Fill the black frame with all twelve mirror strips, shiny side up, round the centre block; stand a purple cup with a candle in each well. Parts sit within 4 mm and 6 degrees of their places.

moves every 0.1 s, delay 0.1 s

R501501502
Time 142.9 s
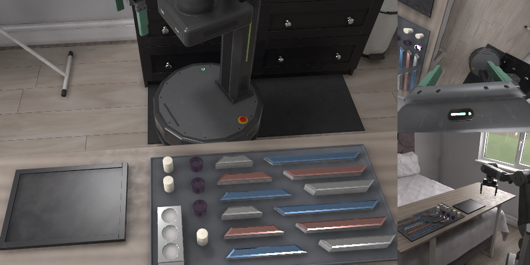C553 R457663457500600500440500580110e487595550

R501500502 B501501502
B504502509
B507504518
B511506526
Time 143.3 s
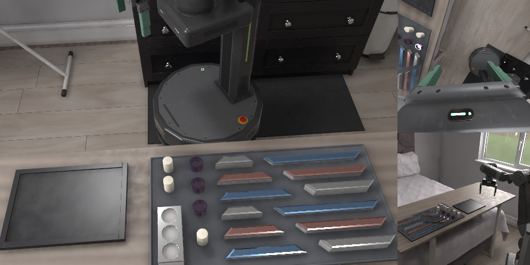C553 R460663454500600500438500579110e488595548

B515507534
B518509543
B521511550
B524513557
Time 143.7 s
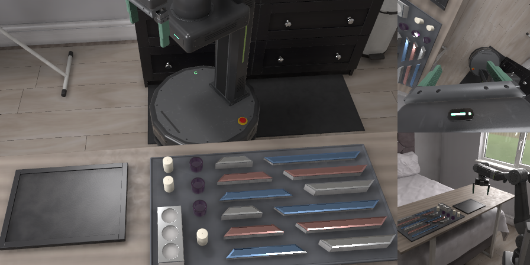C553 R474663442500600500429500570110e489595538

B526515563
B528516568
B529517573
B530518578
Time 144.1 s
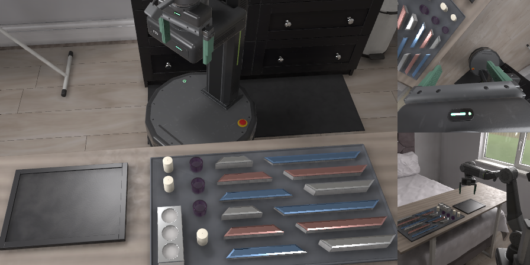C553 R500663426500600500416500554110e495595524

B531518580
B532517580
B532519582
B533520582
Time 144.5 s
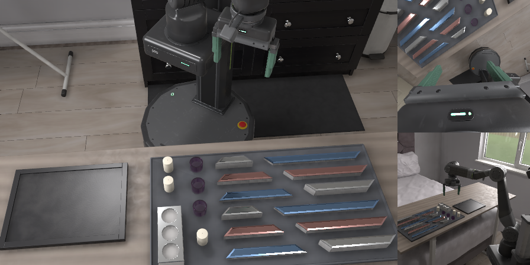C553 R535663416500600500405500532110e507595509

B533519580
B532518577
B531518573
B530517569
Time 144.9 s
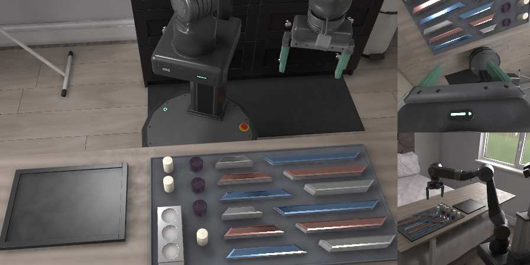C553 R569663414500600500400500509110e520595497

B528515565
B525514559
B522512552
B519510545
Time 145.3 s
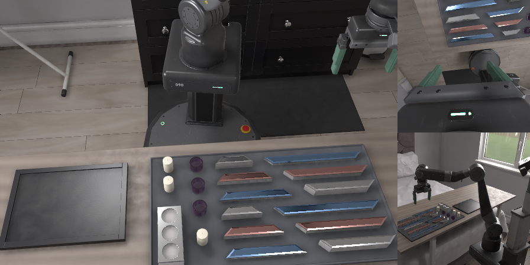C553 R595662418500600500400500490110e532595490

B515508538
B512507530
B509505521
B506503512
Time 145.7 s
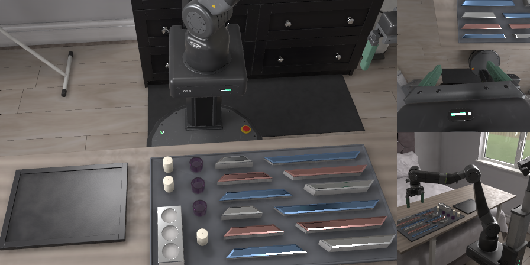C553 R610663421499600500402500481110e543597485

hold
hold
R498502500500498500460
R495506499500495500460
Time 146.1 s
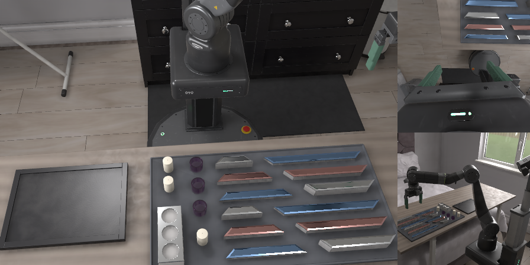C553 R610663421500600500402500479110e543597485

R488516496500486500460
R481528492500477500500
R473545488500468500500
R468559486500461500460
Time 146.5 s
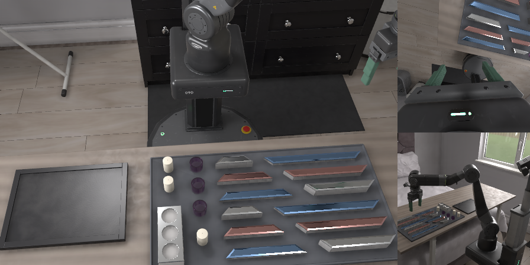C553 R603676417500600500415500448070e541597483

R465570485500457499466
R464575485500456499500
R465572486499456500500
R466564486499458500500
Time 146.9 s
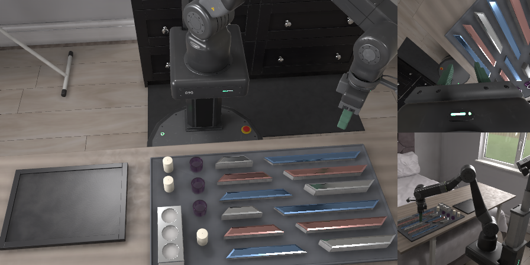C553 R588708410500600501465501406036e543600474

R471550488499464500500
R477535491499472500500
R486519495499482500500
R493508498500492500500
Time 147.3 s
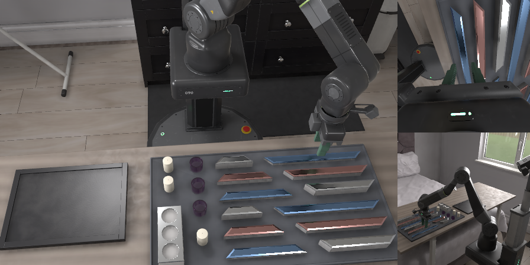C553 R578725406500600500507500400036e545605466

R497502500500497500500
hold
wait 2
R499499501
R499498502
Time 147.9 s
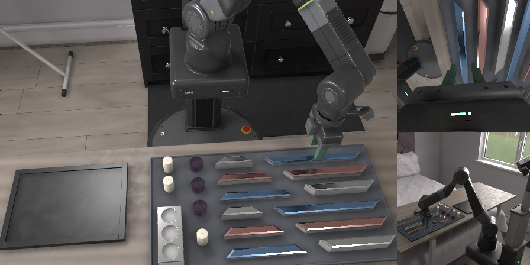C553 R578726405500600500510500400036e545605466

hold
hold
hold
R499505501
R499512501
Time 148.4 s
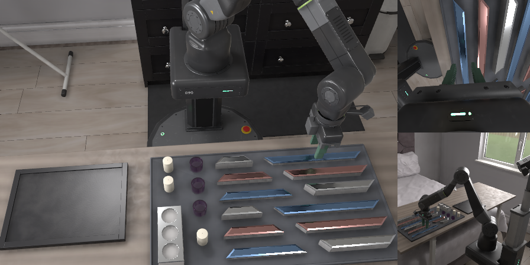C553 R578726406500600500510500400036e545605466

R500518501
R500519501
R499514500
R499508501
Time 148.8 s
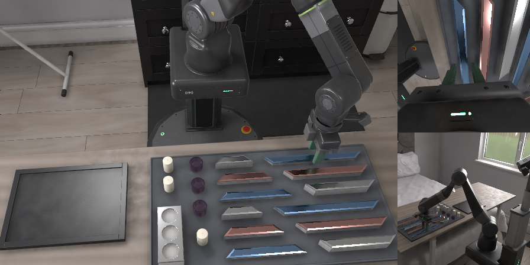C553 R578734406500600500510500400036e548608462

R499503501
hold
hold
R499499501500500500477
hold
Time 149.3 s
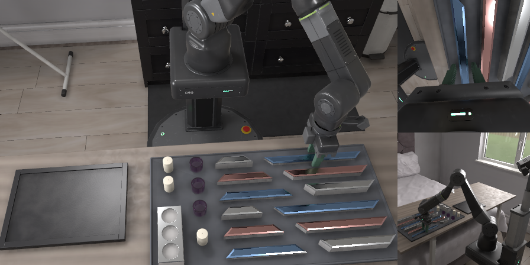C553 R578735406500600500510500400036e549609462

hold
hold
hold
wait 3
R495494500
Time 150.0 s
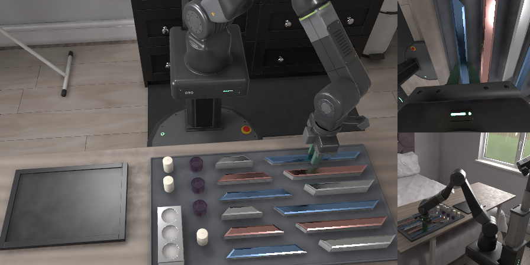C553 R578735406500600500510500400020e549609462

R490486500
R478471499
R464461498
R449465497
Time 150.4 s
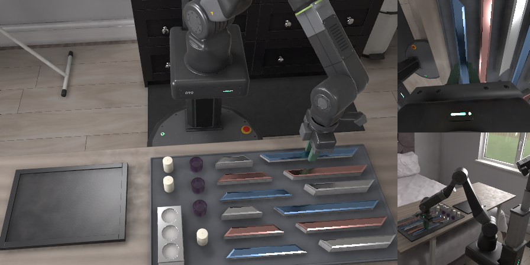C553 R571727405500600500510500400020e540603466

R440477496
R436489495
R434496495
R434499495
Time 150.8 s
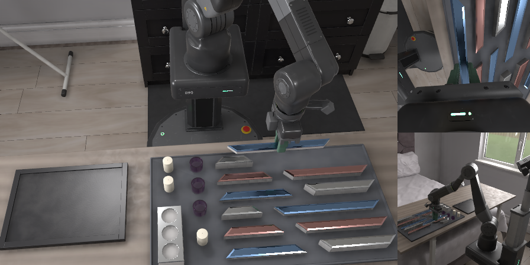C553 R545718403501600500510500400020e526597469

R434500495
R434500495
R434500495
R434500495
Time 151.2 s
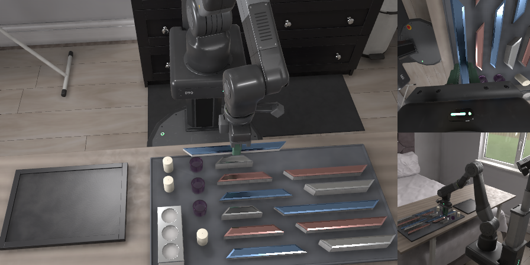C553 R517718400501600500510500400020e514596467

R435500495
R435500495
R434500495
R434500495
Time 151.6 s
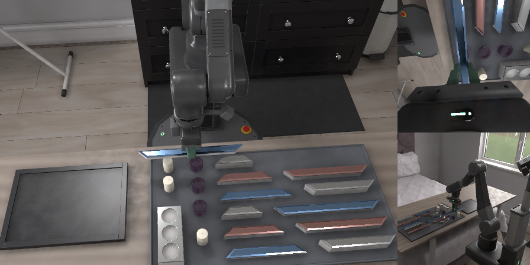C553 R488718397501600500510500400020e503598463

R434500495
R434500494
R435500494
R435503495
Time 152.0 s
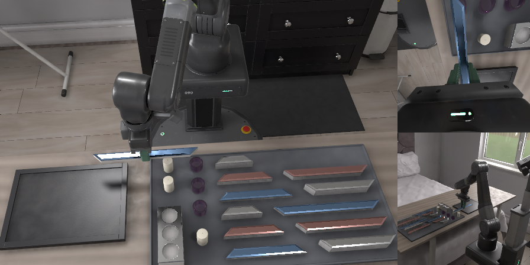C553 R459718394501600500510500400020e490602457

R435507495
R435514495
R438521495
R447523496
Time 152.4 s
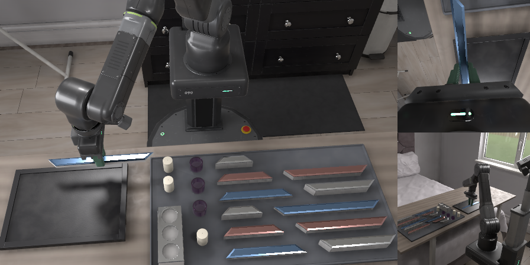C553 R431723391501600501510501400020e475611449

R458521497
R475514498
R488508499
hold
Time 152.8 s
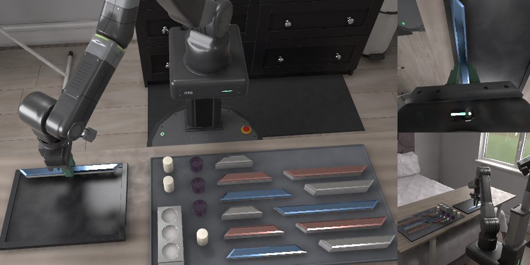C553 R415731389500600500510500400020e466618444

R500500501
hold
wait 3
R502499500
R503499500
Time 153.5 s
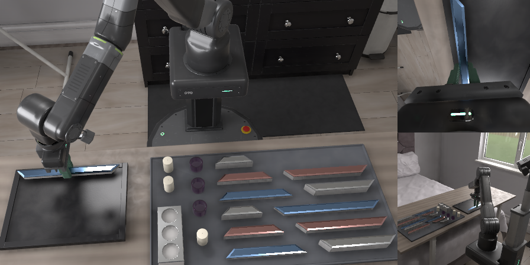C553 R415731389500600500510500400020e466619444

hold
R501499501
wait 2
R501501502
R501503502
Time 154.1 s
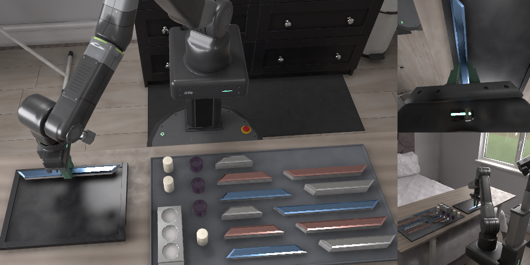C553 R415732389500600500510500400020e466619444

R501504502
R501504502
R501503502
R500502502
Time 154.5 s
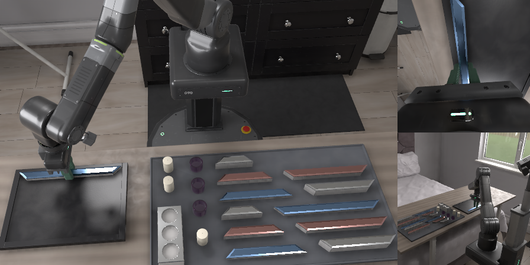C553 R415734390500600500510500400020e466619443

hold
hold
R501500501500500499516
hold
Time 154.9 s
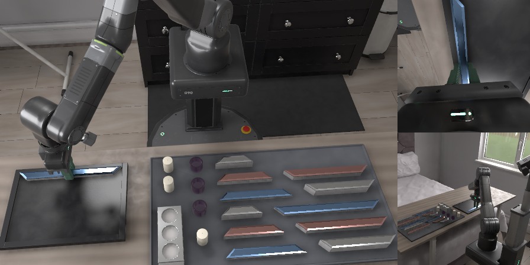C553 R415734390500600500510500400020e466620443

hold
hold
hold
hold
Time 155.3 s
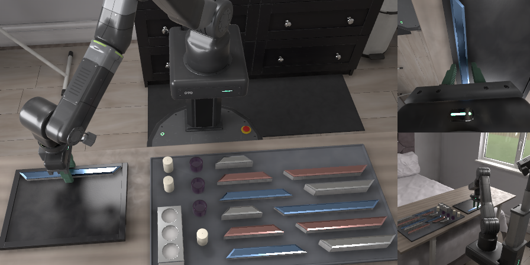C553 R415735390501600500510500400036e465620443

R502496501
R505489501
R515478499
R529462497
R544457494
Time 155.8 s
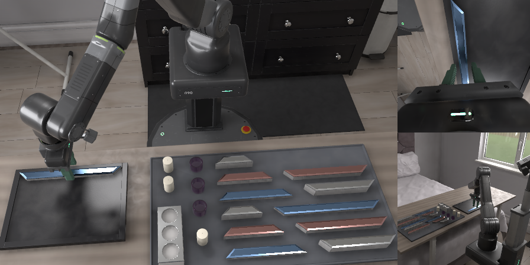C553 R419728389501600500510500400036e471614447

R556466493
R563481492
R566492491
R566498491500500500500
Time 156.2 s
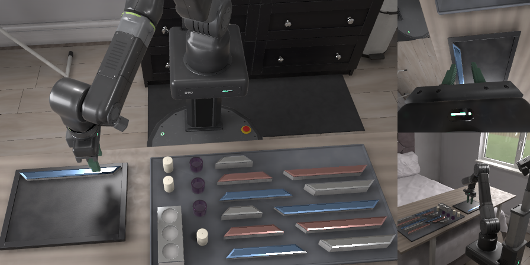C553 R444716386500600500510500400036e486606452

R566499491
R567499491
R567499492
R566500492
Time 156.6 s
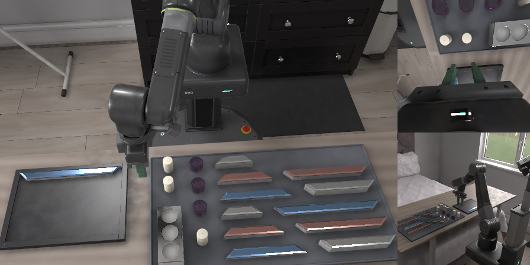C553 R473715382500600500510500400036e500603454

R566499491
R566499490
R566499490
R565499491
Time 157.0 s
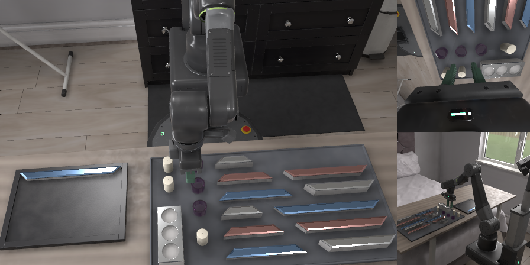C553 R503715379500600500510500400036e513603453

R565500491
R566500491
R566500491
R565501491
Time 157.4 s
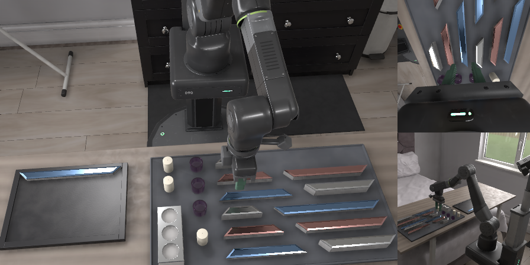C553 R532715375500600500510500400036e526607451

R565503491
R565508491
R564516491
R559522492
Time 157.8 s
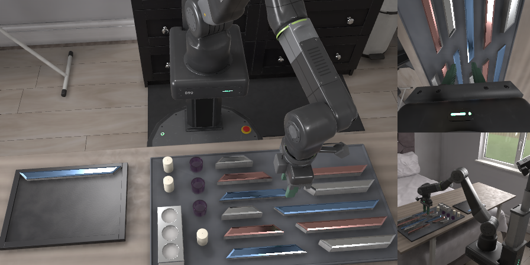C553 R561718371500600500510500400036e540615447

R549524493
R535519495
R519511497
R508505499
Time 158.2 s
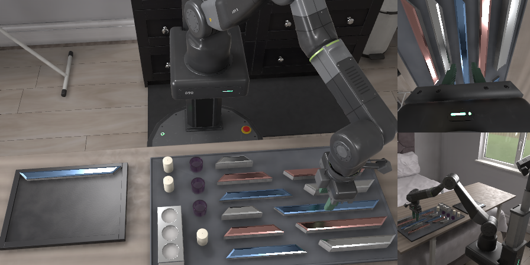C553 R581728368500600501510501400036e550623443

hold
hold
hold
hold
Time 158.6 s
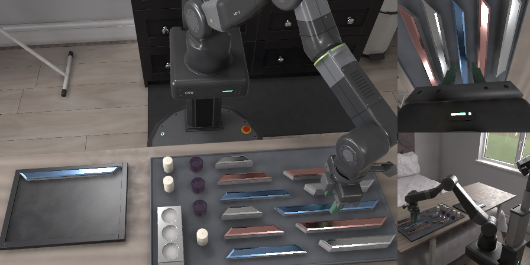C553 R582729368500600500510500400036e551624443

hold
R498498501
R497498502
hold
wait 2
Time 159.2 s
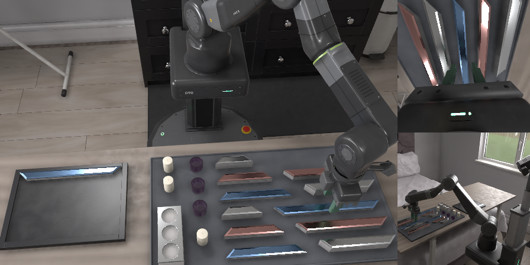C553 R581728368500600500510500400036e550623443

R499504501
R499509501
R499513500
R499514500
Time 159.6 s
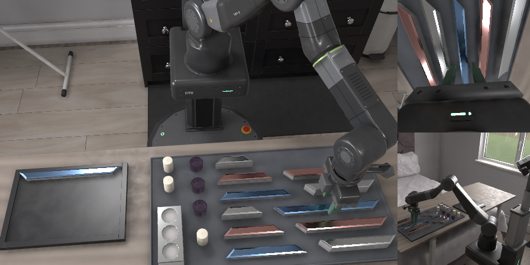C553 R581732368500600500510500400036e551625442

R499510501
R499506501
hold
R499500501
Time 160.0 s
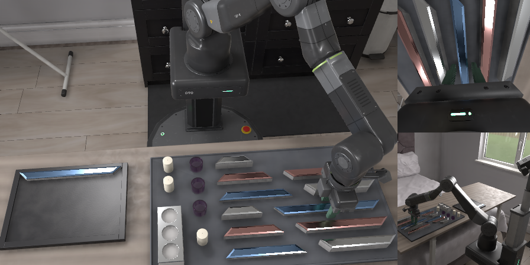C553 R581736368500600500510500400036e552627441

hold
hold
R499499501500500500477
hold
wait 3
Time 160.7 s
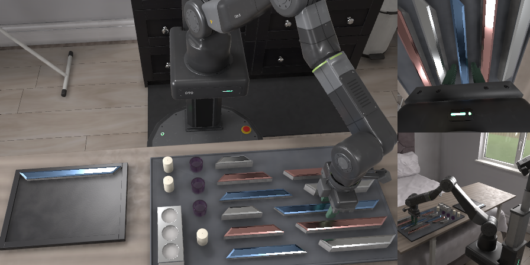C553 R581736368500600500510500400021e552627441

hold
hold
R499499501500500500492
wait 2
R496493501499502500500
R491486500499505500500
R478474498500511500500
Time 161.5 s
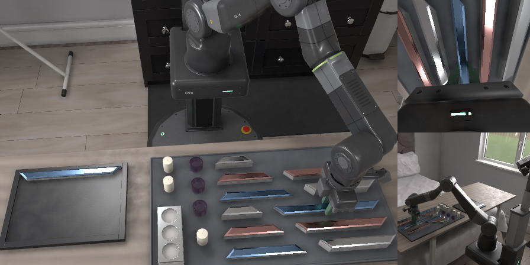C553 R580734368500600500507500400020e551625442

R464465497500519500500
R450468496500527500500
R440479495500533500500
R436490493500535500500
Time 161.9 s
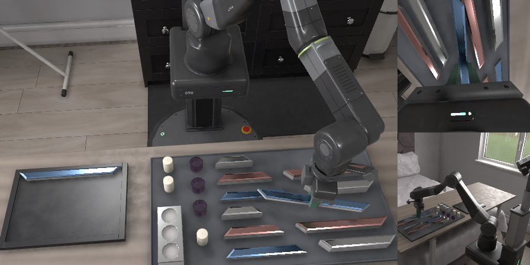C553 R563722366500600500474500403020e538616444

R435496494500535500500
R435499494500536500500
R435499494500536500500
R435499494500535501500
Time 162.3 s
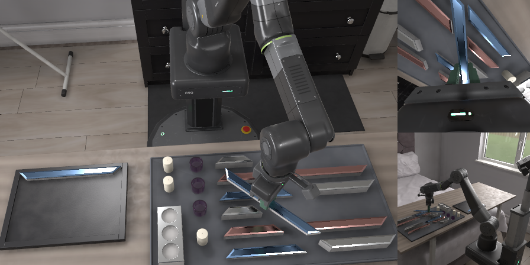C553 R535720362501600500427500431020e525614442

R435499494500535501500
R435499494500536500500
R435499494500536500500
R435499494500535500500
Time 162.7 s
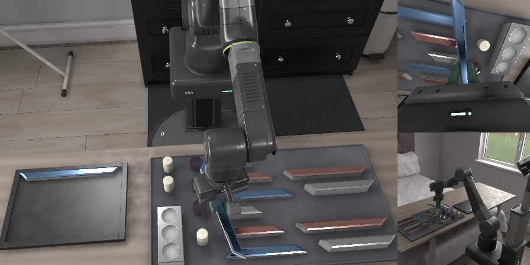C553 R506720359501600500402500479020e511614438

R435499494500535501500
R436499494500536501500
R436499494500536500500
R436499494499535500500
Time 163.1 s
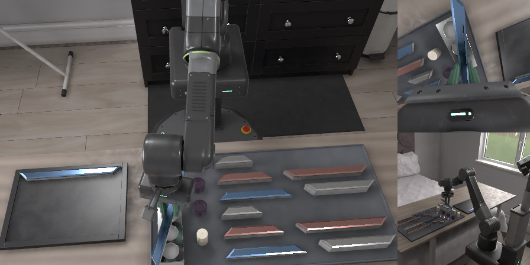C553 R477720355500600500406500534020e498619434

R436500495500535501500
R436501494500536501500
R436504494500536501500
R436510494500535501500
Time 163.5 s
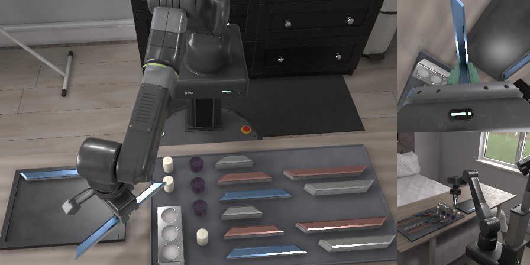C553 R449721352500600500437500578020e483627428

R439515495499534500500
R448516496499529500500
R460514497499523501500
R476509498500514501500
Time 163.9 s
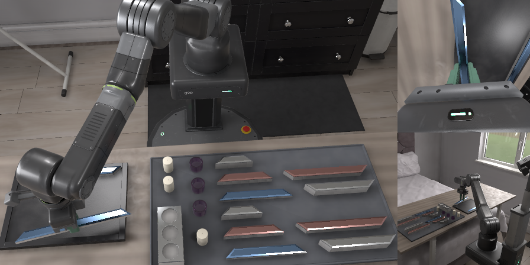C553 R423727349500600500480500598020e470641423

R489504499500507501500
R497501500
hold
hold
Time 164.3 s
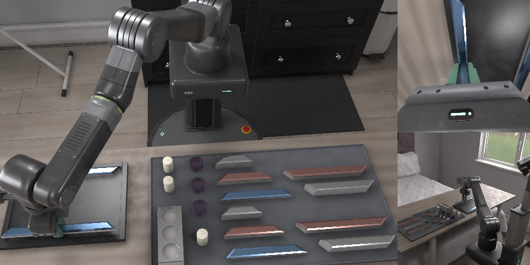C553 R418730348499600500491500600020e468644422

hold
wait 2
R503498501
hold
hold
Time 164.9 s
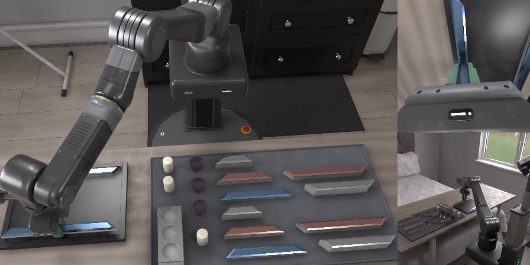C553 R419730348499600500490500600020e468643422

hold
R501501500
R502504500500500499500
R502508500
R501511501
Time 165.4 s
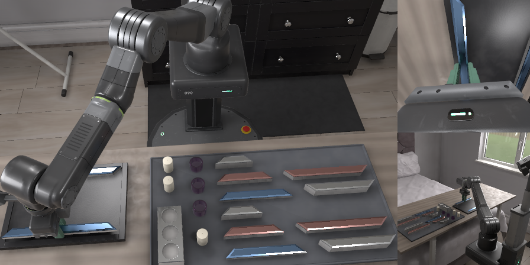C553 R419731348500600500490500600020e468645422

R501509501
R501504500
hold
hold
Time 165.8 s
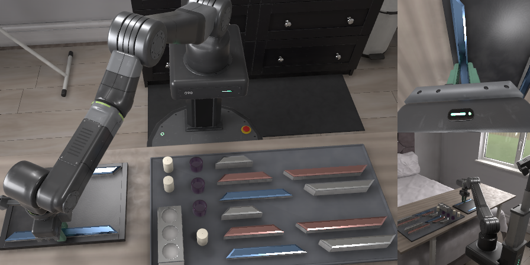C553 R419735348500600500490500600020e468646421

R501500500500500500516
hold
hold
R501499501
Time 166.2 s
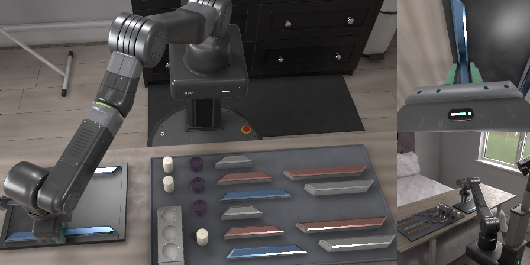C553 R419735347500600501490499600036e468647421

hold
hold
R501496501
R501492501
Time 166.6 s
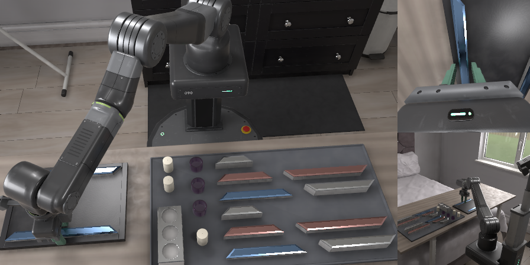C553 R419734348500600501490499600036e468646421

R506482500
R515471500
R530470499
R547479497
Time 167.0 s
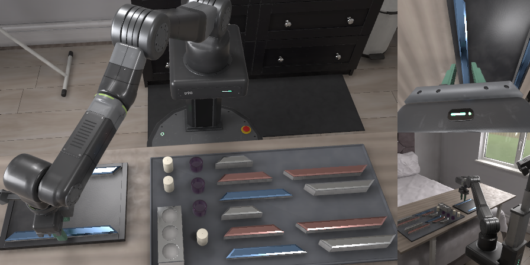C553 R426724347500600500490500600036e472639423

R560490495
R566496495
R568498495
R570498495
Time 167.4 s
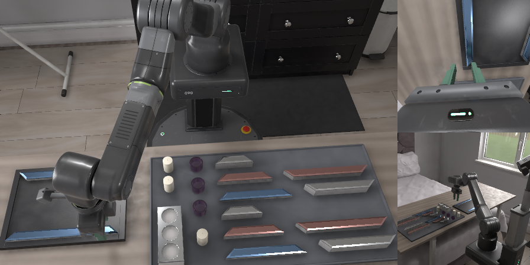C553 R454722345500600500490500600036e487630425

R570499496
R570499495
R569499495
R569499495
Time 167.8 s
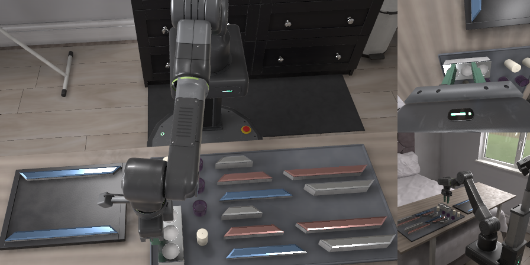C553 R485722343500600501490499600036e503627426

R569499495
R569501495
R569504495
R568508495
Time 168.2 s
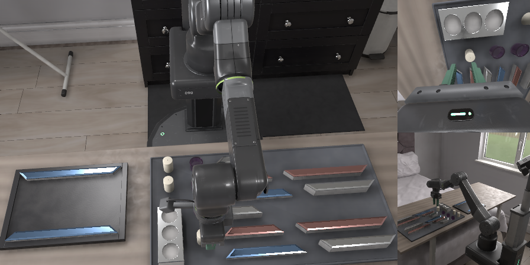C553 R515723341500600501490499600036e518628426

R562510495
R553512496
R538509498
R521505499
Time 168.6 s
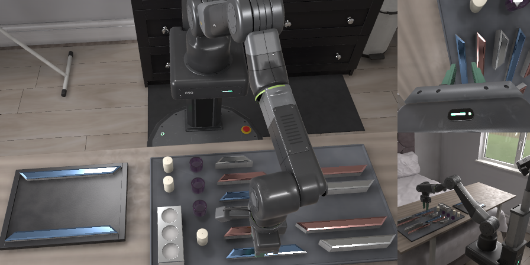C553 R539728339500600501490499600036e530634425

R508502500
hold
hold
hold
hold
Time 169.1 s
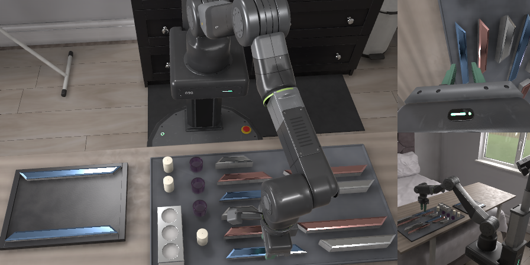C553 R541728339500600501490500600036e531634424

hold
R498499501
hold
hold
hold
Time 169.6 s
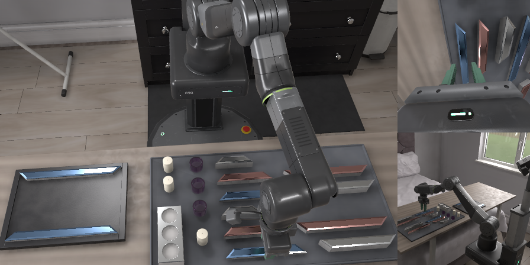C553 R540728339500600500490500600036e531634424

R499504502499500500500
R499509502
R500512501
R500514501
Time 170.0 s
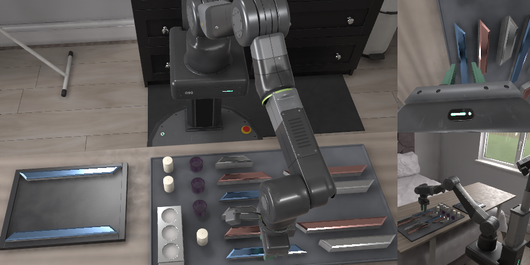C553 R540732339500600500490500600036e531635424

R499511501
R499505501
R499501501
R500500501
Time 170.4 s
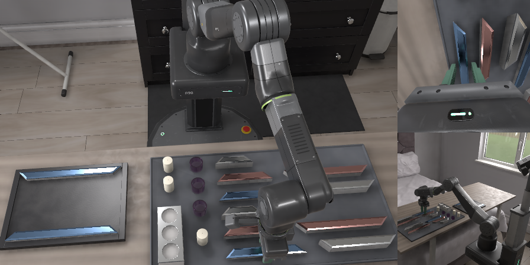C553 R540735339500600500490500600036e532636423

hold
hold
R499499501500500500477
hold
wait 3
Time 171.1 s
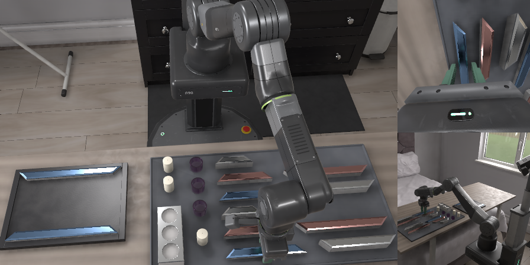C553 R540736339500600500490500600024e532636423

hold
hold
R500499501500500500492
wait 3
R496492501500501500500
R490483502500503500500
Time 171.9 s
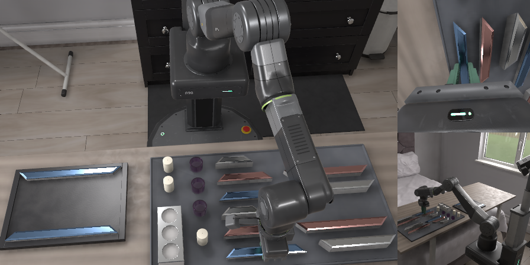C553 R540735340500600500490500600020e531636423

R476467505500507500500
R462456508500511500500
R447462511500515500500
R438476513500518500500
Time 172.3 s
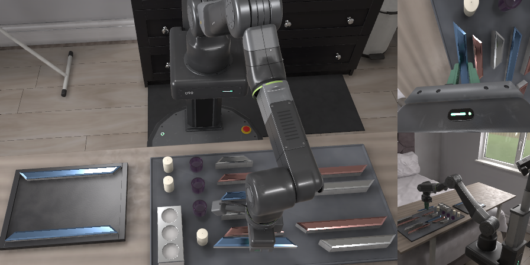C553 R528721341500600500503500600020e522626428

R434489513500519500500
R433496513500519500500
R433499514500519500500
R433499514500520500500
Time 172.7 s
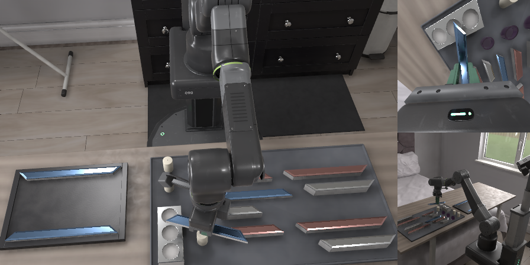C553 R499717346501600500532500595020e508621431

R434499514500520501500
R434499513500519501500
R434499513500519501500
R434499513500519500500
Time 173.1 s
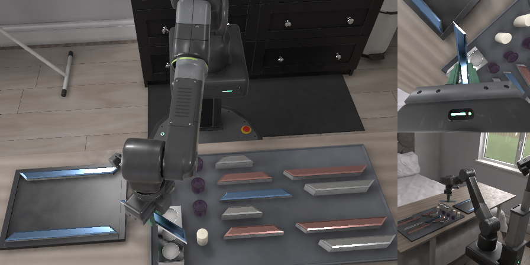C553 R469717351500600500559500581020e494620433

R435499513500519500500
R434499514500519501500
R434499514500520501500
R435499514500520500500
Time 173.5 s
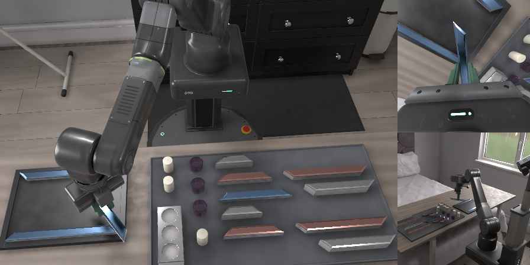C553 R439717357500600500580500560020e479624433

R435502513500519500500
R435505513500519501500
R435513513500519501500
R437519513500518501500
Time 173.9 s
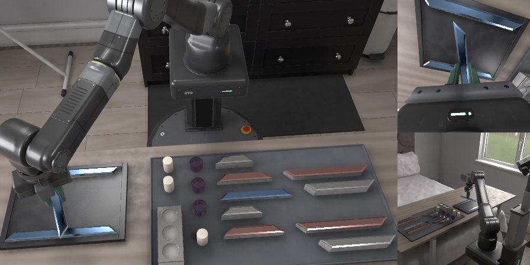C553 R410719361500600500594500534020e462634431

R446523512500516500500
R457521509500513500500
R473514506500508501500
R488507503500504501500
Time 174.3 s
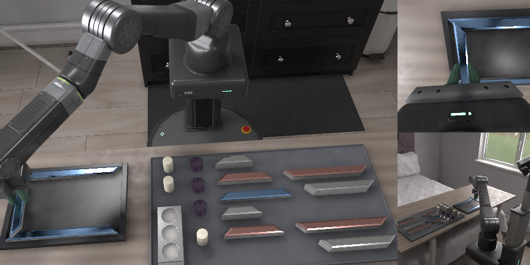C553 R387728365501600500599499512020e450648429

R497501502
hold
hold
R501499501
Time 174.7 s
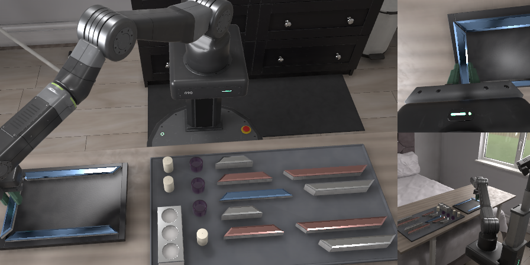C553 R386730366500600500600500510020e450649429

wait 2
R502499500
R503499500
hold
R501498501
hold
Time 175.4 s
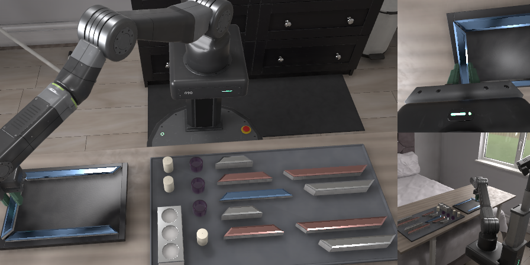C553 R386730365500600500600500510020e450649429

hold
R501501502
R501504502499500501500
R501508502
R501510501
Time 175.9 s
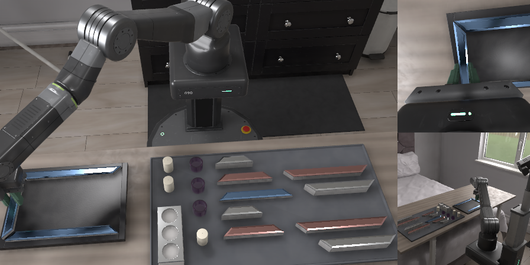C553 R386731366499600500600501510020e450648429

R500508501
R500503501
hold
R501499501
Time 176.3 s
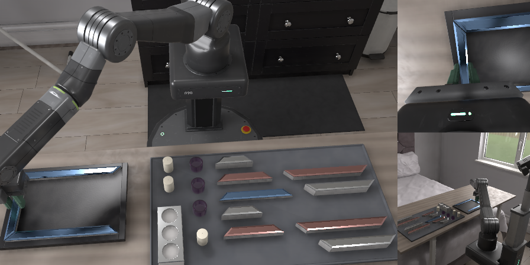C553 R386734366499600500600501510020e449650429

hold
hold
R501499501500500500516
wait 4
R500499501
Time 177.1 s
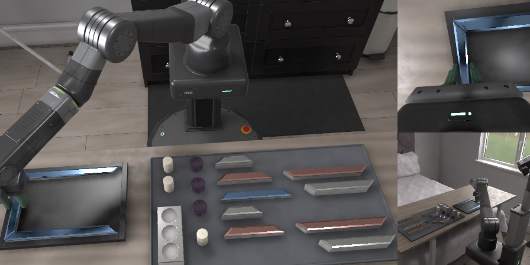C553 R386735366500600500600501510036e449650429

R501496501
R501492501
R506482501500498500500
R515472502500496500500
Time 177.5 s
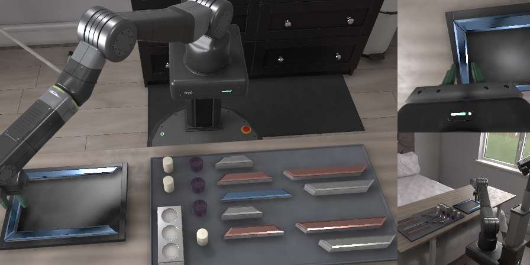C553 R386732366500600500599500510036e450648430

R530471503500492500500
R547479503500486500500
R560489503500483500500
R566495504500481500500
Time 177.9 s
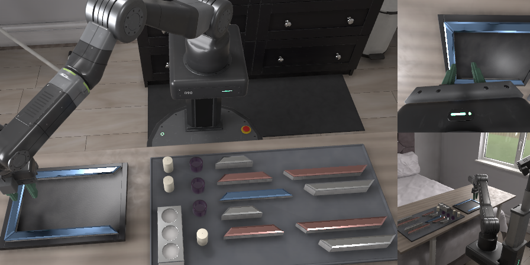C553 R402722367499600500597501526036e462631434

R569498505500480500500
R570499505500479500500
R569499505500479499500
R569499505501480499500
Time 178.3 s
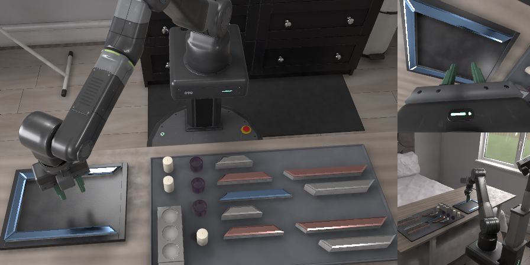C553 R432722369499600499584501554036e479618439

R569499505501480500500
R570499504500479500500
R569498504500480499500
R569499505500480499500
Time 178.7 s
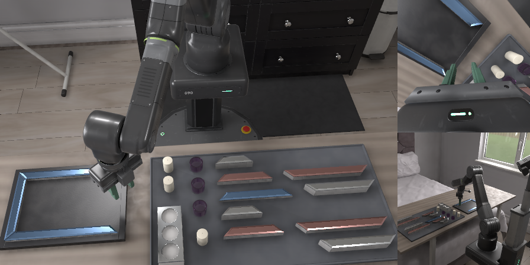C553 R462722371499600500563501578036e494611443

R569499505500480499500
R569499504500480500500
R569500504500479500500
R569501505500479499500
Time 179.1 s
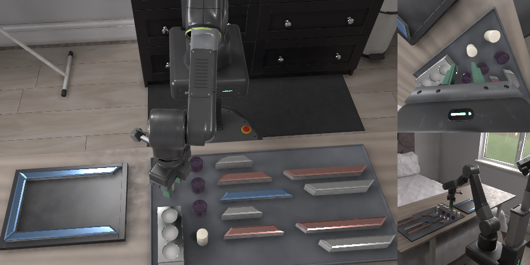C553 R493722373499600500536501593036e509607447

R569504505500480499500
R568508504500480499500
R562511504500481499500
R553511503500484500500
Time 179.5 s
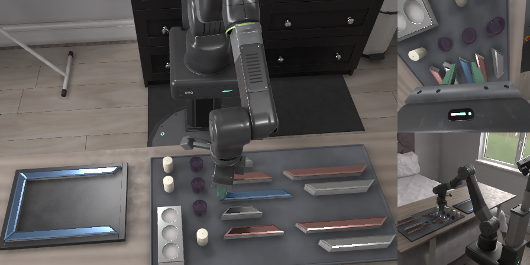C553 R523725376500600500505500600036e522608448

R538509503500489500500
R521506502500494499500
R508502501
hold
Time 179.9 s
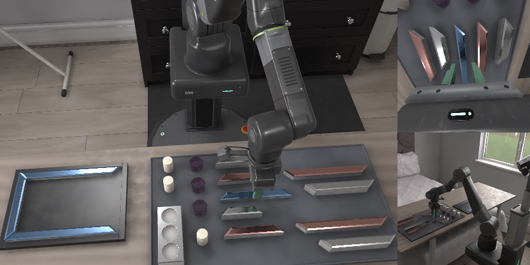C553 R537728377500600500491500600036e528610447

hold
hold
hold
R499500501500499500500
R498500501
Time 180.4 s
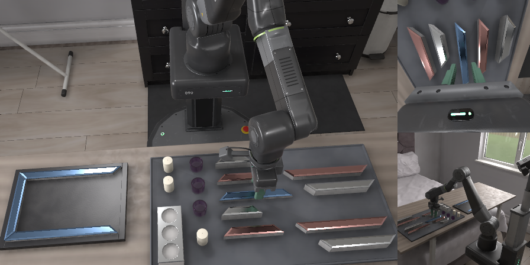C553 R537728377500600500491500600036e528610447

R498500501500500500500
R499499501
hold
hold
R499504501
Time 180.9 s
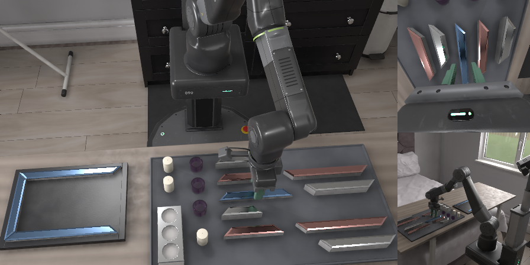C553 R537729377500600500490500600036e528610447

R499509501
R500512500
R500513500
R499511501
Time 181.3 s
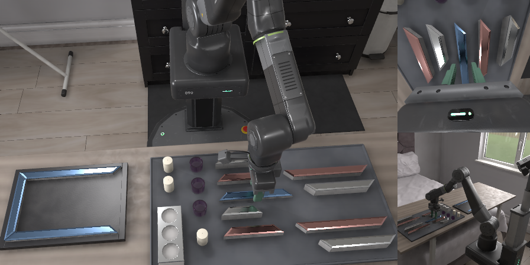C553 R537733376500600500490500600036e529612445

R499506501
hold
R500500501
hold
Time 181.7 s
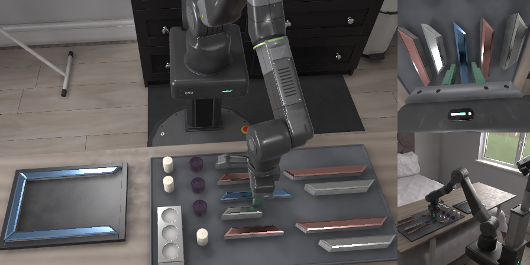C553 R537735377500600500490500600036e529613444

hold
R499499501500500500477
hold
hold
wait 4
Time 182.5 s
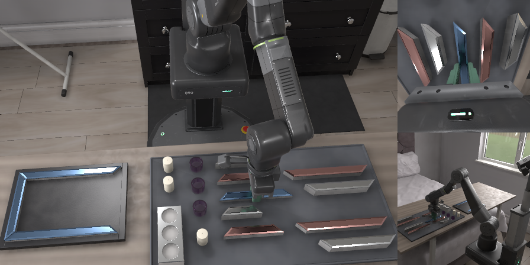C553 R537735377500600500490500600020e529613444

R500500501500500500492
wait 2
R497494501500499500500
R492485501500496500500
R479470500500490500500
R465458499500483500500
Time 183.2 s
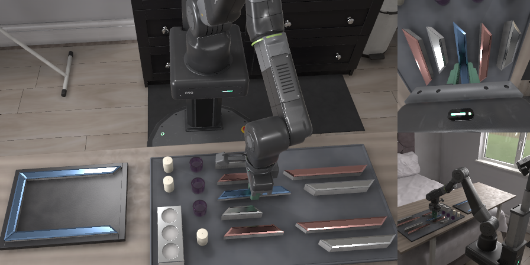C553 R532729376500600500483500598020e526610447

R452461499500476500500
R442473499500471500500
R437486498500469500500
R436495498500468500500
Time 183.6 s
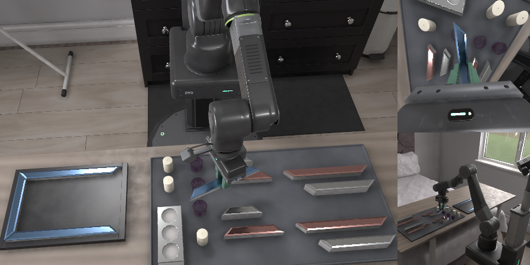C553 R508717375501600500444500583020e514605451

R436499499500467501500
R436500499500467501500
R437503499500468501500
R437508499500468501500
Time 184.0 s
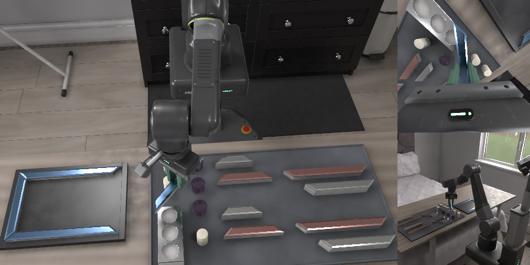C553 R480717374500600500412500547020e501607448

R437515498500468500500
R440521499500469500500
R449522499499474501500
R461520499499479501500
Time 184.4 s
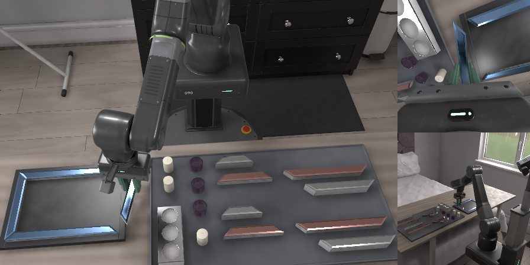C553 R454725372501600500400501504020e488614441

R476513500500487501500
R489507501500494501500
R497502501
hold
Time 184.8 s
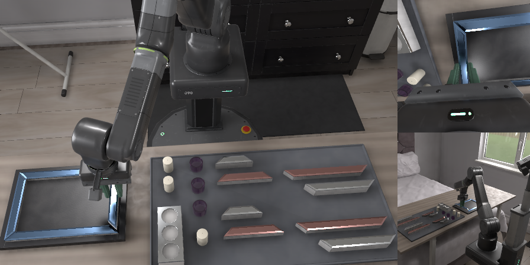C553 R447730372500600500400500491020e484617438

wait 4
R502498501
hold
hold
hold
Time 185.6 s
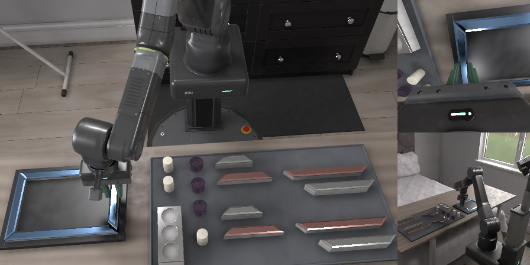C553 R448729372500600500400500491020e484617438

R501502500
R502504500499500499500
R502508501
R501511502
R501509501
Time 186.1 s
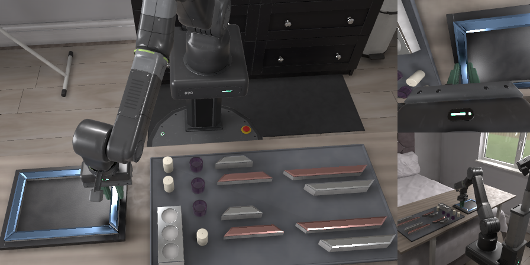C553 R448732372501600499400501491020e484618437

R501504501
R502501501
R502499501500500500500
hold
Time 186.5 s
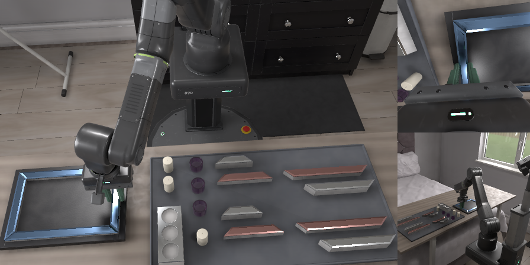C553 R448734372500600499400500490020e484619436

hold
R502499501500500500516
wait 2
R501499501
hold
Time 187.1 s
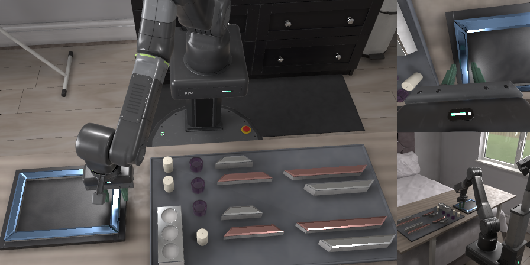C553 R448734372500600499400500490036e484619436

hold
R501497501
R501493501
R505485502500499500500
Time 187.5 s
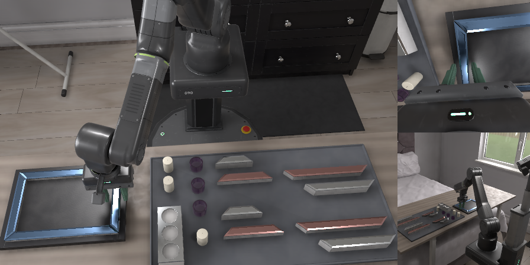C553 R448733372500600499400500490036e484618437

R511476503500497500500
R524474504500492500500
R539479506500487500500
R552487507500483500500
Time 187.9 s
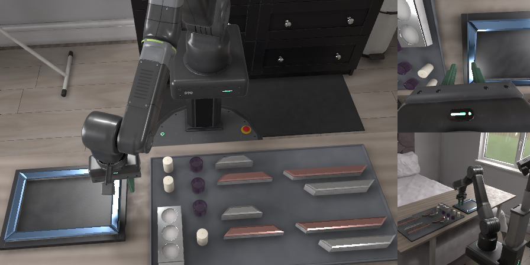C553 R458724373501600499402500479036e490612443

R560494509500481500500
R563498510500480500500
R564499510500479500500
R564499510500479500500
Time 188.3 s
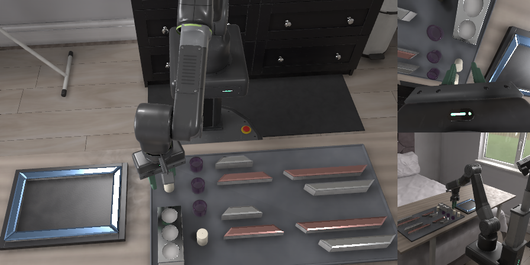C553 R485722378500600500413500450036e503606448

R564500510500479500500
R564500510500479500500
R563499510500479499500
R563499510500479499500
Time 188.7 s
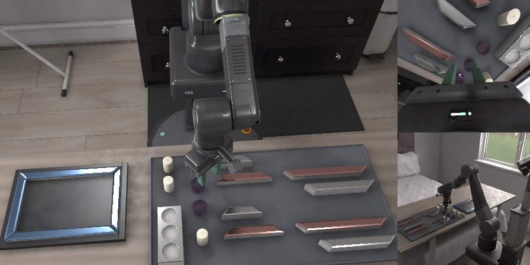C553 R513722382500600500434500425036e516604453

R563499510500479499500
R564500510500479500500
R564500510500479500500
R563500509501479499500
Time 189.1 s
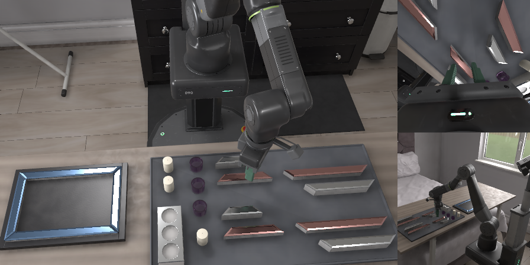C553 R542723387499600500461499408036e529604457

R562500509500479499500
R562503510500480499500
R562505510500480499500
R556506508500481500500
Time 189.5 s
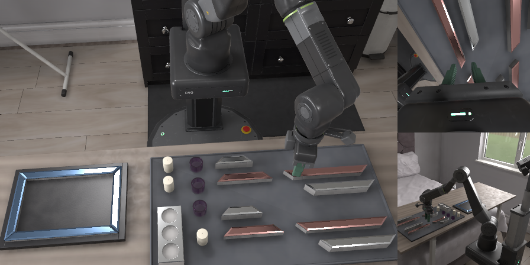C553 R569724391500600500492500400036e542607458

R546506507500485500500
R532505505500490499500
R517503503500494499500
R506500502500497499500
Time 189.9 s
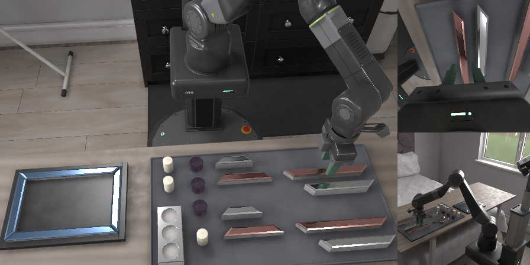C553 R585726394499600500509500400036e550611458

hold
hold
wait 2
R498499501
R497499501
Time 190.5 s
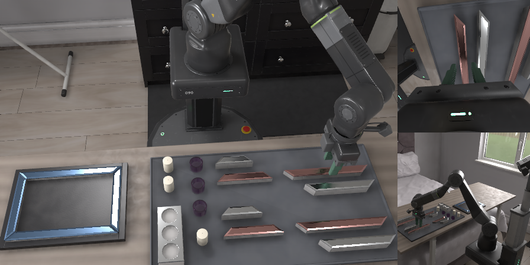C553 R585727394500600500510500400036e550611458

R497499501
hold
hold
R499503501
R499508501
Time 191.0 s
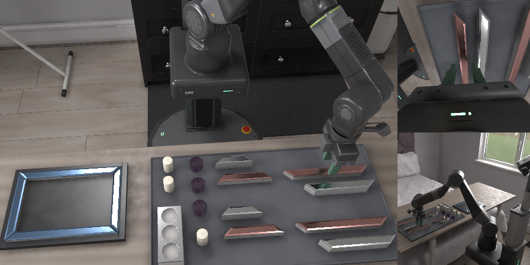C553 R585727394500600500510500400036e550611458

R499513501
R499514501
R499510501
R499505501
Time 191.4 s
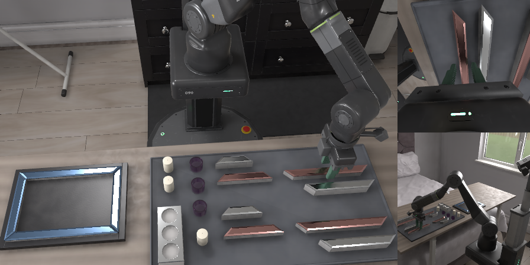C553 R585732394500600500510500400036e552614456

R499502501
hold
hold
hold
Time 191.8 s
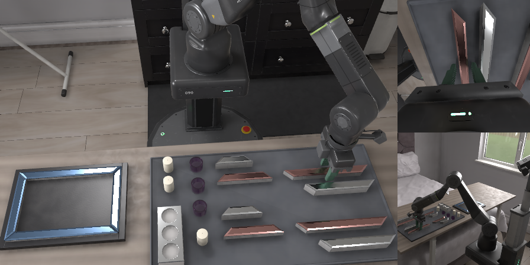C553 R585734394500600500510500400036e552614456

R499499501500500500477
hold
hold
hold
hold
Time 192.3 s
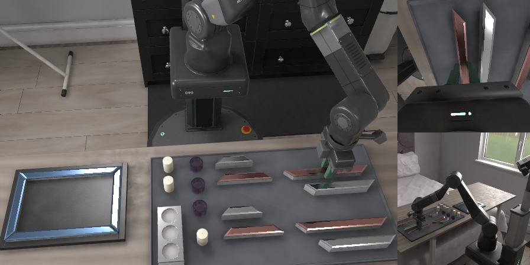C553 R585734394500600500510500400020e552614456

hold
R499499501500500500492
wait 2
R496493501
R490486501
R476473500
R461464499
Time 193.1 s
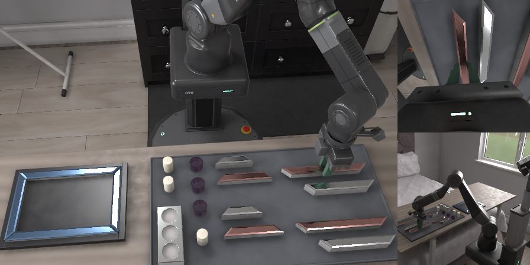C553 R580728394500600500510500400020e548610458

R447468499
R437480499500500500500
R433491498
R433497498
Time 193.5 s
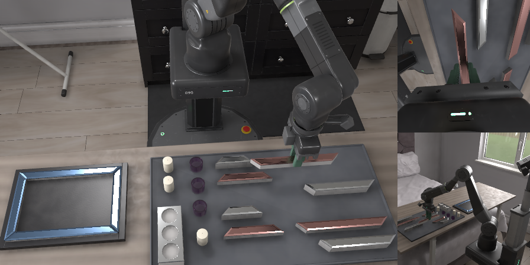C553 R554718392501600500510500400020e532602462

R433499498
R432499498
R432499498
R432500498
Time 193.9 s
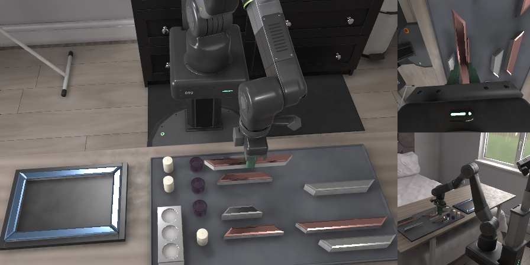C553 R525718390501600500510500400020e520600461

R432500498
R432499498
R432499498
R432500498
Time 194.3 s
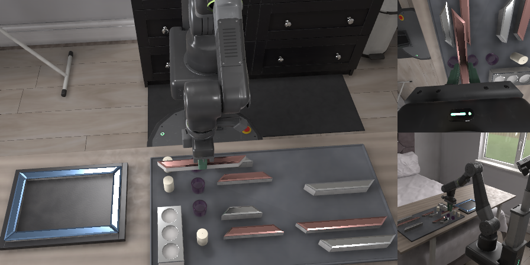C553 R495718389501600500510500400020e507600459

R432500498
R433500498
R433499498
R432500498
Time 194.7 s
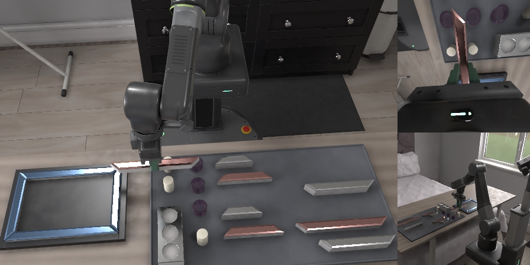C553 R466718387501600500510500400020e495603454

R432501497
R433504498
R434510498
R436515498
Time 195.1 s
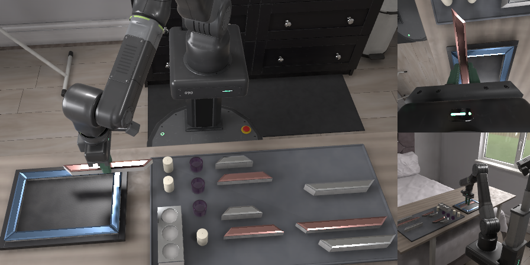C553 R436720386501600500510500400020e479610448

R444517498
R456515499
R473510499
R488505500
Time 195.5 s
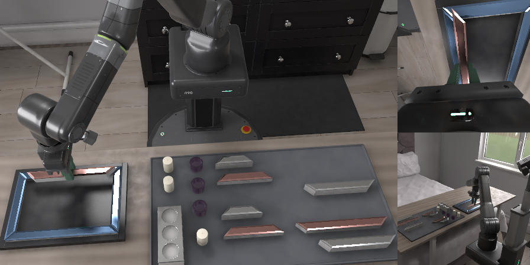C553 R416727384501600500510500400020e468619443

R497501501
R500500501
hold
R501499500
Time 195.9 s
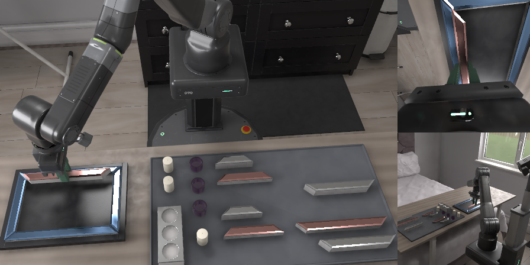C553 R415728384500600500510500400020e467619443

hold
R502501500
R502504500
R501508501
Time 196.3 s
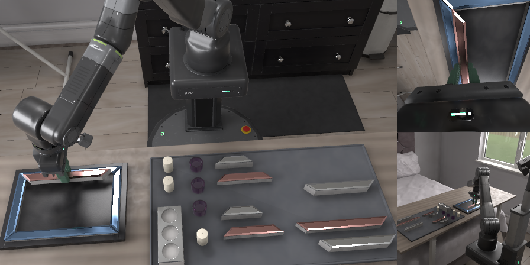C553 R415729384500600500510500400020e467620442

R501510502
R501508503
R501504502
hold
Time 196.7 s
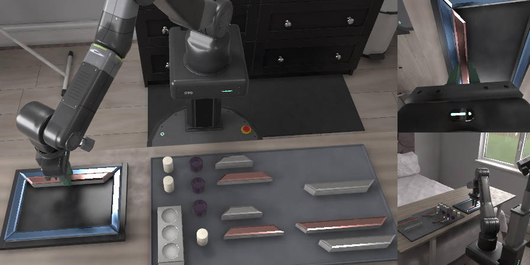C553 R415733384500600500510500400020e466621441

hold
R501500501500500500515
hold
hold
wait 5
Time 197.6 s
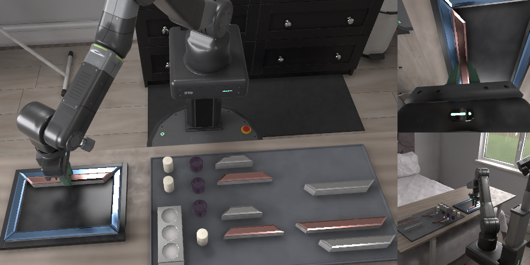C553 R415733384500600500510500400035e466621441

R501498501
R504491501
R510482499
R525467496
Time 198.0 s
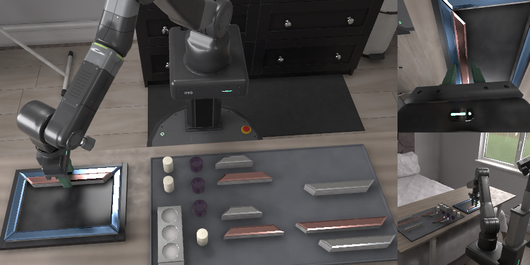C553 R417729384500600500510500400035e468619442

R540456494
R555461492
R563475490
R567488488
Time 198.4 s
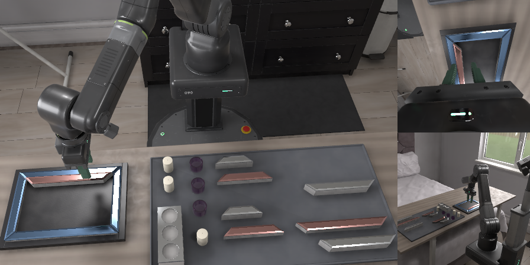C553 R439714381499600500510500400035e482609449

R568496488
R569499489
R568500490
R568499489
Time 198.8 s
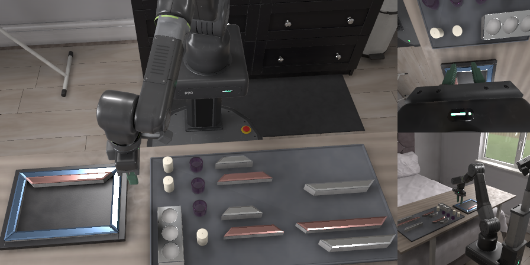C553 R469713376499600500510500400035e497606450

R568499488
R568500489
R568500489
R568499489
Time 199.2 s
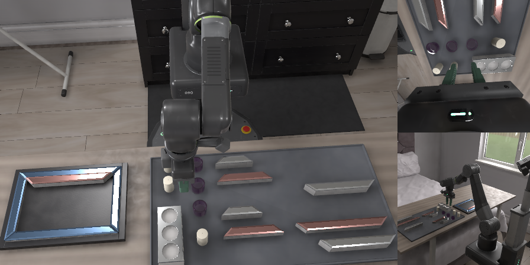C553 R499713371499600500510500400035e510606449

R567499488
R567499488
R567500489
R567500489
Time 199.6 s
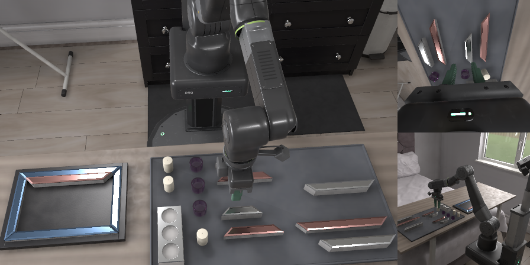C553 R529713366499600500510500400035e523609447

R567500489
R567501488
R567504488
R567512489
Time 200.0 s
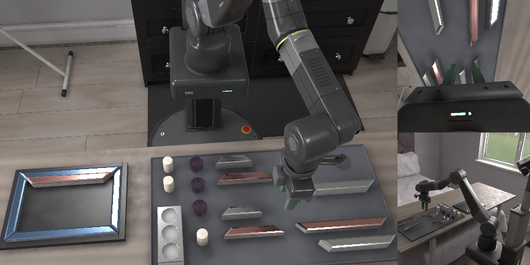C553 R559714361499600500510500400035e538617442

R565520489
R556524490
R544523493
R527515496
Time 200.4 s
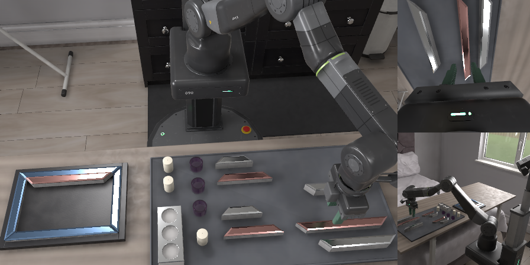C553 R585724357499600501510501400035e552631437

R513507498
R504502500
hold
hold
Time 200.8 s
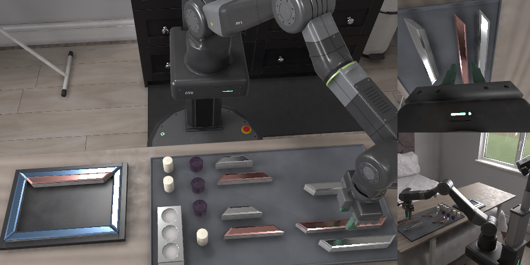C553 R588726357500600500510500400035e555634436

hold
R498503500
R498508500
R499513501
R499514501
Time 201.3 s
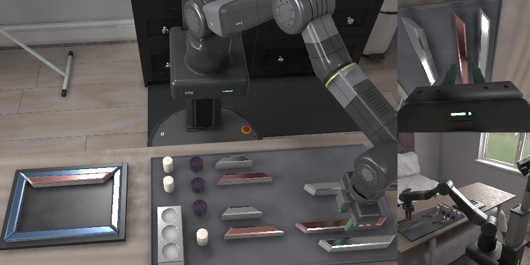C553 R588729356500600500510500400035e555635435

R499510501
R499505500
R499502501
hold
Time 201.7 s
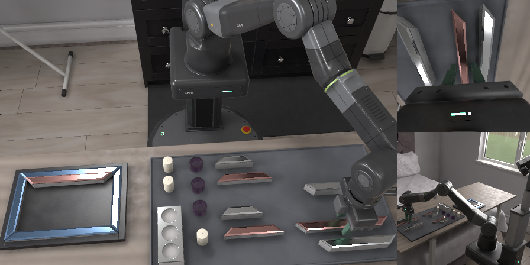C553 R588733356500600500510500400035e556636434

hold
hold
R499499501500500500477
hold
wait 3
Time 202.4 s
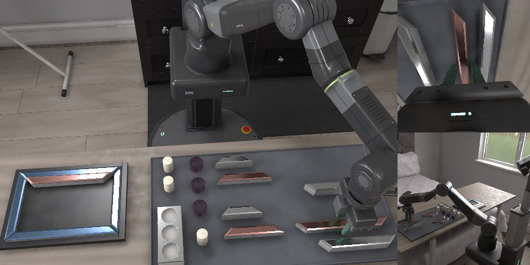C553 R588734356500600500510500400021e556636434

hold
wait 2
R496494501499502500500
R490487501499505500500
R476474501500512499500
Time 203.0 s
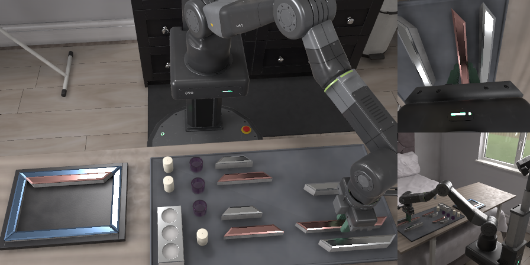C553 R587732356500600500507500400020e554634435

R461465500500520499500
R446469501500527500500
R438481501501532500500
R434491501501535500500
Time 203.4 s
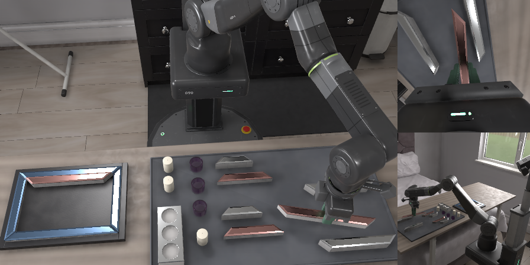C553 R568720356500600500474500403020e541623438

R432496501500536501500
R432498501500536501500
R432499501500535500500
R432499500500535500500
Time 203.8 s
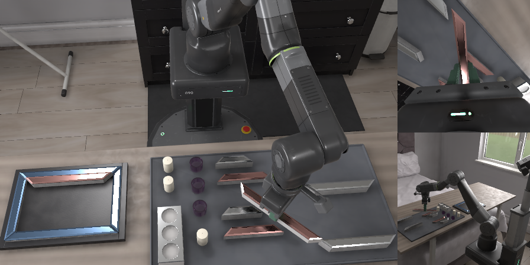C553 R539719356500600500427500432020e527618438

R433499501500535501500
R433499501500535501500
R433499501500535500500
R433499501500536500500
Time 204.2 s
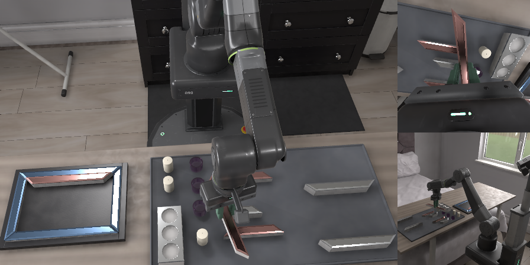C553 R509719355500600500402500479020e513616436

R433499501500536500500
R433499501500535501500
R433499501500535501500
R434499501500535500500
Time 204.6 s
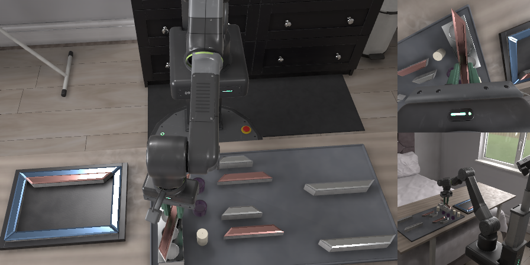C553 R479719354500600500406500533020e499618434

R434499501500535500500
R433500501500535501500
R433502501500536501500
R435506501500535500500
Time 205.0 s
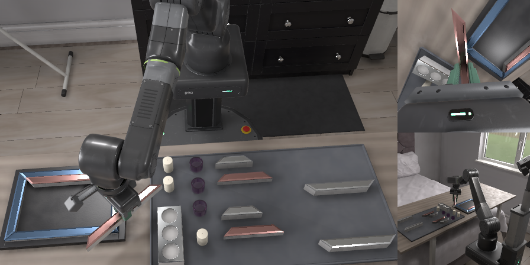C553 R450719354500600500437500577020e484625430

R437509501499534500500
R445511501499529501500
R457510501500523501500
R474506501500515501500
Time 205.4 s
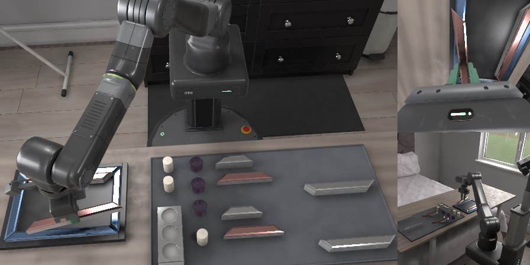C553 R424724354501600500480500598020e470636427

R487502501500507501500
R496500501500503501500
R500500501500501500500
hold
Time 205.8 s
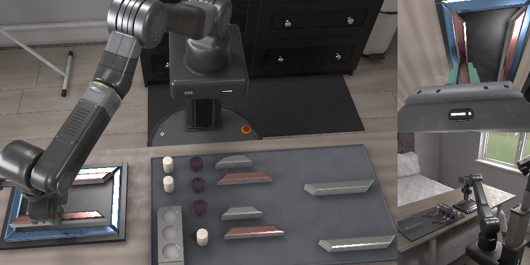C553 R418726353500600500491500600020e468638426

hold
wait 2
R503498501
R504498500
hold
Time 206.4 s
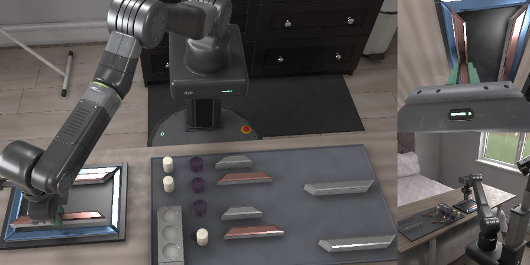C553 R419725353500600500490500600020e468637426

hold
hold
R500501502
R500504502
R501506501
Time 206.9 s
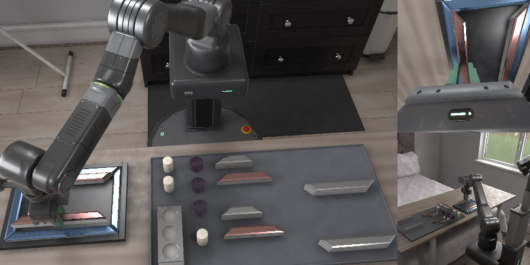C553 R418726353500600500490500600020e468638426

R501508500
R501510500
R501511501
R501507501
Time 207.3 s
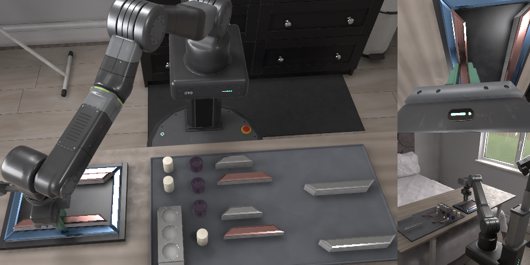C553 R419731353500600500490500600020e468640425

R501503500
hold
hold
R501499501499500500515
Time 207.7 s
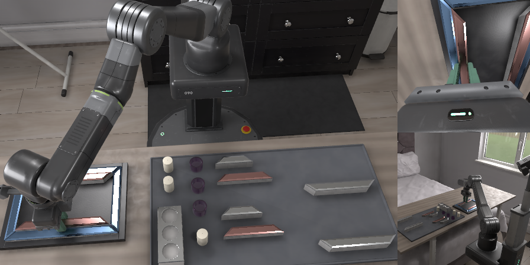C553 R419733353500600500490500600020e468640424

hold
hold
hold
R501498501
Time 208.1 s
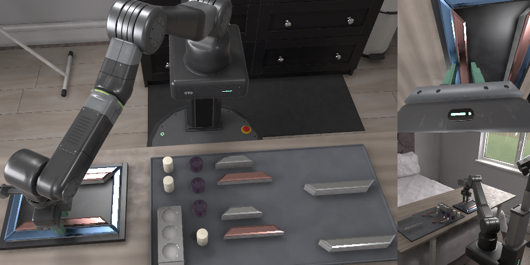C553 R419733353500600500490500600035e468640425

R504492501
R511483501
R526467500
R541455499
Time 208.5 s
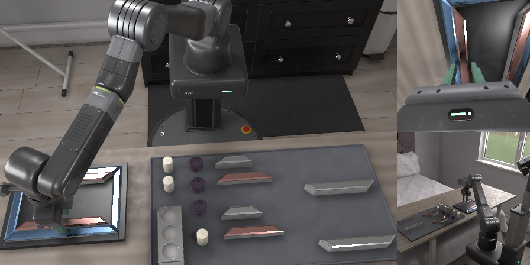C553 R422728353500600500490500600035e471635427

R556461499
R565476499
R569489499
R570496499
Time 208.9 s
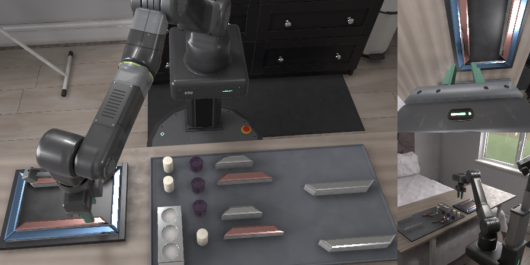C553 R447714352500600499490501600035e487622432

R570498499
R570499498
R569499498
R569500499
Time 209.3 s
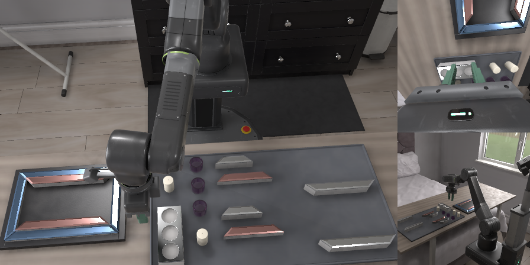C553 R478713352500600500490500600035e502617435

R569501499
R569504499
R569511498
R567519498
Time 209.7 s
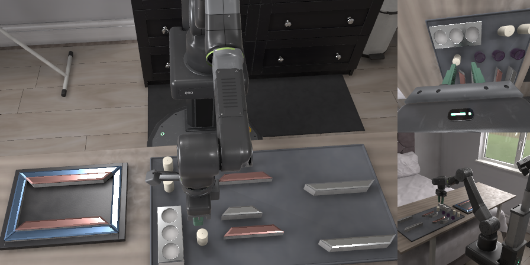C553 R508715352500600500490500600035e516617435

R558524499
R547523500
R529515500
R514508500
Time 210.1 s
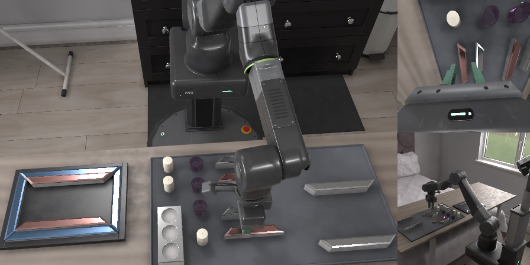C553 R532725351500600500490500600035e527622433

R504502500
R501500501
hold
hold
hold
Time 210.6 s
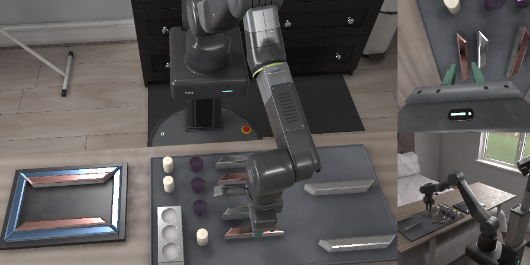C553 R534726351500600500490500600035e528623433

hold
R498500501
R497500501
hold
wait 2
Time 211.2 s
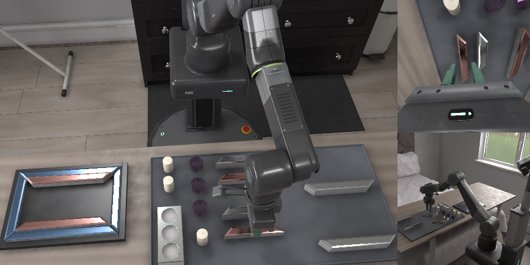C553 R534727351500600500490500600035e527623433

R500503501
R500508501
R500513501
R499514501
R499510501
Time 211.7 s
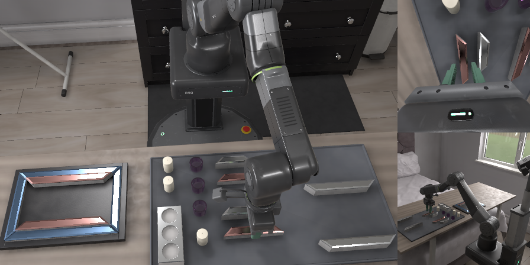C553 R534731351500600500490500600035e528625431

R499505501
R500502501
hold
hold
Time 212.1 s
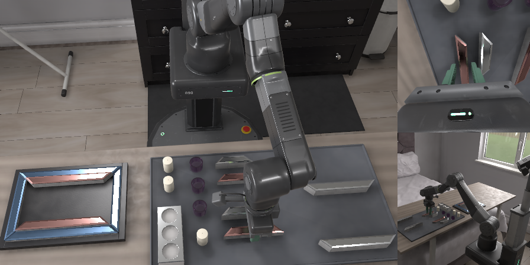C553 R534733351500600500490500600035e528626430

hold
R499500501500500500477
hold
hold
hold
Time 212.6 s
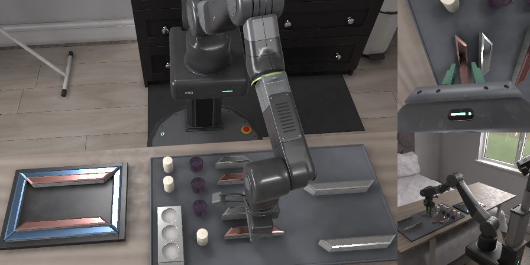C553 R534734351500600500490500600027e528626430

hold
R500499501
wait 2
R500493501
R499486501
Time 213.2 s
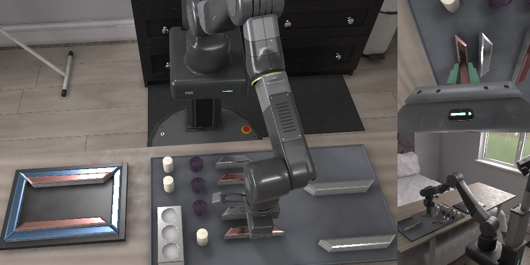C553 R534733351500600500490500600020e528625430

R496474501500501500500
R491465502500503500500
R477470503500507500500
R462482505500512500500
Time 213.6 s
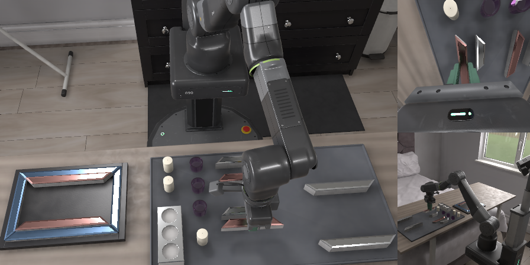C553 R529721352500600499496501600020e524620435

R447492507500517500500
R438497509500520500500
R433499509500521500500
R432499509500521500500
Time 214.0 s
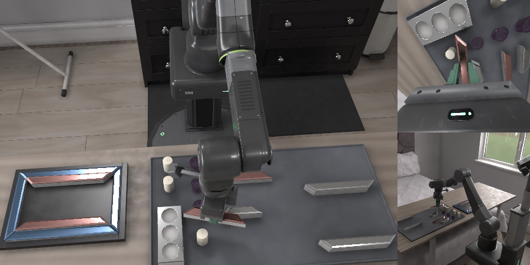C553 R503719354501600500524500597020e512616436

R432499509500521500500
R432499510500521501500
R432499510500522501500
R433499509500522500500
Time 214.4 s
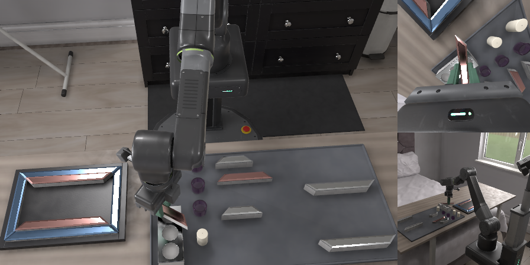C553 R473719358500600500555500584020e497616436

R433499509500521500500
R433499509500521501500
R433499509500521501500
R433500509500521501500
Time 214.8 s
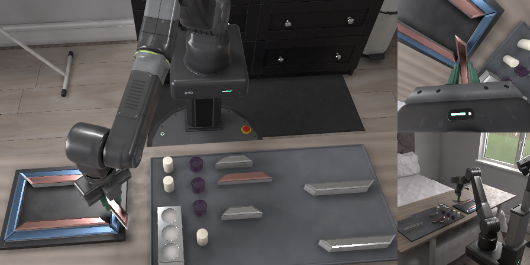C553 R443719361501600500579500562020e482621435

R433500509500522500500
R433501509500522500500
R434506509500521501500
R436510509500520501500
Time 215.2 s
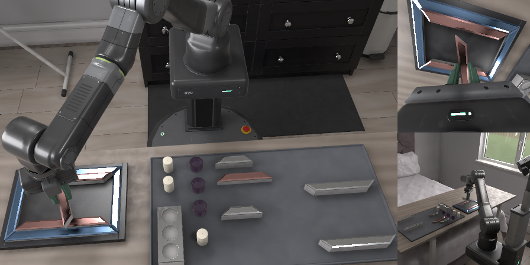C553 R412720364501600500595499533020e466630433

R444511508500518501500
R455510507500515501500
R473506505500509501500
R488503503499504500500
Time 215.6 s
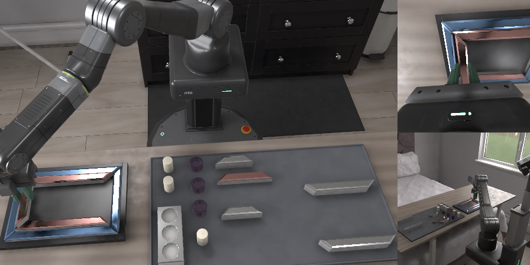C553 R392725366500600500599500511020e454641431

R496500501
R500499501
hold
hold
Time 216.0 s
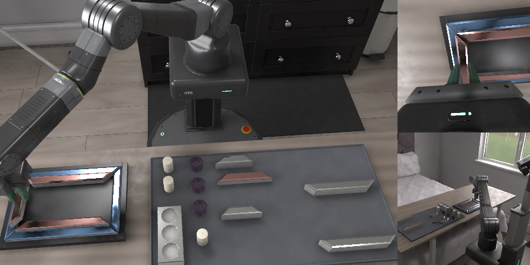C553 R391725366500600499600500510020e453642431

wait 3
R502499500
hold
R502498501
hold
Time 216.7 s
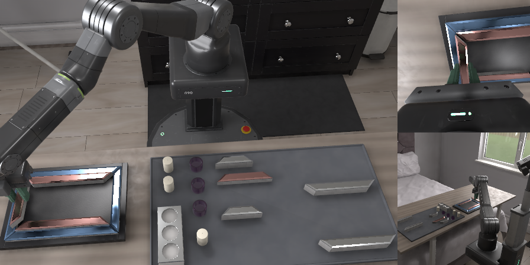C553 R392725366500600500599500510020e453642431

hold
R501501501500500501500
R501504502
R501507502
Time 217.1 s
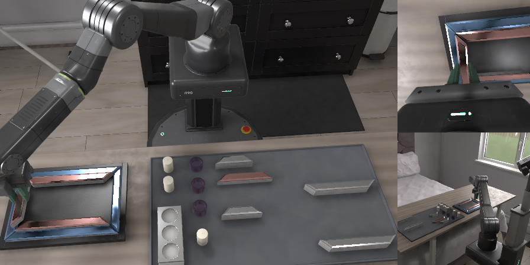C553 R392726366500600500599500510020e454642431

R500509501
R500510501
R501510501
R501507501
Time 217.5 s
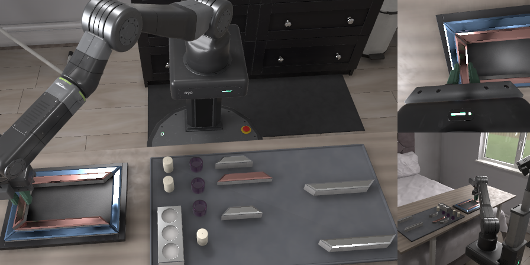C553 R392731366500600500599500510020e453644430

R501503501
R501500501
hold
hold
R501499501500500500516
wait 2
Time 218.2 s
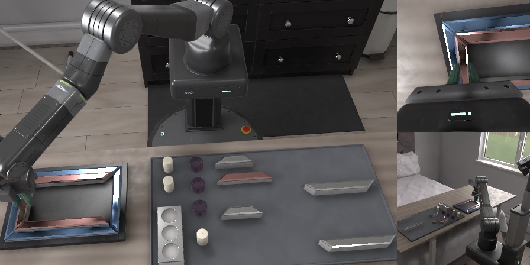C553 R392733366500600500599500510020e453644430

hold
hold
hold
R501497501
R501494501
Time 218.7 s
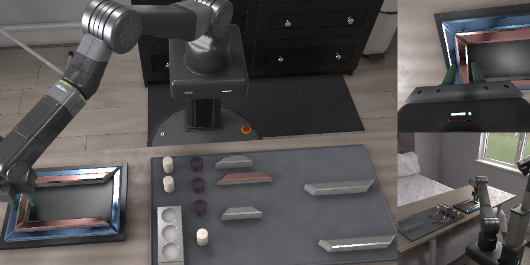C553 R392732366500600500599500510036e453644430

R505487502500499500500
R512478503500497500500
R525477504500492500500
R540482506500487500500
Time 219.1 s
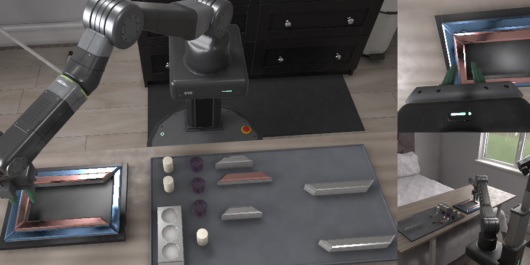C553 R395726367500600500599500514036e457637432

R553489508500483500500
R561495509500481500500
R564498510500480500500
R565499510500479500500
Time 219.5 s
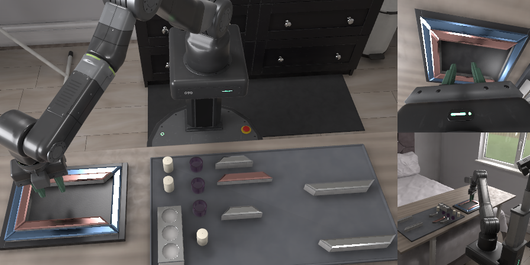C553 R419723370500600499592501539036e472622438

R565499510500479500500
R565499510500479500500
R565499510501479499500
R565499511501480499500
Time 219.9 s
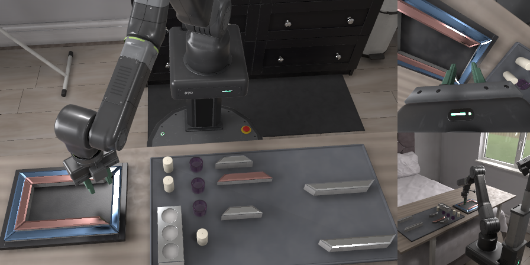C553 R447722375499600499575501567036e487612444

R565499510500480500500
R565498510500479500500
R565499510500479499500
R564499510500479499500
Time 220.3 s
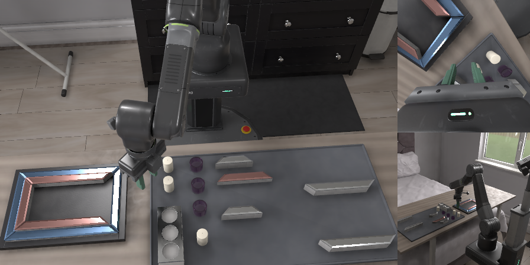C553 R476722380499600500550501587036e501606450

R564500510500479499500
R565501510500479499500
R565502509500480500500
R563505510501480500500
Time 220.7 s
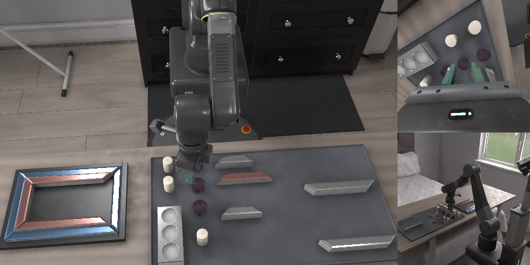C553 R504723384500600499520501598036e514603454

R557506509501482499500
R547507507500485499500
R533505505500489499500
R518503503500494499500
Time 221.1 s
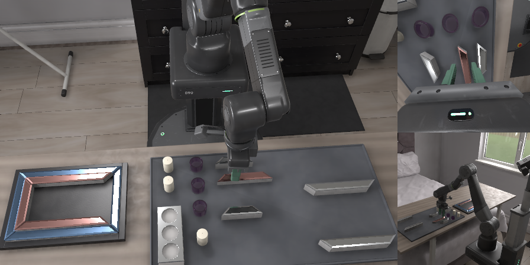C553 R527726388499600500494500600036e523604455

R507501502
R502500502500499500500
R500499501
hold
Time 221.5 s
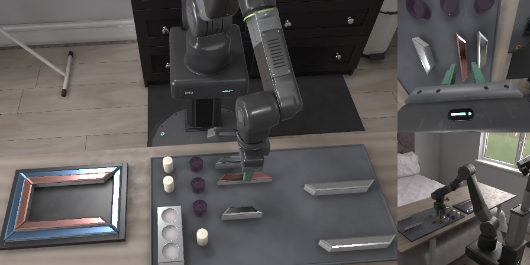C553 R531726389500600500490500600036e524604455

hold
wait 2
R498499501
hold
R499500502
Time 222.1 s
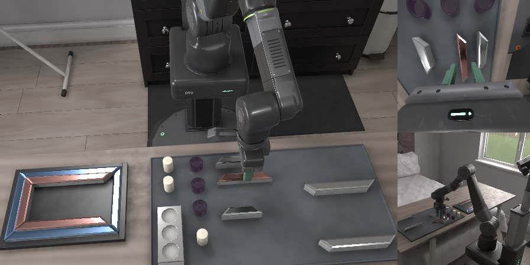C553 R530726388500600500490500600036e524604455

hold
hold
R499503500
R499508500
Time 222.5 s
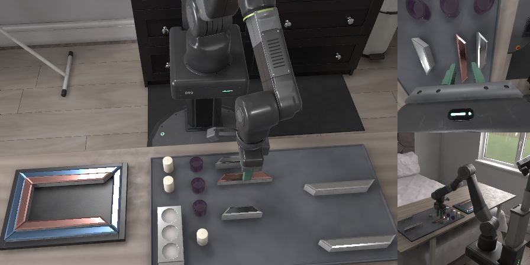C553 R530727389500600500490500600036e524604455

R499513500
R500514501
R500511502
R500506501
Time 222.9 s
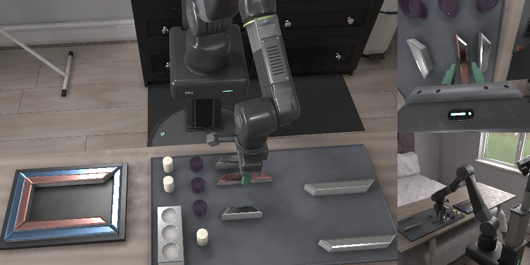C553 R530732388500600500490500600036e525606452

hold
hold
hold
R499499501500500500477
hold
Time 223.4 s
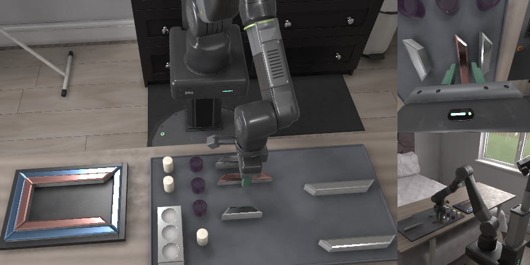C553 R530733388500600500490500600036e526607451

hold
R500500501
hold
hold
R500500501500500499492
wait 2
R500494501
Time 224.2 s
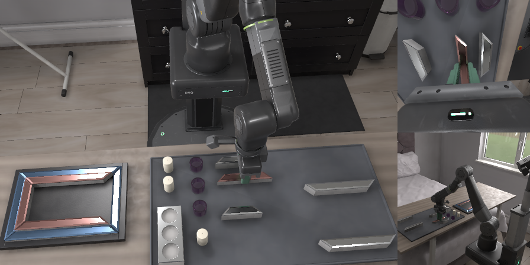C553 R530733388500600500490500600020e525607451

R498487501500499500500
R490474500499496500500
R480465497500490500500
R463471494500482500500
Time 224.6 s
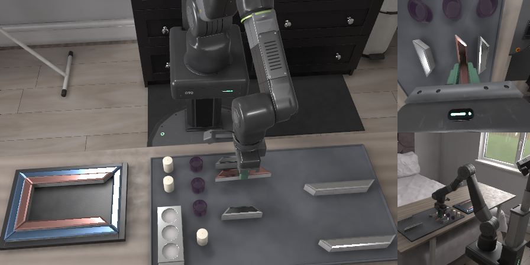C553 R526723388500600500483500598020e521603457

R448483491500474500500
R439492490500469500500
R434497490500466501500
R432500489500465501500
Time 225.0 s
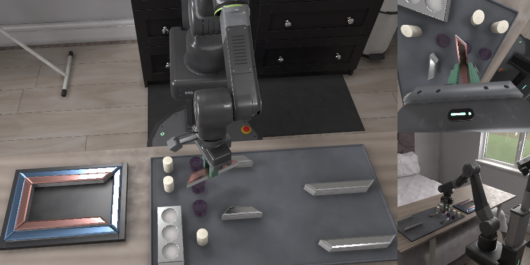C553 R500719383500600500442500581020e510602455

R432500489500465501500
R432500489500466501500
R433502489499466501500
R433506489499465500500
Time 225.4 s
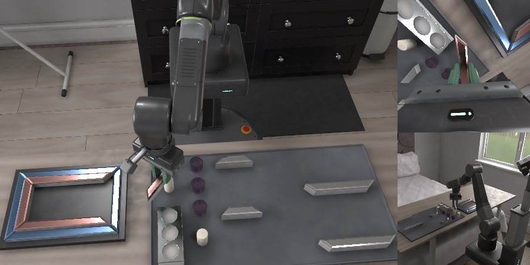C553 R471719377500600500409500541020e497607448

R435510489500466500500
R443512491500471501500
R455511493499476501500
R472507496499484501500
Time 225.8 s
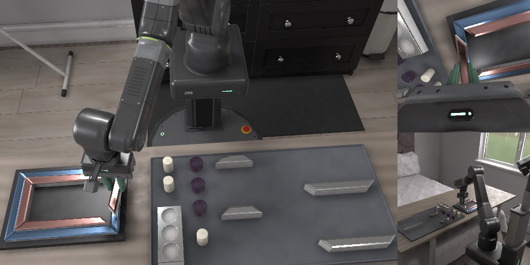C553 R446724372501600500400501497020e483615440

R487503498500492501500
R497500500
hold
R501499501
hold
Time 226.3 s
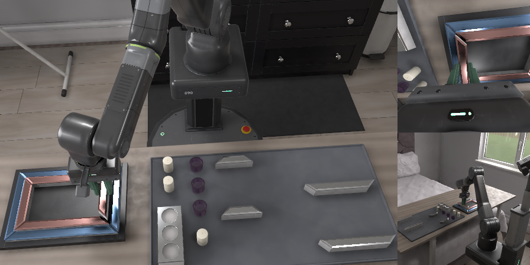C553 R442726371500600500400500490020e482617439

hold
hold
R502499501
R503499500
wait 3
R500501501
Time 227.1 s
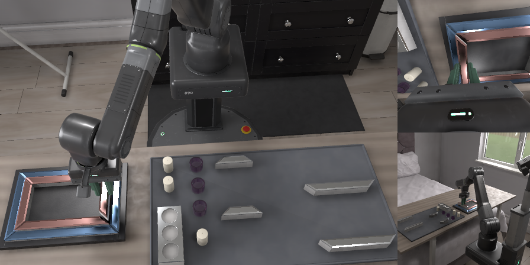C553 R442726371500600500400500490020e482617439

R500504501499500499500
R501506501
R502508501500500500500
R502510501
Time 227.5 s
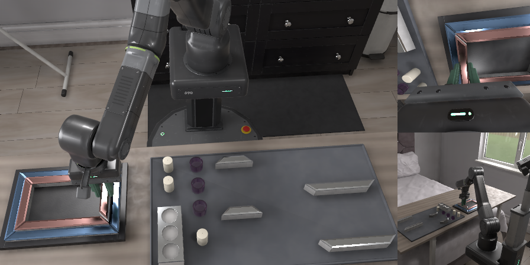C553 R443729371501600499400501491020e481618438

R501511501
R501508501
R501504501
hold
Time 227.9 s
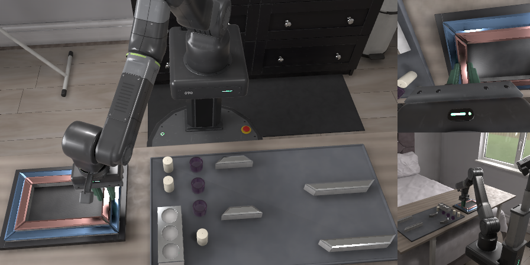C553 R443732371501600499400501490020e481619436

hold
R501499501500500500516
hold
hold
hold
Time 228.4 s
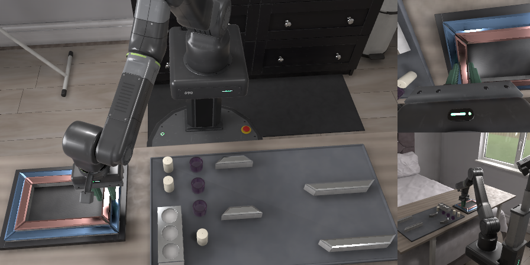C553 R443732371501600499400501490036e481619437

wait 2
R501498501
R501495501
R505489500500499500500
R512483498500497500500
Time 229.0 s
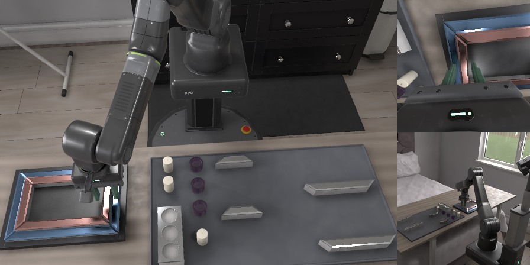C553 R443730371501600500401501490036e482618437

R524482496500493500500
R539486493500488500500
R552491491500485500500
R561496490500483500500
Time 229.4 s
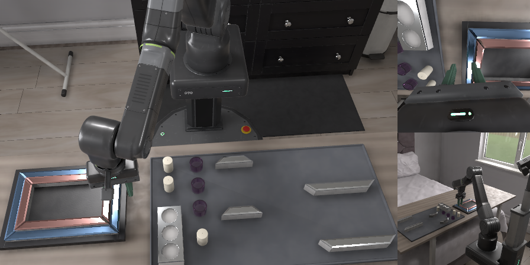C553 R459724368501600500403501474036e490615439

R564499489500481500500
R564500489500481500500
R564500489500481500500
R564499488500481500500
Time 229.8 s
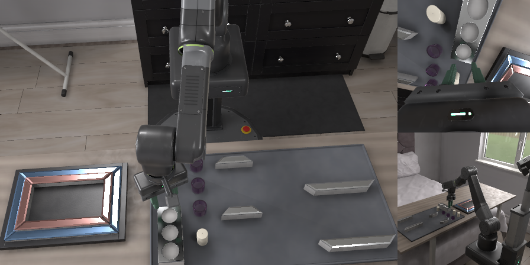C553 R487724363500600500415500447036e504614439

R564499488500481499500
R564499489500481499500
R564499489499481500500
R564499488499481500500
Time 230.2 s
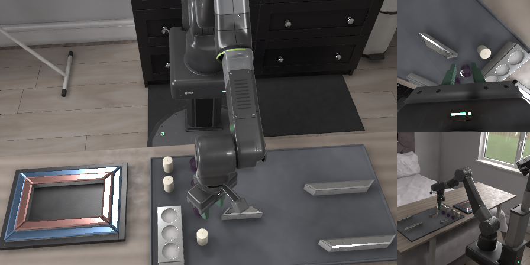C553 R516724358500600500434500425036e518616437

R563500488500481499500
R563499489500481499500
R563499489500482500500
R564499489500482500500
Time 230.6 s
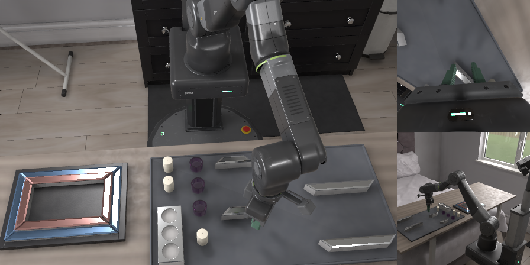C553 R544724354500600500458500409036e532622435

R563500488500481499500
R563500488499481499500
R562499488499481500500
R562499489500481500500
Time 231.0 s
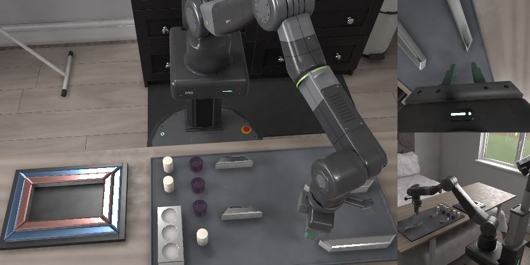C553 R573724348499600500486500401036e547633432

R556500490500483499500
R546500492499486499500
R531499495499491499500
R517499497500495499500
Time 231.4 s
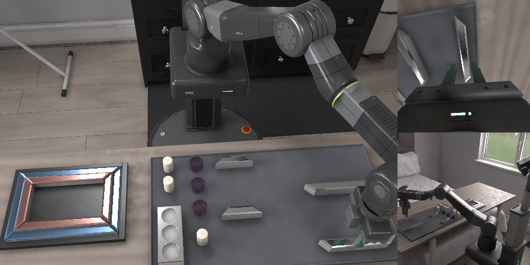C553 R593724345500600500507500400036e558647429

R506499499
R501498500
R500499501500500500500
R499499501
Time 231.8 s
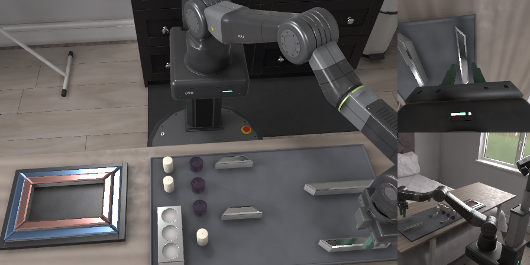C553 R595724344500600500509500400036e559649428

hold
hold
hold
R497499501
hold
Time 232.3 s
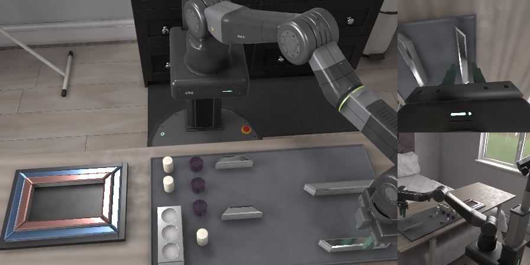C553 R595724345500600500509500400036e559649428

hold
hold
R499503502
R499508502
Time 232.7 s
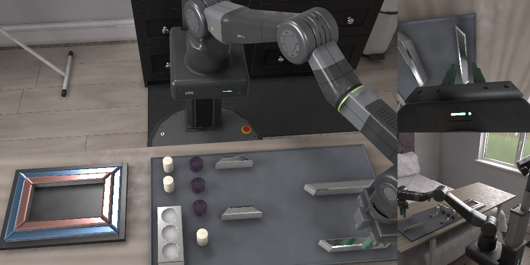C553 R595725344500600500509500400036e559649428

R499512501
R499514501
R499511501
R499505501
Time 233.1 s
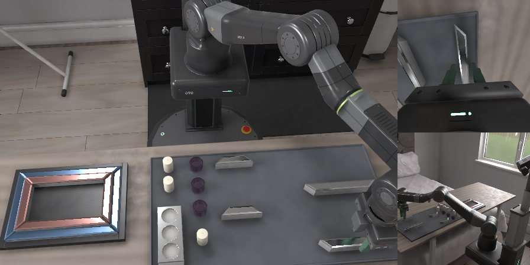C553 R595730345500600500509500400036e559650428

R499501501
hold
hold
R499499501499500500477
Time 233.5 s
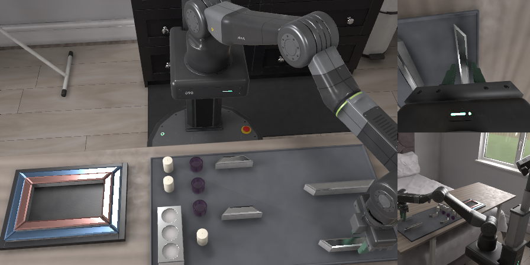C553 R595731345500600500509500400036e559651428

hold
hold
hold
hold
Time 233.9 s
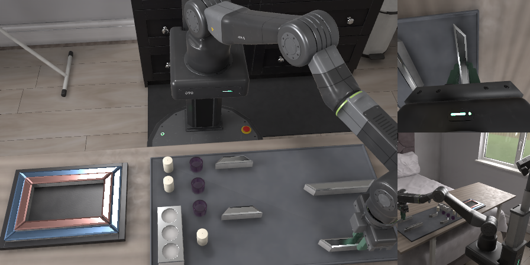C553 R595731345500600500509500400021e559650428

hold
R499499501500500500492
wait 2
R496493501500501500500
R490486502500504500500
R475473503500512500500
R460465505500520500500
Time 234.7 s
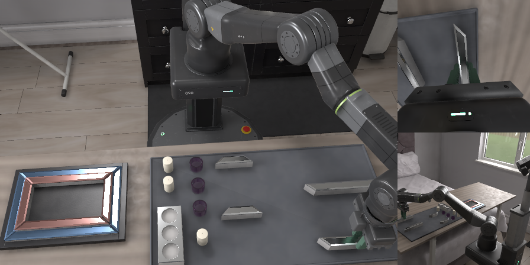C553 R592728345500600500504500400021e556645429

R446469506500527499500
R437481507500531500500
R433492508501533500500
R433497508500534500500
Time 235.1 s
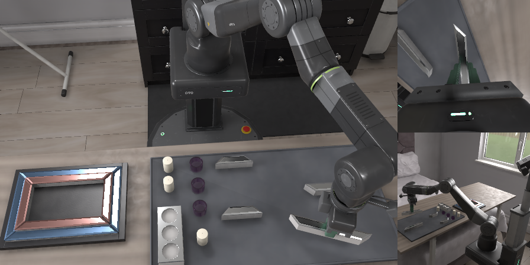C553 R567717347500600500462500407021e541629433

R432498508500535501500
R432498508500534501500
R432499507500534500500
R432499507500534500500
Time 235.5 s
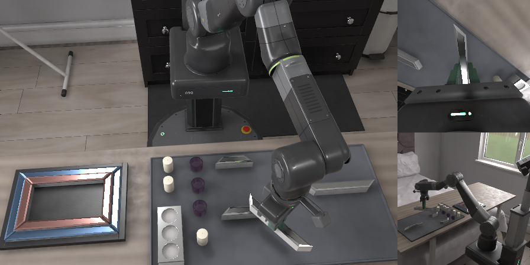C553 R538717349500600500421500439021e527621435

R432498508500534500500
R433498508500534500500
R433499508501534500500
R433499507501534500500
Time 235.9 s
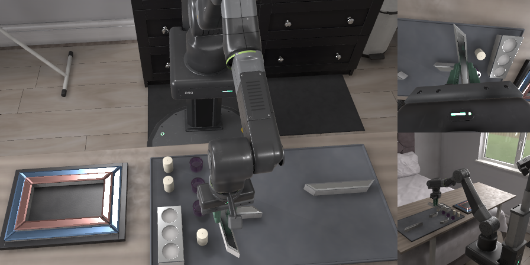C553 R508717352500600500401500487021e512617435

R433499508500534501500
R433499508500534501500
R433499508500534500500
R433499507500534500500
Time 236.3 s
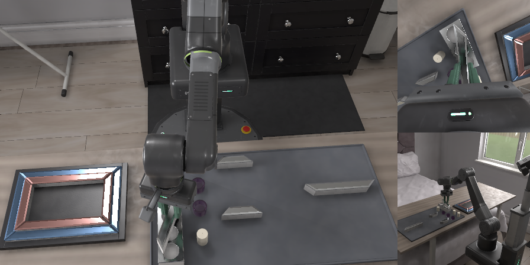C553 R478717354500600500408500539021e498618435

R433499507500534501500
R434499507500534501500
R434500508500534501500
R434502508500534501500
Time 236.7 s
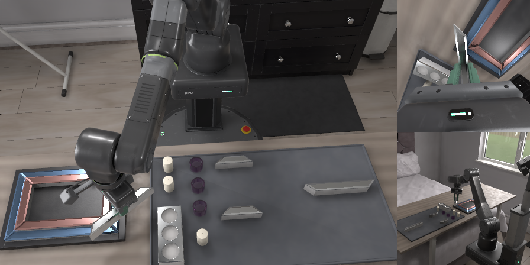C553 R448717356500600500440500580021e483622433

R438505507499532500500
R445509506499528500500
R461511505500521501500
R476510504500513501500
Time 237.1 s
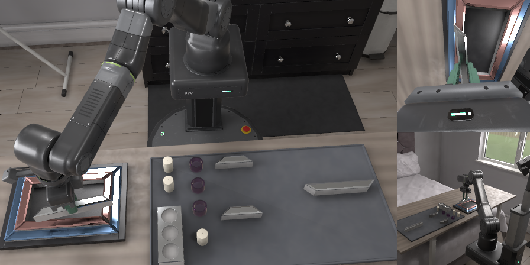C553 R422720359501600500482500598021e470630431

R490506502500506501500
R498503501
hold
hold
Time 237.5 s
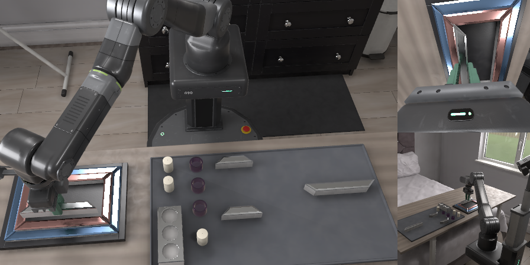C553 R418723359500600500490500600021e468632430

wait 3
R502498501
R503498501
hold
hold
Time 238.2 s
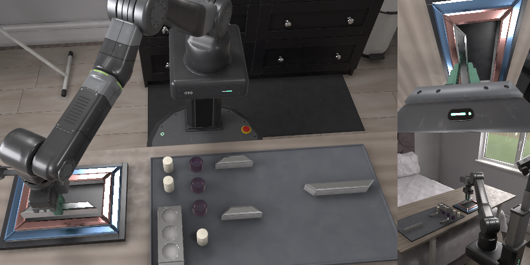C553 R418723359500600500490500600021e469632430

R501499500
hold
R501501501
R501503501499501500500
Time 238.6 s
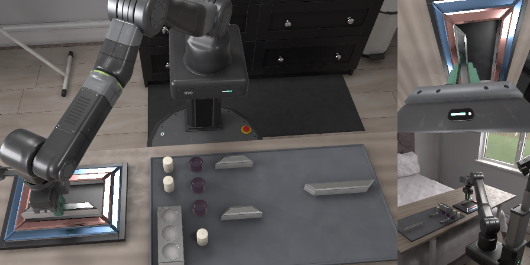C553 R418724359500600500490500600021e469632430

R501505501
R501507500
R501510500
R501511501
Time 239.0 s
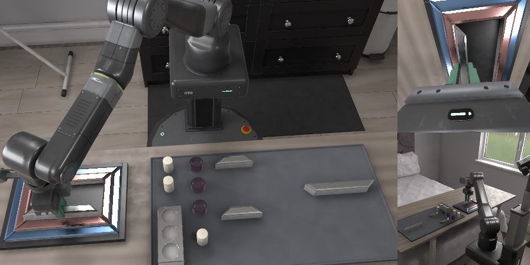C553 R418728359500600500491500600021e468633429

R501509501
R501505500
hold
hold
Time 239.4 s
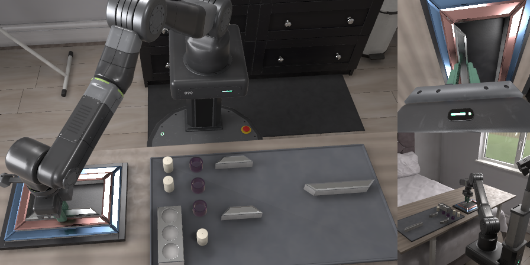C553 R418730358500600500491500600021e468635428

R501499501500500500515
hold
hold
hold
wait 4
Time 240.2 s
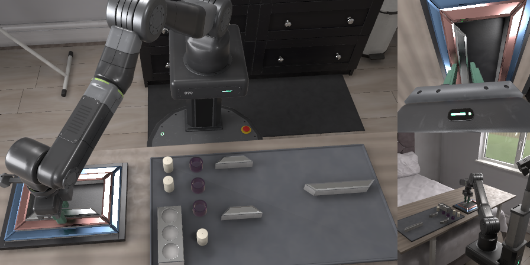C553 R418731358500600500491500600036e468635428

hold
R503495501
R507488502
R520476503
R536464505
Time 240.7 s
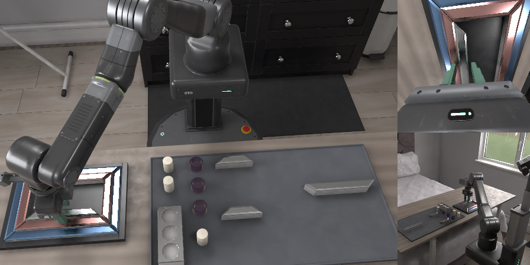C553 R421727359500600500491500600036e471631430

R551465507
R562477509
R567489508
R568496509
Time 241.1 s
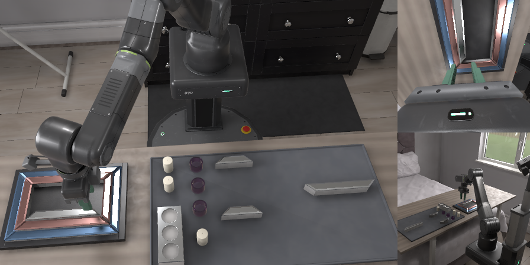C553 R444715362500600499491501600036e485617438

R569499509
R569499509
R569499509
R568499509
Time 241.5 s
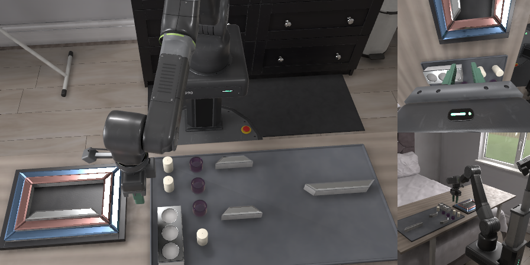C553 R474715366500600500491500600036e500610444

R568499509
R568499509
R568499508
R568500509
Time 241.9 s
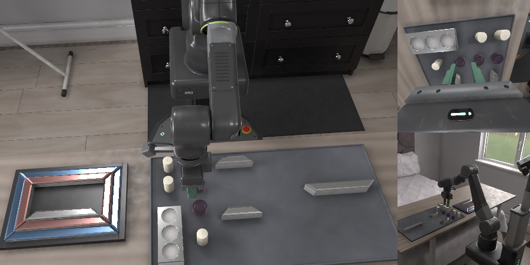C553 R504715370500600500491500600036e514606449

R568499509
R568499509
R568499508
R568500508
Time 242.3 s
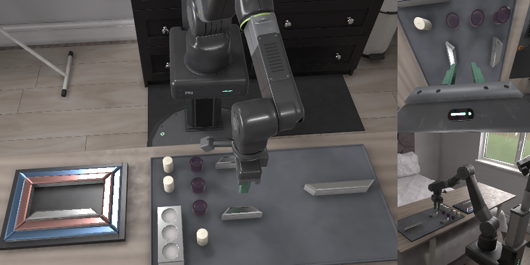C553 R534715374500600500491500600036e527606452

R567501509
R567502509
R567507509
R566513508
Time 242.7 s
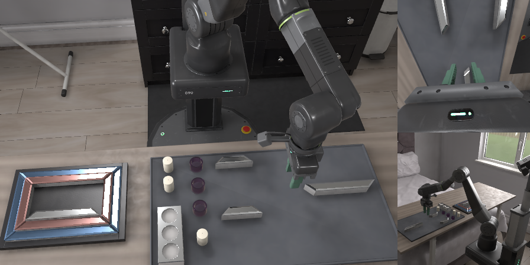C553 R564716378500600500491500600036e541610453

R559516507
R549517506
R533513505
R517507503
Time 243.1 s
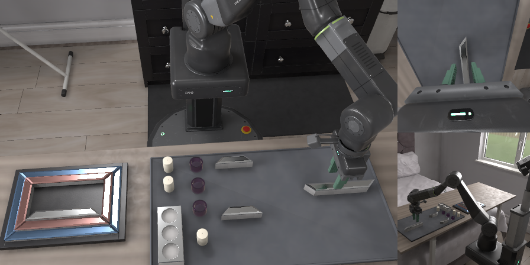C553 R589723381499600500491500600036e553617452

R506502501
R501500501
hold
hold
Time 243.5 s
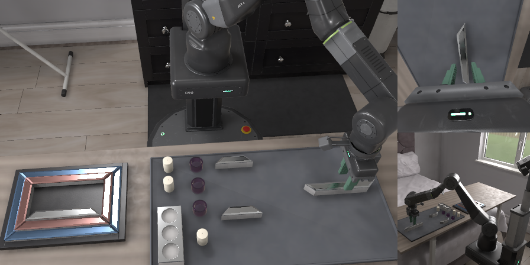C553 R592725382500600500491500600036e554618452

hold
hold
hold
R497499501
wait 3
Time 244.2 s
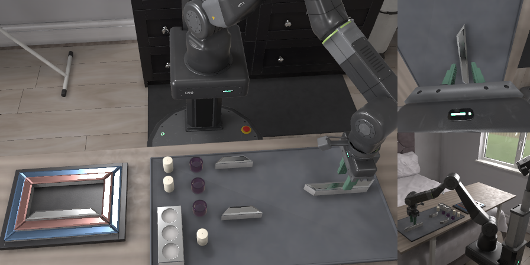C553 R591725382500600500491500600036e554618452

R499504501
R498508501
R499512501
R499514501500499500500
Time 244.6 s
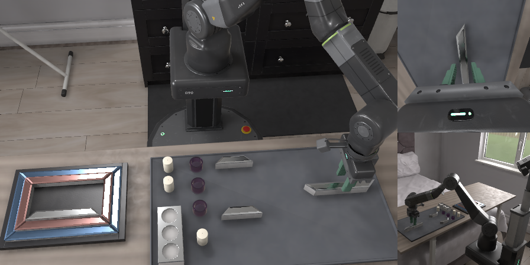C553 R591728382500600500491500600036e554619451

R499511501
R499505500
hold
R499500501
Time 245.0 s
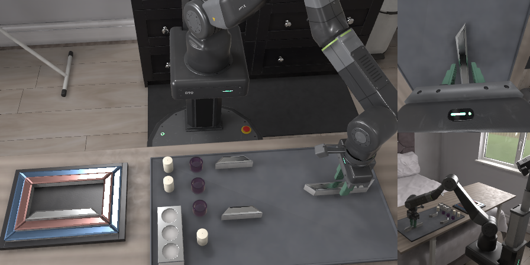C553 R591732382500600500490500599036e555621450

hold
hold
R499499501500500500477
hold
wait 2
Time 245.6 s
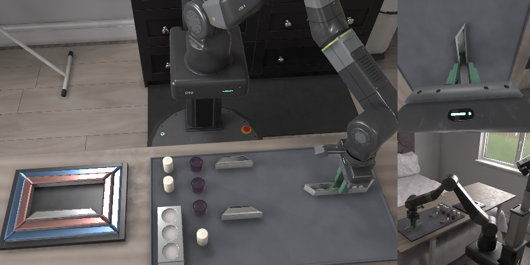C553 R591732382500600500490500599021e555621450

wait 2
R495494501
R489486501
R475474500
R459466500
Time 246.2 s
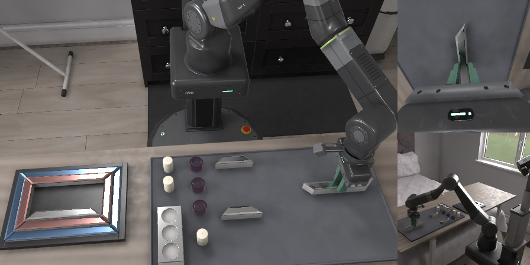C553 R588728382500600500490500599021e551617452

R444472501
R435483501
R432492501
R431497501
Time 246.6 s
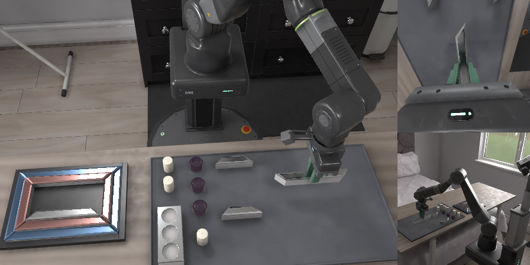C553 R563718381500600500490500599021e536607455

R430499501
R430499501
R431499501
R431499501
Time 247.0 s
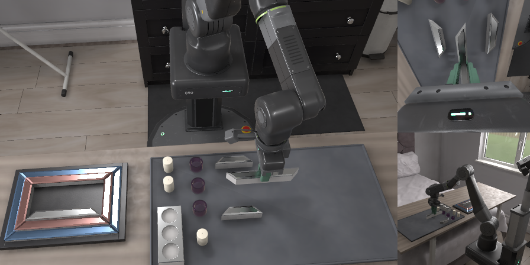C553 R533718381501600500490500599021e522604455

R431499500
R430499500
R430499500
R431499500
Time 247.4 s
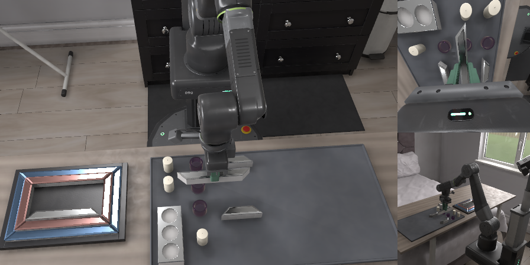C553 R502718380501600500490500599021e509603453

R431500500
R431500501
R431499500
R431499500
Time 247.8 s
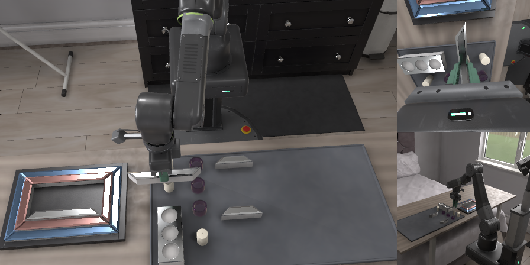C553 R472718380501600500490500599021e495605450

R431500500
R432501501
R432503501
R434505500
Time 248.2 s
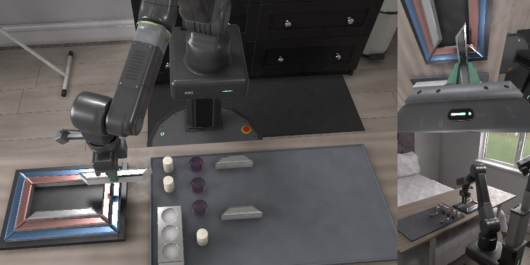C553 R441718379501600500490500599021e480612446

R443507500
R454506501
R471503501
R487501501
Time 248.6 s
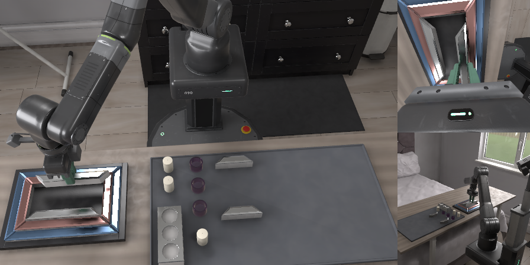C553 R418721379500600500490500600021e469619442

R497500501
hold
hold
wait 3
R503499500
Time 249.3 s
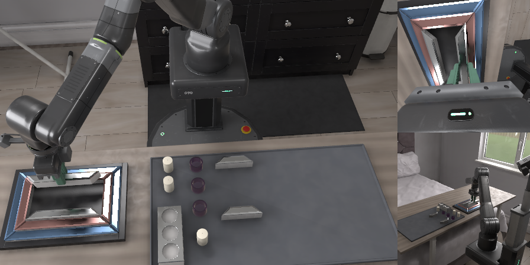C553 R416722379500600500490500599021e468620442

hold
hold
R501498501
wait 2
R501500501
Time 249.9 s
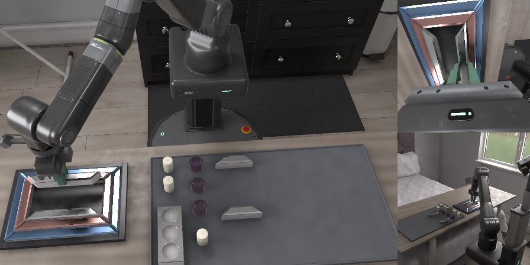C553 R416722378500600500490500599021e469620442

R501503501
R501507502501500500500
R500511502
R500514501
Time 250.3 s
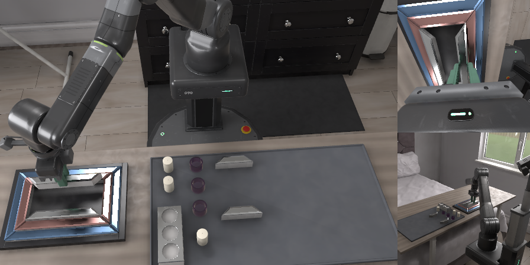C553 R416725379500600501490499599021e468621440

R501515501
R501511502
R501505502
R501501502
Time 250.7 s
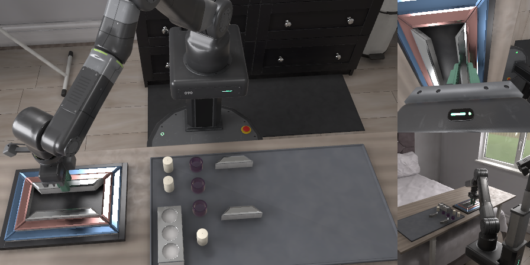C553 R416730379500600501490499599021e467623439

hold
hold
R501499501500500500515
hold
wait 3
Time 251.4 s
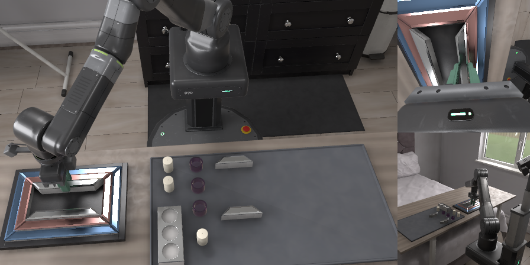C553 R416731379500600501490499599036e467623439

hold
R502497501
R505491502
R513480503
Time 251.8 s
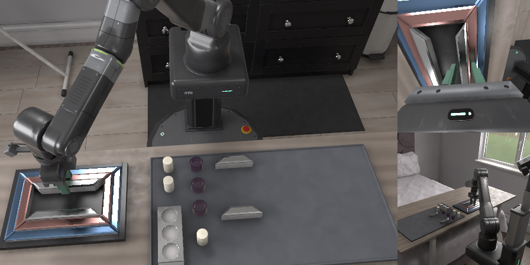C553 R417729379500600501490499599036e468622440

R527463506
R542456508
R555464511
R563479512
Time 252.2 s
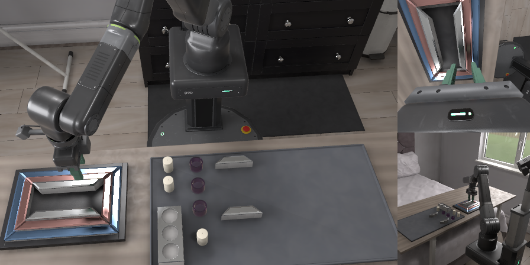C553 R434714382500600500490499599036e480609449

R566490513
R566497513
R566499513
R566499512
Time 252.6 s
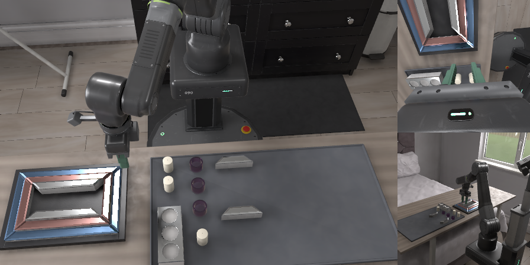C553 R462711388499600501490499599036e494601458

R566500513499500499500
R566501513
R566503513
R566508512
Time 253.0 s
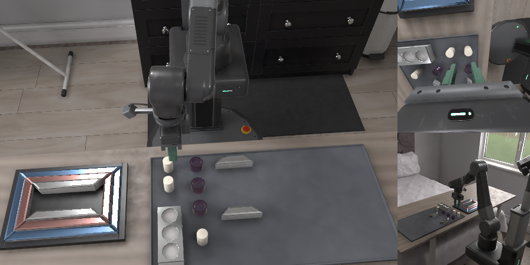C553 R491712394500600500490500600036e506596466

R565515512
R561521511
R552524510
R539521507
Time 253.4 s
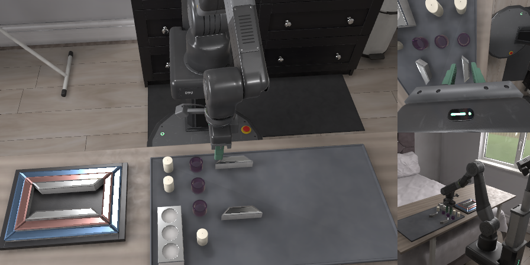C553 R517720399500600500490500599036e517597466

R522513504
R510506502
hold
hold
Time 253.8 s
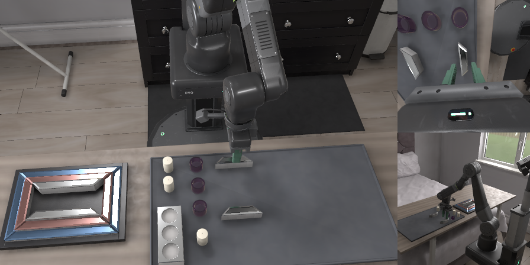C553 R524724400500600500490500599036e520598464

hold
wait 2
R498500501
hold
hold
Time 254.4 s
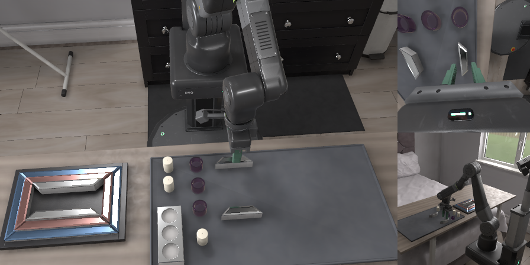C553 R523724400500600500490500599036e520598464

hold
R500504501
R500509501
R499512501
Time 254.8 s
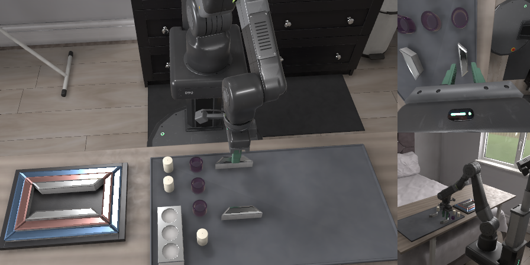C553 R523726400500600500490500599036e520599462

R499513501
R500511501
R500507501
hold
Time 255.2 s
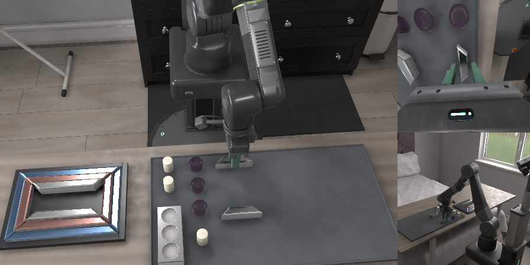C553 R523731400500600500490500599036e521601459

hold
hold
R500499501500500500477
hold
hold
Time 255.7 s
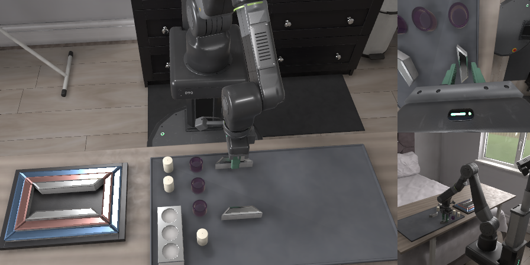C553 R523731400500600500490500599027e521601459

hold
hold
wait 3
R496495500500499500500
R491488498500496500500
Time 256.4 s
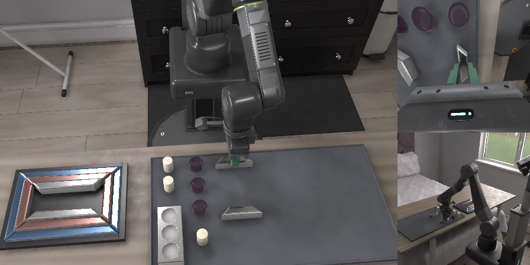C553 R523731400500600500489500599020e521601459

R480477494500490500500
R467469490500483500500
R453472486500476500500
R443481483500471501500
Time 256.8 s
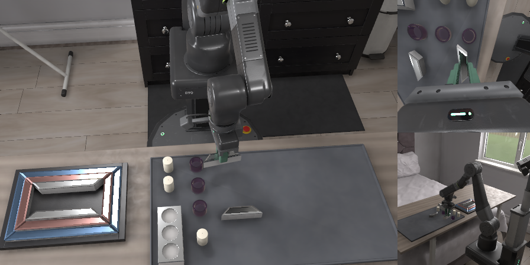C553 R509720396501600500465500594020e513598463

R439491481500469501500
R438497481500468500500
R438500481500468500500
R438500481499468501500
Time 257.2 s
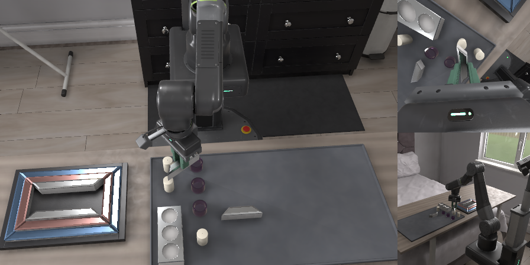C553 R482717386501600500426500567020e502601456

R439501481499467501500
R439502481500467501500
R439504481500468501500
R441506482500470501500
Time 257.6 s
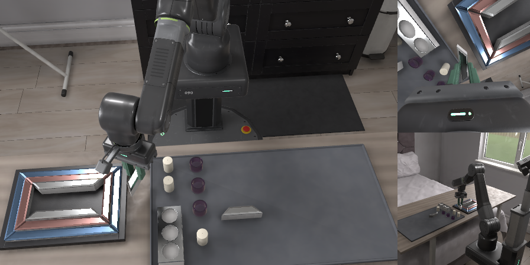C553 R455719377501600501403500524020e489609447

R450507485500474500500
R461506488499479500500
R477504492499487501500
R490501497500494501500
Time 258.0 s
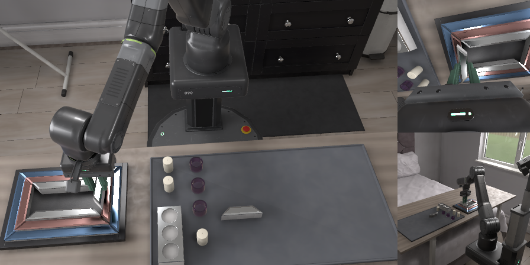C553 R438721371501600500400501493020e480617440

R497500500500498501500
hold
R501499501
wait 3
R502498501
hold
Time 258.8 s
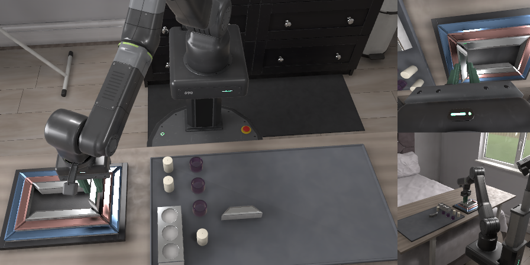C553 R437722371500600500400500491020e479617439

R502499501
hold
hold
hold
R501501501500499499500
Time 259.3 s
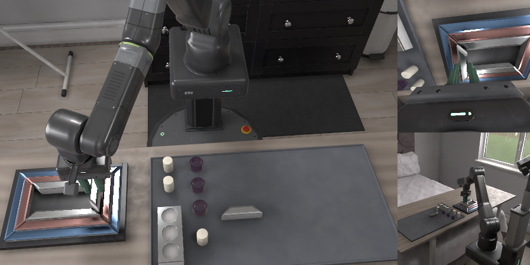C553 R437722371500600500400500491020e480617439

R501504501
R501508501
R501512501
R501515501
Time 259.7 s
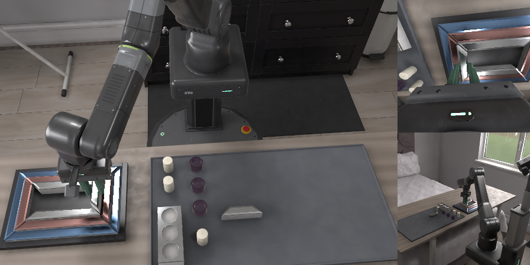C553 R437725371501600501401501490020e479619438

R501515501
R501509501
R501504500
hold
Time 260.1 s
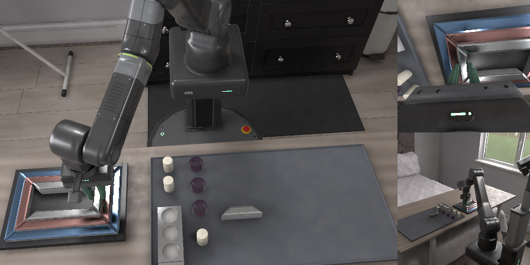C553 R437730371501600501401501490020e478621436

hold
R501499501500500500516
hold
hold
hold
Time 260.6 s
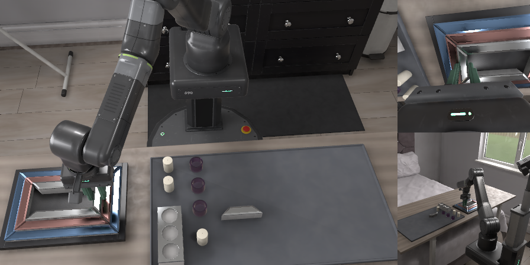C553 R437730371501600501401501490036e478621436

hold
R501496501
R503492501499499500500
R511485500499495500500
R521480499500490500500
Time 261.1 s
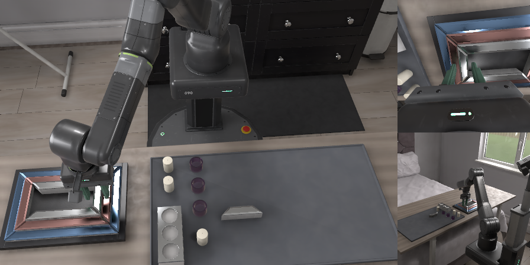C553 R438728371501600500401501488036e480619438

R538483497500482501500
R553490496500474501500
R563495494500469500500
R567498494500467500500
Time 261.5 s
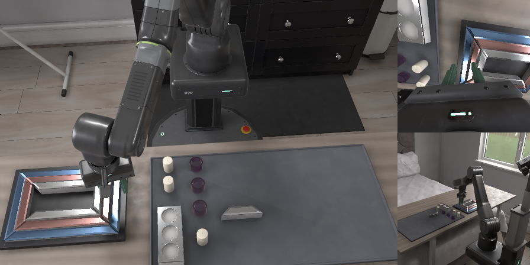C553 R457722369500600500409500458036e491613440

R569499494500466500500
R569499494500465500500
R568499494500465499500
R568500494500466499500
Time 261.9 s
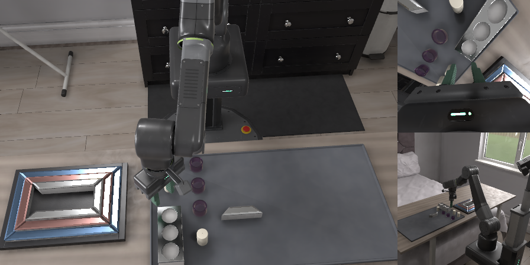C553 R487722366499600500443500418036e506612441

R568502494500467499500
R566503494500467500500
R558503495499471500500
R546502496499477499500
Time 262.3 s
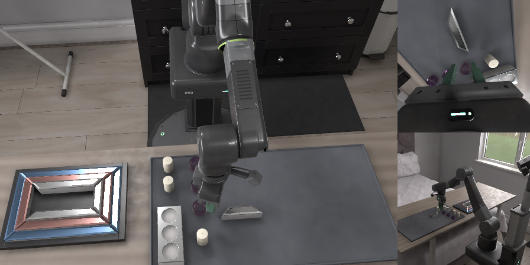C553 R516723364499600500490500400036e520613441

R529501498500486499500
R514501499500493499500
R504500500
hold
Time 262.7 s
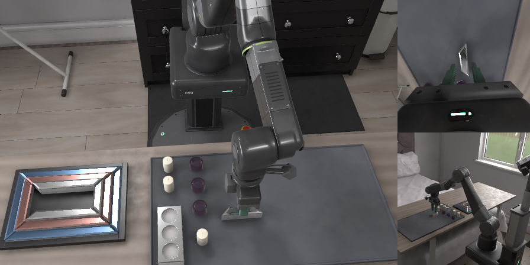C553 R527724363500600500509500400036e524614440

R500499501500500500500
hold
R499500501
R499504501
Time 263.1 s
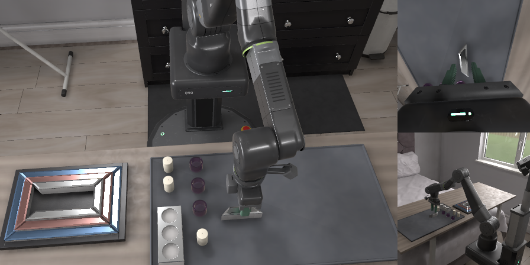C553 R527724363500600500510500400036e524614440

R499508501
R499512500
R499514501
R500512501
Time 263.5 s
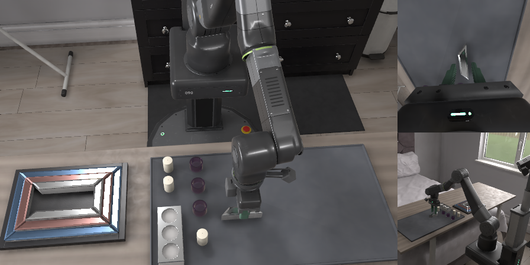C553 R527730363500600500509500400036e524616438

R500507501
hold
hold
hold
hold
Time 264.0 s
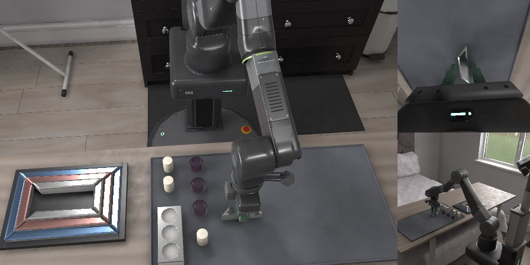C553 R527731363500600500509500400036e524617437

hold
R499499501
hold
hold
R499499501
hold
R499500501500500500477
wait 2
R500499501
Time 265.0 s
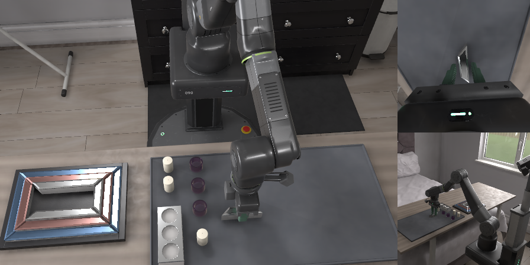C553 R527732363500600500509500400021e524617437

hold
hold
R500499501500500500492
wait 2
R496492501500501500500
R490482501500503500500
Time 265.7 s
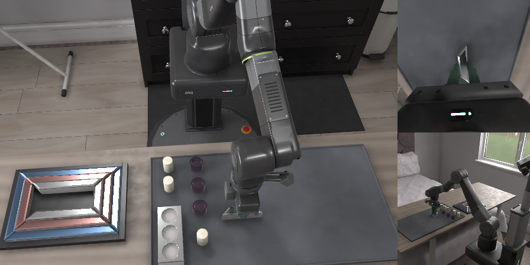C553 R526731363500600500509500400020e524617438

R475466502499508500500
R459456503500514500500
R445461504500519500500
R436475503500522500500
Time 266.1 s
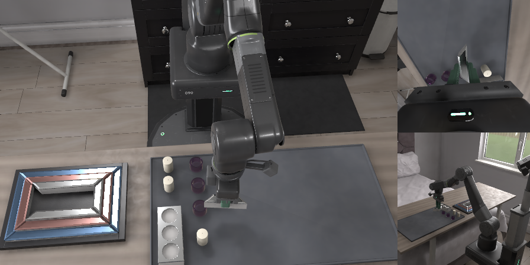C553 R510715364500600500489500401020e515610444

R431488503500524500500
R431496504500524500500
R431500504500524500500
R431500504500524501500
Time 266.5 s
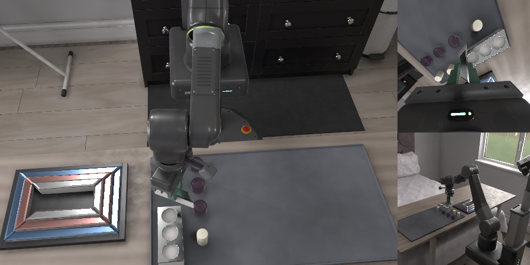C553 R480712364501600500454500411020e501610444

R432499504500524501500
R432499505500524501500
R432499504500524500500
R432499504500523500500
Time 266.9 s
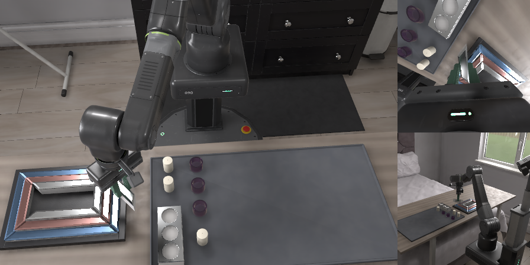C553 R449712365501600500425500434020e486614441

R432501504500523501500
R432503504500524501500
R432508504500524501500
R435514504500523501500
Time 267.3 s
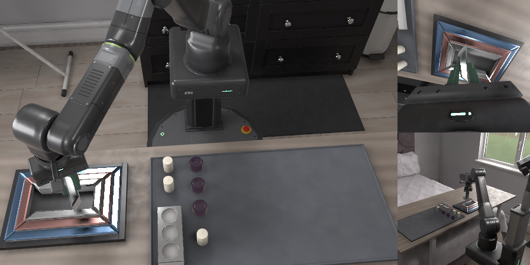C553 R419714366500600500406500465020e470624436

R443517503500520500500
R454516503499516500500
R472511503499510501500
R487505502500505501500
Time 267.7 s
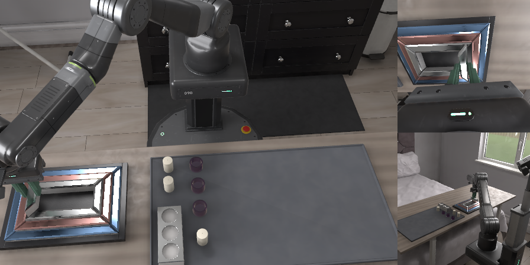C553 R398721367501600500401501489020e458636433

hold
R500499501
R501499501
hold
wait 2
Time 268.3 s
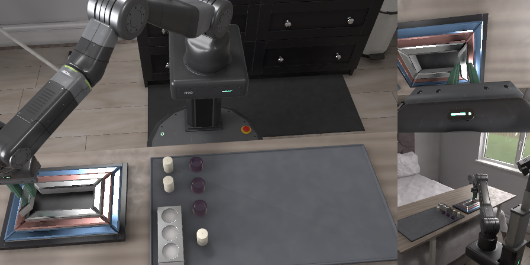C553 R397722367500600500400500490020e457637433

hold
R502498500
hold
R502499501
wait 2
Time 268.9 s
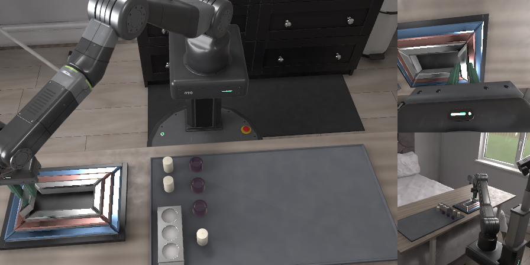C553 R397722367500600500400500490020e457637432

R501501501
R501504502
R501506502
R500507502
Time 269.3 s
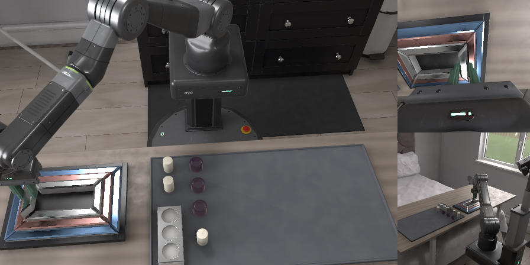C553 R397724367500600500400500490020e457637432

R500509501
R501510501
R501511501
R501510501
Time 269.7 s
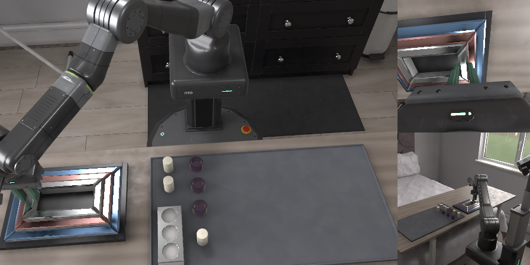C553 R397728367500600500400500490020e456639431

R501507501
R500503501
hold
hold
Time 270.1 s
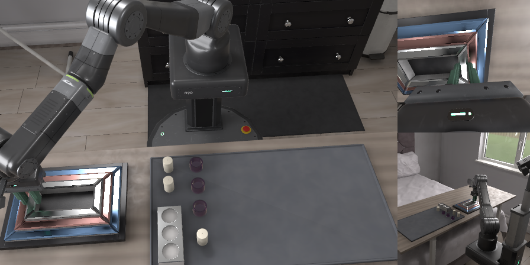C553 R397731367500600500400500490020e456640431

hold
R501500501500501500540
R501500501500501500540
R501500501500500500540
R501500501500500500540
R501500501500500500540
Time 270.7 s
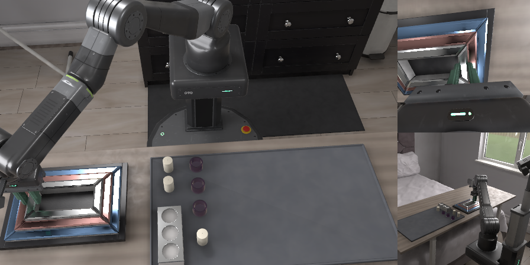C553 R397731367501600500400501491033e456640431

R501498501500500500529
hold
hold
hold
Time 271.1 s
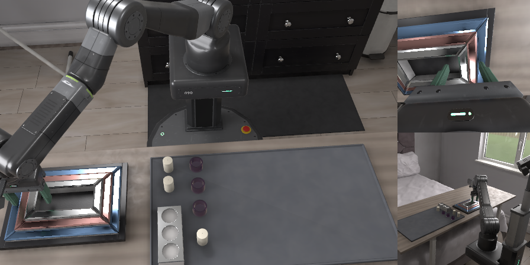C553 R397731367501600500400501491073e456640431

hold
R501497501
R501494501
R506488499
R514481497
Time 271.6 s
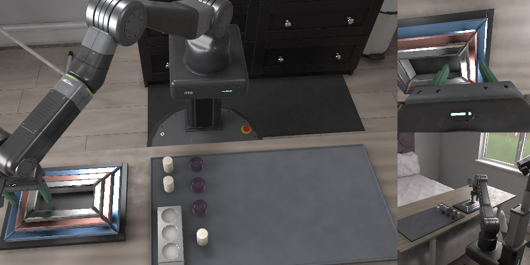C553 R398728367501600500400501491073e457639431

R529480494
R545485490
R557492487
R563496485
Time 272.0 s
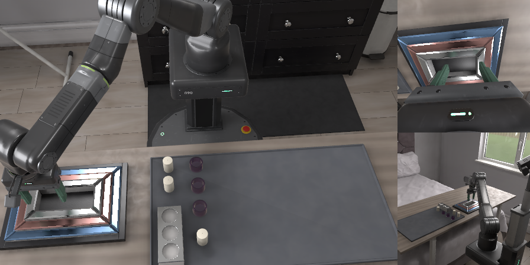C553 R416722362500600500400500491073e467630432

R566498485
R567499484
R567499484
R567499484
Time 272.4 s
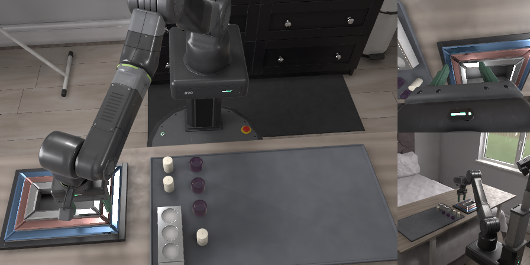C553 R445722355500600500400500491073e483625431

R567499485499499500500
R567499484
R561499486500500500500
R552499488
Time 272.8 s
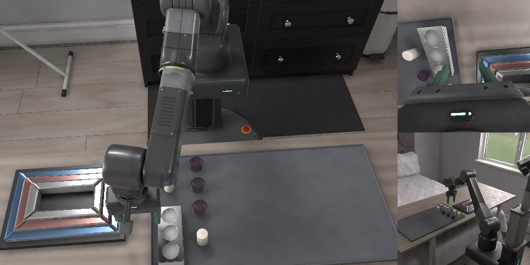C553 R474722349500600500400500490073e498623429

R537499492
R521499496
R508499499
R502499500
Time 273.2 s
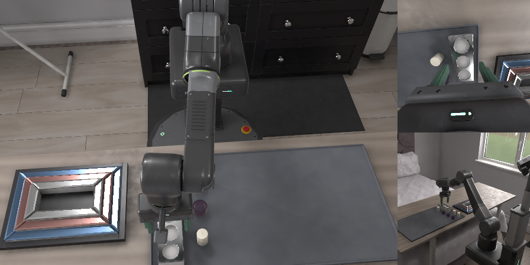C553 R484722346500600500400500490073e503624429

hold
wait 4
R499500501
hold
hold
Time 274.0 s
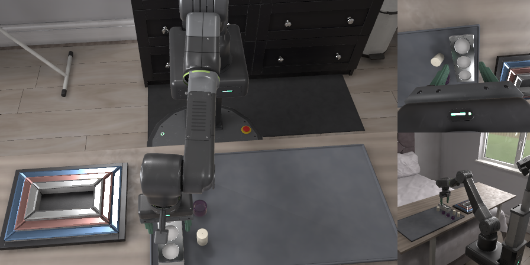C553 R484722346500600500400500490073e503624428

hold
R500503502
R500508502
R500513501
R501515501
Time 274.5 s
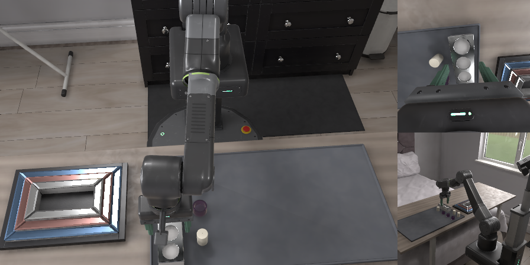C553 R484726347500600500400500490073e503625427

R501512501
R500506501
hold
R500500501
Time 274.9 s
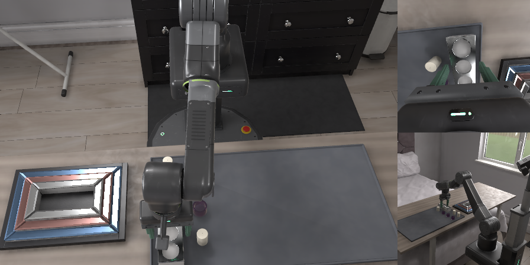C553 R484730347500600500400500490073e503627426

hold
hold
R500499501500500500476
hold
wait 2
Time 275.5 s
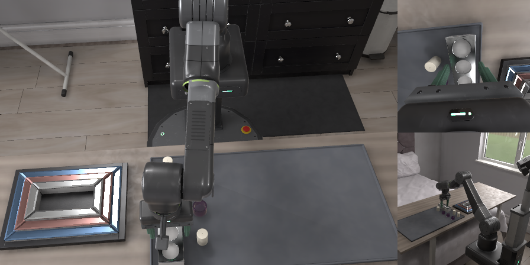C553 R484730347500600500400500490057e503627426

hold
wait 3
R497492502500498500500
R491482504500493500500
R476465509500484500500
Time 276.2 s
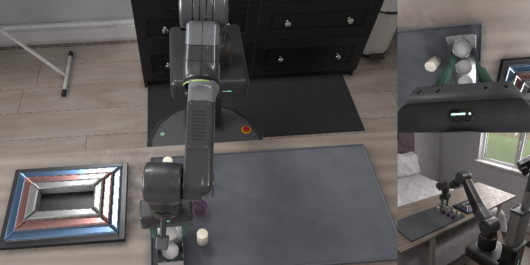C553 R483728347500600500401500487057e502625427

R461453515500474500500
R447459520500465500500
R438475523500459500500
R435490523500456500500
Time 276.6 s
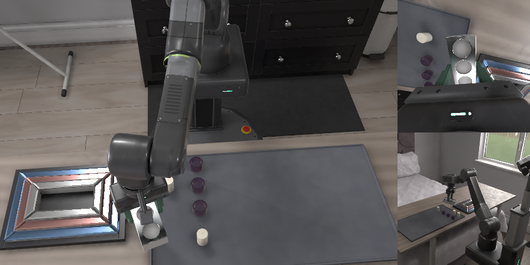C553 R464712353500600500416500446057e491618435

R434499524500455500500
R435508524500455501500
R437514524500457501500
R445516521500462500500
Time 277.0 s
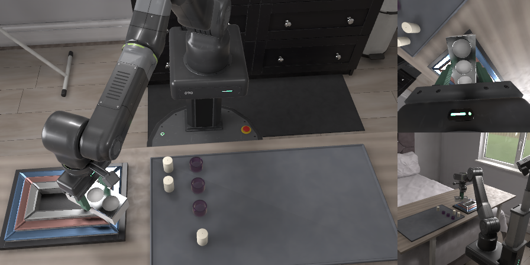C553 R435713363500600500468500405057e477620437

R455515517499468500500
R472511511499479501500
R487505506500490501500
R496501502
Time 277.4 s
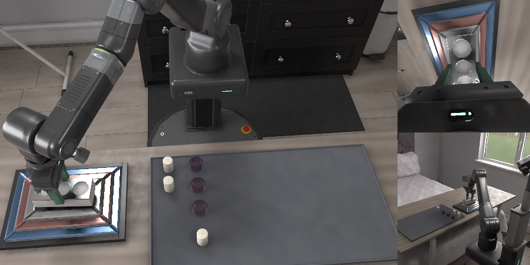C553 R417719369500600500508500400057e469624437

hold
R501498501
hold
hold
hold
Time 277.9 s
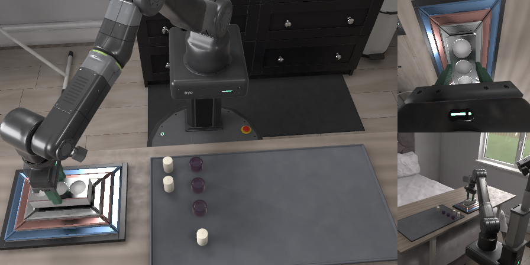C553 R417720369500600500509500400057e469624437

hold
R502498501
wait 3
R501501501500499500500
R501504501
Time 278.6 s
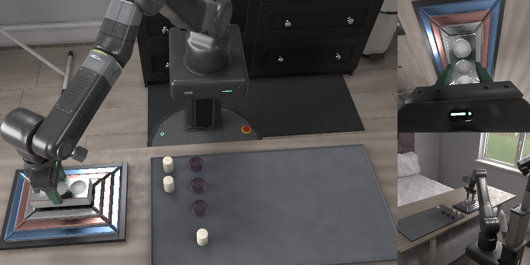C553 R417720369500600500510500400057e469624437

R501508500
R501511501
R501514501
R501515501
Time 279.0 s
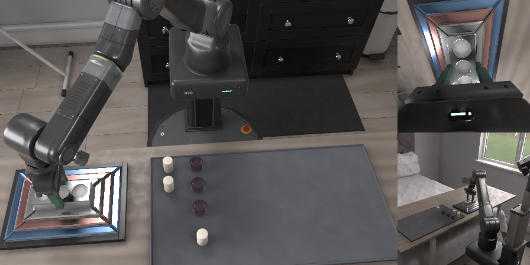C553 R417725369500600500510500400057e468626435

R501510501
R501503501
R501499501
hold
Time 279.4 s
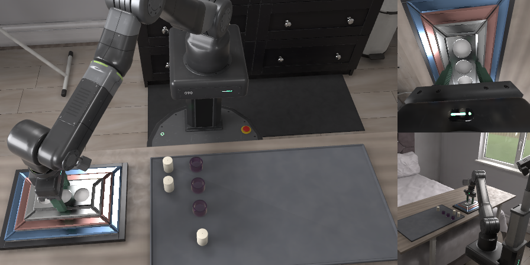C553 R417729369500600500510500400057e468628434

hold
R501499501500500500513
hold
hold
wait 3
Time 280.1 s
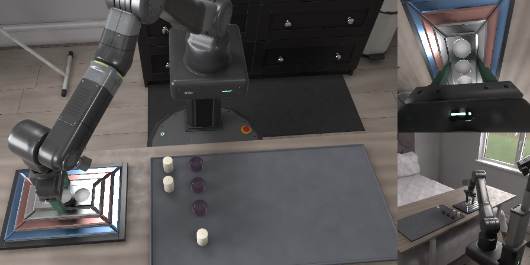C553 R417729369500600500510500400070e468628434

R501497501
R501495501
R503490501
R506483501500501500500
R517482500500503500500
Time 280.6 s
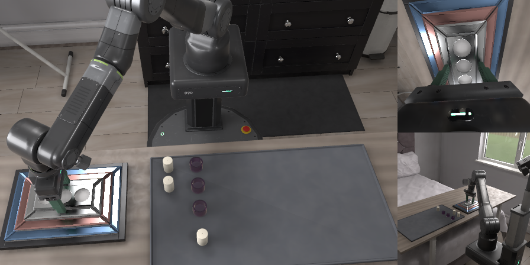C553 R418726369500600500510500400070e469626435

R532488499500506500500
R548494498500509500500
R561497498500511500500
R568498498500512500500
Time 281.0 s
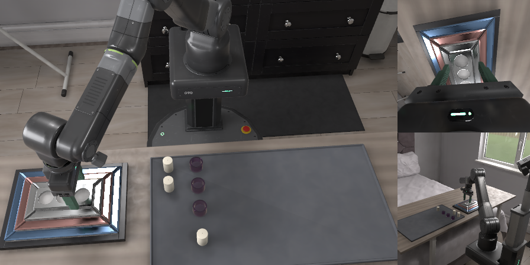C553 R434721368500600500499500400070e480619438

R569499497500512500500
R569500497500512500500
R570500497500512500500
R570501497500512500500
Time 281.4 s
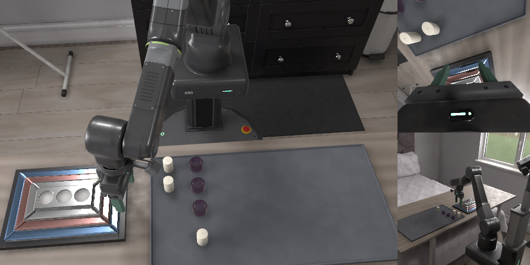C553 R464721367500600500480500402070e495613440

R569505498500512499500
R563507498500511499500
R554507498500510500500
R539505499500507500500
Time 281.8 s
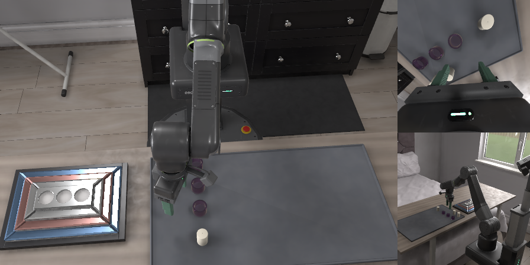C553 R493724366500600500464500407070e509612440

R522503500499504499500
R508501500
R502499500
hold
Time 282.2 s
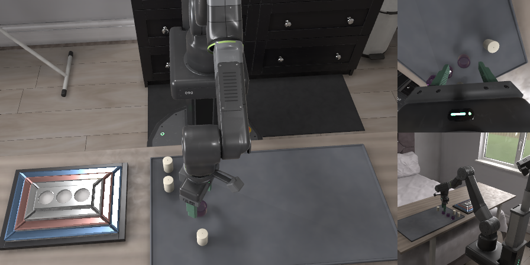C553 R502725366500600500458500409070e511612440

hold
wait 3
R499500501
hold
hold
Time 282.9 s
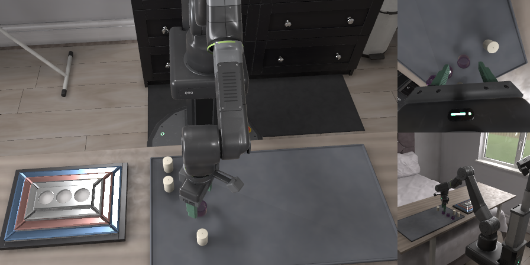C553 R501725366500600500459500409070e511612440

hold
R500505501500500500480
R500511502
R499516501
R500518501
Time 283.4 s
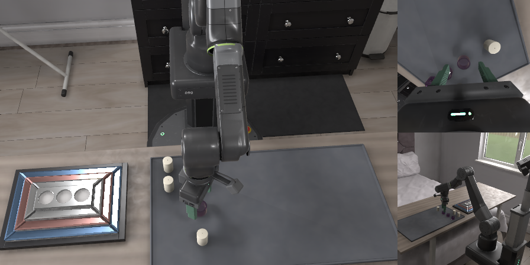C553 R501729366500600500459500409070e511614438

R500515501
R500508501
hold
R500500501
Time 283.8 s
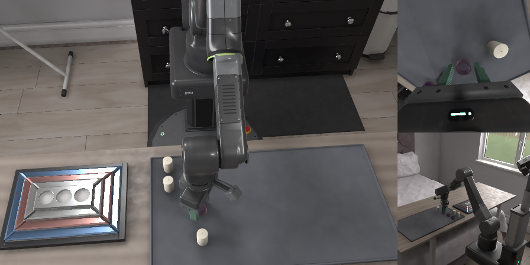C553 R501734366500600500459500409050e511616436

hold
hold
R500499501500500500478
hold
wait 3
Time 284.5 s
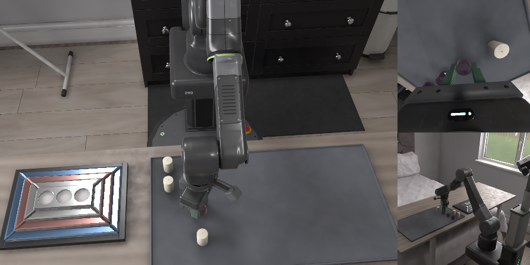C553 R501734366500600500459500409035e511616436

hold
R500500501500500500493
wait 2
R497494501
R491486501500499500500
R477470501500496500500
R463458502500494500500
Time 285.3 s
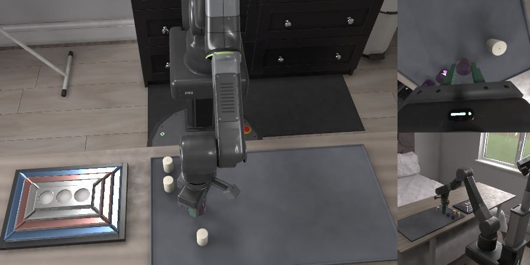C553 R498730366500600500460500408035e509614439

R448457503500492500500
R438464503500490500500
R434478503500490500500
R434491503500490501500
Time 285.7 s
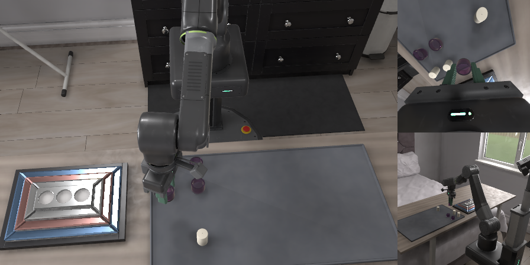C553 R475713366501600500473500404035e497610444

R434498503500490501500
R434500504500489501500
R434502504500489500500
R434504504500490500500
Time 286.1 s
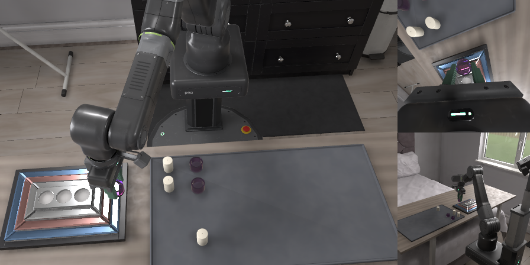C553 R445713367501600500489500401035e482616440

R434509503499490501500
R437514503499490501500
R446516503500491501500
R457515502500493501500
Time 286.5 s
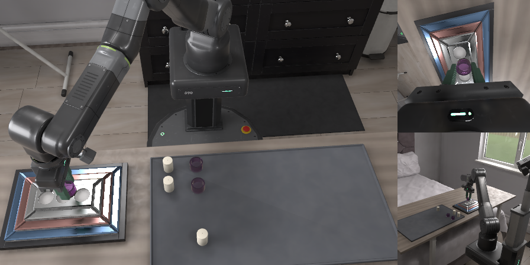C553 R416718367501600500504500400035e467627435

R474510502499496500500
R488505502499498500500
hold
R500499501
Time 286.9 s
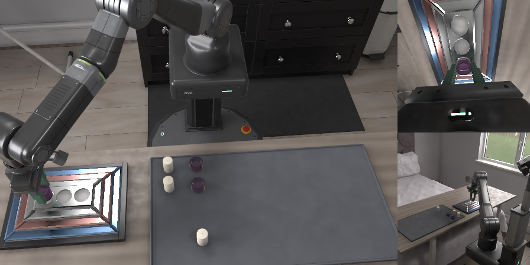C553 R406722368501600500510500400035e462631434

hold
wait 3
R502499500
hold
R502499501
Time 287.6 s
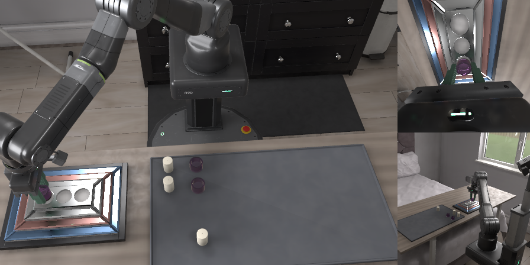C553 R406722367501600500510500400035e462631434

hold
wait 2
R501501501
R501504501
R501506501
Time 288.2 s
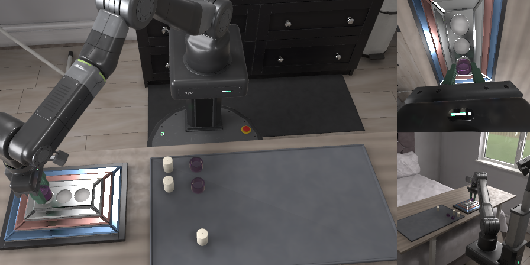C553 R406723367501600500510500400035e462631434

R501506501
R501504501
R501502501
hold
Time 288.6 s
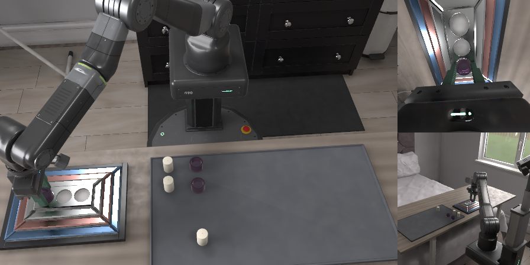C553 R406726367501600500510500400035e462632433

hold
R501499501500500500515
hold
hold
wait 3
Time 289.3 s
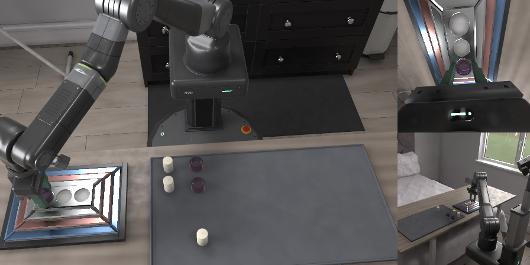C553 R406726367501600500510500400050e462632433

hold
R501495501
R501490501
R503482502
R509477504500501500500
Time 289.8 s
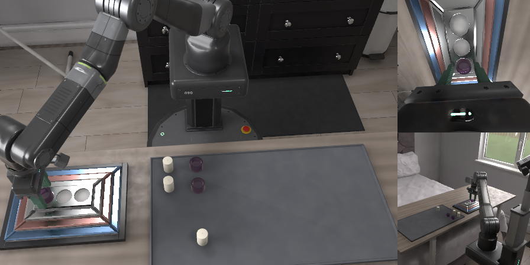C553 R407723367501600500510500400050e463630434

R522480508500504500500
R537487512500506500500
R551493516500508500500
R560497519500510500500
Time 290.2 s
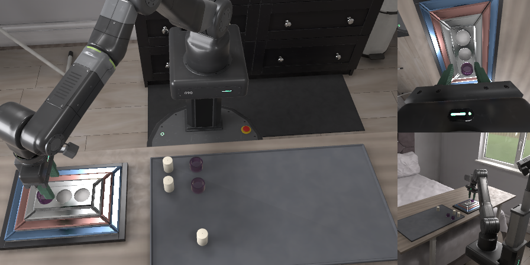C553 R418716371501600500503500400050e472619441

R564499521500510500500
R565499521501510500500
R566499521501511500500
R566499521500511500500
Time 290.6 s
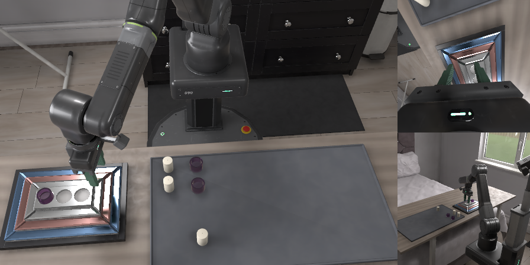C553 R446716381500600500487500401050e487607450

R566501521500510500500
R565503521500510499500
R565509521500510499500
R563514521500510500500
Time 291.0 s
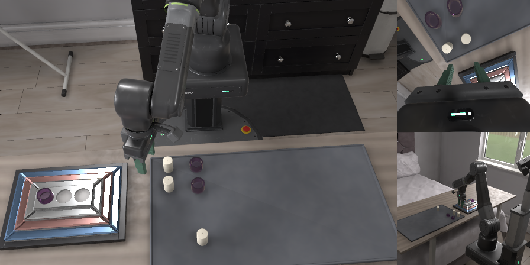C553 R475717390500600499471499404050e501600459

R555517518501509500500
R543516514500507499500
R527511509500504499500
R513505505500502499500
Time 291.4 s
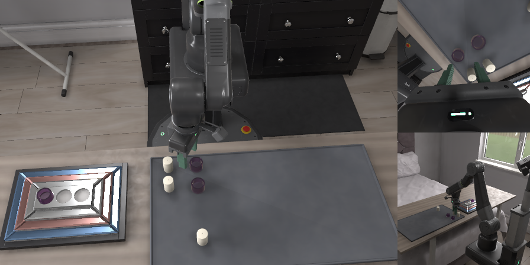C553 R497724397499600500460500408050e509599461

R505502502
hold
hold
hold
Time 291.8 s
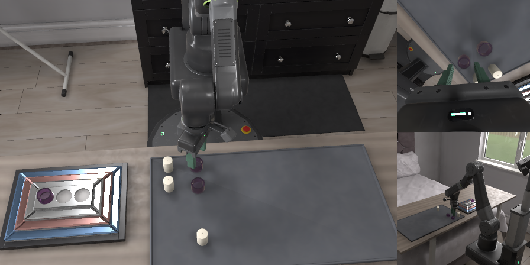C553 R499725398500600500459500409050e509599460

hold
hold
R499500501
R498500501
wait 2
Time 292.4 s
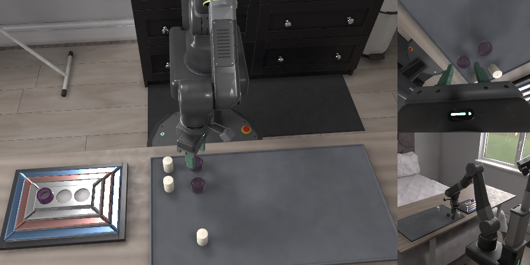C553 R498726398500600500459500409050e509599460

hold
R501505501
R501511502
R500516501
R500518501
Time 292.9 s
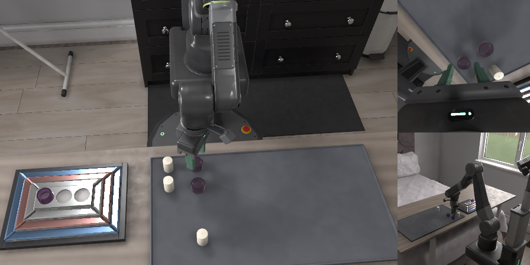C553 R498729398500600500459500409050e510601457

R500514501
R500508501
R500503501
hold
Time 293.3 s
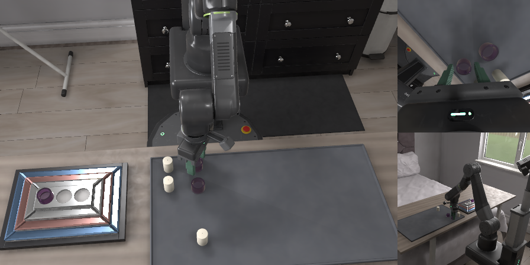C553 R498734398500600500459500409050e510603454

hold
R500499501500500500478
hold
hold
hold
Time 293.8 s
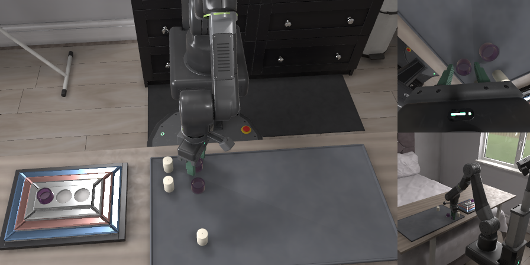C553 R498734398500600500459500409035e510603454

hold
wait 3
R500494501
R499486500
R493470498500499500500
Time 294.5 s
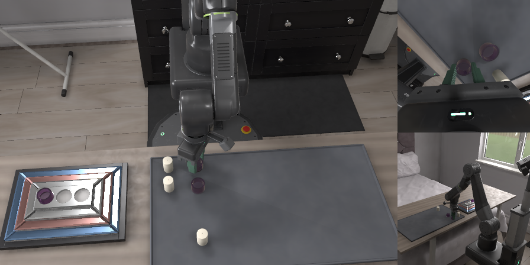C553 R498733398500600500459500409035e510602456

R484458496500497500500
R469457491500495500500
R455465485500492500500
R444479481500490500500
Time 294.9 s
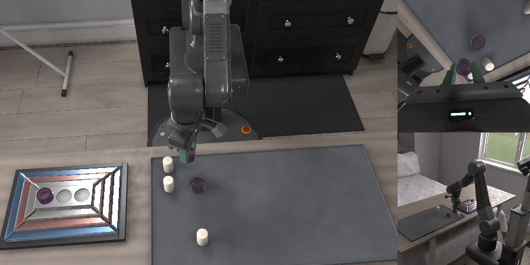C553 R488716395500600500464500407035e504598463

R439492480500489501500
R436499479500488501500
R436500478500488501500
R436502479500488500500
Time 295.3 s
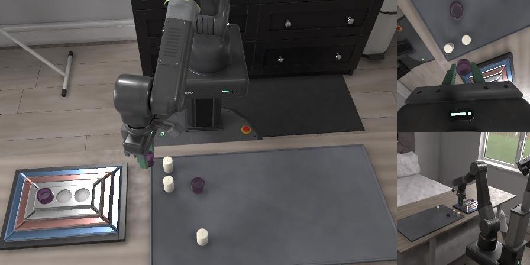C553 R461713385500600501481501402035e491604453

R437504479499488500500
R437510479499489501500
R439514480500489501500
R447517483500490501500
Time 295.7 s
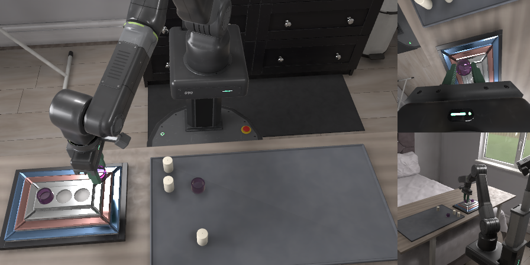C553 R433716375501600501499501400035e476616442

R459516487499492501500
R475511492499495501500
R488505496
R497501499
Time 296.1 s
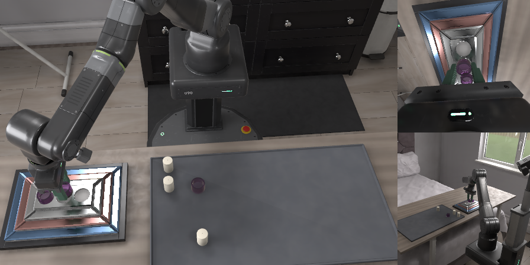C553 R418722369500600500509500400035e469625436

hold
hold
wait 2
R502499500
hold
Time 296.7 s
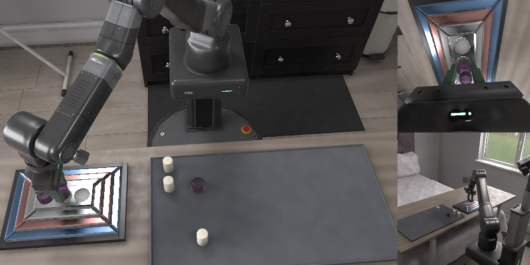C553 R417722369500600500509500400035e469625436

R502499501
hold
hold
R501501501
R501503501
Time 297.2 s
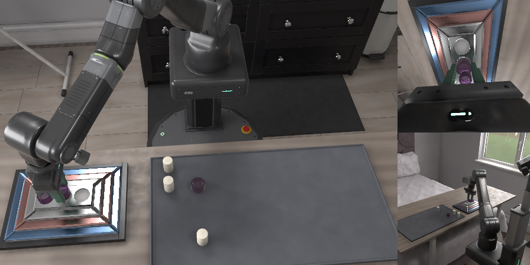C553 R417723369500600500509500400035e469625436

R501505501
R501506501
R501505501
R501503501
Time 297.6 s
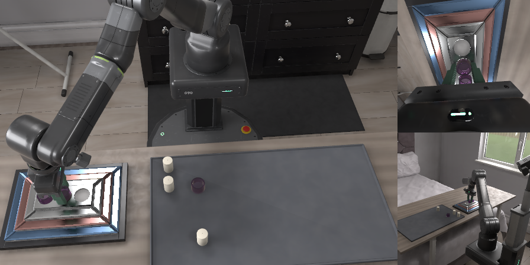C553 R418725369500600500509500400035e468626435

hold
hold
R501500501500500500515
hold
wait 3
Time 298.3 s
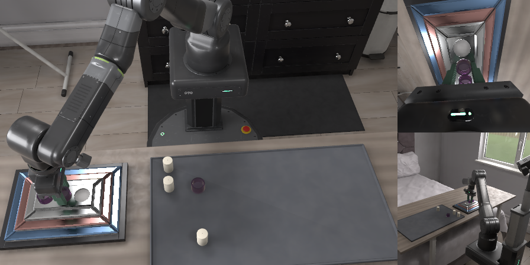C553 R418726369500600500509500400043e468626435

hold
R501497501
R501494501
R501490501
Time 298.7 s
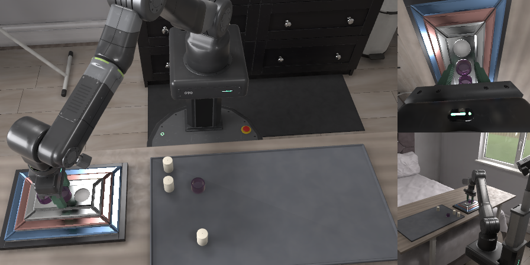C553 R418726369500600500509500400050e469626435

R504482501
R509476502500501500500
R524479504500504500500
R539488507500507500500
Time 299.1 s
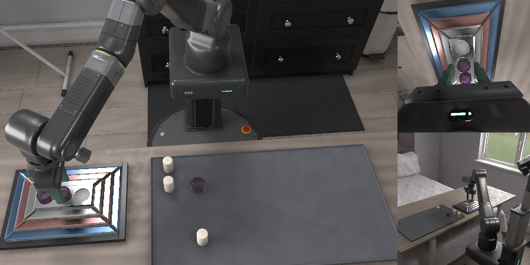C553 R420718369500600500508500400050e472621438

R554494509500510500500
R563497510500511500500
R568499510500512500500
R569500510500512500500
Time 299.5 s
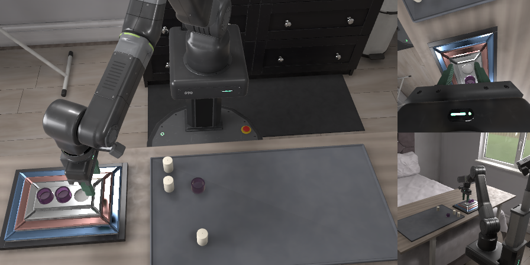C553 R445716373500600500492500400050e486611445

R569501511500512500500
R568502511500513499500
R568508511500513499500
R566514510500512500500
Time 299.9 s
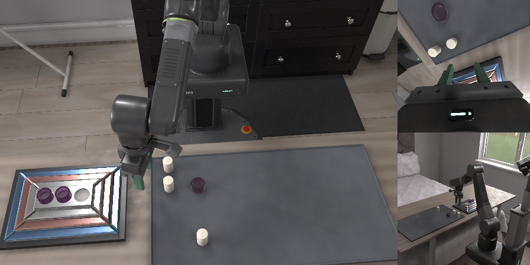C553 R475717378500600500473500404050e501605450

R558517509500510500500
R546516507500508499500
R529511505500505499500
R514506503500503499500
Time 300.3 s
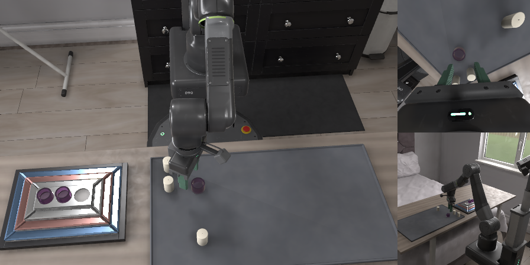C553 R498724382499600500460500408050e510605451

R505502501
hold
hold
hold
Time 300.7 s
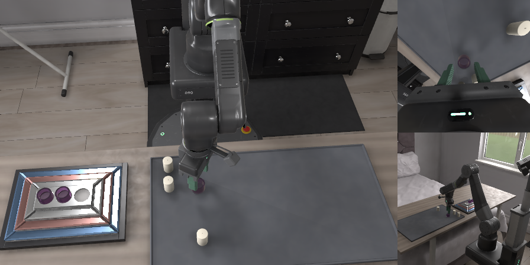C553 R500725382500600500458500409050e510605450

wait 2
R499500501
R498500502
hold
R500499501
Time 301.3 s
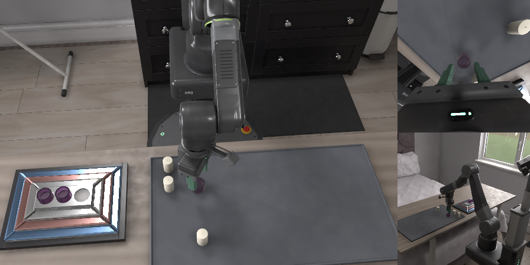C553 R500725382500600500458500409050e510605450

hold
R500500501
R500505501
R500511501
R500516500
R500518500
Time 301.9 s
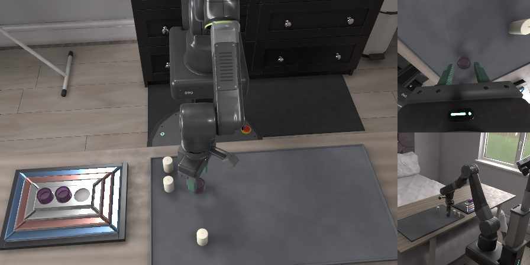C553 R500729382500600500458500409050e510607448

R500514501
R500508501
hold
R500500501
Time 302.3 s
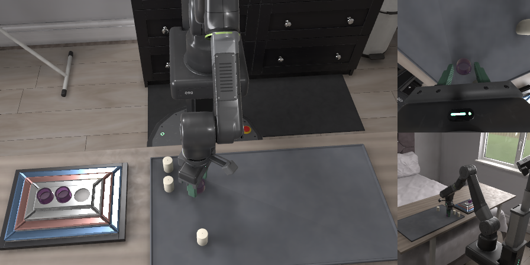C553 R500734382500600500458500409050e511609445

hold
hold
R500499501500500500478
hold
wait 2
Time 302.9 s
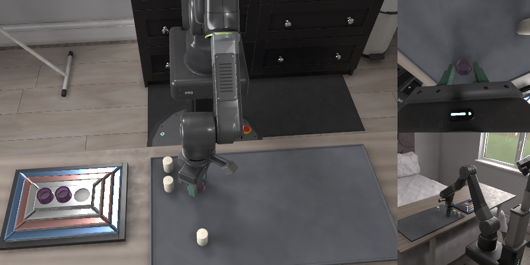C553 R500734382500600500458500409035e511609445

hold
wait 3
R500492500
R499483500
R491468500500498500500
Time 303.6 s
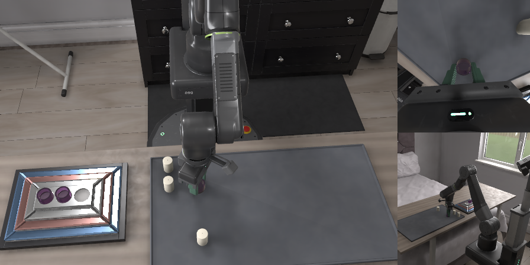C553 R500732382500600500458500409035e510607447

R481457499500496500500
R465463496500493500500
R450477493500490500500
R440490491500487500500
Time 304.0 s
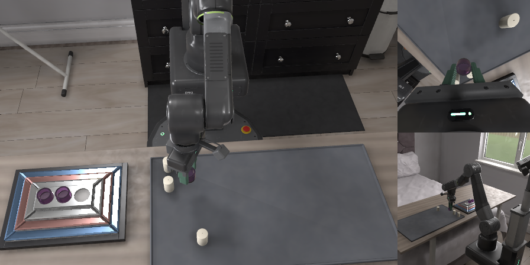C553 R488717380500600500466500406035e503604452

R435497491500486501500
R433500491500486501500
R434502491500486500500
R434506491500486500500
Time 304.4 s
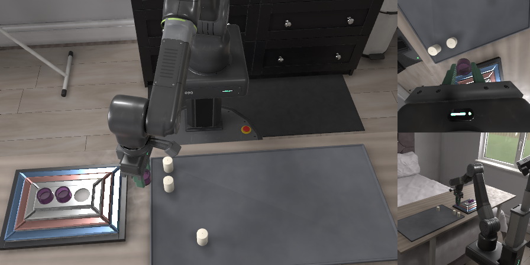C553 R460716375501600500487501401035e490609446

R436510491500487501500
R445512493499489501500
R456511495499491501500
R473506497500494501500
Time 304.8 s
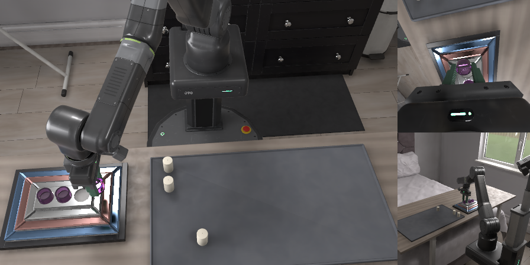C553 R434721371501600501505500400035e476619439

R488503499500497501500
R497500500
hold
hold
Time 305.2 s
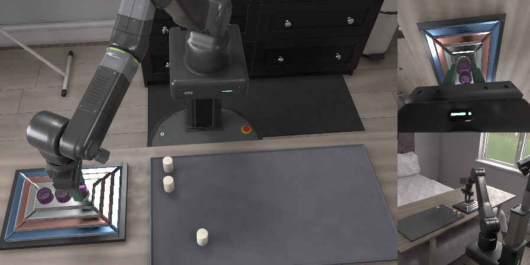C553 R428722370500600500509500400035e475621438

hold
hold
hold
R502499500
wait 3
R501501502
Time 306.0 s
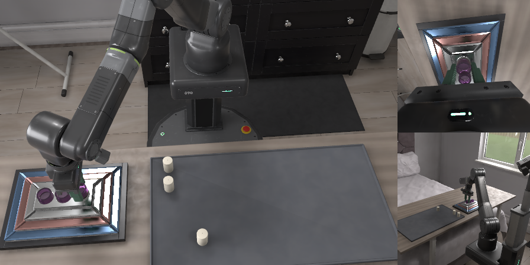C553 R428722369500600501509501400035e475621437

R501504502
R501505501
R501505501
R501504501
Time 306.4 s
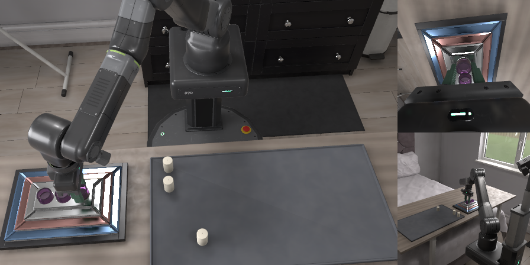C553 R428725370500600501509501400035e474622437

R501503501
hold
hold
R501499501500500500514
hold
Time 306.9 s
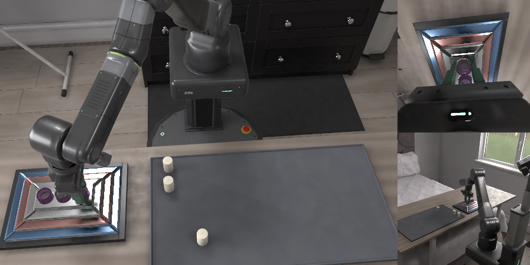C553 R428726370500600501509501400035e474622436

hold
hold
R501498501
R501492501
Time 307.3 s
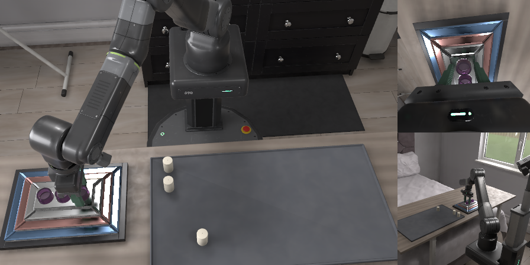C553 R428726370500600501509501400049e474622436

R502484502
R509469505
R518458509
R533464516
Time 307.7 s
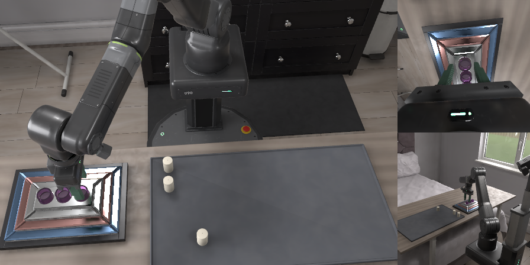C553 R432714372500600500509500400049e478615442

R546478523
R555492528
R559502530
R561513530
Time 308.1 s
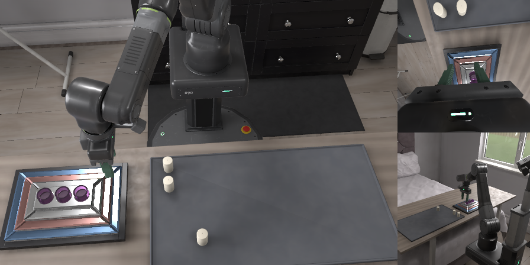C553 R454709383500600500509500400049e491603455

R559520530
R551523526
R540521521
R526515514
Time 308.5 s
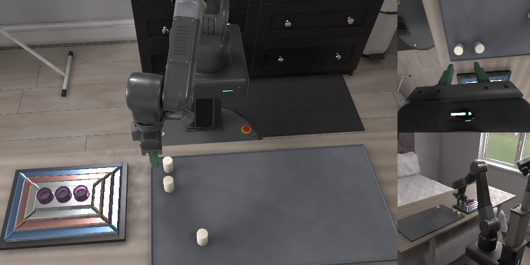C553 R477719394499600500509501400049e500599460

R513507507
R504503503
hold
hold
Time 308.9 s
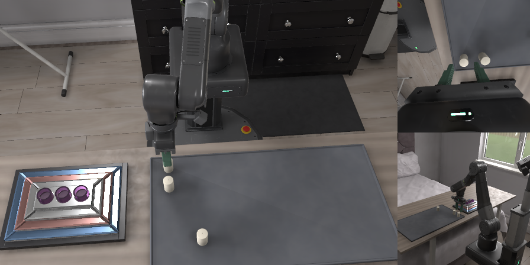C553 R480721396500600501509501400049e501599460

hold
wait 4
R500503501499500500491
R499507501
R500512501
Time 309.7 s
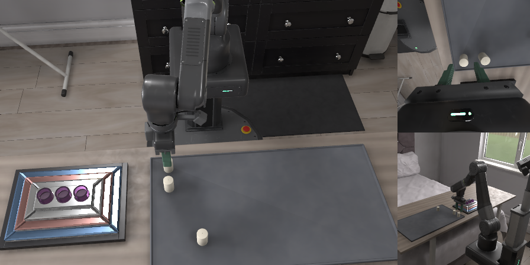C553 R480722396500600500509500400049e501600460

R500515501
R500516501
R500514501
R500510501
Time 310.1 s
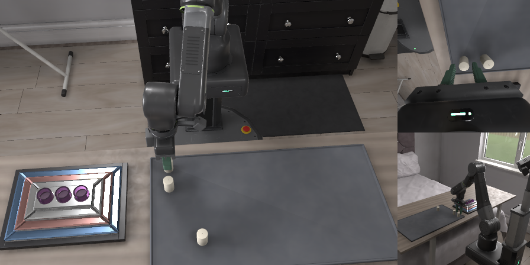C553 R479729396500600500509500400040e501602455

R501505501
hold
R500500501
hold
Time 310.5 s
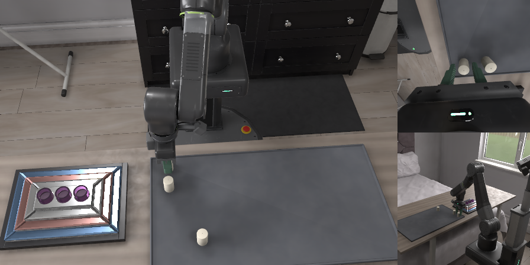C553 R480731396500600500509500400040e501603454

R500499501
R501499501500500500478
hold
R500499501
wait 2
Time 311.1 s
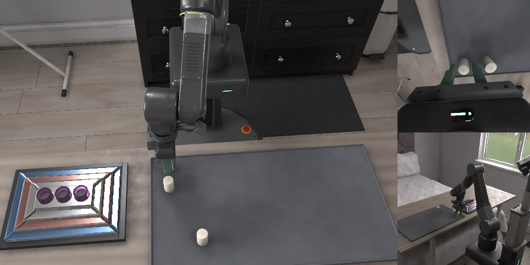C553 R480731396500600500509500400025e501603454

hold
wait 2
R497496500
R492490498
R480476493
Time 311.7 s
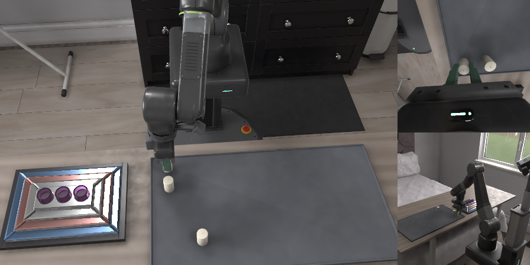C553 R478729396500600500509500400024e500602455

R467463488
R453455484
R444454480
R440463478
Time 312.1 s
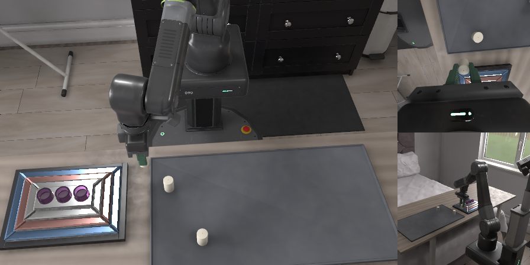C553 R459711388500600500509500400024e492601458

R439477478
R438492478
R438502478
R440510478
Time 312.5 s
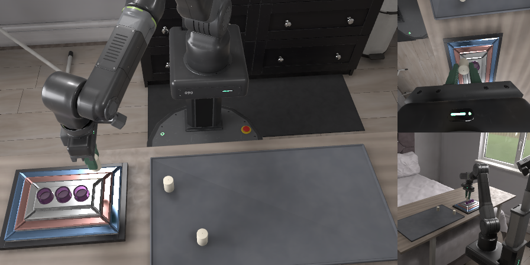C553 R432706377500600500509500400024e479610448

R442515479
R450516482
R461515486
R477510492
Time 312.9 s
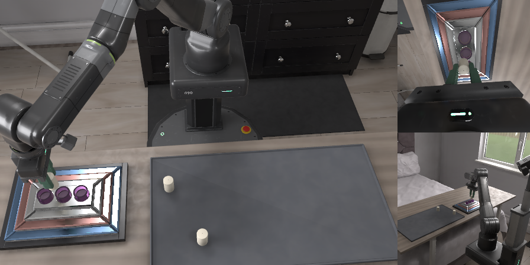C553 R409713369500600500509500400024e465626437

R490505496
R497501499
hold
hold
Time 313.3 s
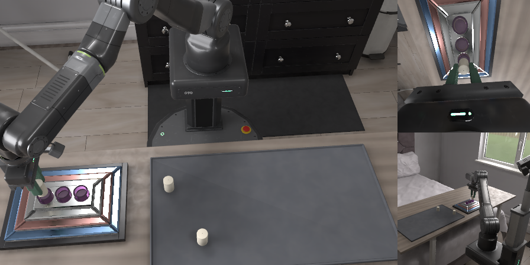C553 R406714367500600500509500400024e463628436

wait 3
R502498501
hold
R502499501
hold
hold
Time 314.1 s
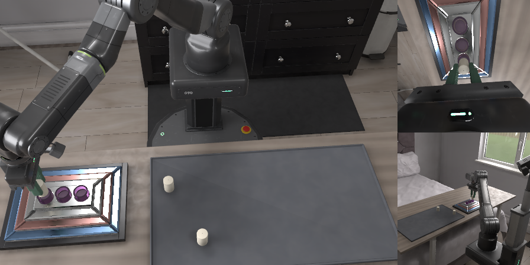C553 R407714367500600500509500400024e464628436

R501501501
R501503501
R501506501
R501508501
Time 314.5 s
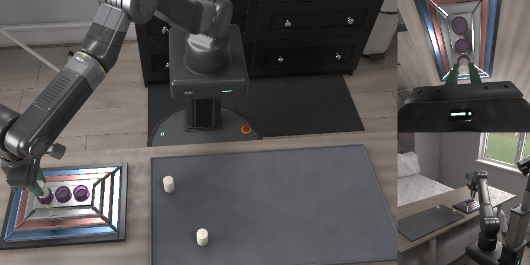C553 R407716367500600500509500400024e463629435

R501509501
R501509501
R501507501
R501503501
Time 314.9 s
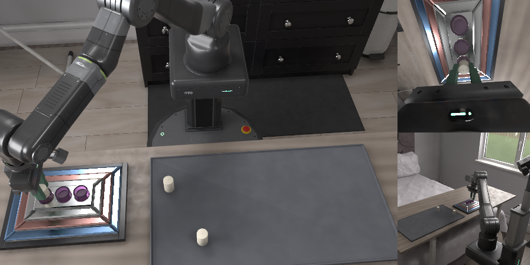C553 R407720367500600500509500400024e463630434

hold
hold
R500499501
R499499502
hold
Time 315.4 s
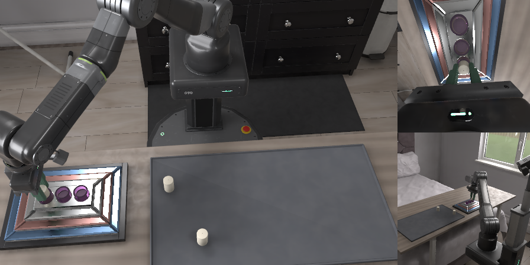C553 R406721367500600500509500400024e463630434

hold
hold
R501499501500500500516
hold
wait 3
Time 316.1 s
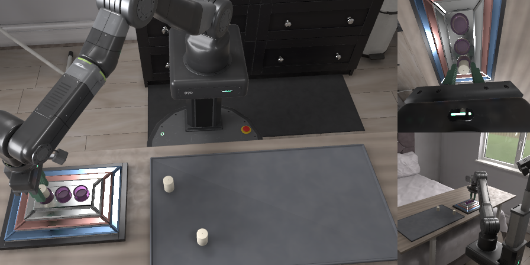C553 R406721368500600500509500400040e463630434

hold
R501497501
R501493501
R503486500
R506478499
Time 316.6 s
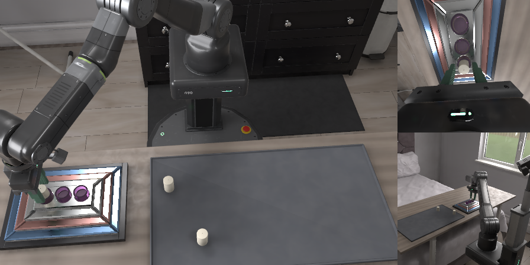C553 R406719368500600500509500400040e463629435

R516478497
R531485494
R547492490
R559496487
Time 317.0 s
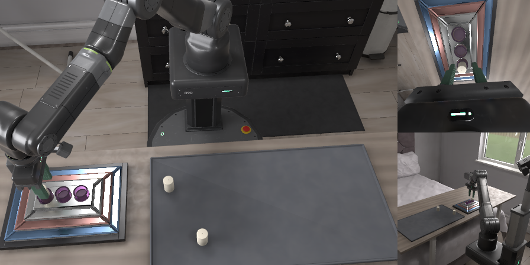C553 R416712365500600500509500400040e471624436

R566498485
R568499485
R568500485
R568499485
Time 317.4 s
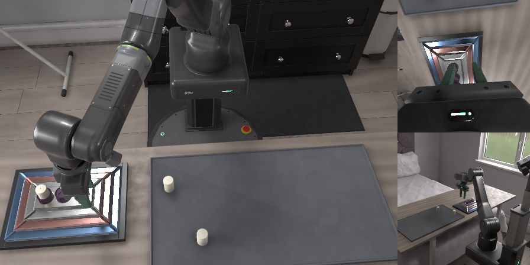C553 R445711359500600500509500400040e486618436

R568500485
R567501485
R567505484
R567512485
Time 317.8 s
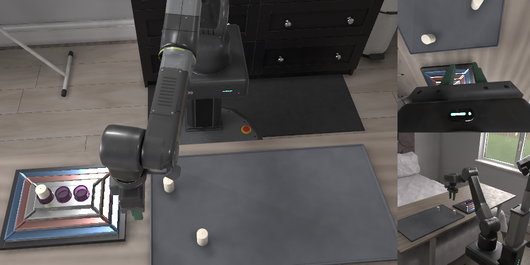C553 R475712352500600500509500400040e500618434

R562517486
R552518488
R537514492
R521508496
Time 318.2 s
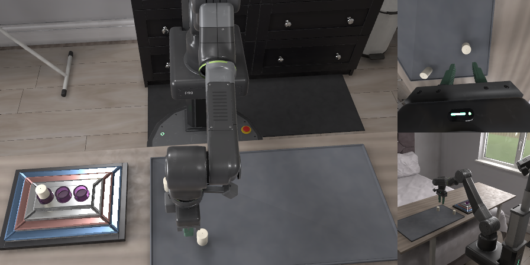C553 R500719346499600500509500400040e511622430

R509502499
hold
R500500501
hold
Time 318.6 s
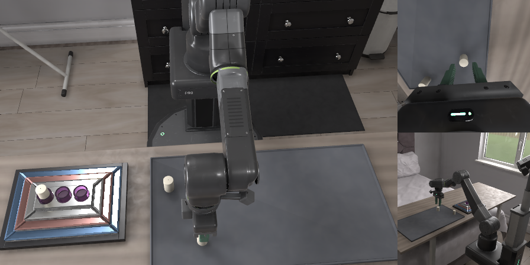C553 R504721346500600500509500400040e512623430

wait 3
R499499501
R498499501
hold
hold
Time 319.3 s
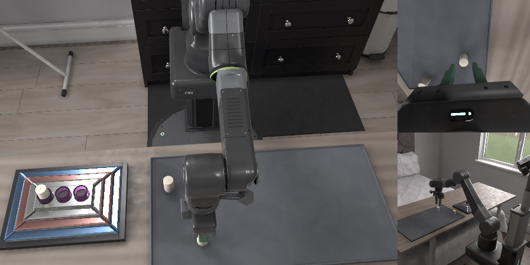C553 R503721346500600500509500400040e512623430

hold
R501503501
R501507501
R500512501
R500516502
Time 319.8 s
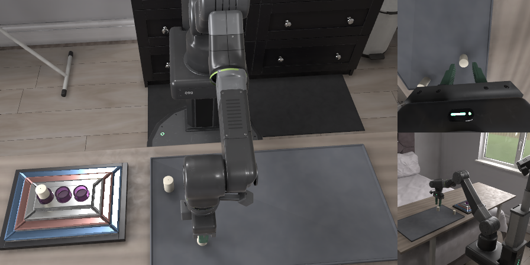C553 R503723346500600500509500400040e512624429

R500516501
R500514501
R500510501
R500505501
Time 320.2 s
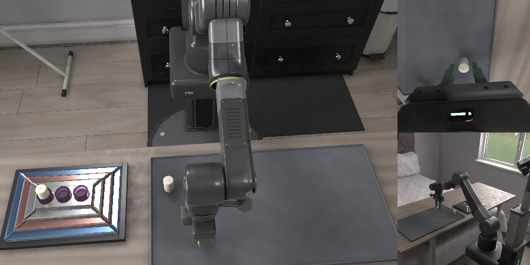C553 R503730346500600500509500400040e513627426

R500501501
hold
hold
R500499501500500500478
hold
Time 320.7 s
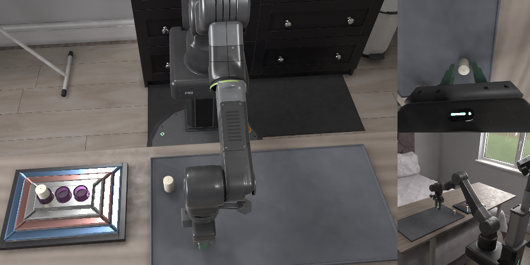C553 R503731346500600500509500400040e513627426

hold
hold
hold
hold
R500499501500500500493
R500499501500500500504
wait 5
R496493502
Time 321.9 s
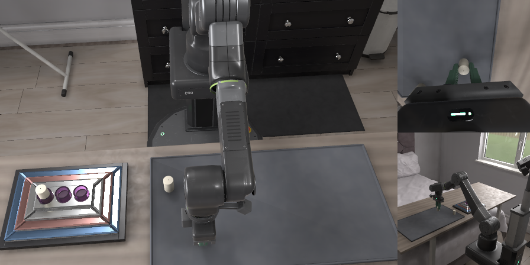C553 R503731346500600500509500400024e513627426

R490485504
R477469508
R463456511
R448457515
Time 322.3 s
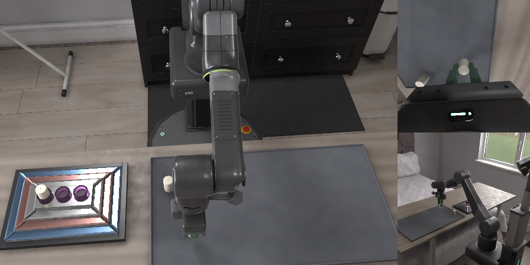C553 R493719348500600500509500400024e507621432

R439469518
R436483520
R435494520
R435499519
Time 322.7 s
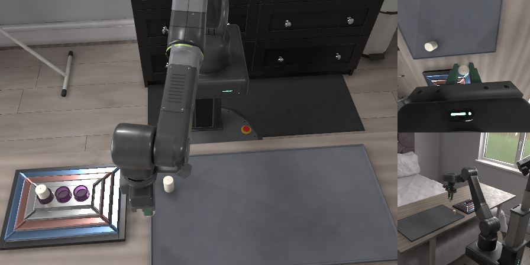C553 R466710356500600500509500400024e494616437

R435500519
R435500520
R436500520
R440502518
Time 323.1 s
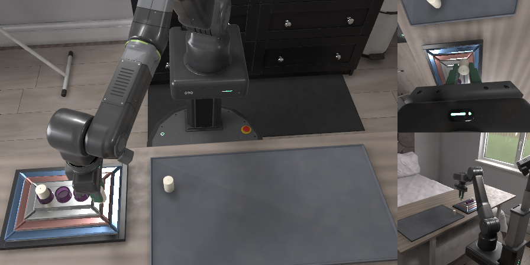C553 R437711364501600500509500400024e480618438

R447505516
R461507512
R476506508
R490504505
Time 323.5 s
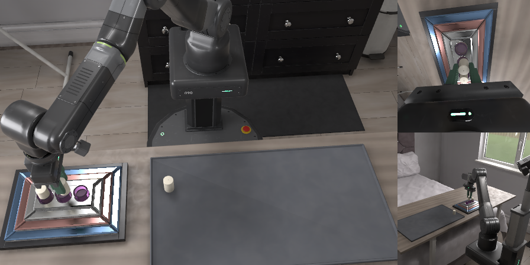C553 R418714368500600500509500400024e470622438

R497501502
hold
R501499501
hold
hold
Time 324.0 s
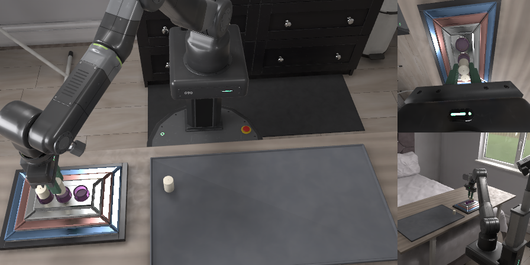C553 R417714369500600500509500400024e470623438

hold
hold
R502499501
hold
R502499501
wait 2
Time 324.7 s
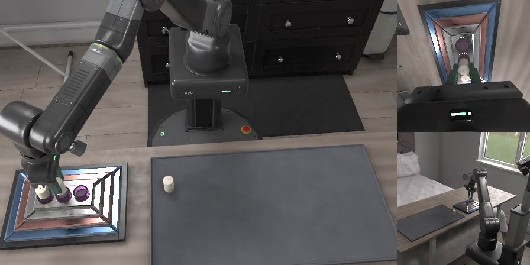C553 R418714369500600500509500400024e470622438

hold
R501501501
R501504501
R501507501
R501508501
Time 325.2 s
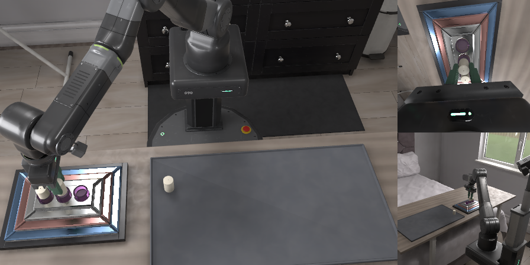C553 R418716369500600500509500400024e470623437

R500509501
R500509501
R501507501
R501503501
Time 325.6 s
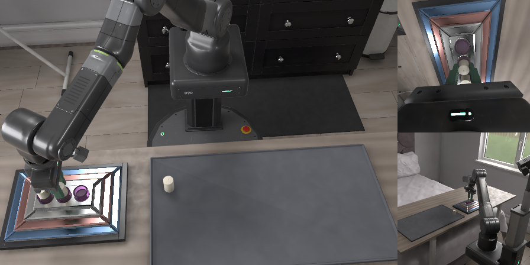C553 R417720369500600500509500400024e469624436

hold
hold
R501499501500500500515
hold
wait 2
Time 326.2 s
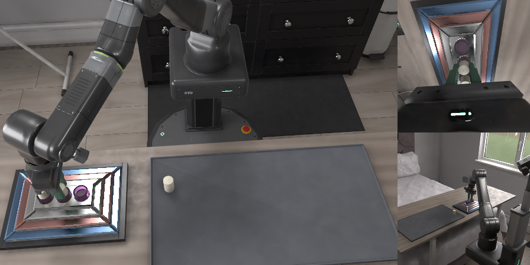C553 R418721369500600500509500400040e469625436

hold
R501495501
R501491501
R503483501
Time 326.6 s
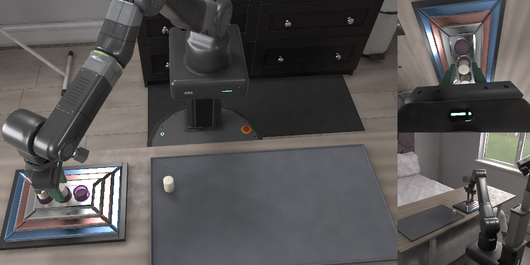C553 R418719369500600500509500400039e469624437

R508478502
R522480505
R536487507
R550494510
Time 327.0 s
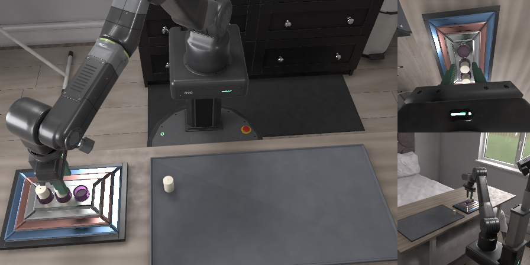C553 R426712370500600500509500400039e475617441

R560498512
R565500513
R566503513
R566510513
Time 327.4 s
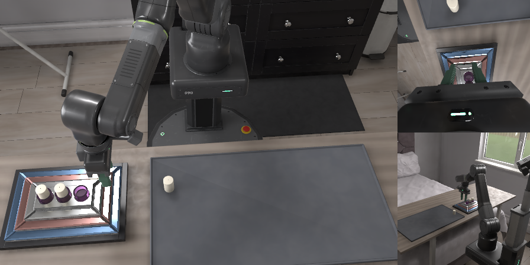C553 R454712376500600500509500400039e489608448

R564515512
R555517510
R544516509
R527511506
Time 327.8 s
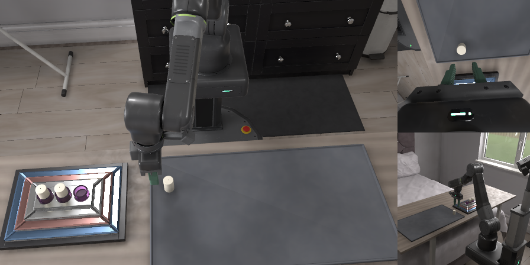C553 R478719381500600500509500400039e500605451

R513505503
R505501502
hold
R500499501
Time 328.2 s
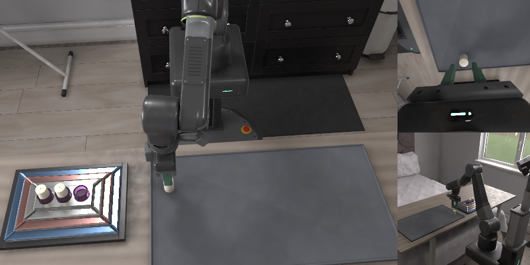C553 R481721381500600500509500400039e502605451

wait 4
R499500501
hold
hold
hold
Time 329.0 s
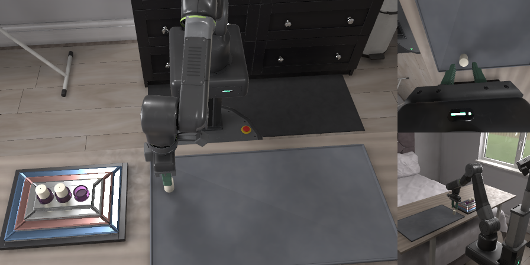C553 R481721381500600500509500400039e501605451

R500502501
R501506501
R501512501
R500516501
R500517501
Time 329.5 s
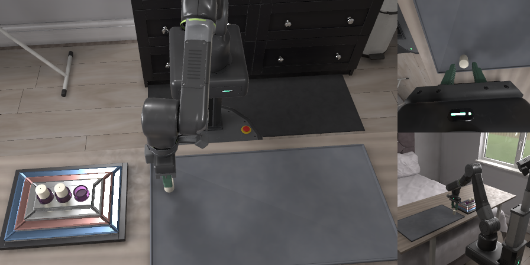C553 R481725381500600500509500400039e501607448

R500514501
R500510501
R500505501
hold
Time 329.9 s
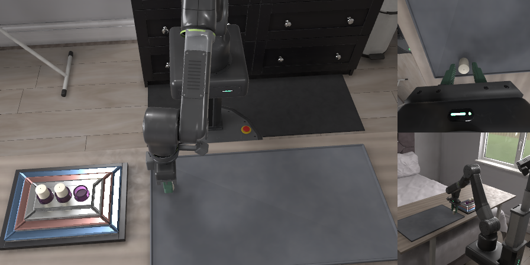C553 R481731381500600500509500400039e501608445

hold
hold
R501499501500500500478
hold
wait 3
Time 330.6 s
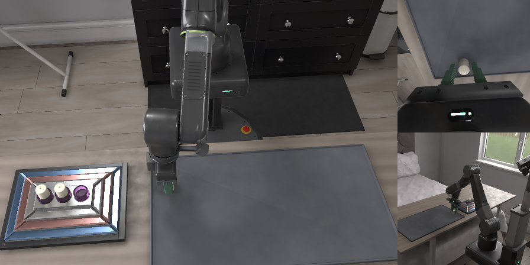C553 R481731381500600500509500400027e501608445

R500500501
hold
hold
R496494500500500500504
R490486499
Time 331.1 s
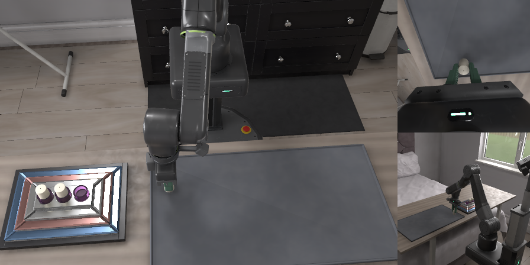C553 R481730381500600501509501400024e501608446

R476470496
R461456493
R446455490
R437463488
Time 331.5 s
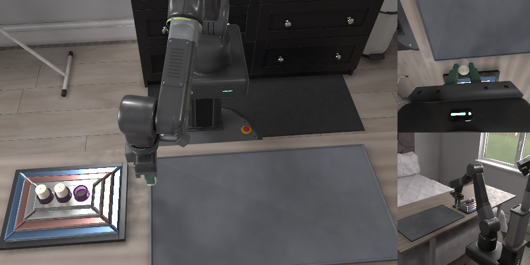C553 R464714378500600500509500400024e494606450

R434483487
R436500488
R443510489
R454511492
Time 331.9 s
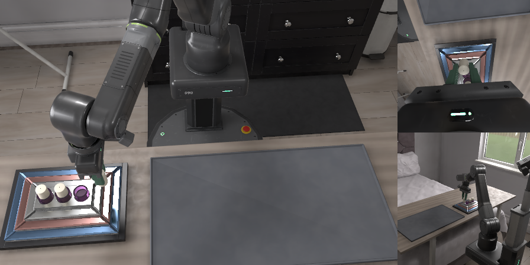C553 R437712371501600501509501400024e480614443

R471508496
R487504498
R497500499
R500499500
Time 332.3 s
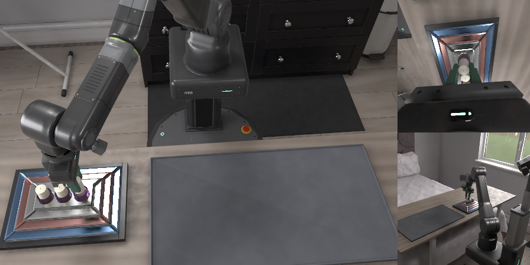C553 R428714370500600501509500400024e476618440

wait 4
R502499501
hold
hold
hold
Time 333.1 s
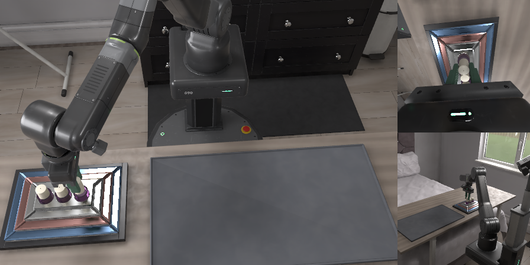C553 R428714370500600500509500400024e476618440

R501501501
R502504501
R502507502
R501508502
R500509501
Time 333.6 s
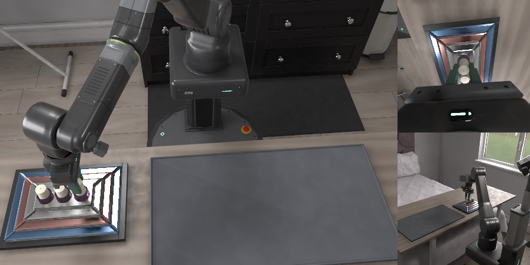C553 R429717370500600501509501400024e475619439

R500509501
R501506501
R501503501
hold
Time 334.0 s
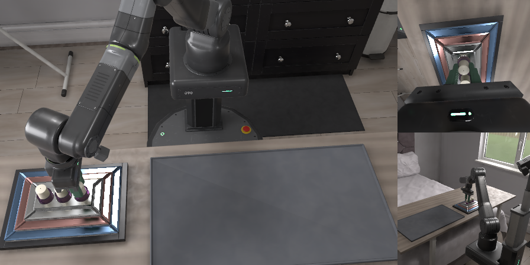C553 R429720370500600501509501400024e475620438

hold
hold
R501499501499500501523
hold
R501499501500500500500
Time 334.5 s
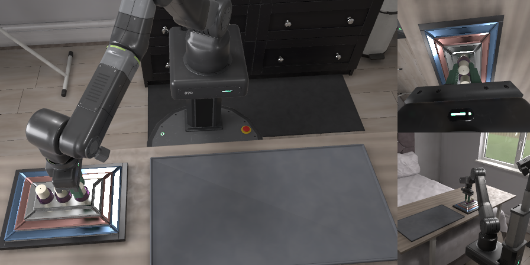C553 R429721370499600500509500400024e475620438

hold
hold
hold
R501497501
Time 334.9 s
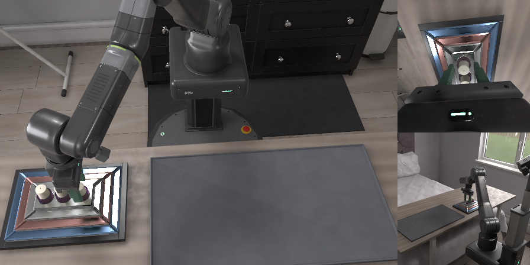C553 R429721370500600500509500400047e475620438

R501495501
R501487501
R501476501
R502464504
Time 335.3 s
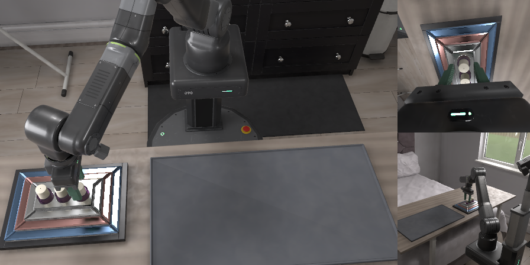C553 R429715370500600500509500400047e476618440

R504454508
R509450516
R516453528
R520463536
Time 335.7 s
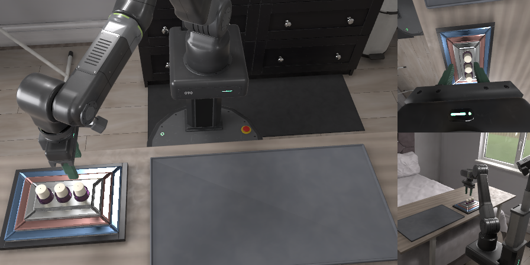C553 R432695377500600500509500400047e481608451

R520475537
R516487529
R510495518
R505499509
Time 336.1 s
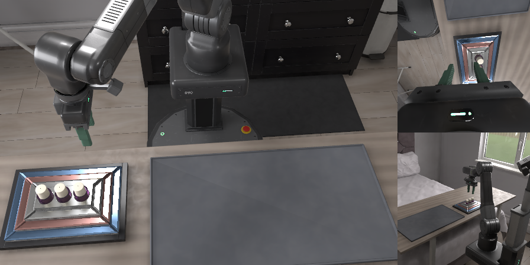C553 R438688389500600500509500400047e486600463

hold
hold
R501499501
hold
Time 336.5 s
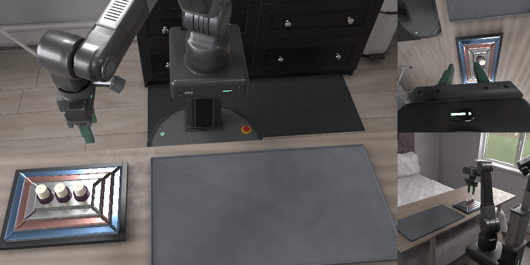C553 R439688390500600500509500400047e486599463

hold
hold
hold
hold
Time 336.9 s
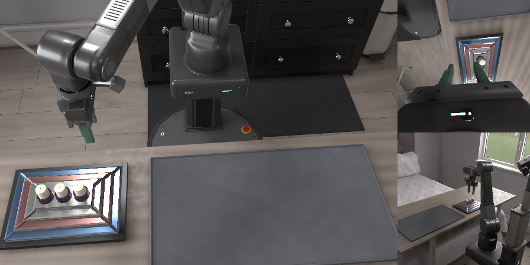C553 R439688390500600500509500400047e486599463

done
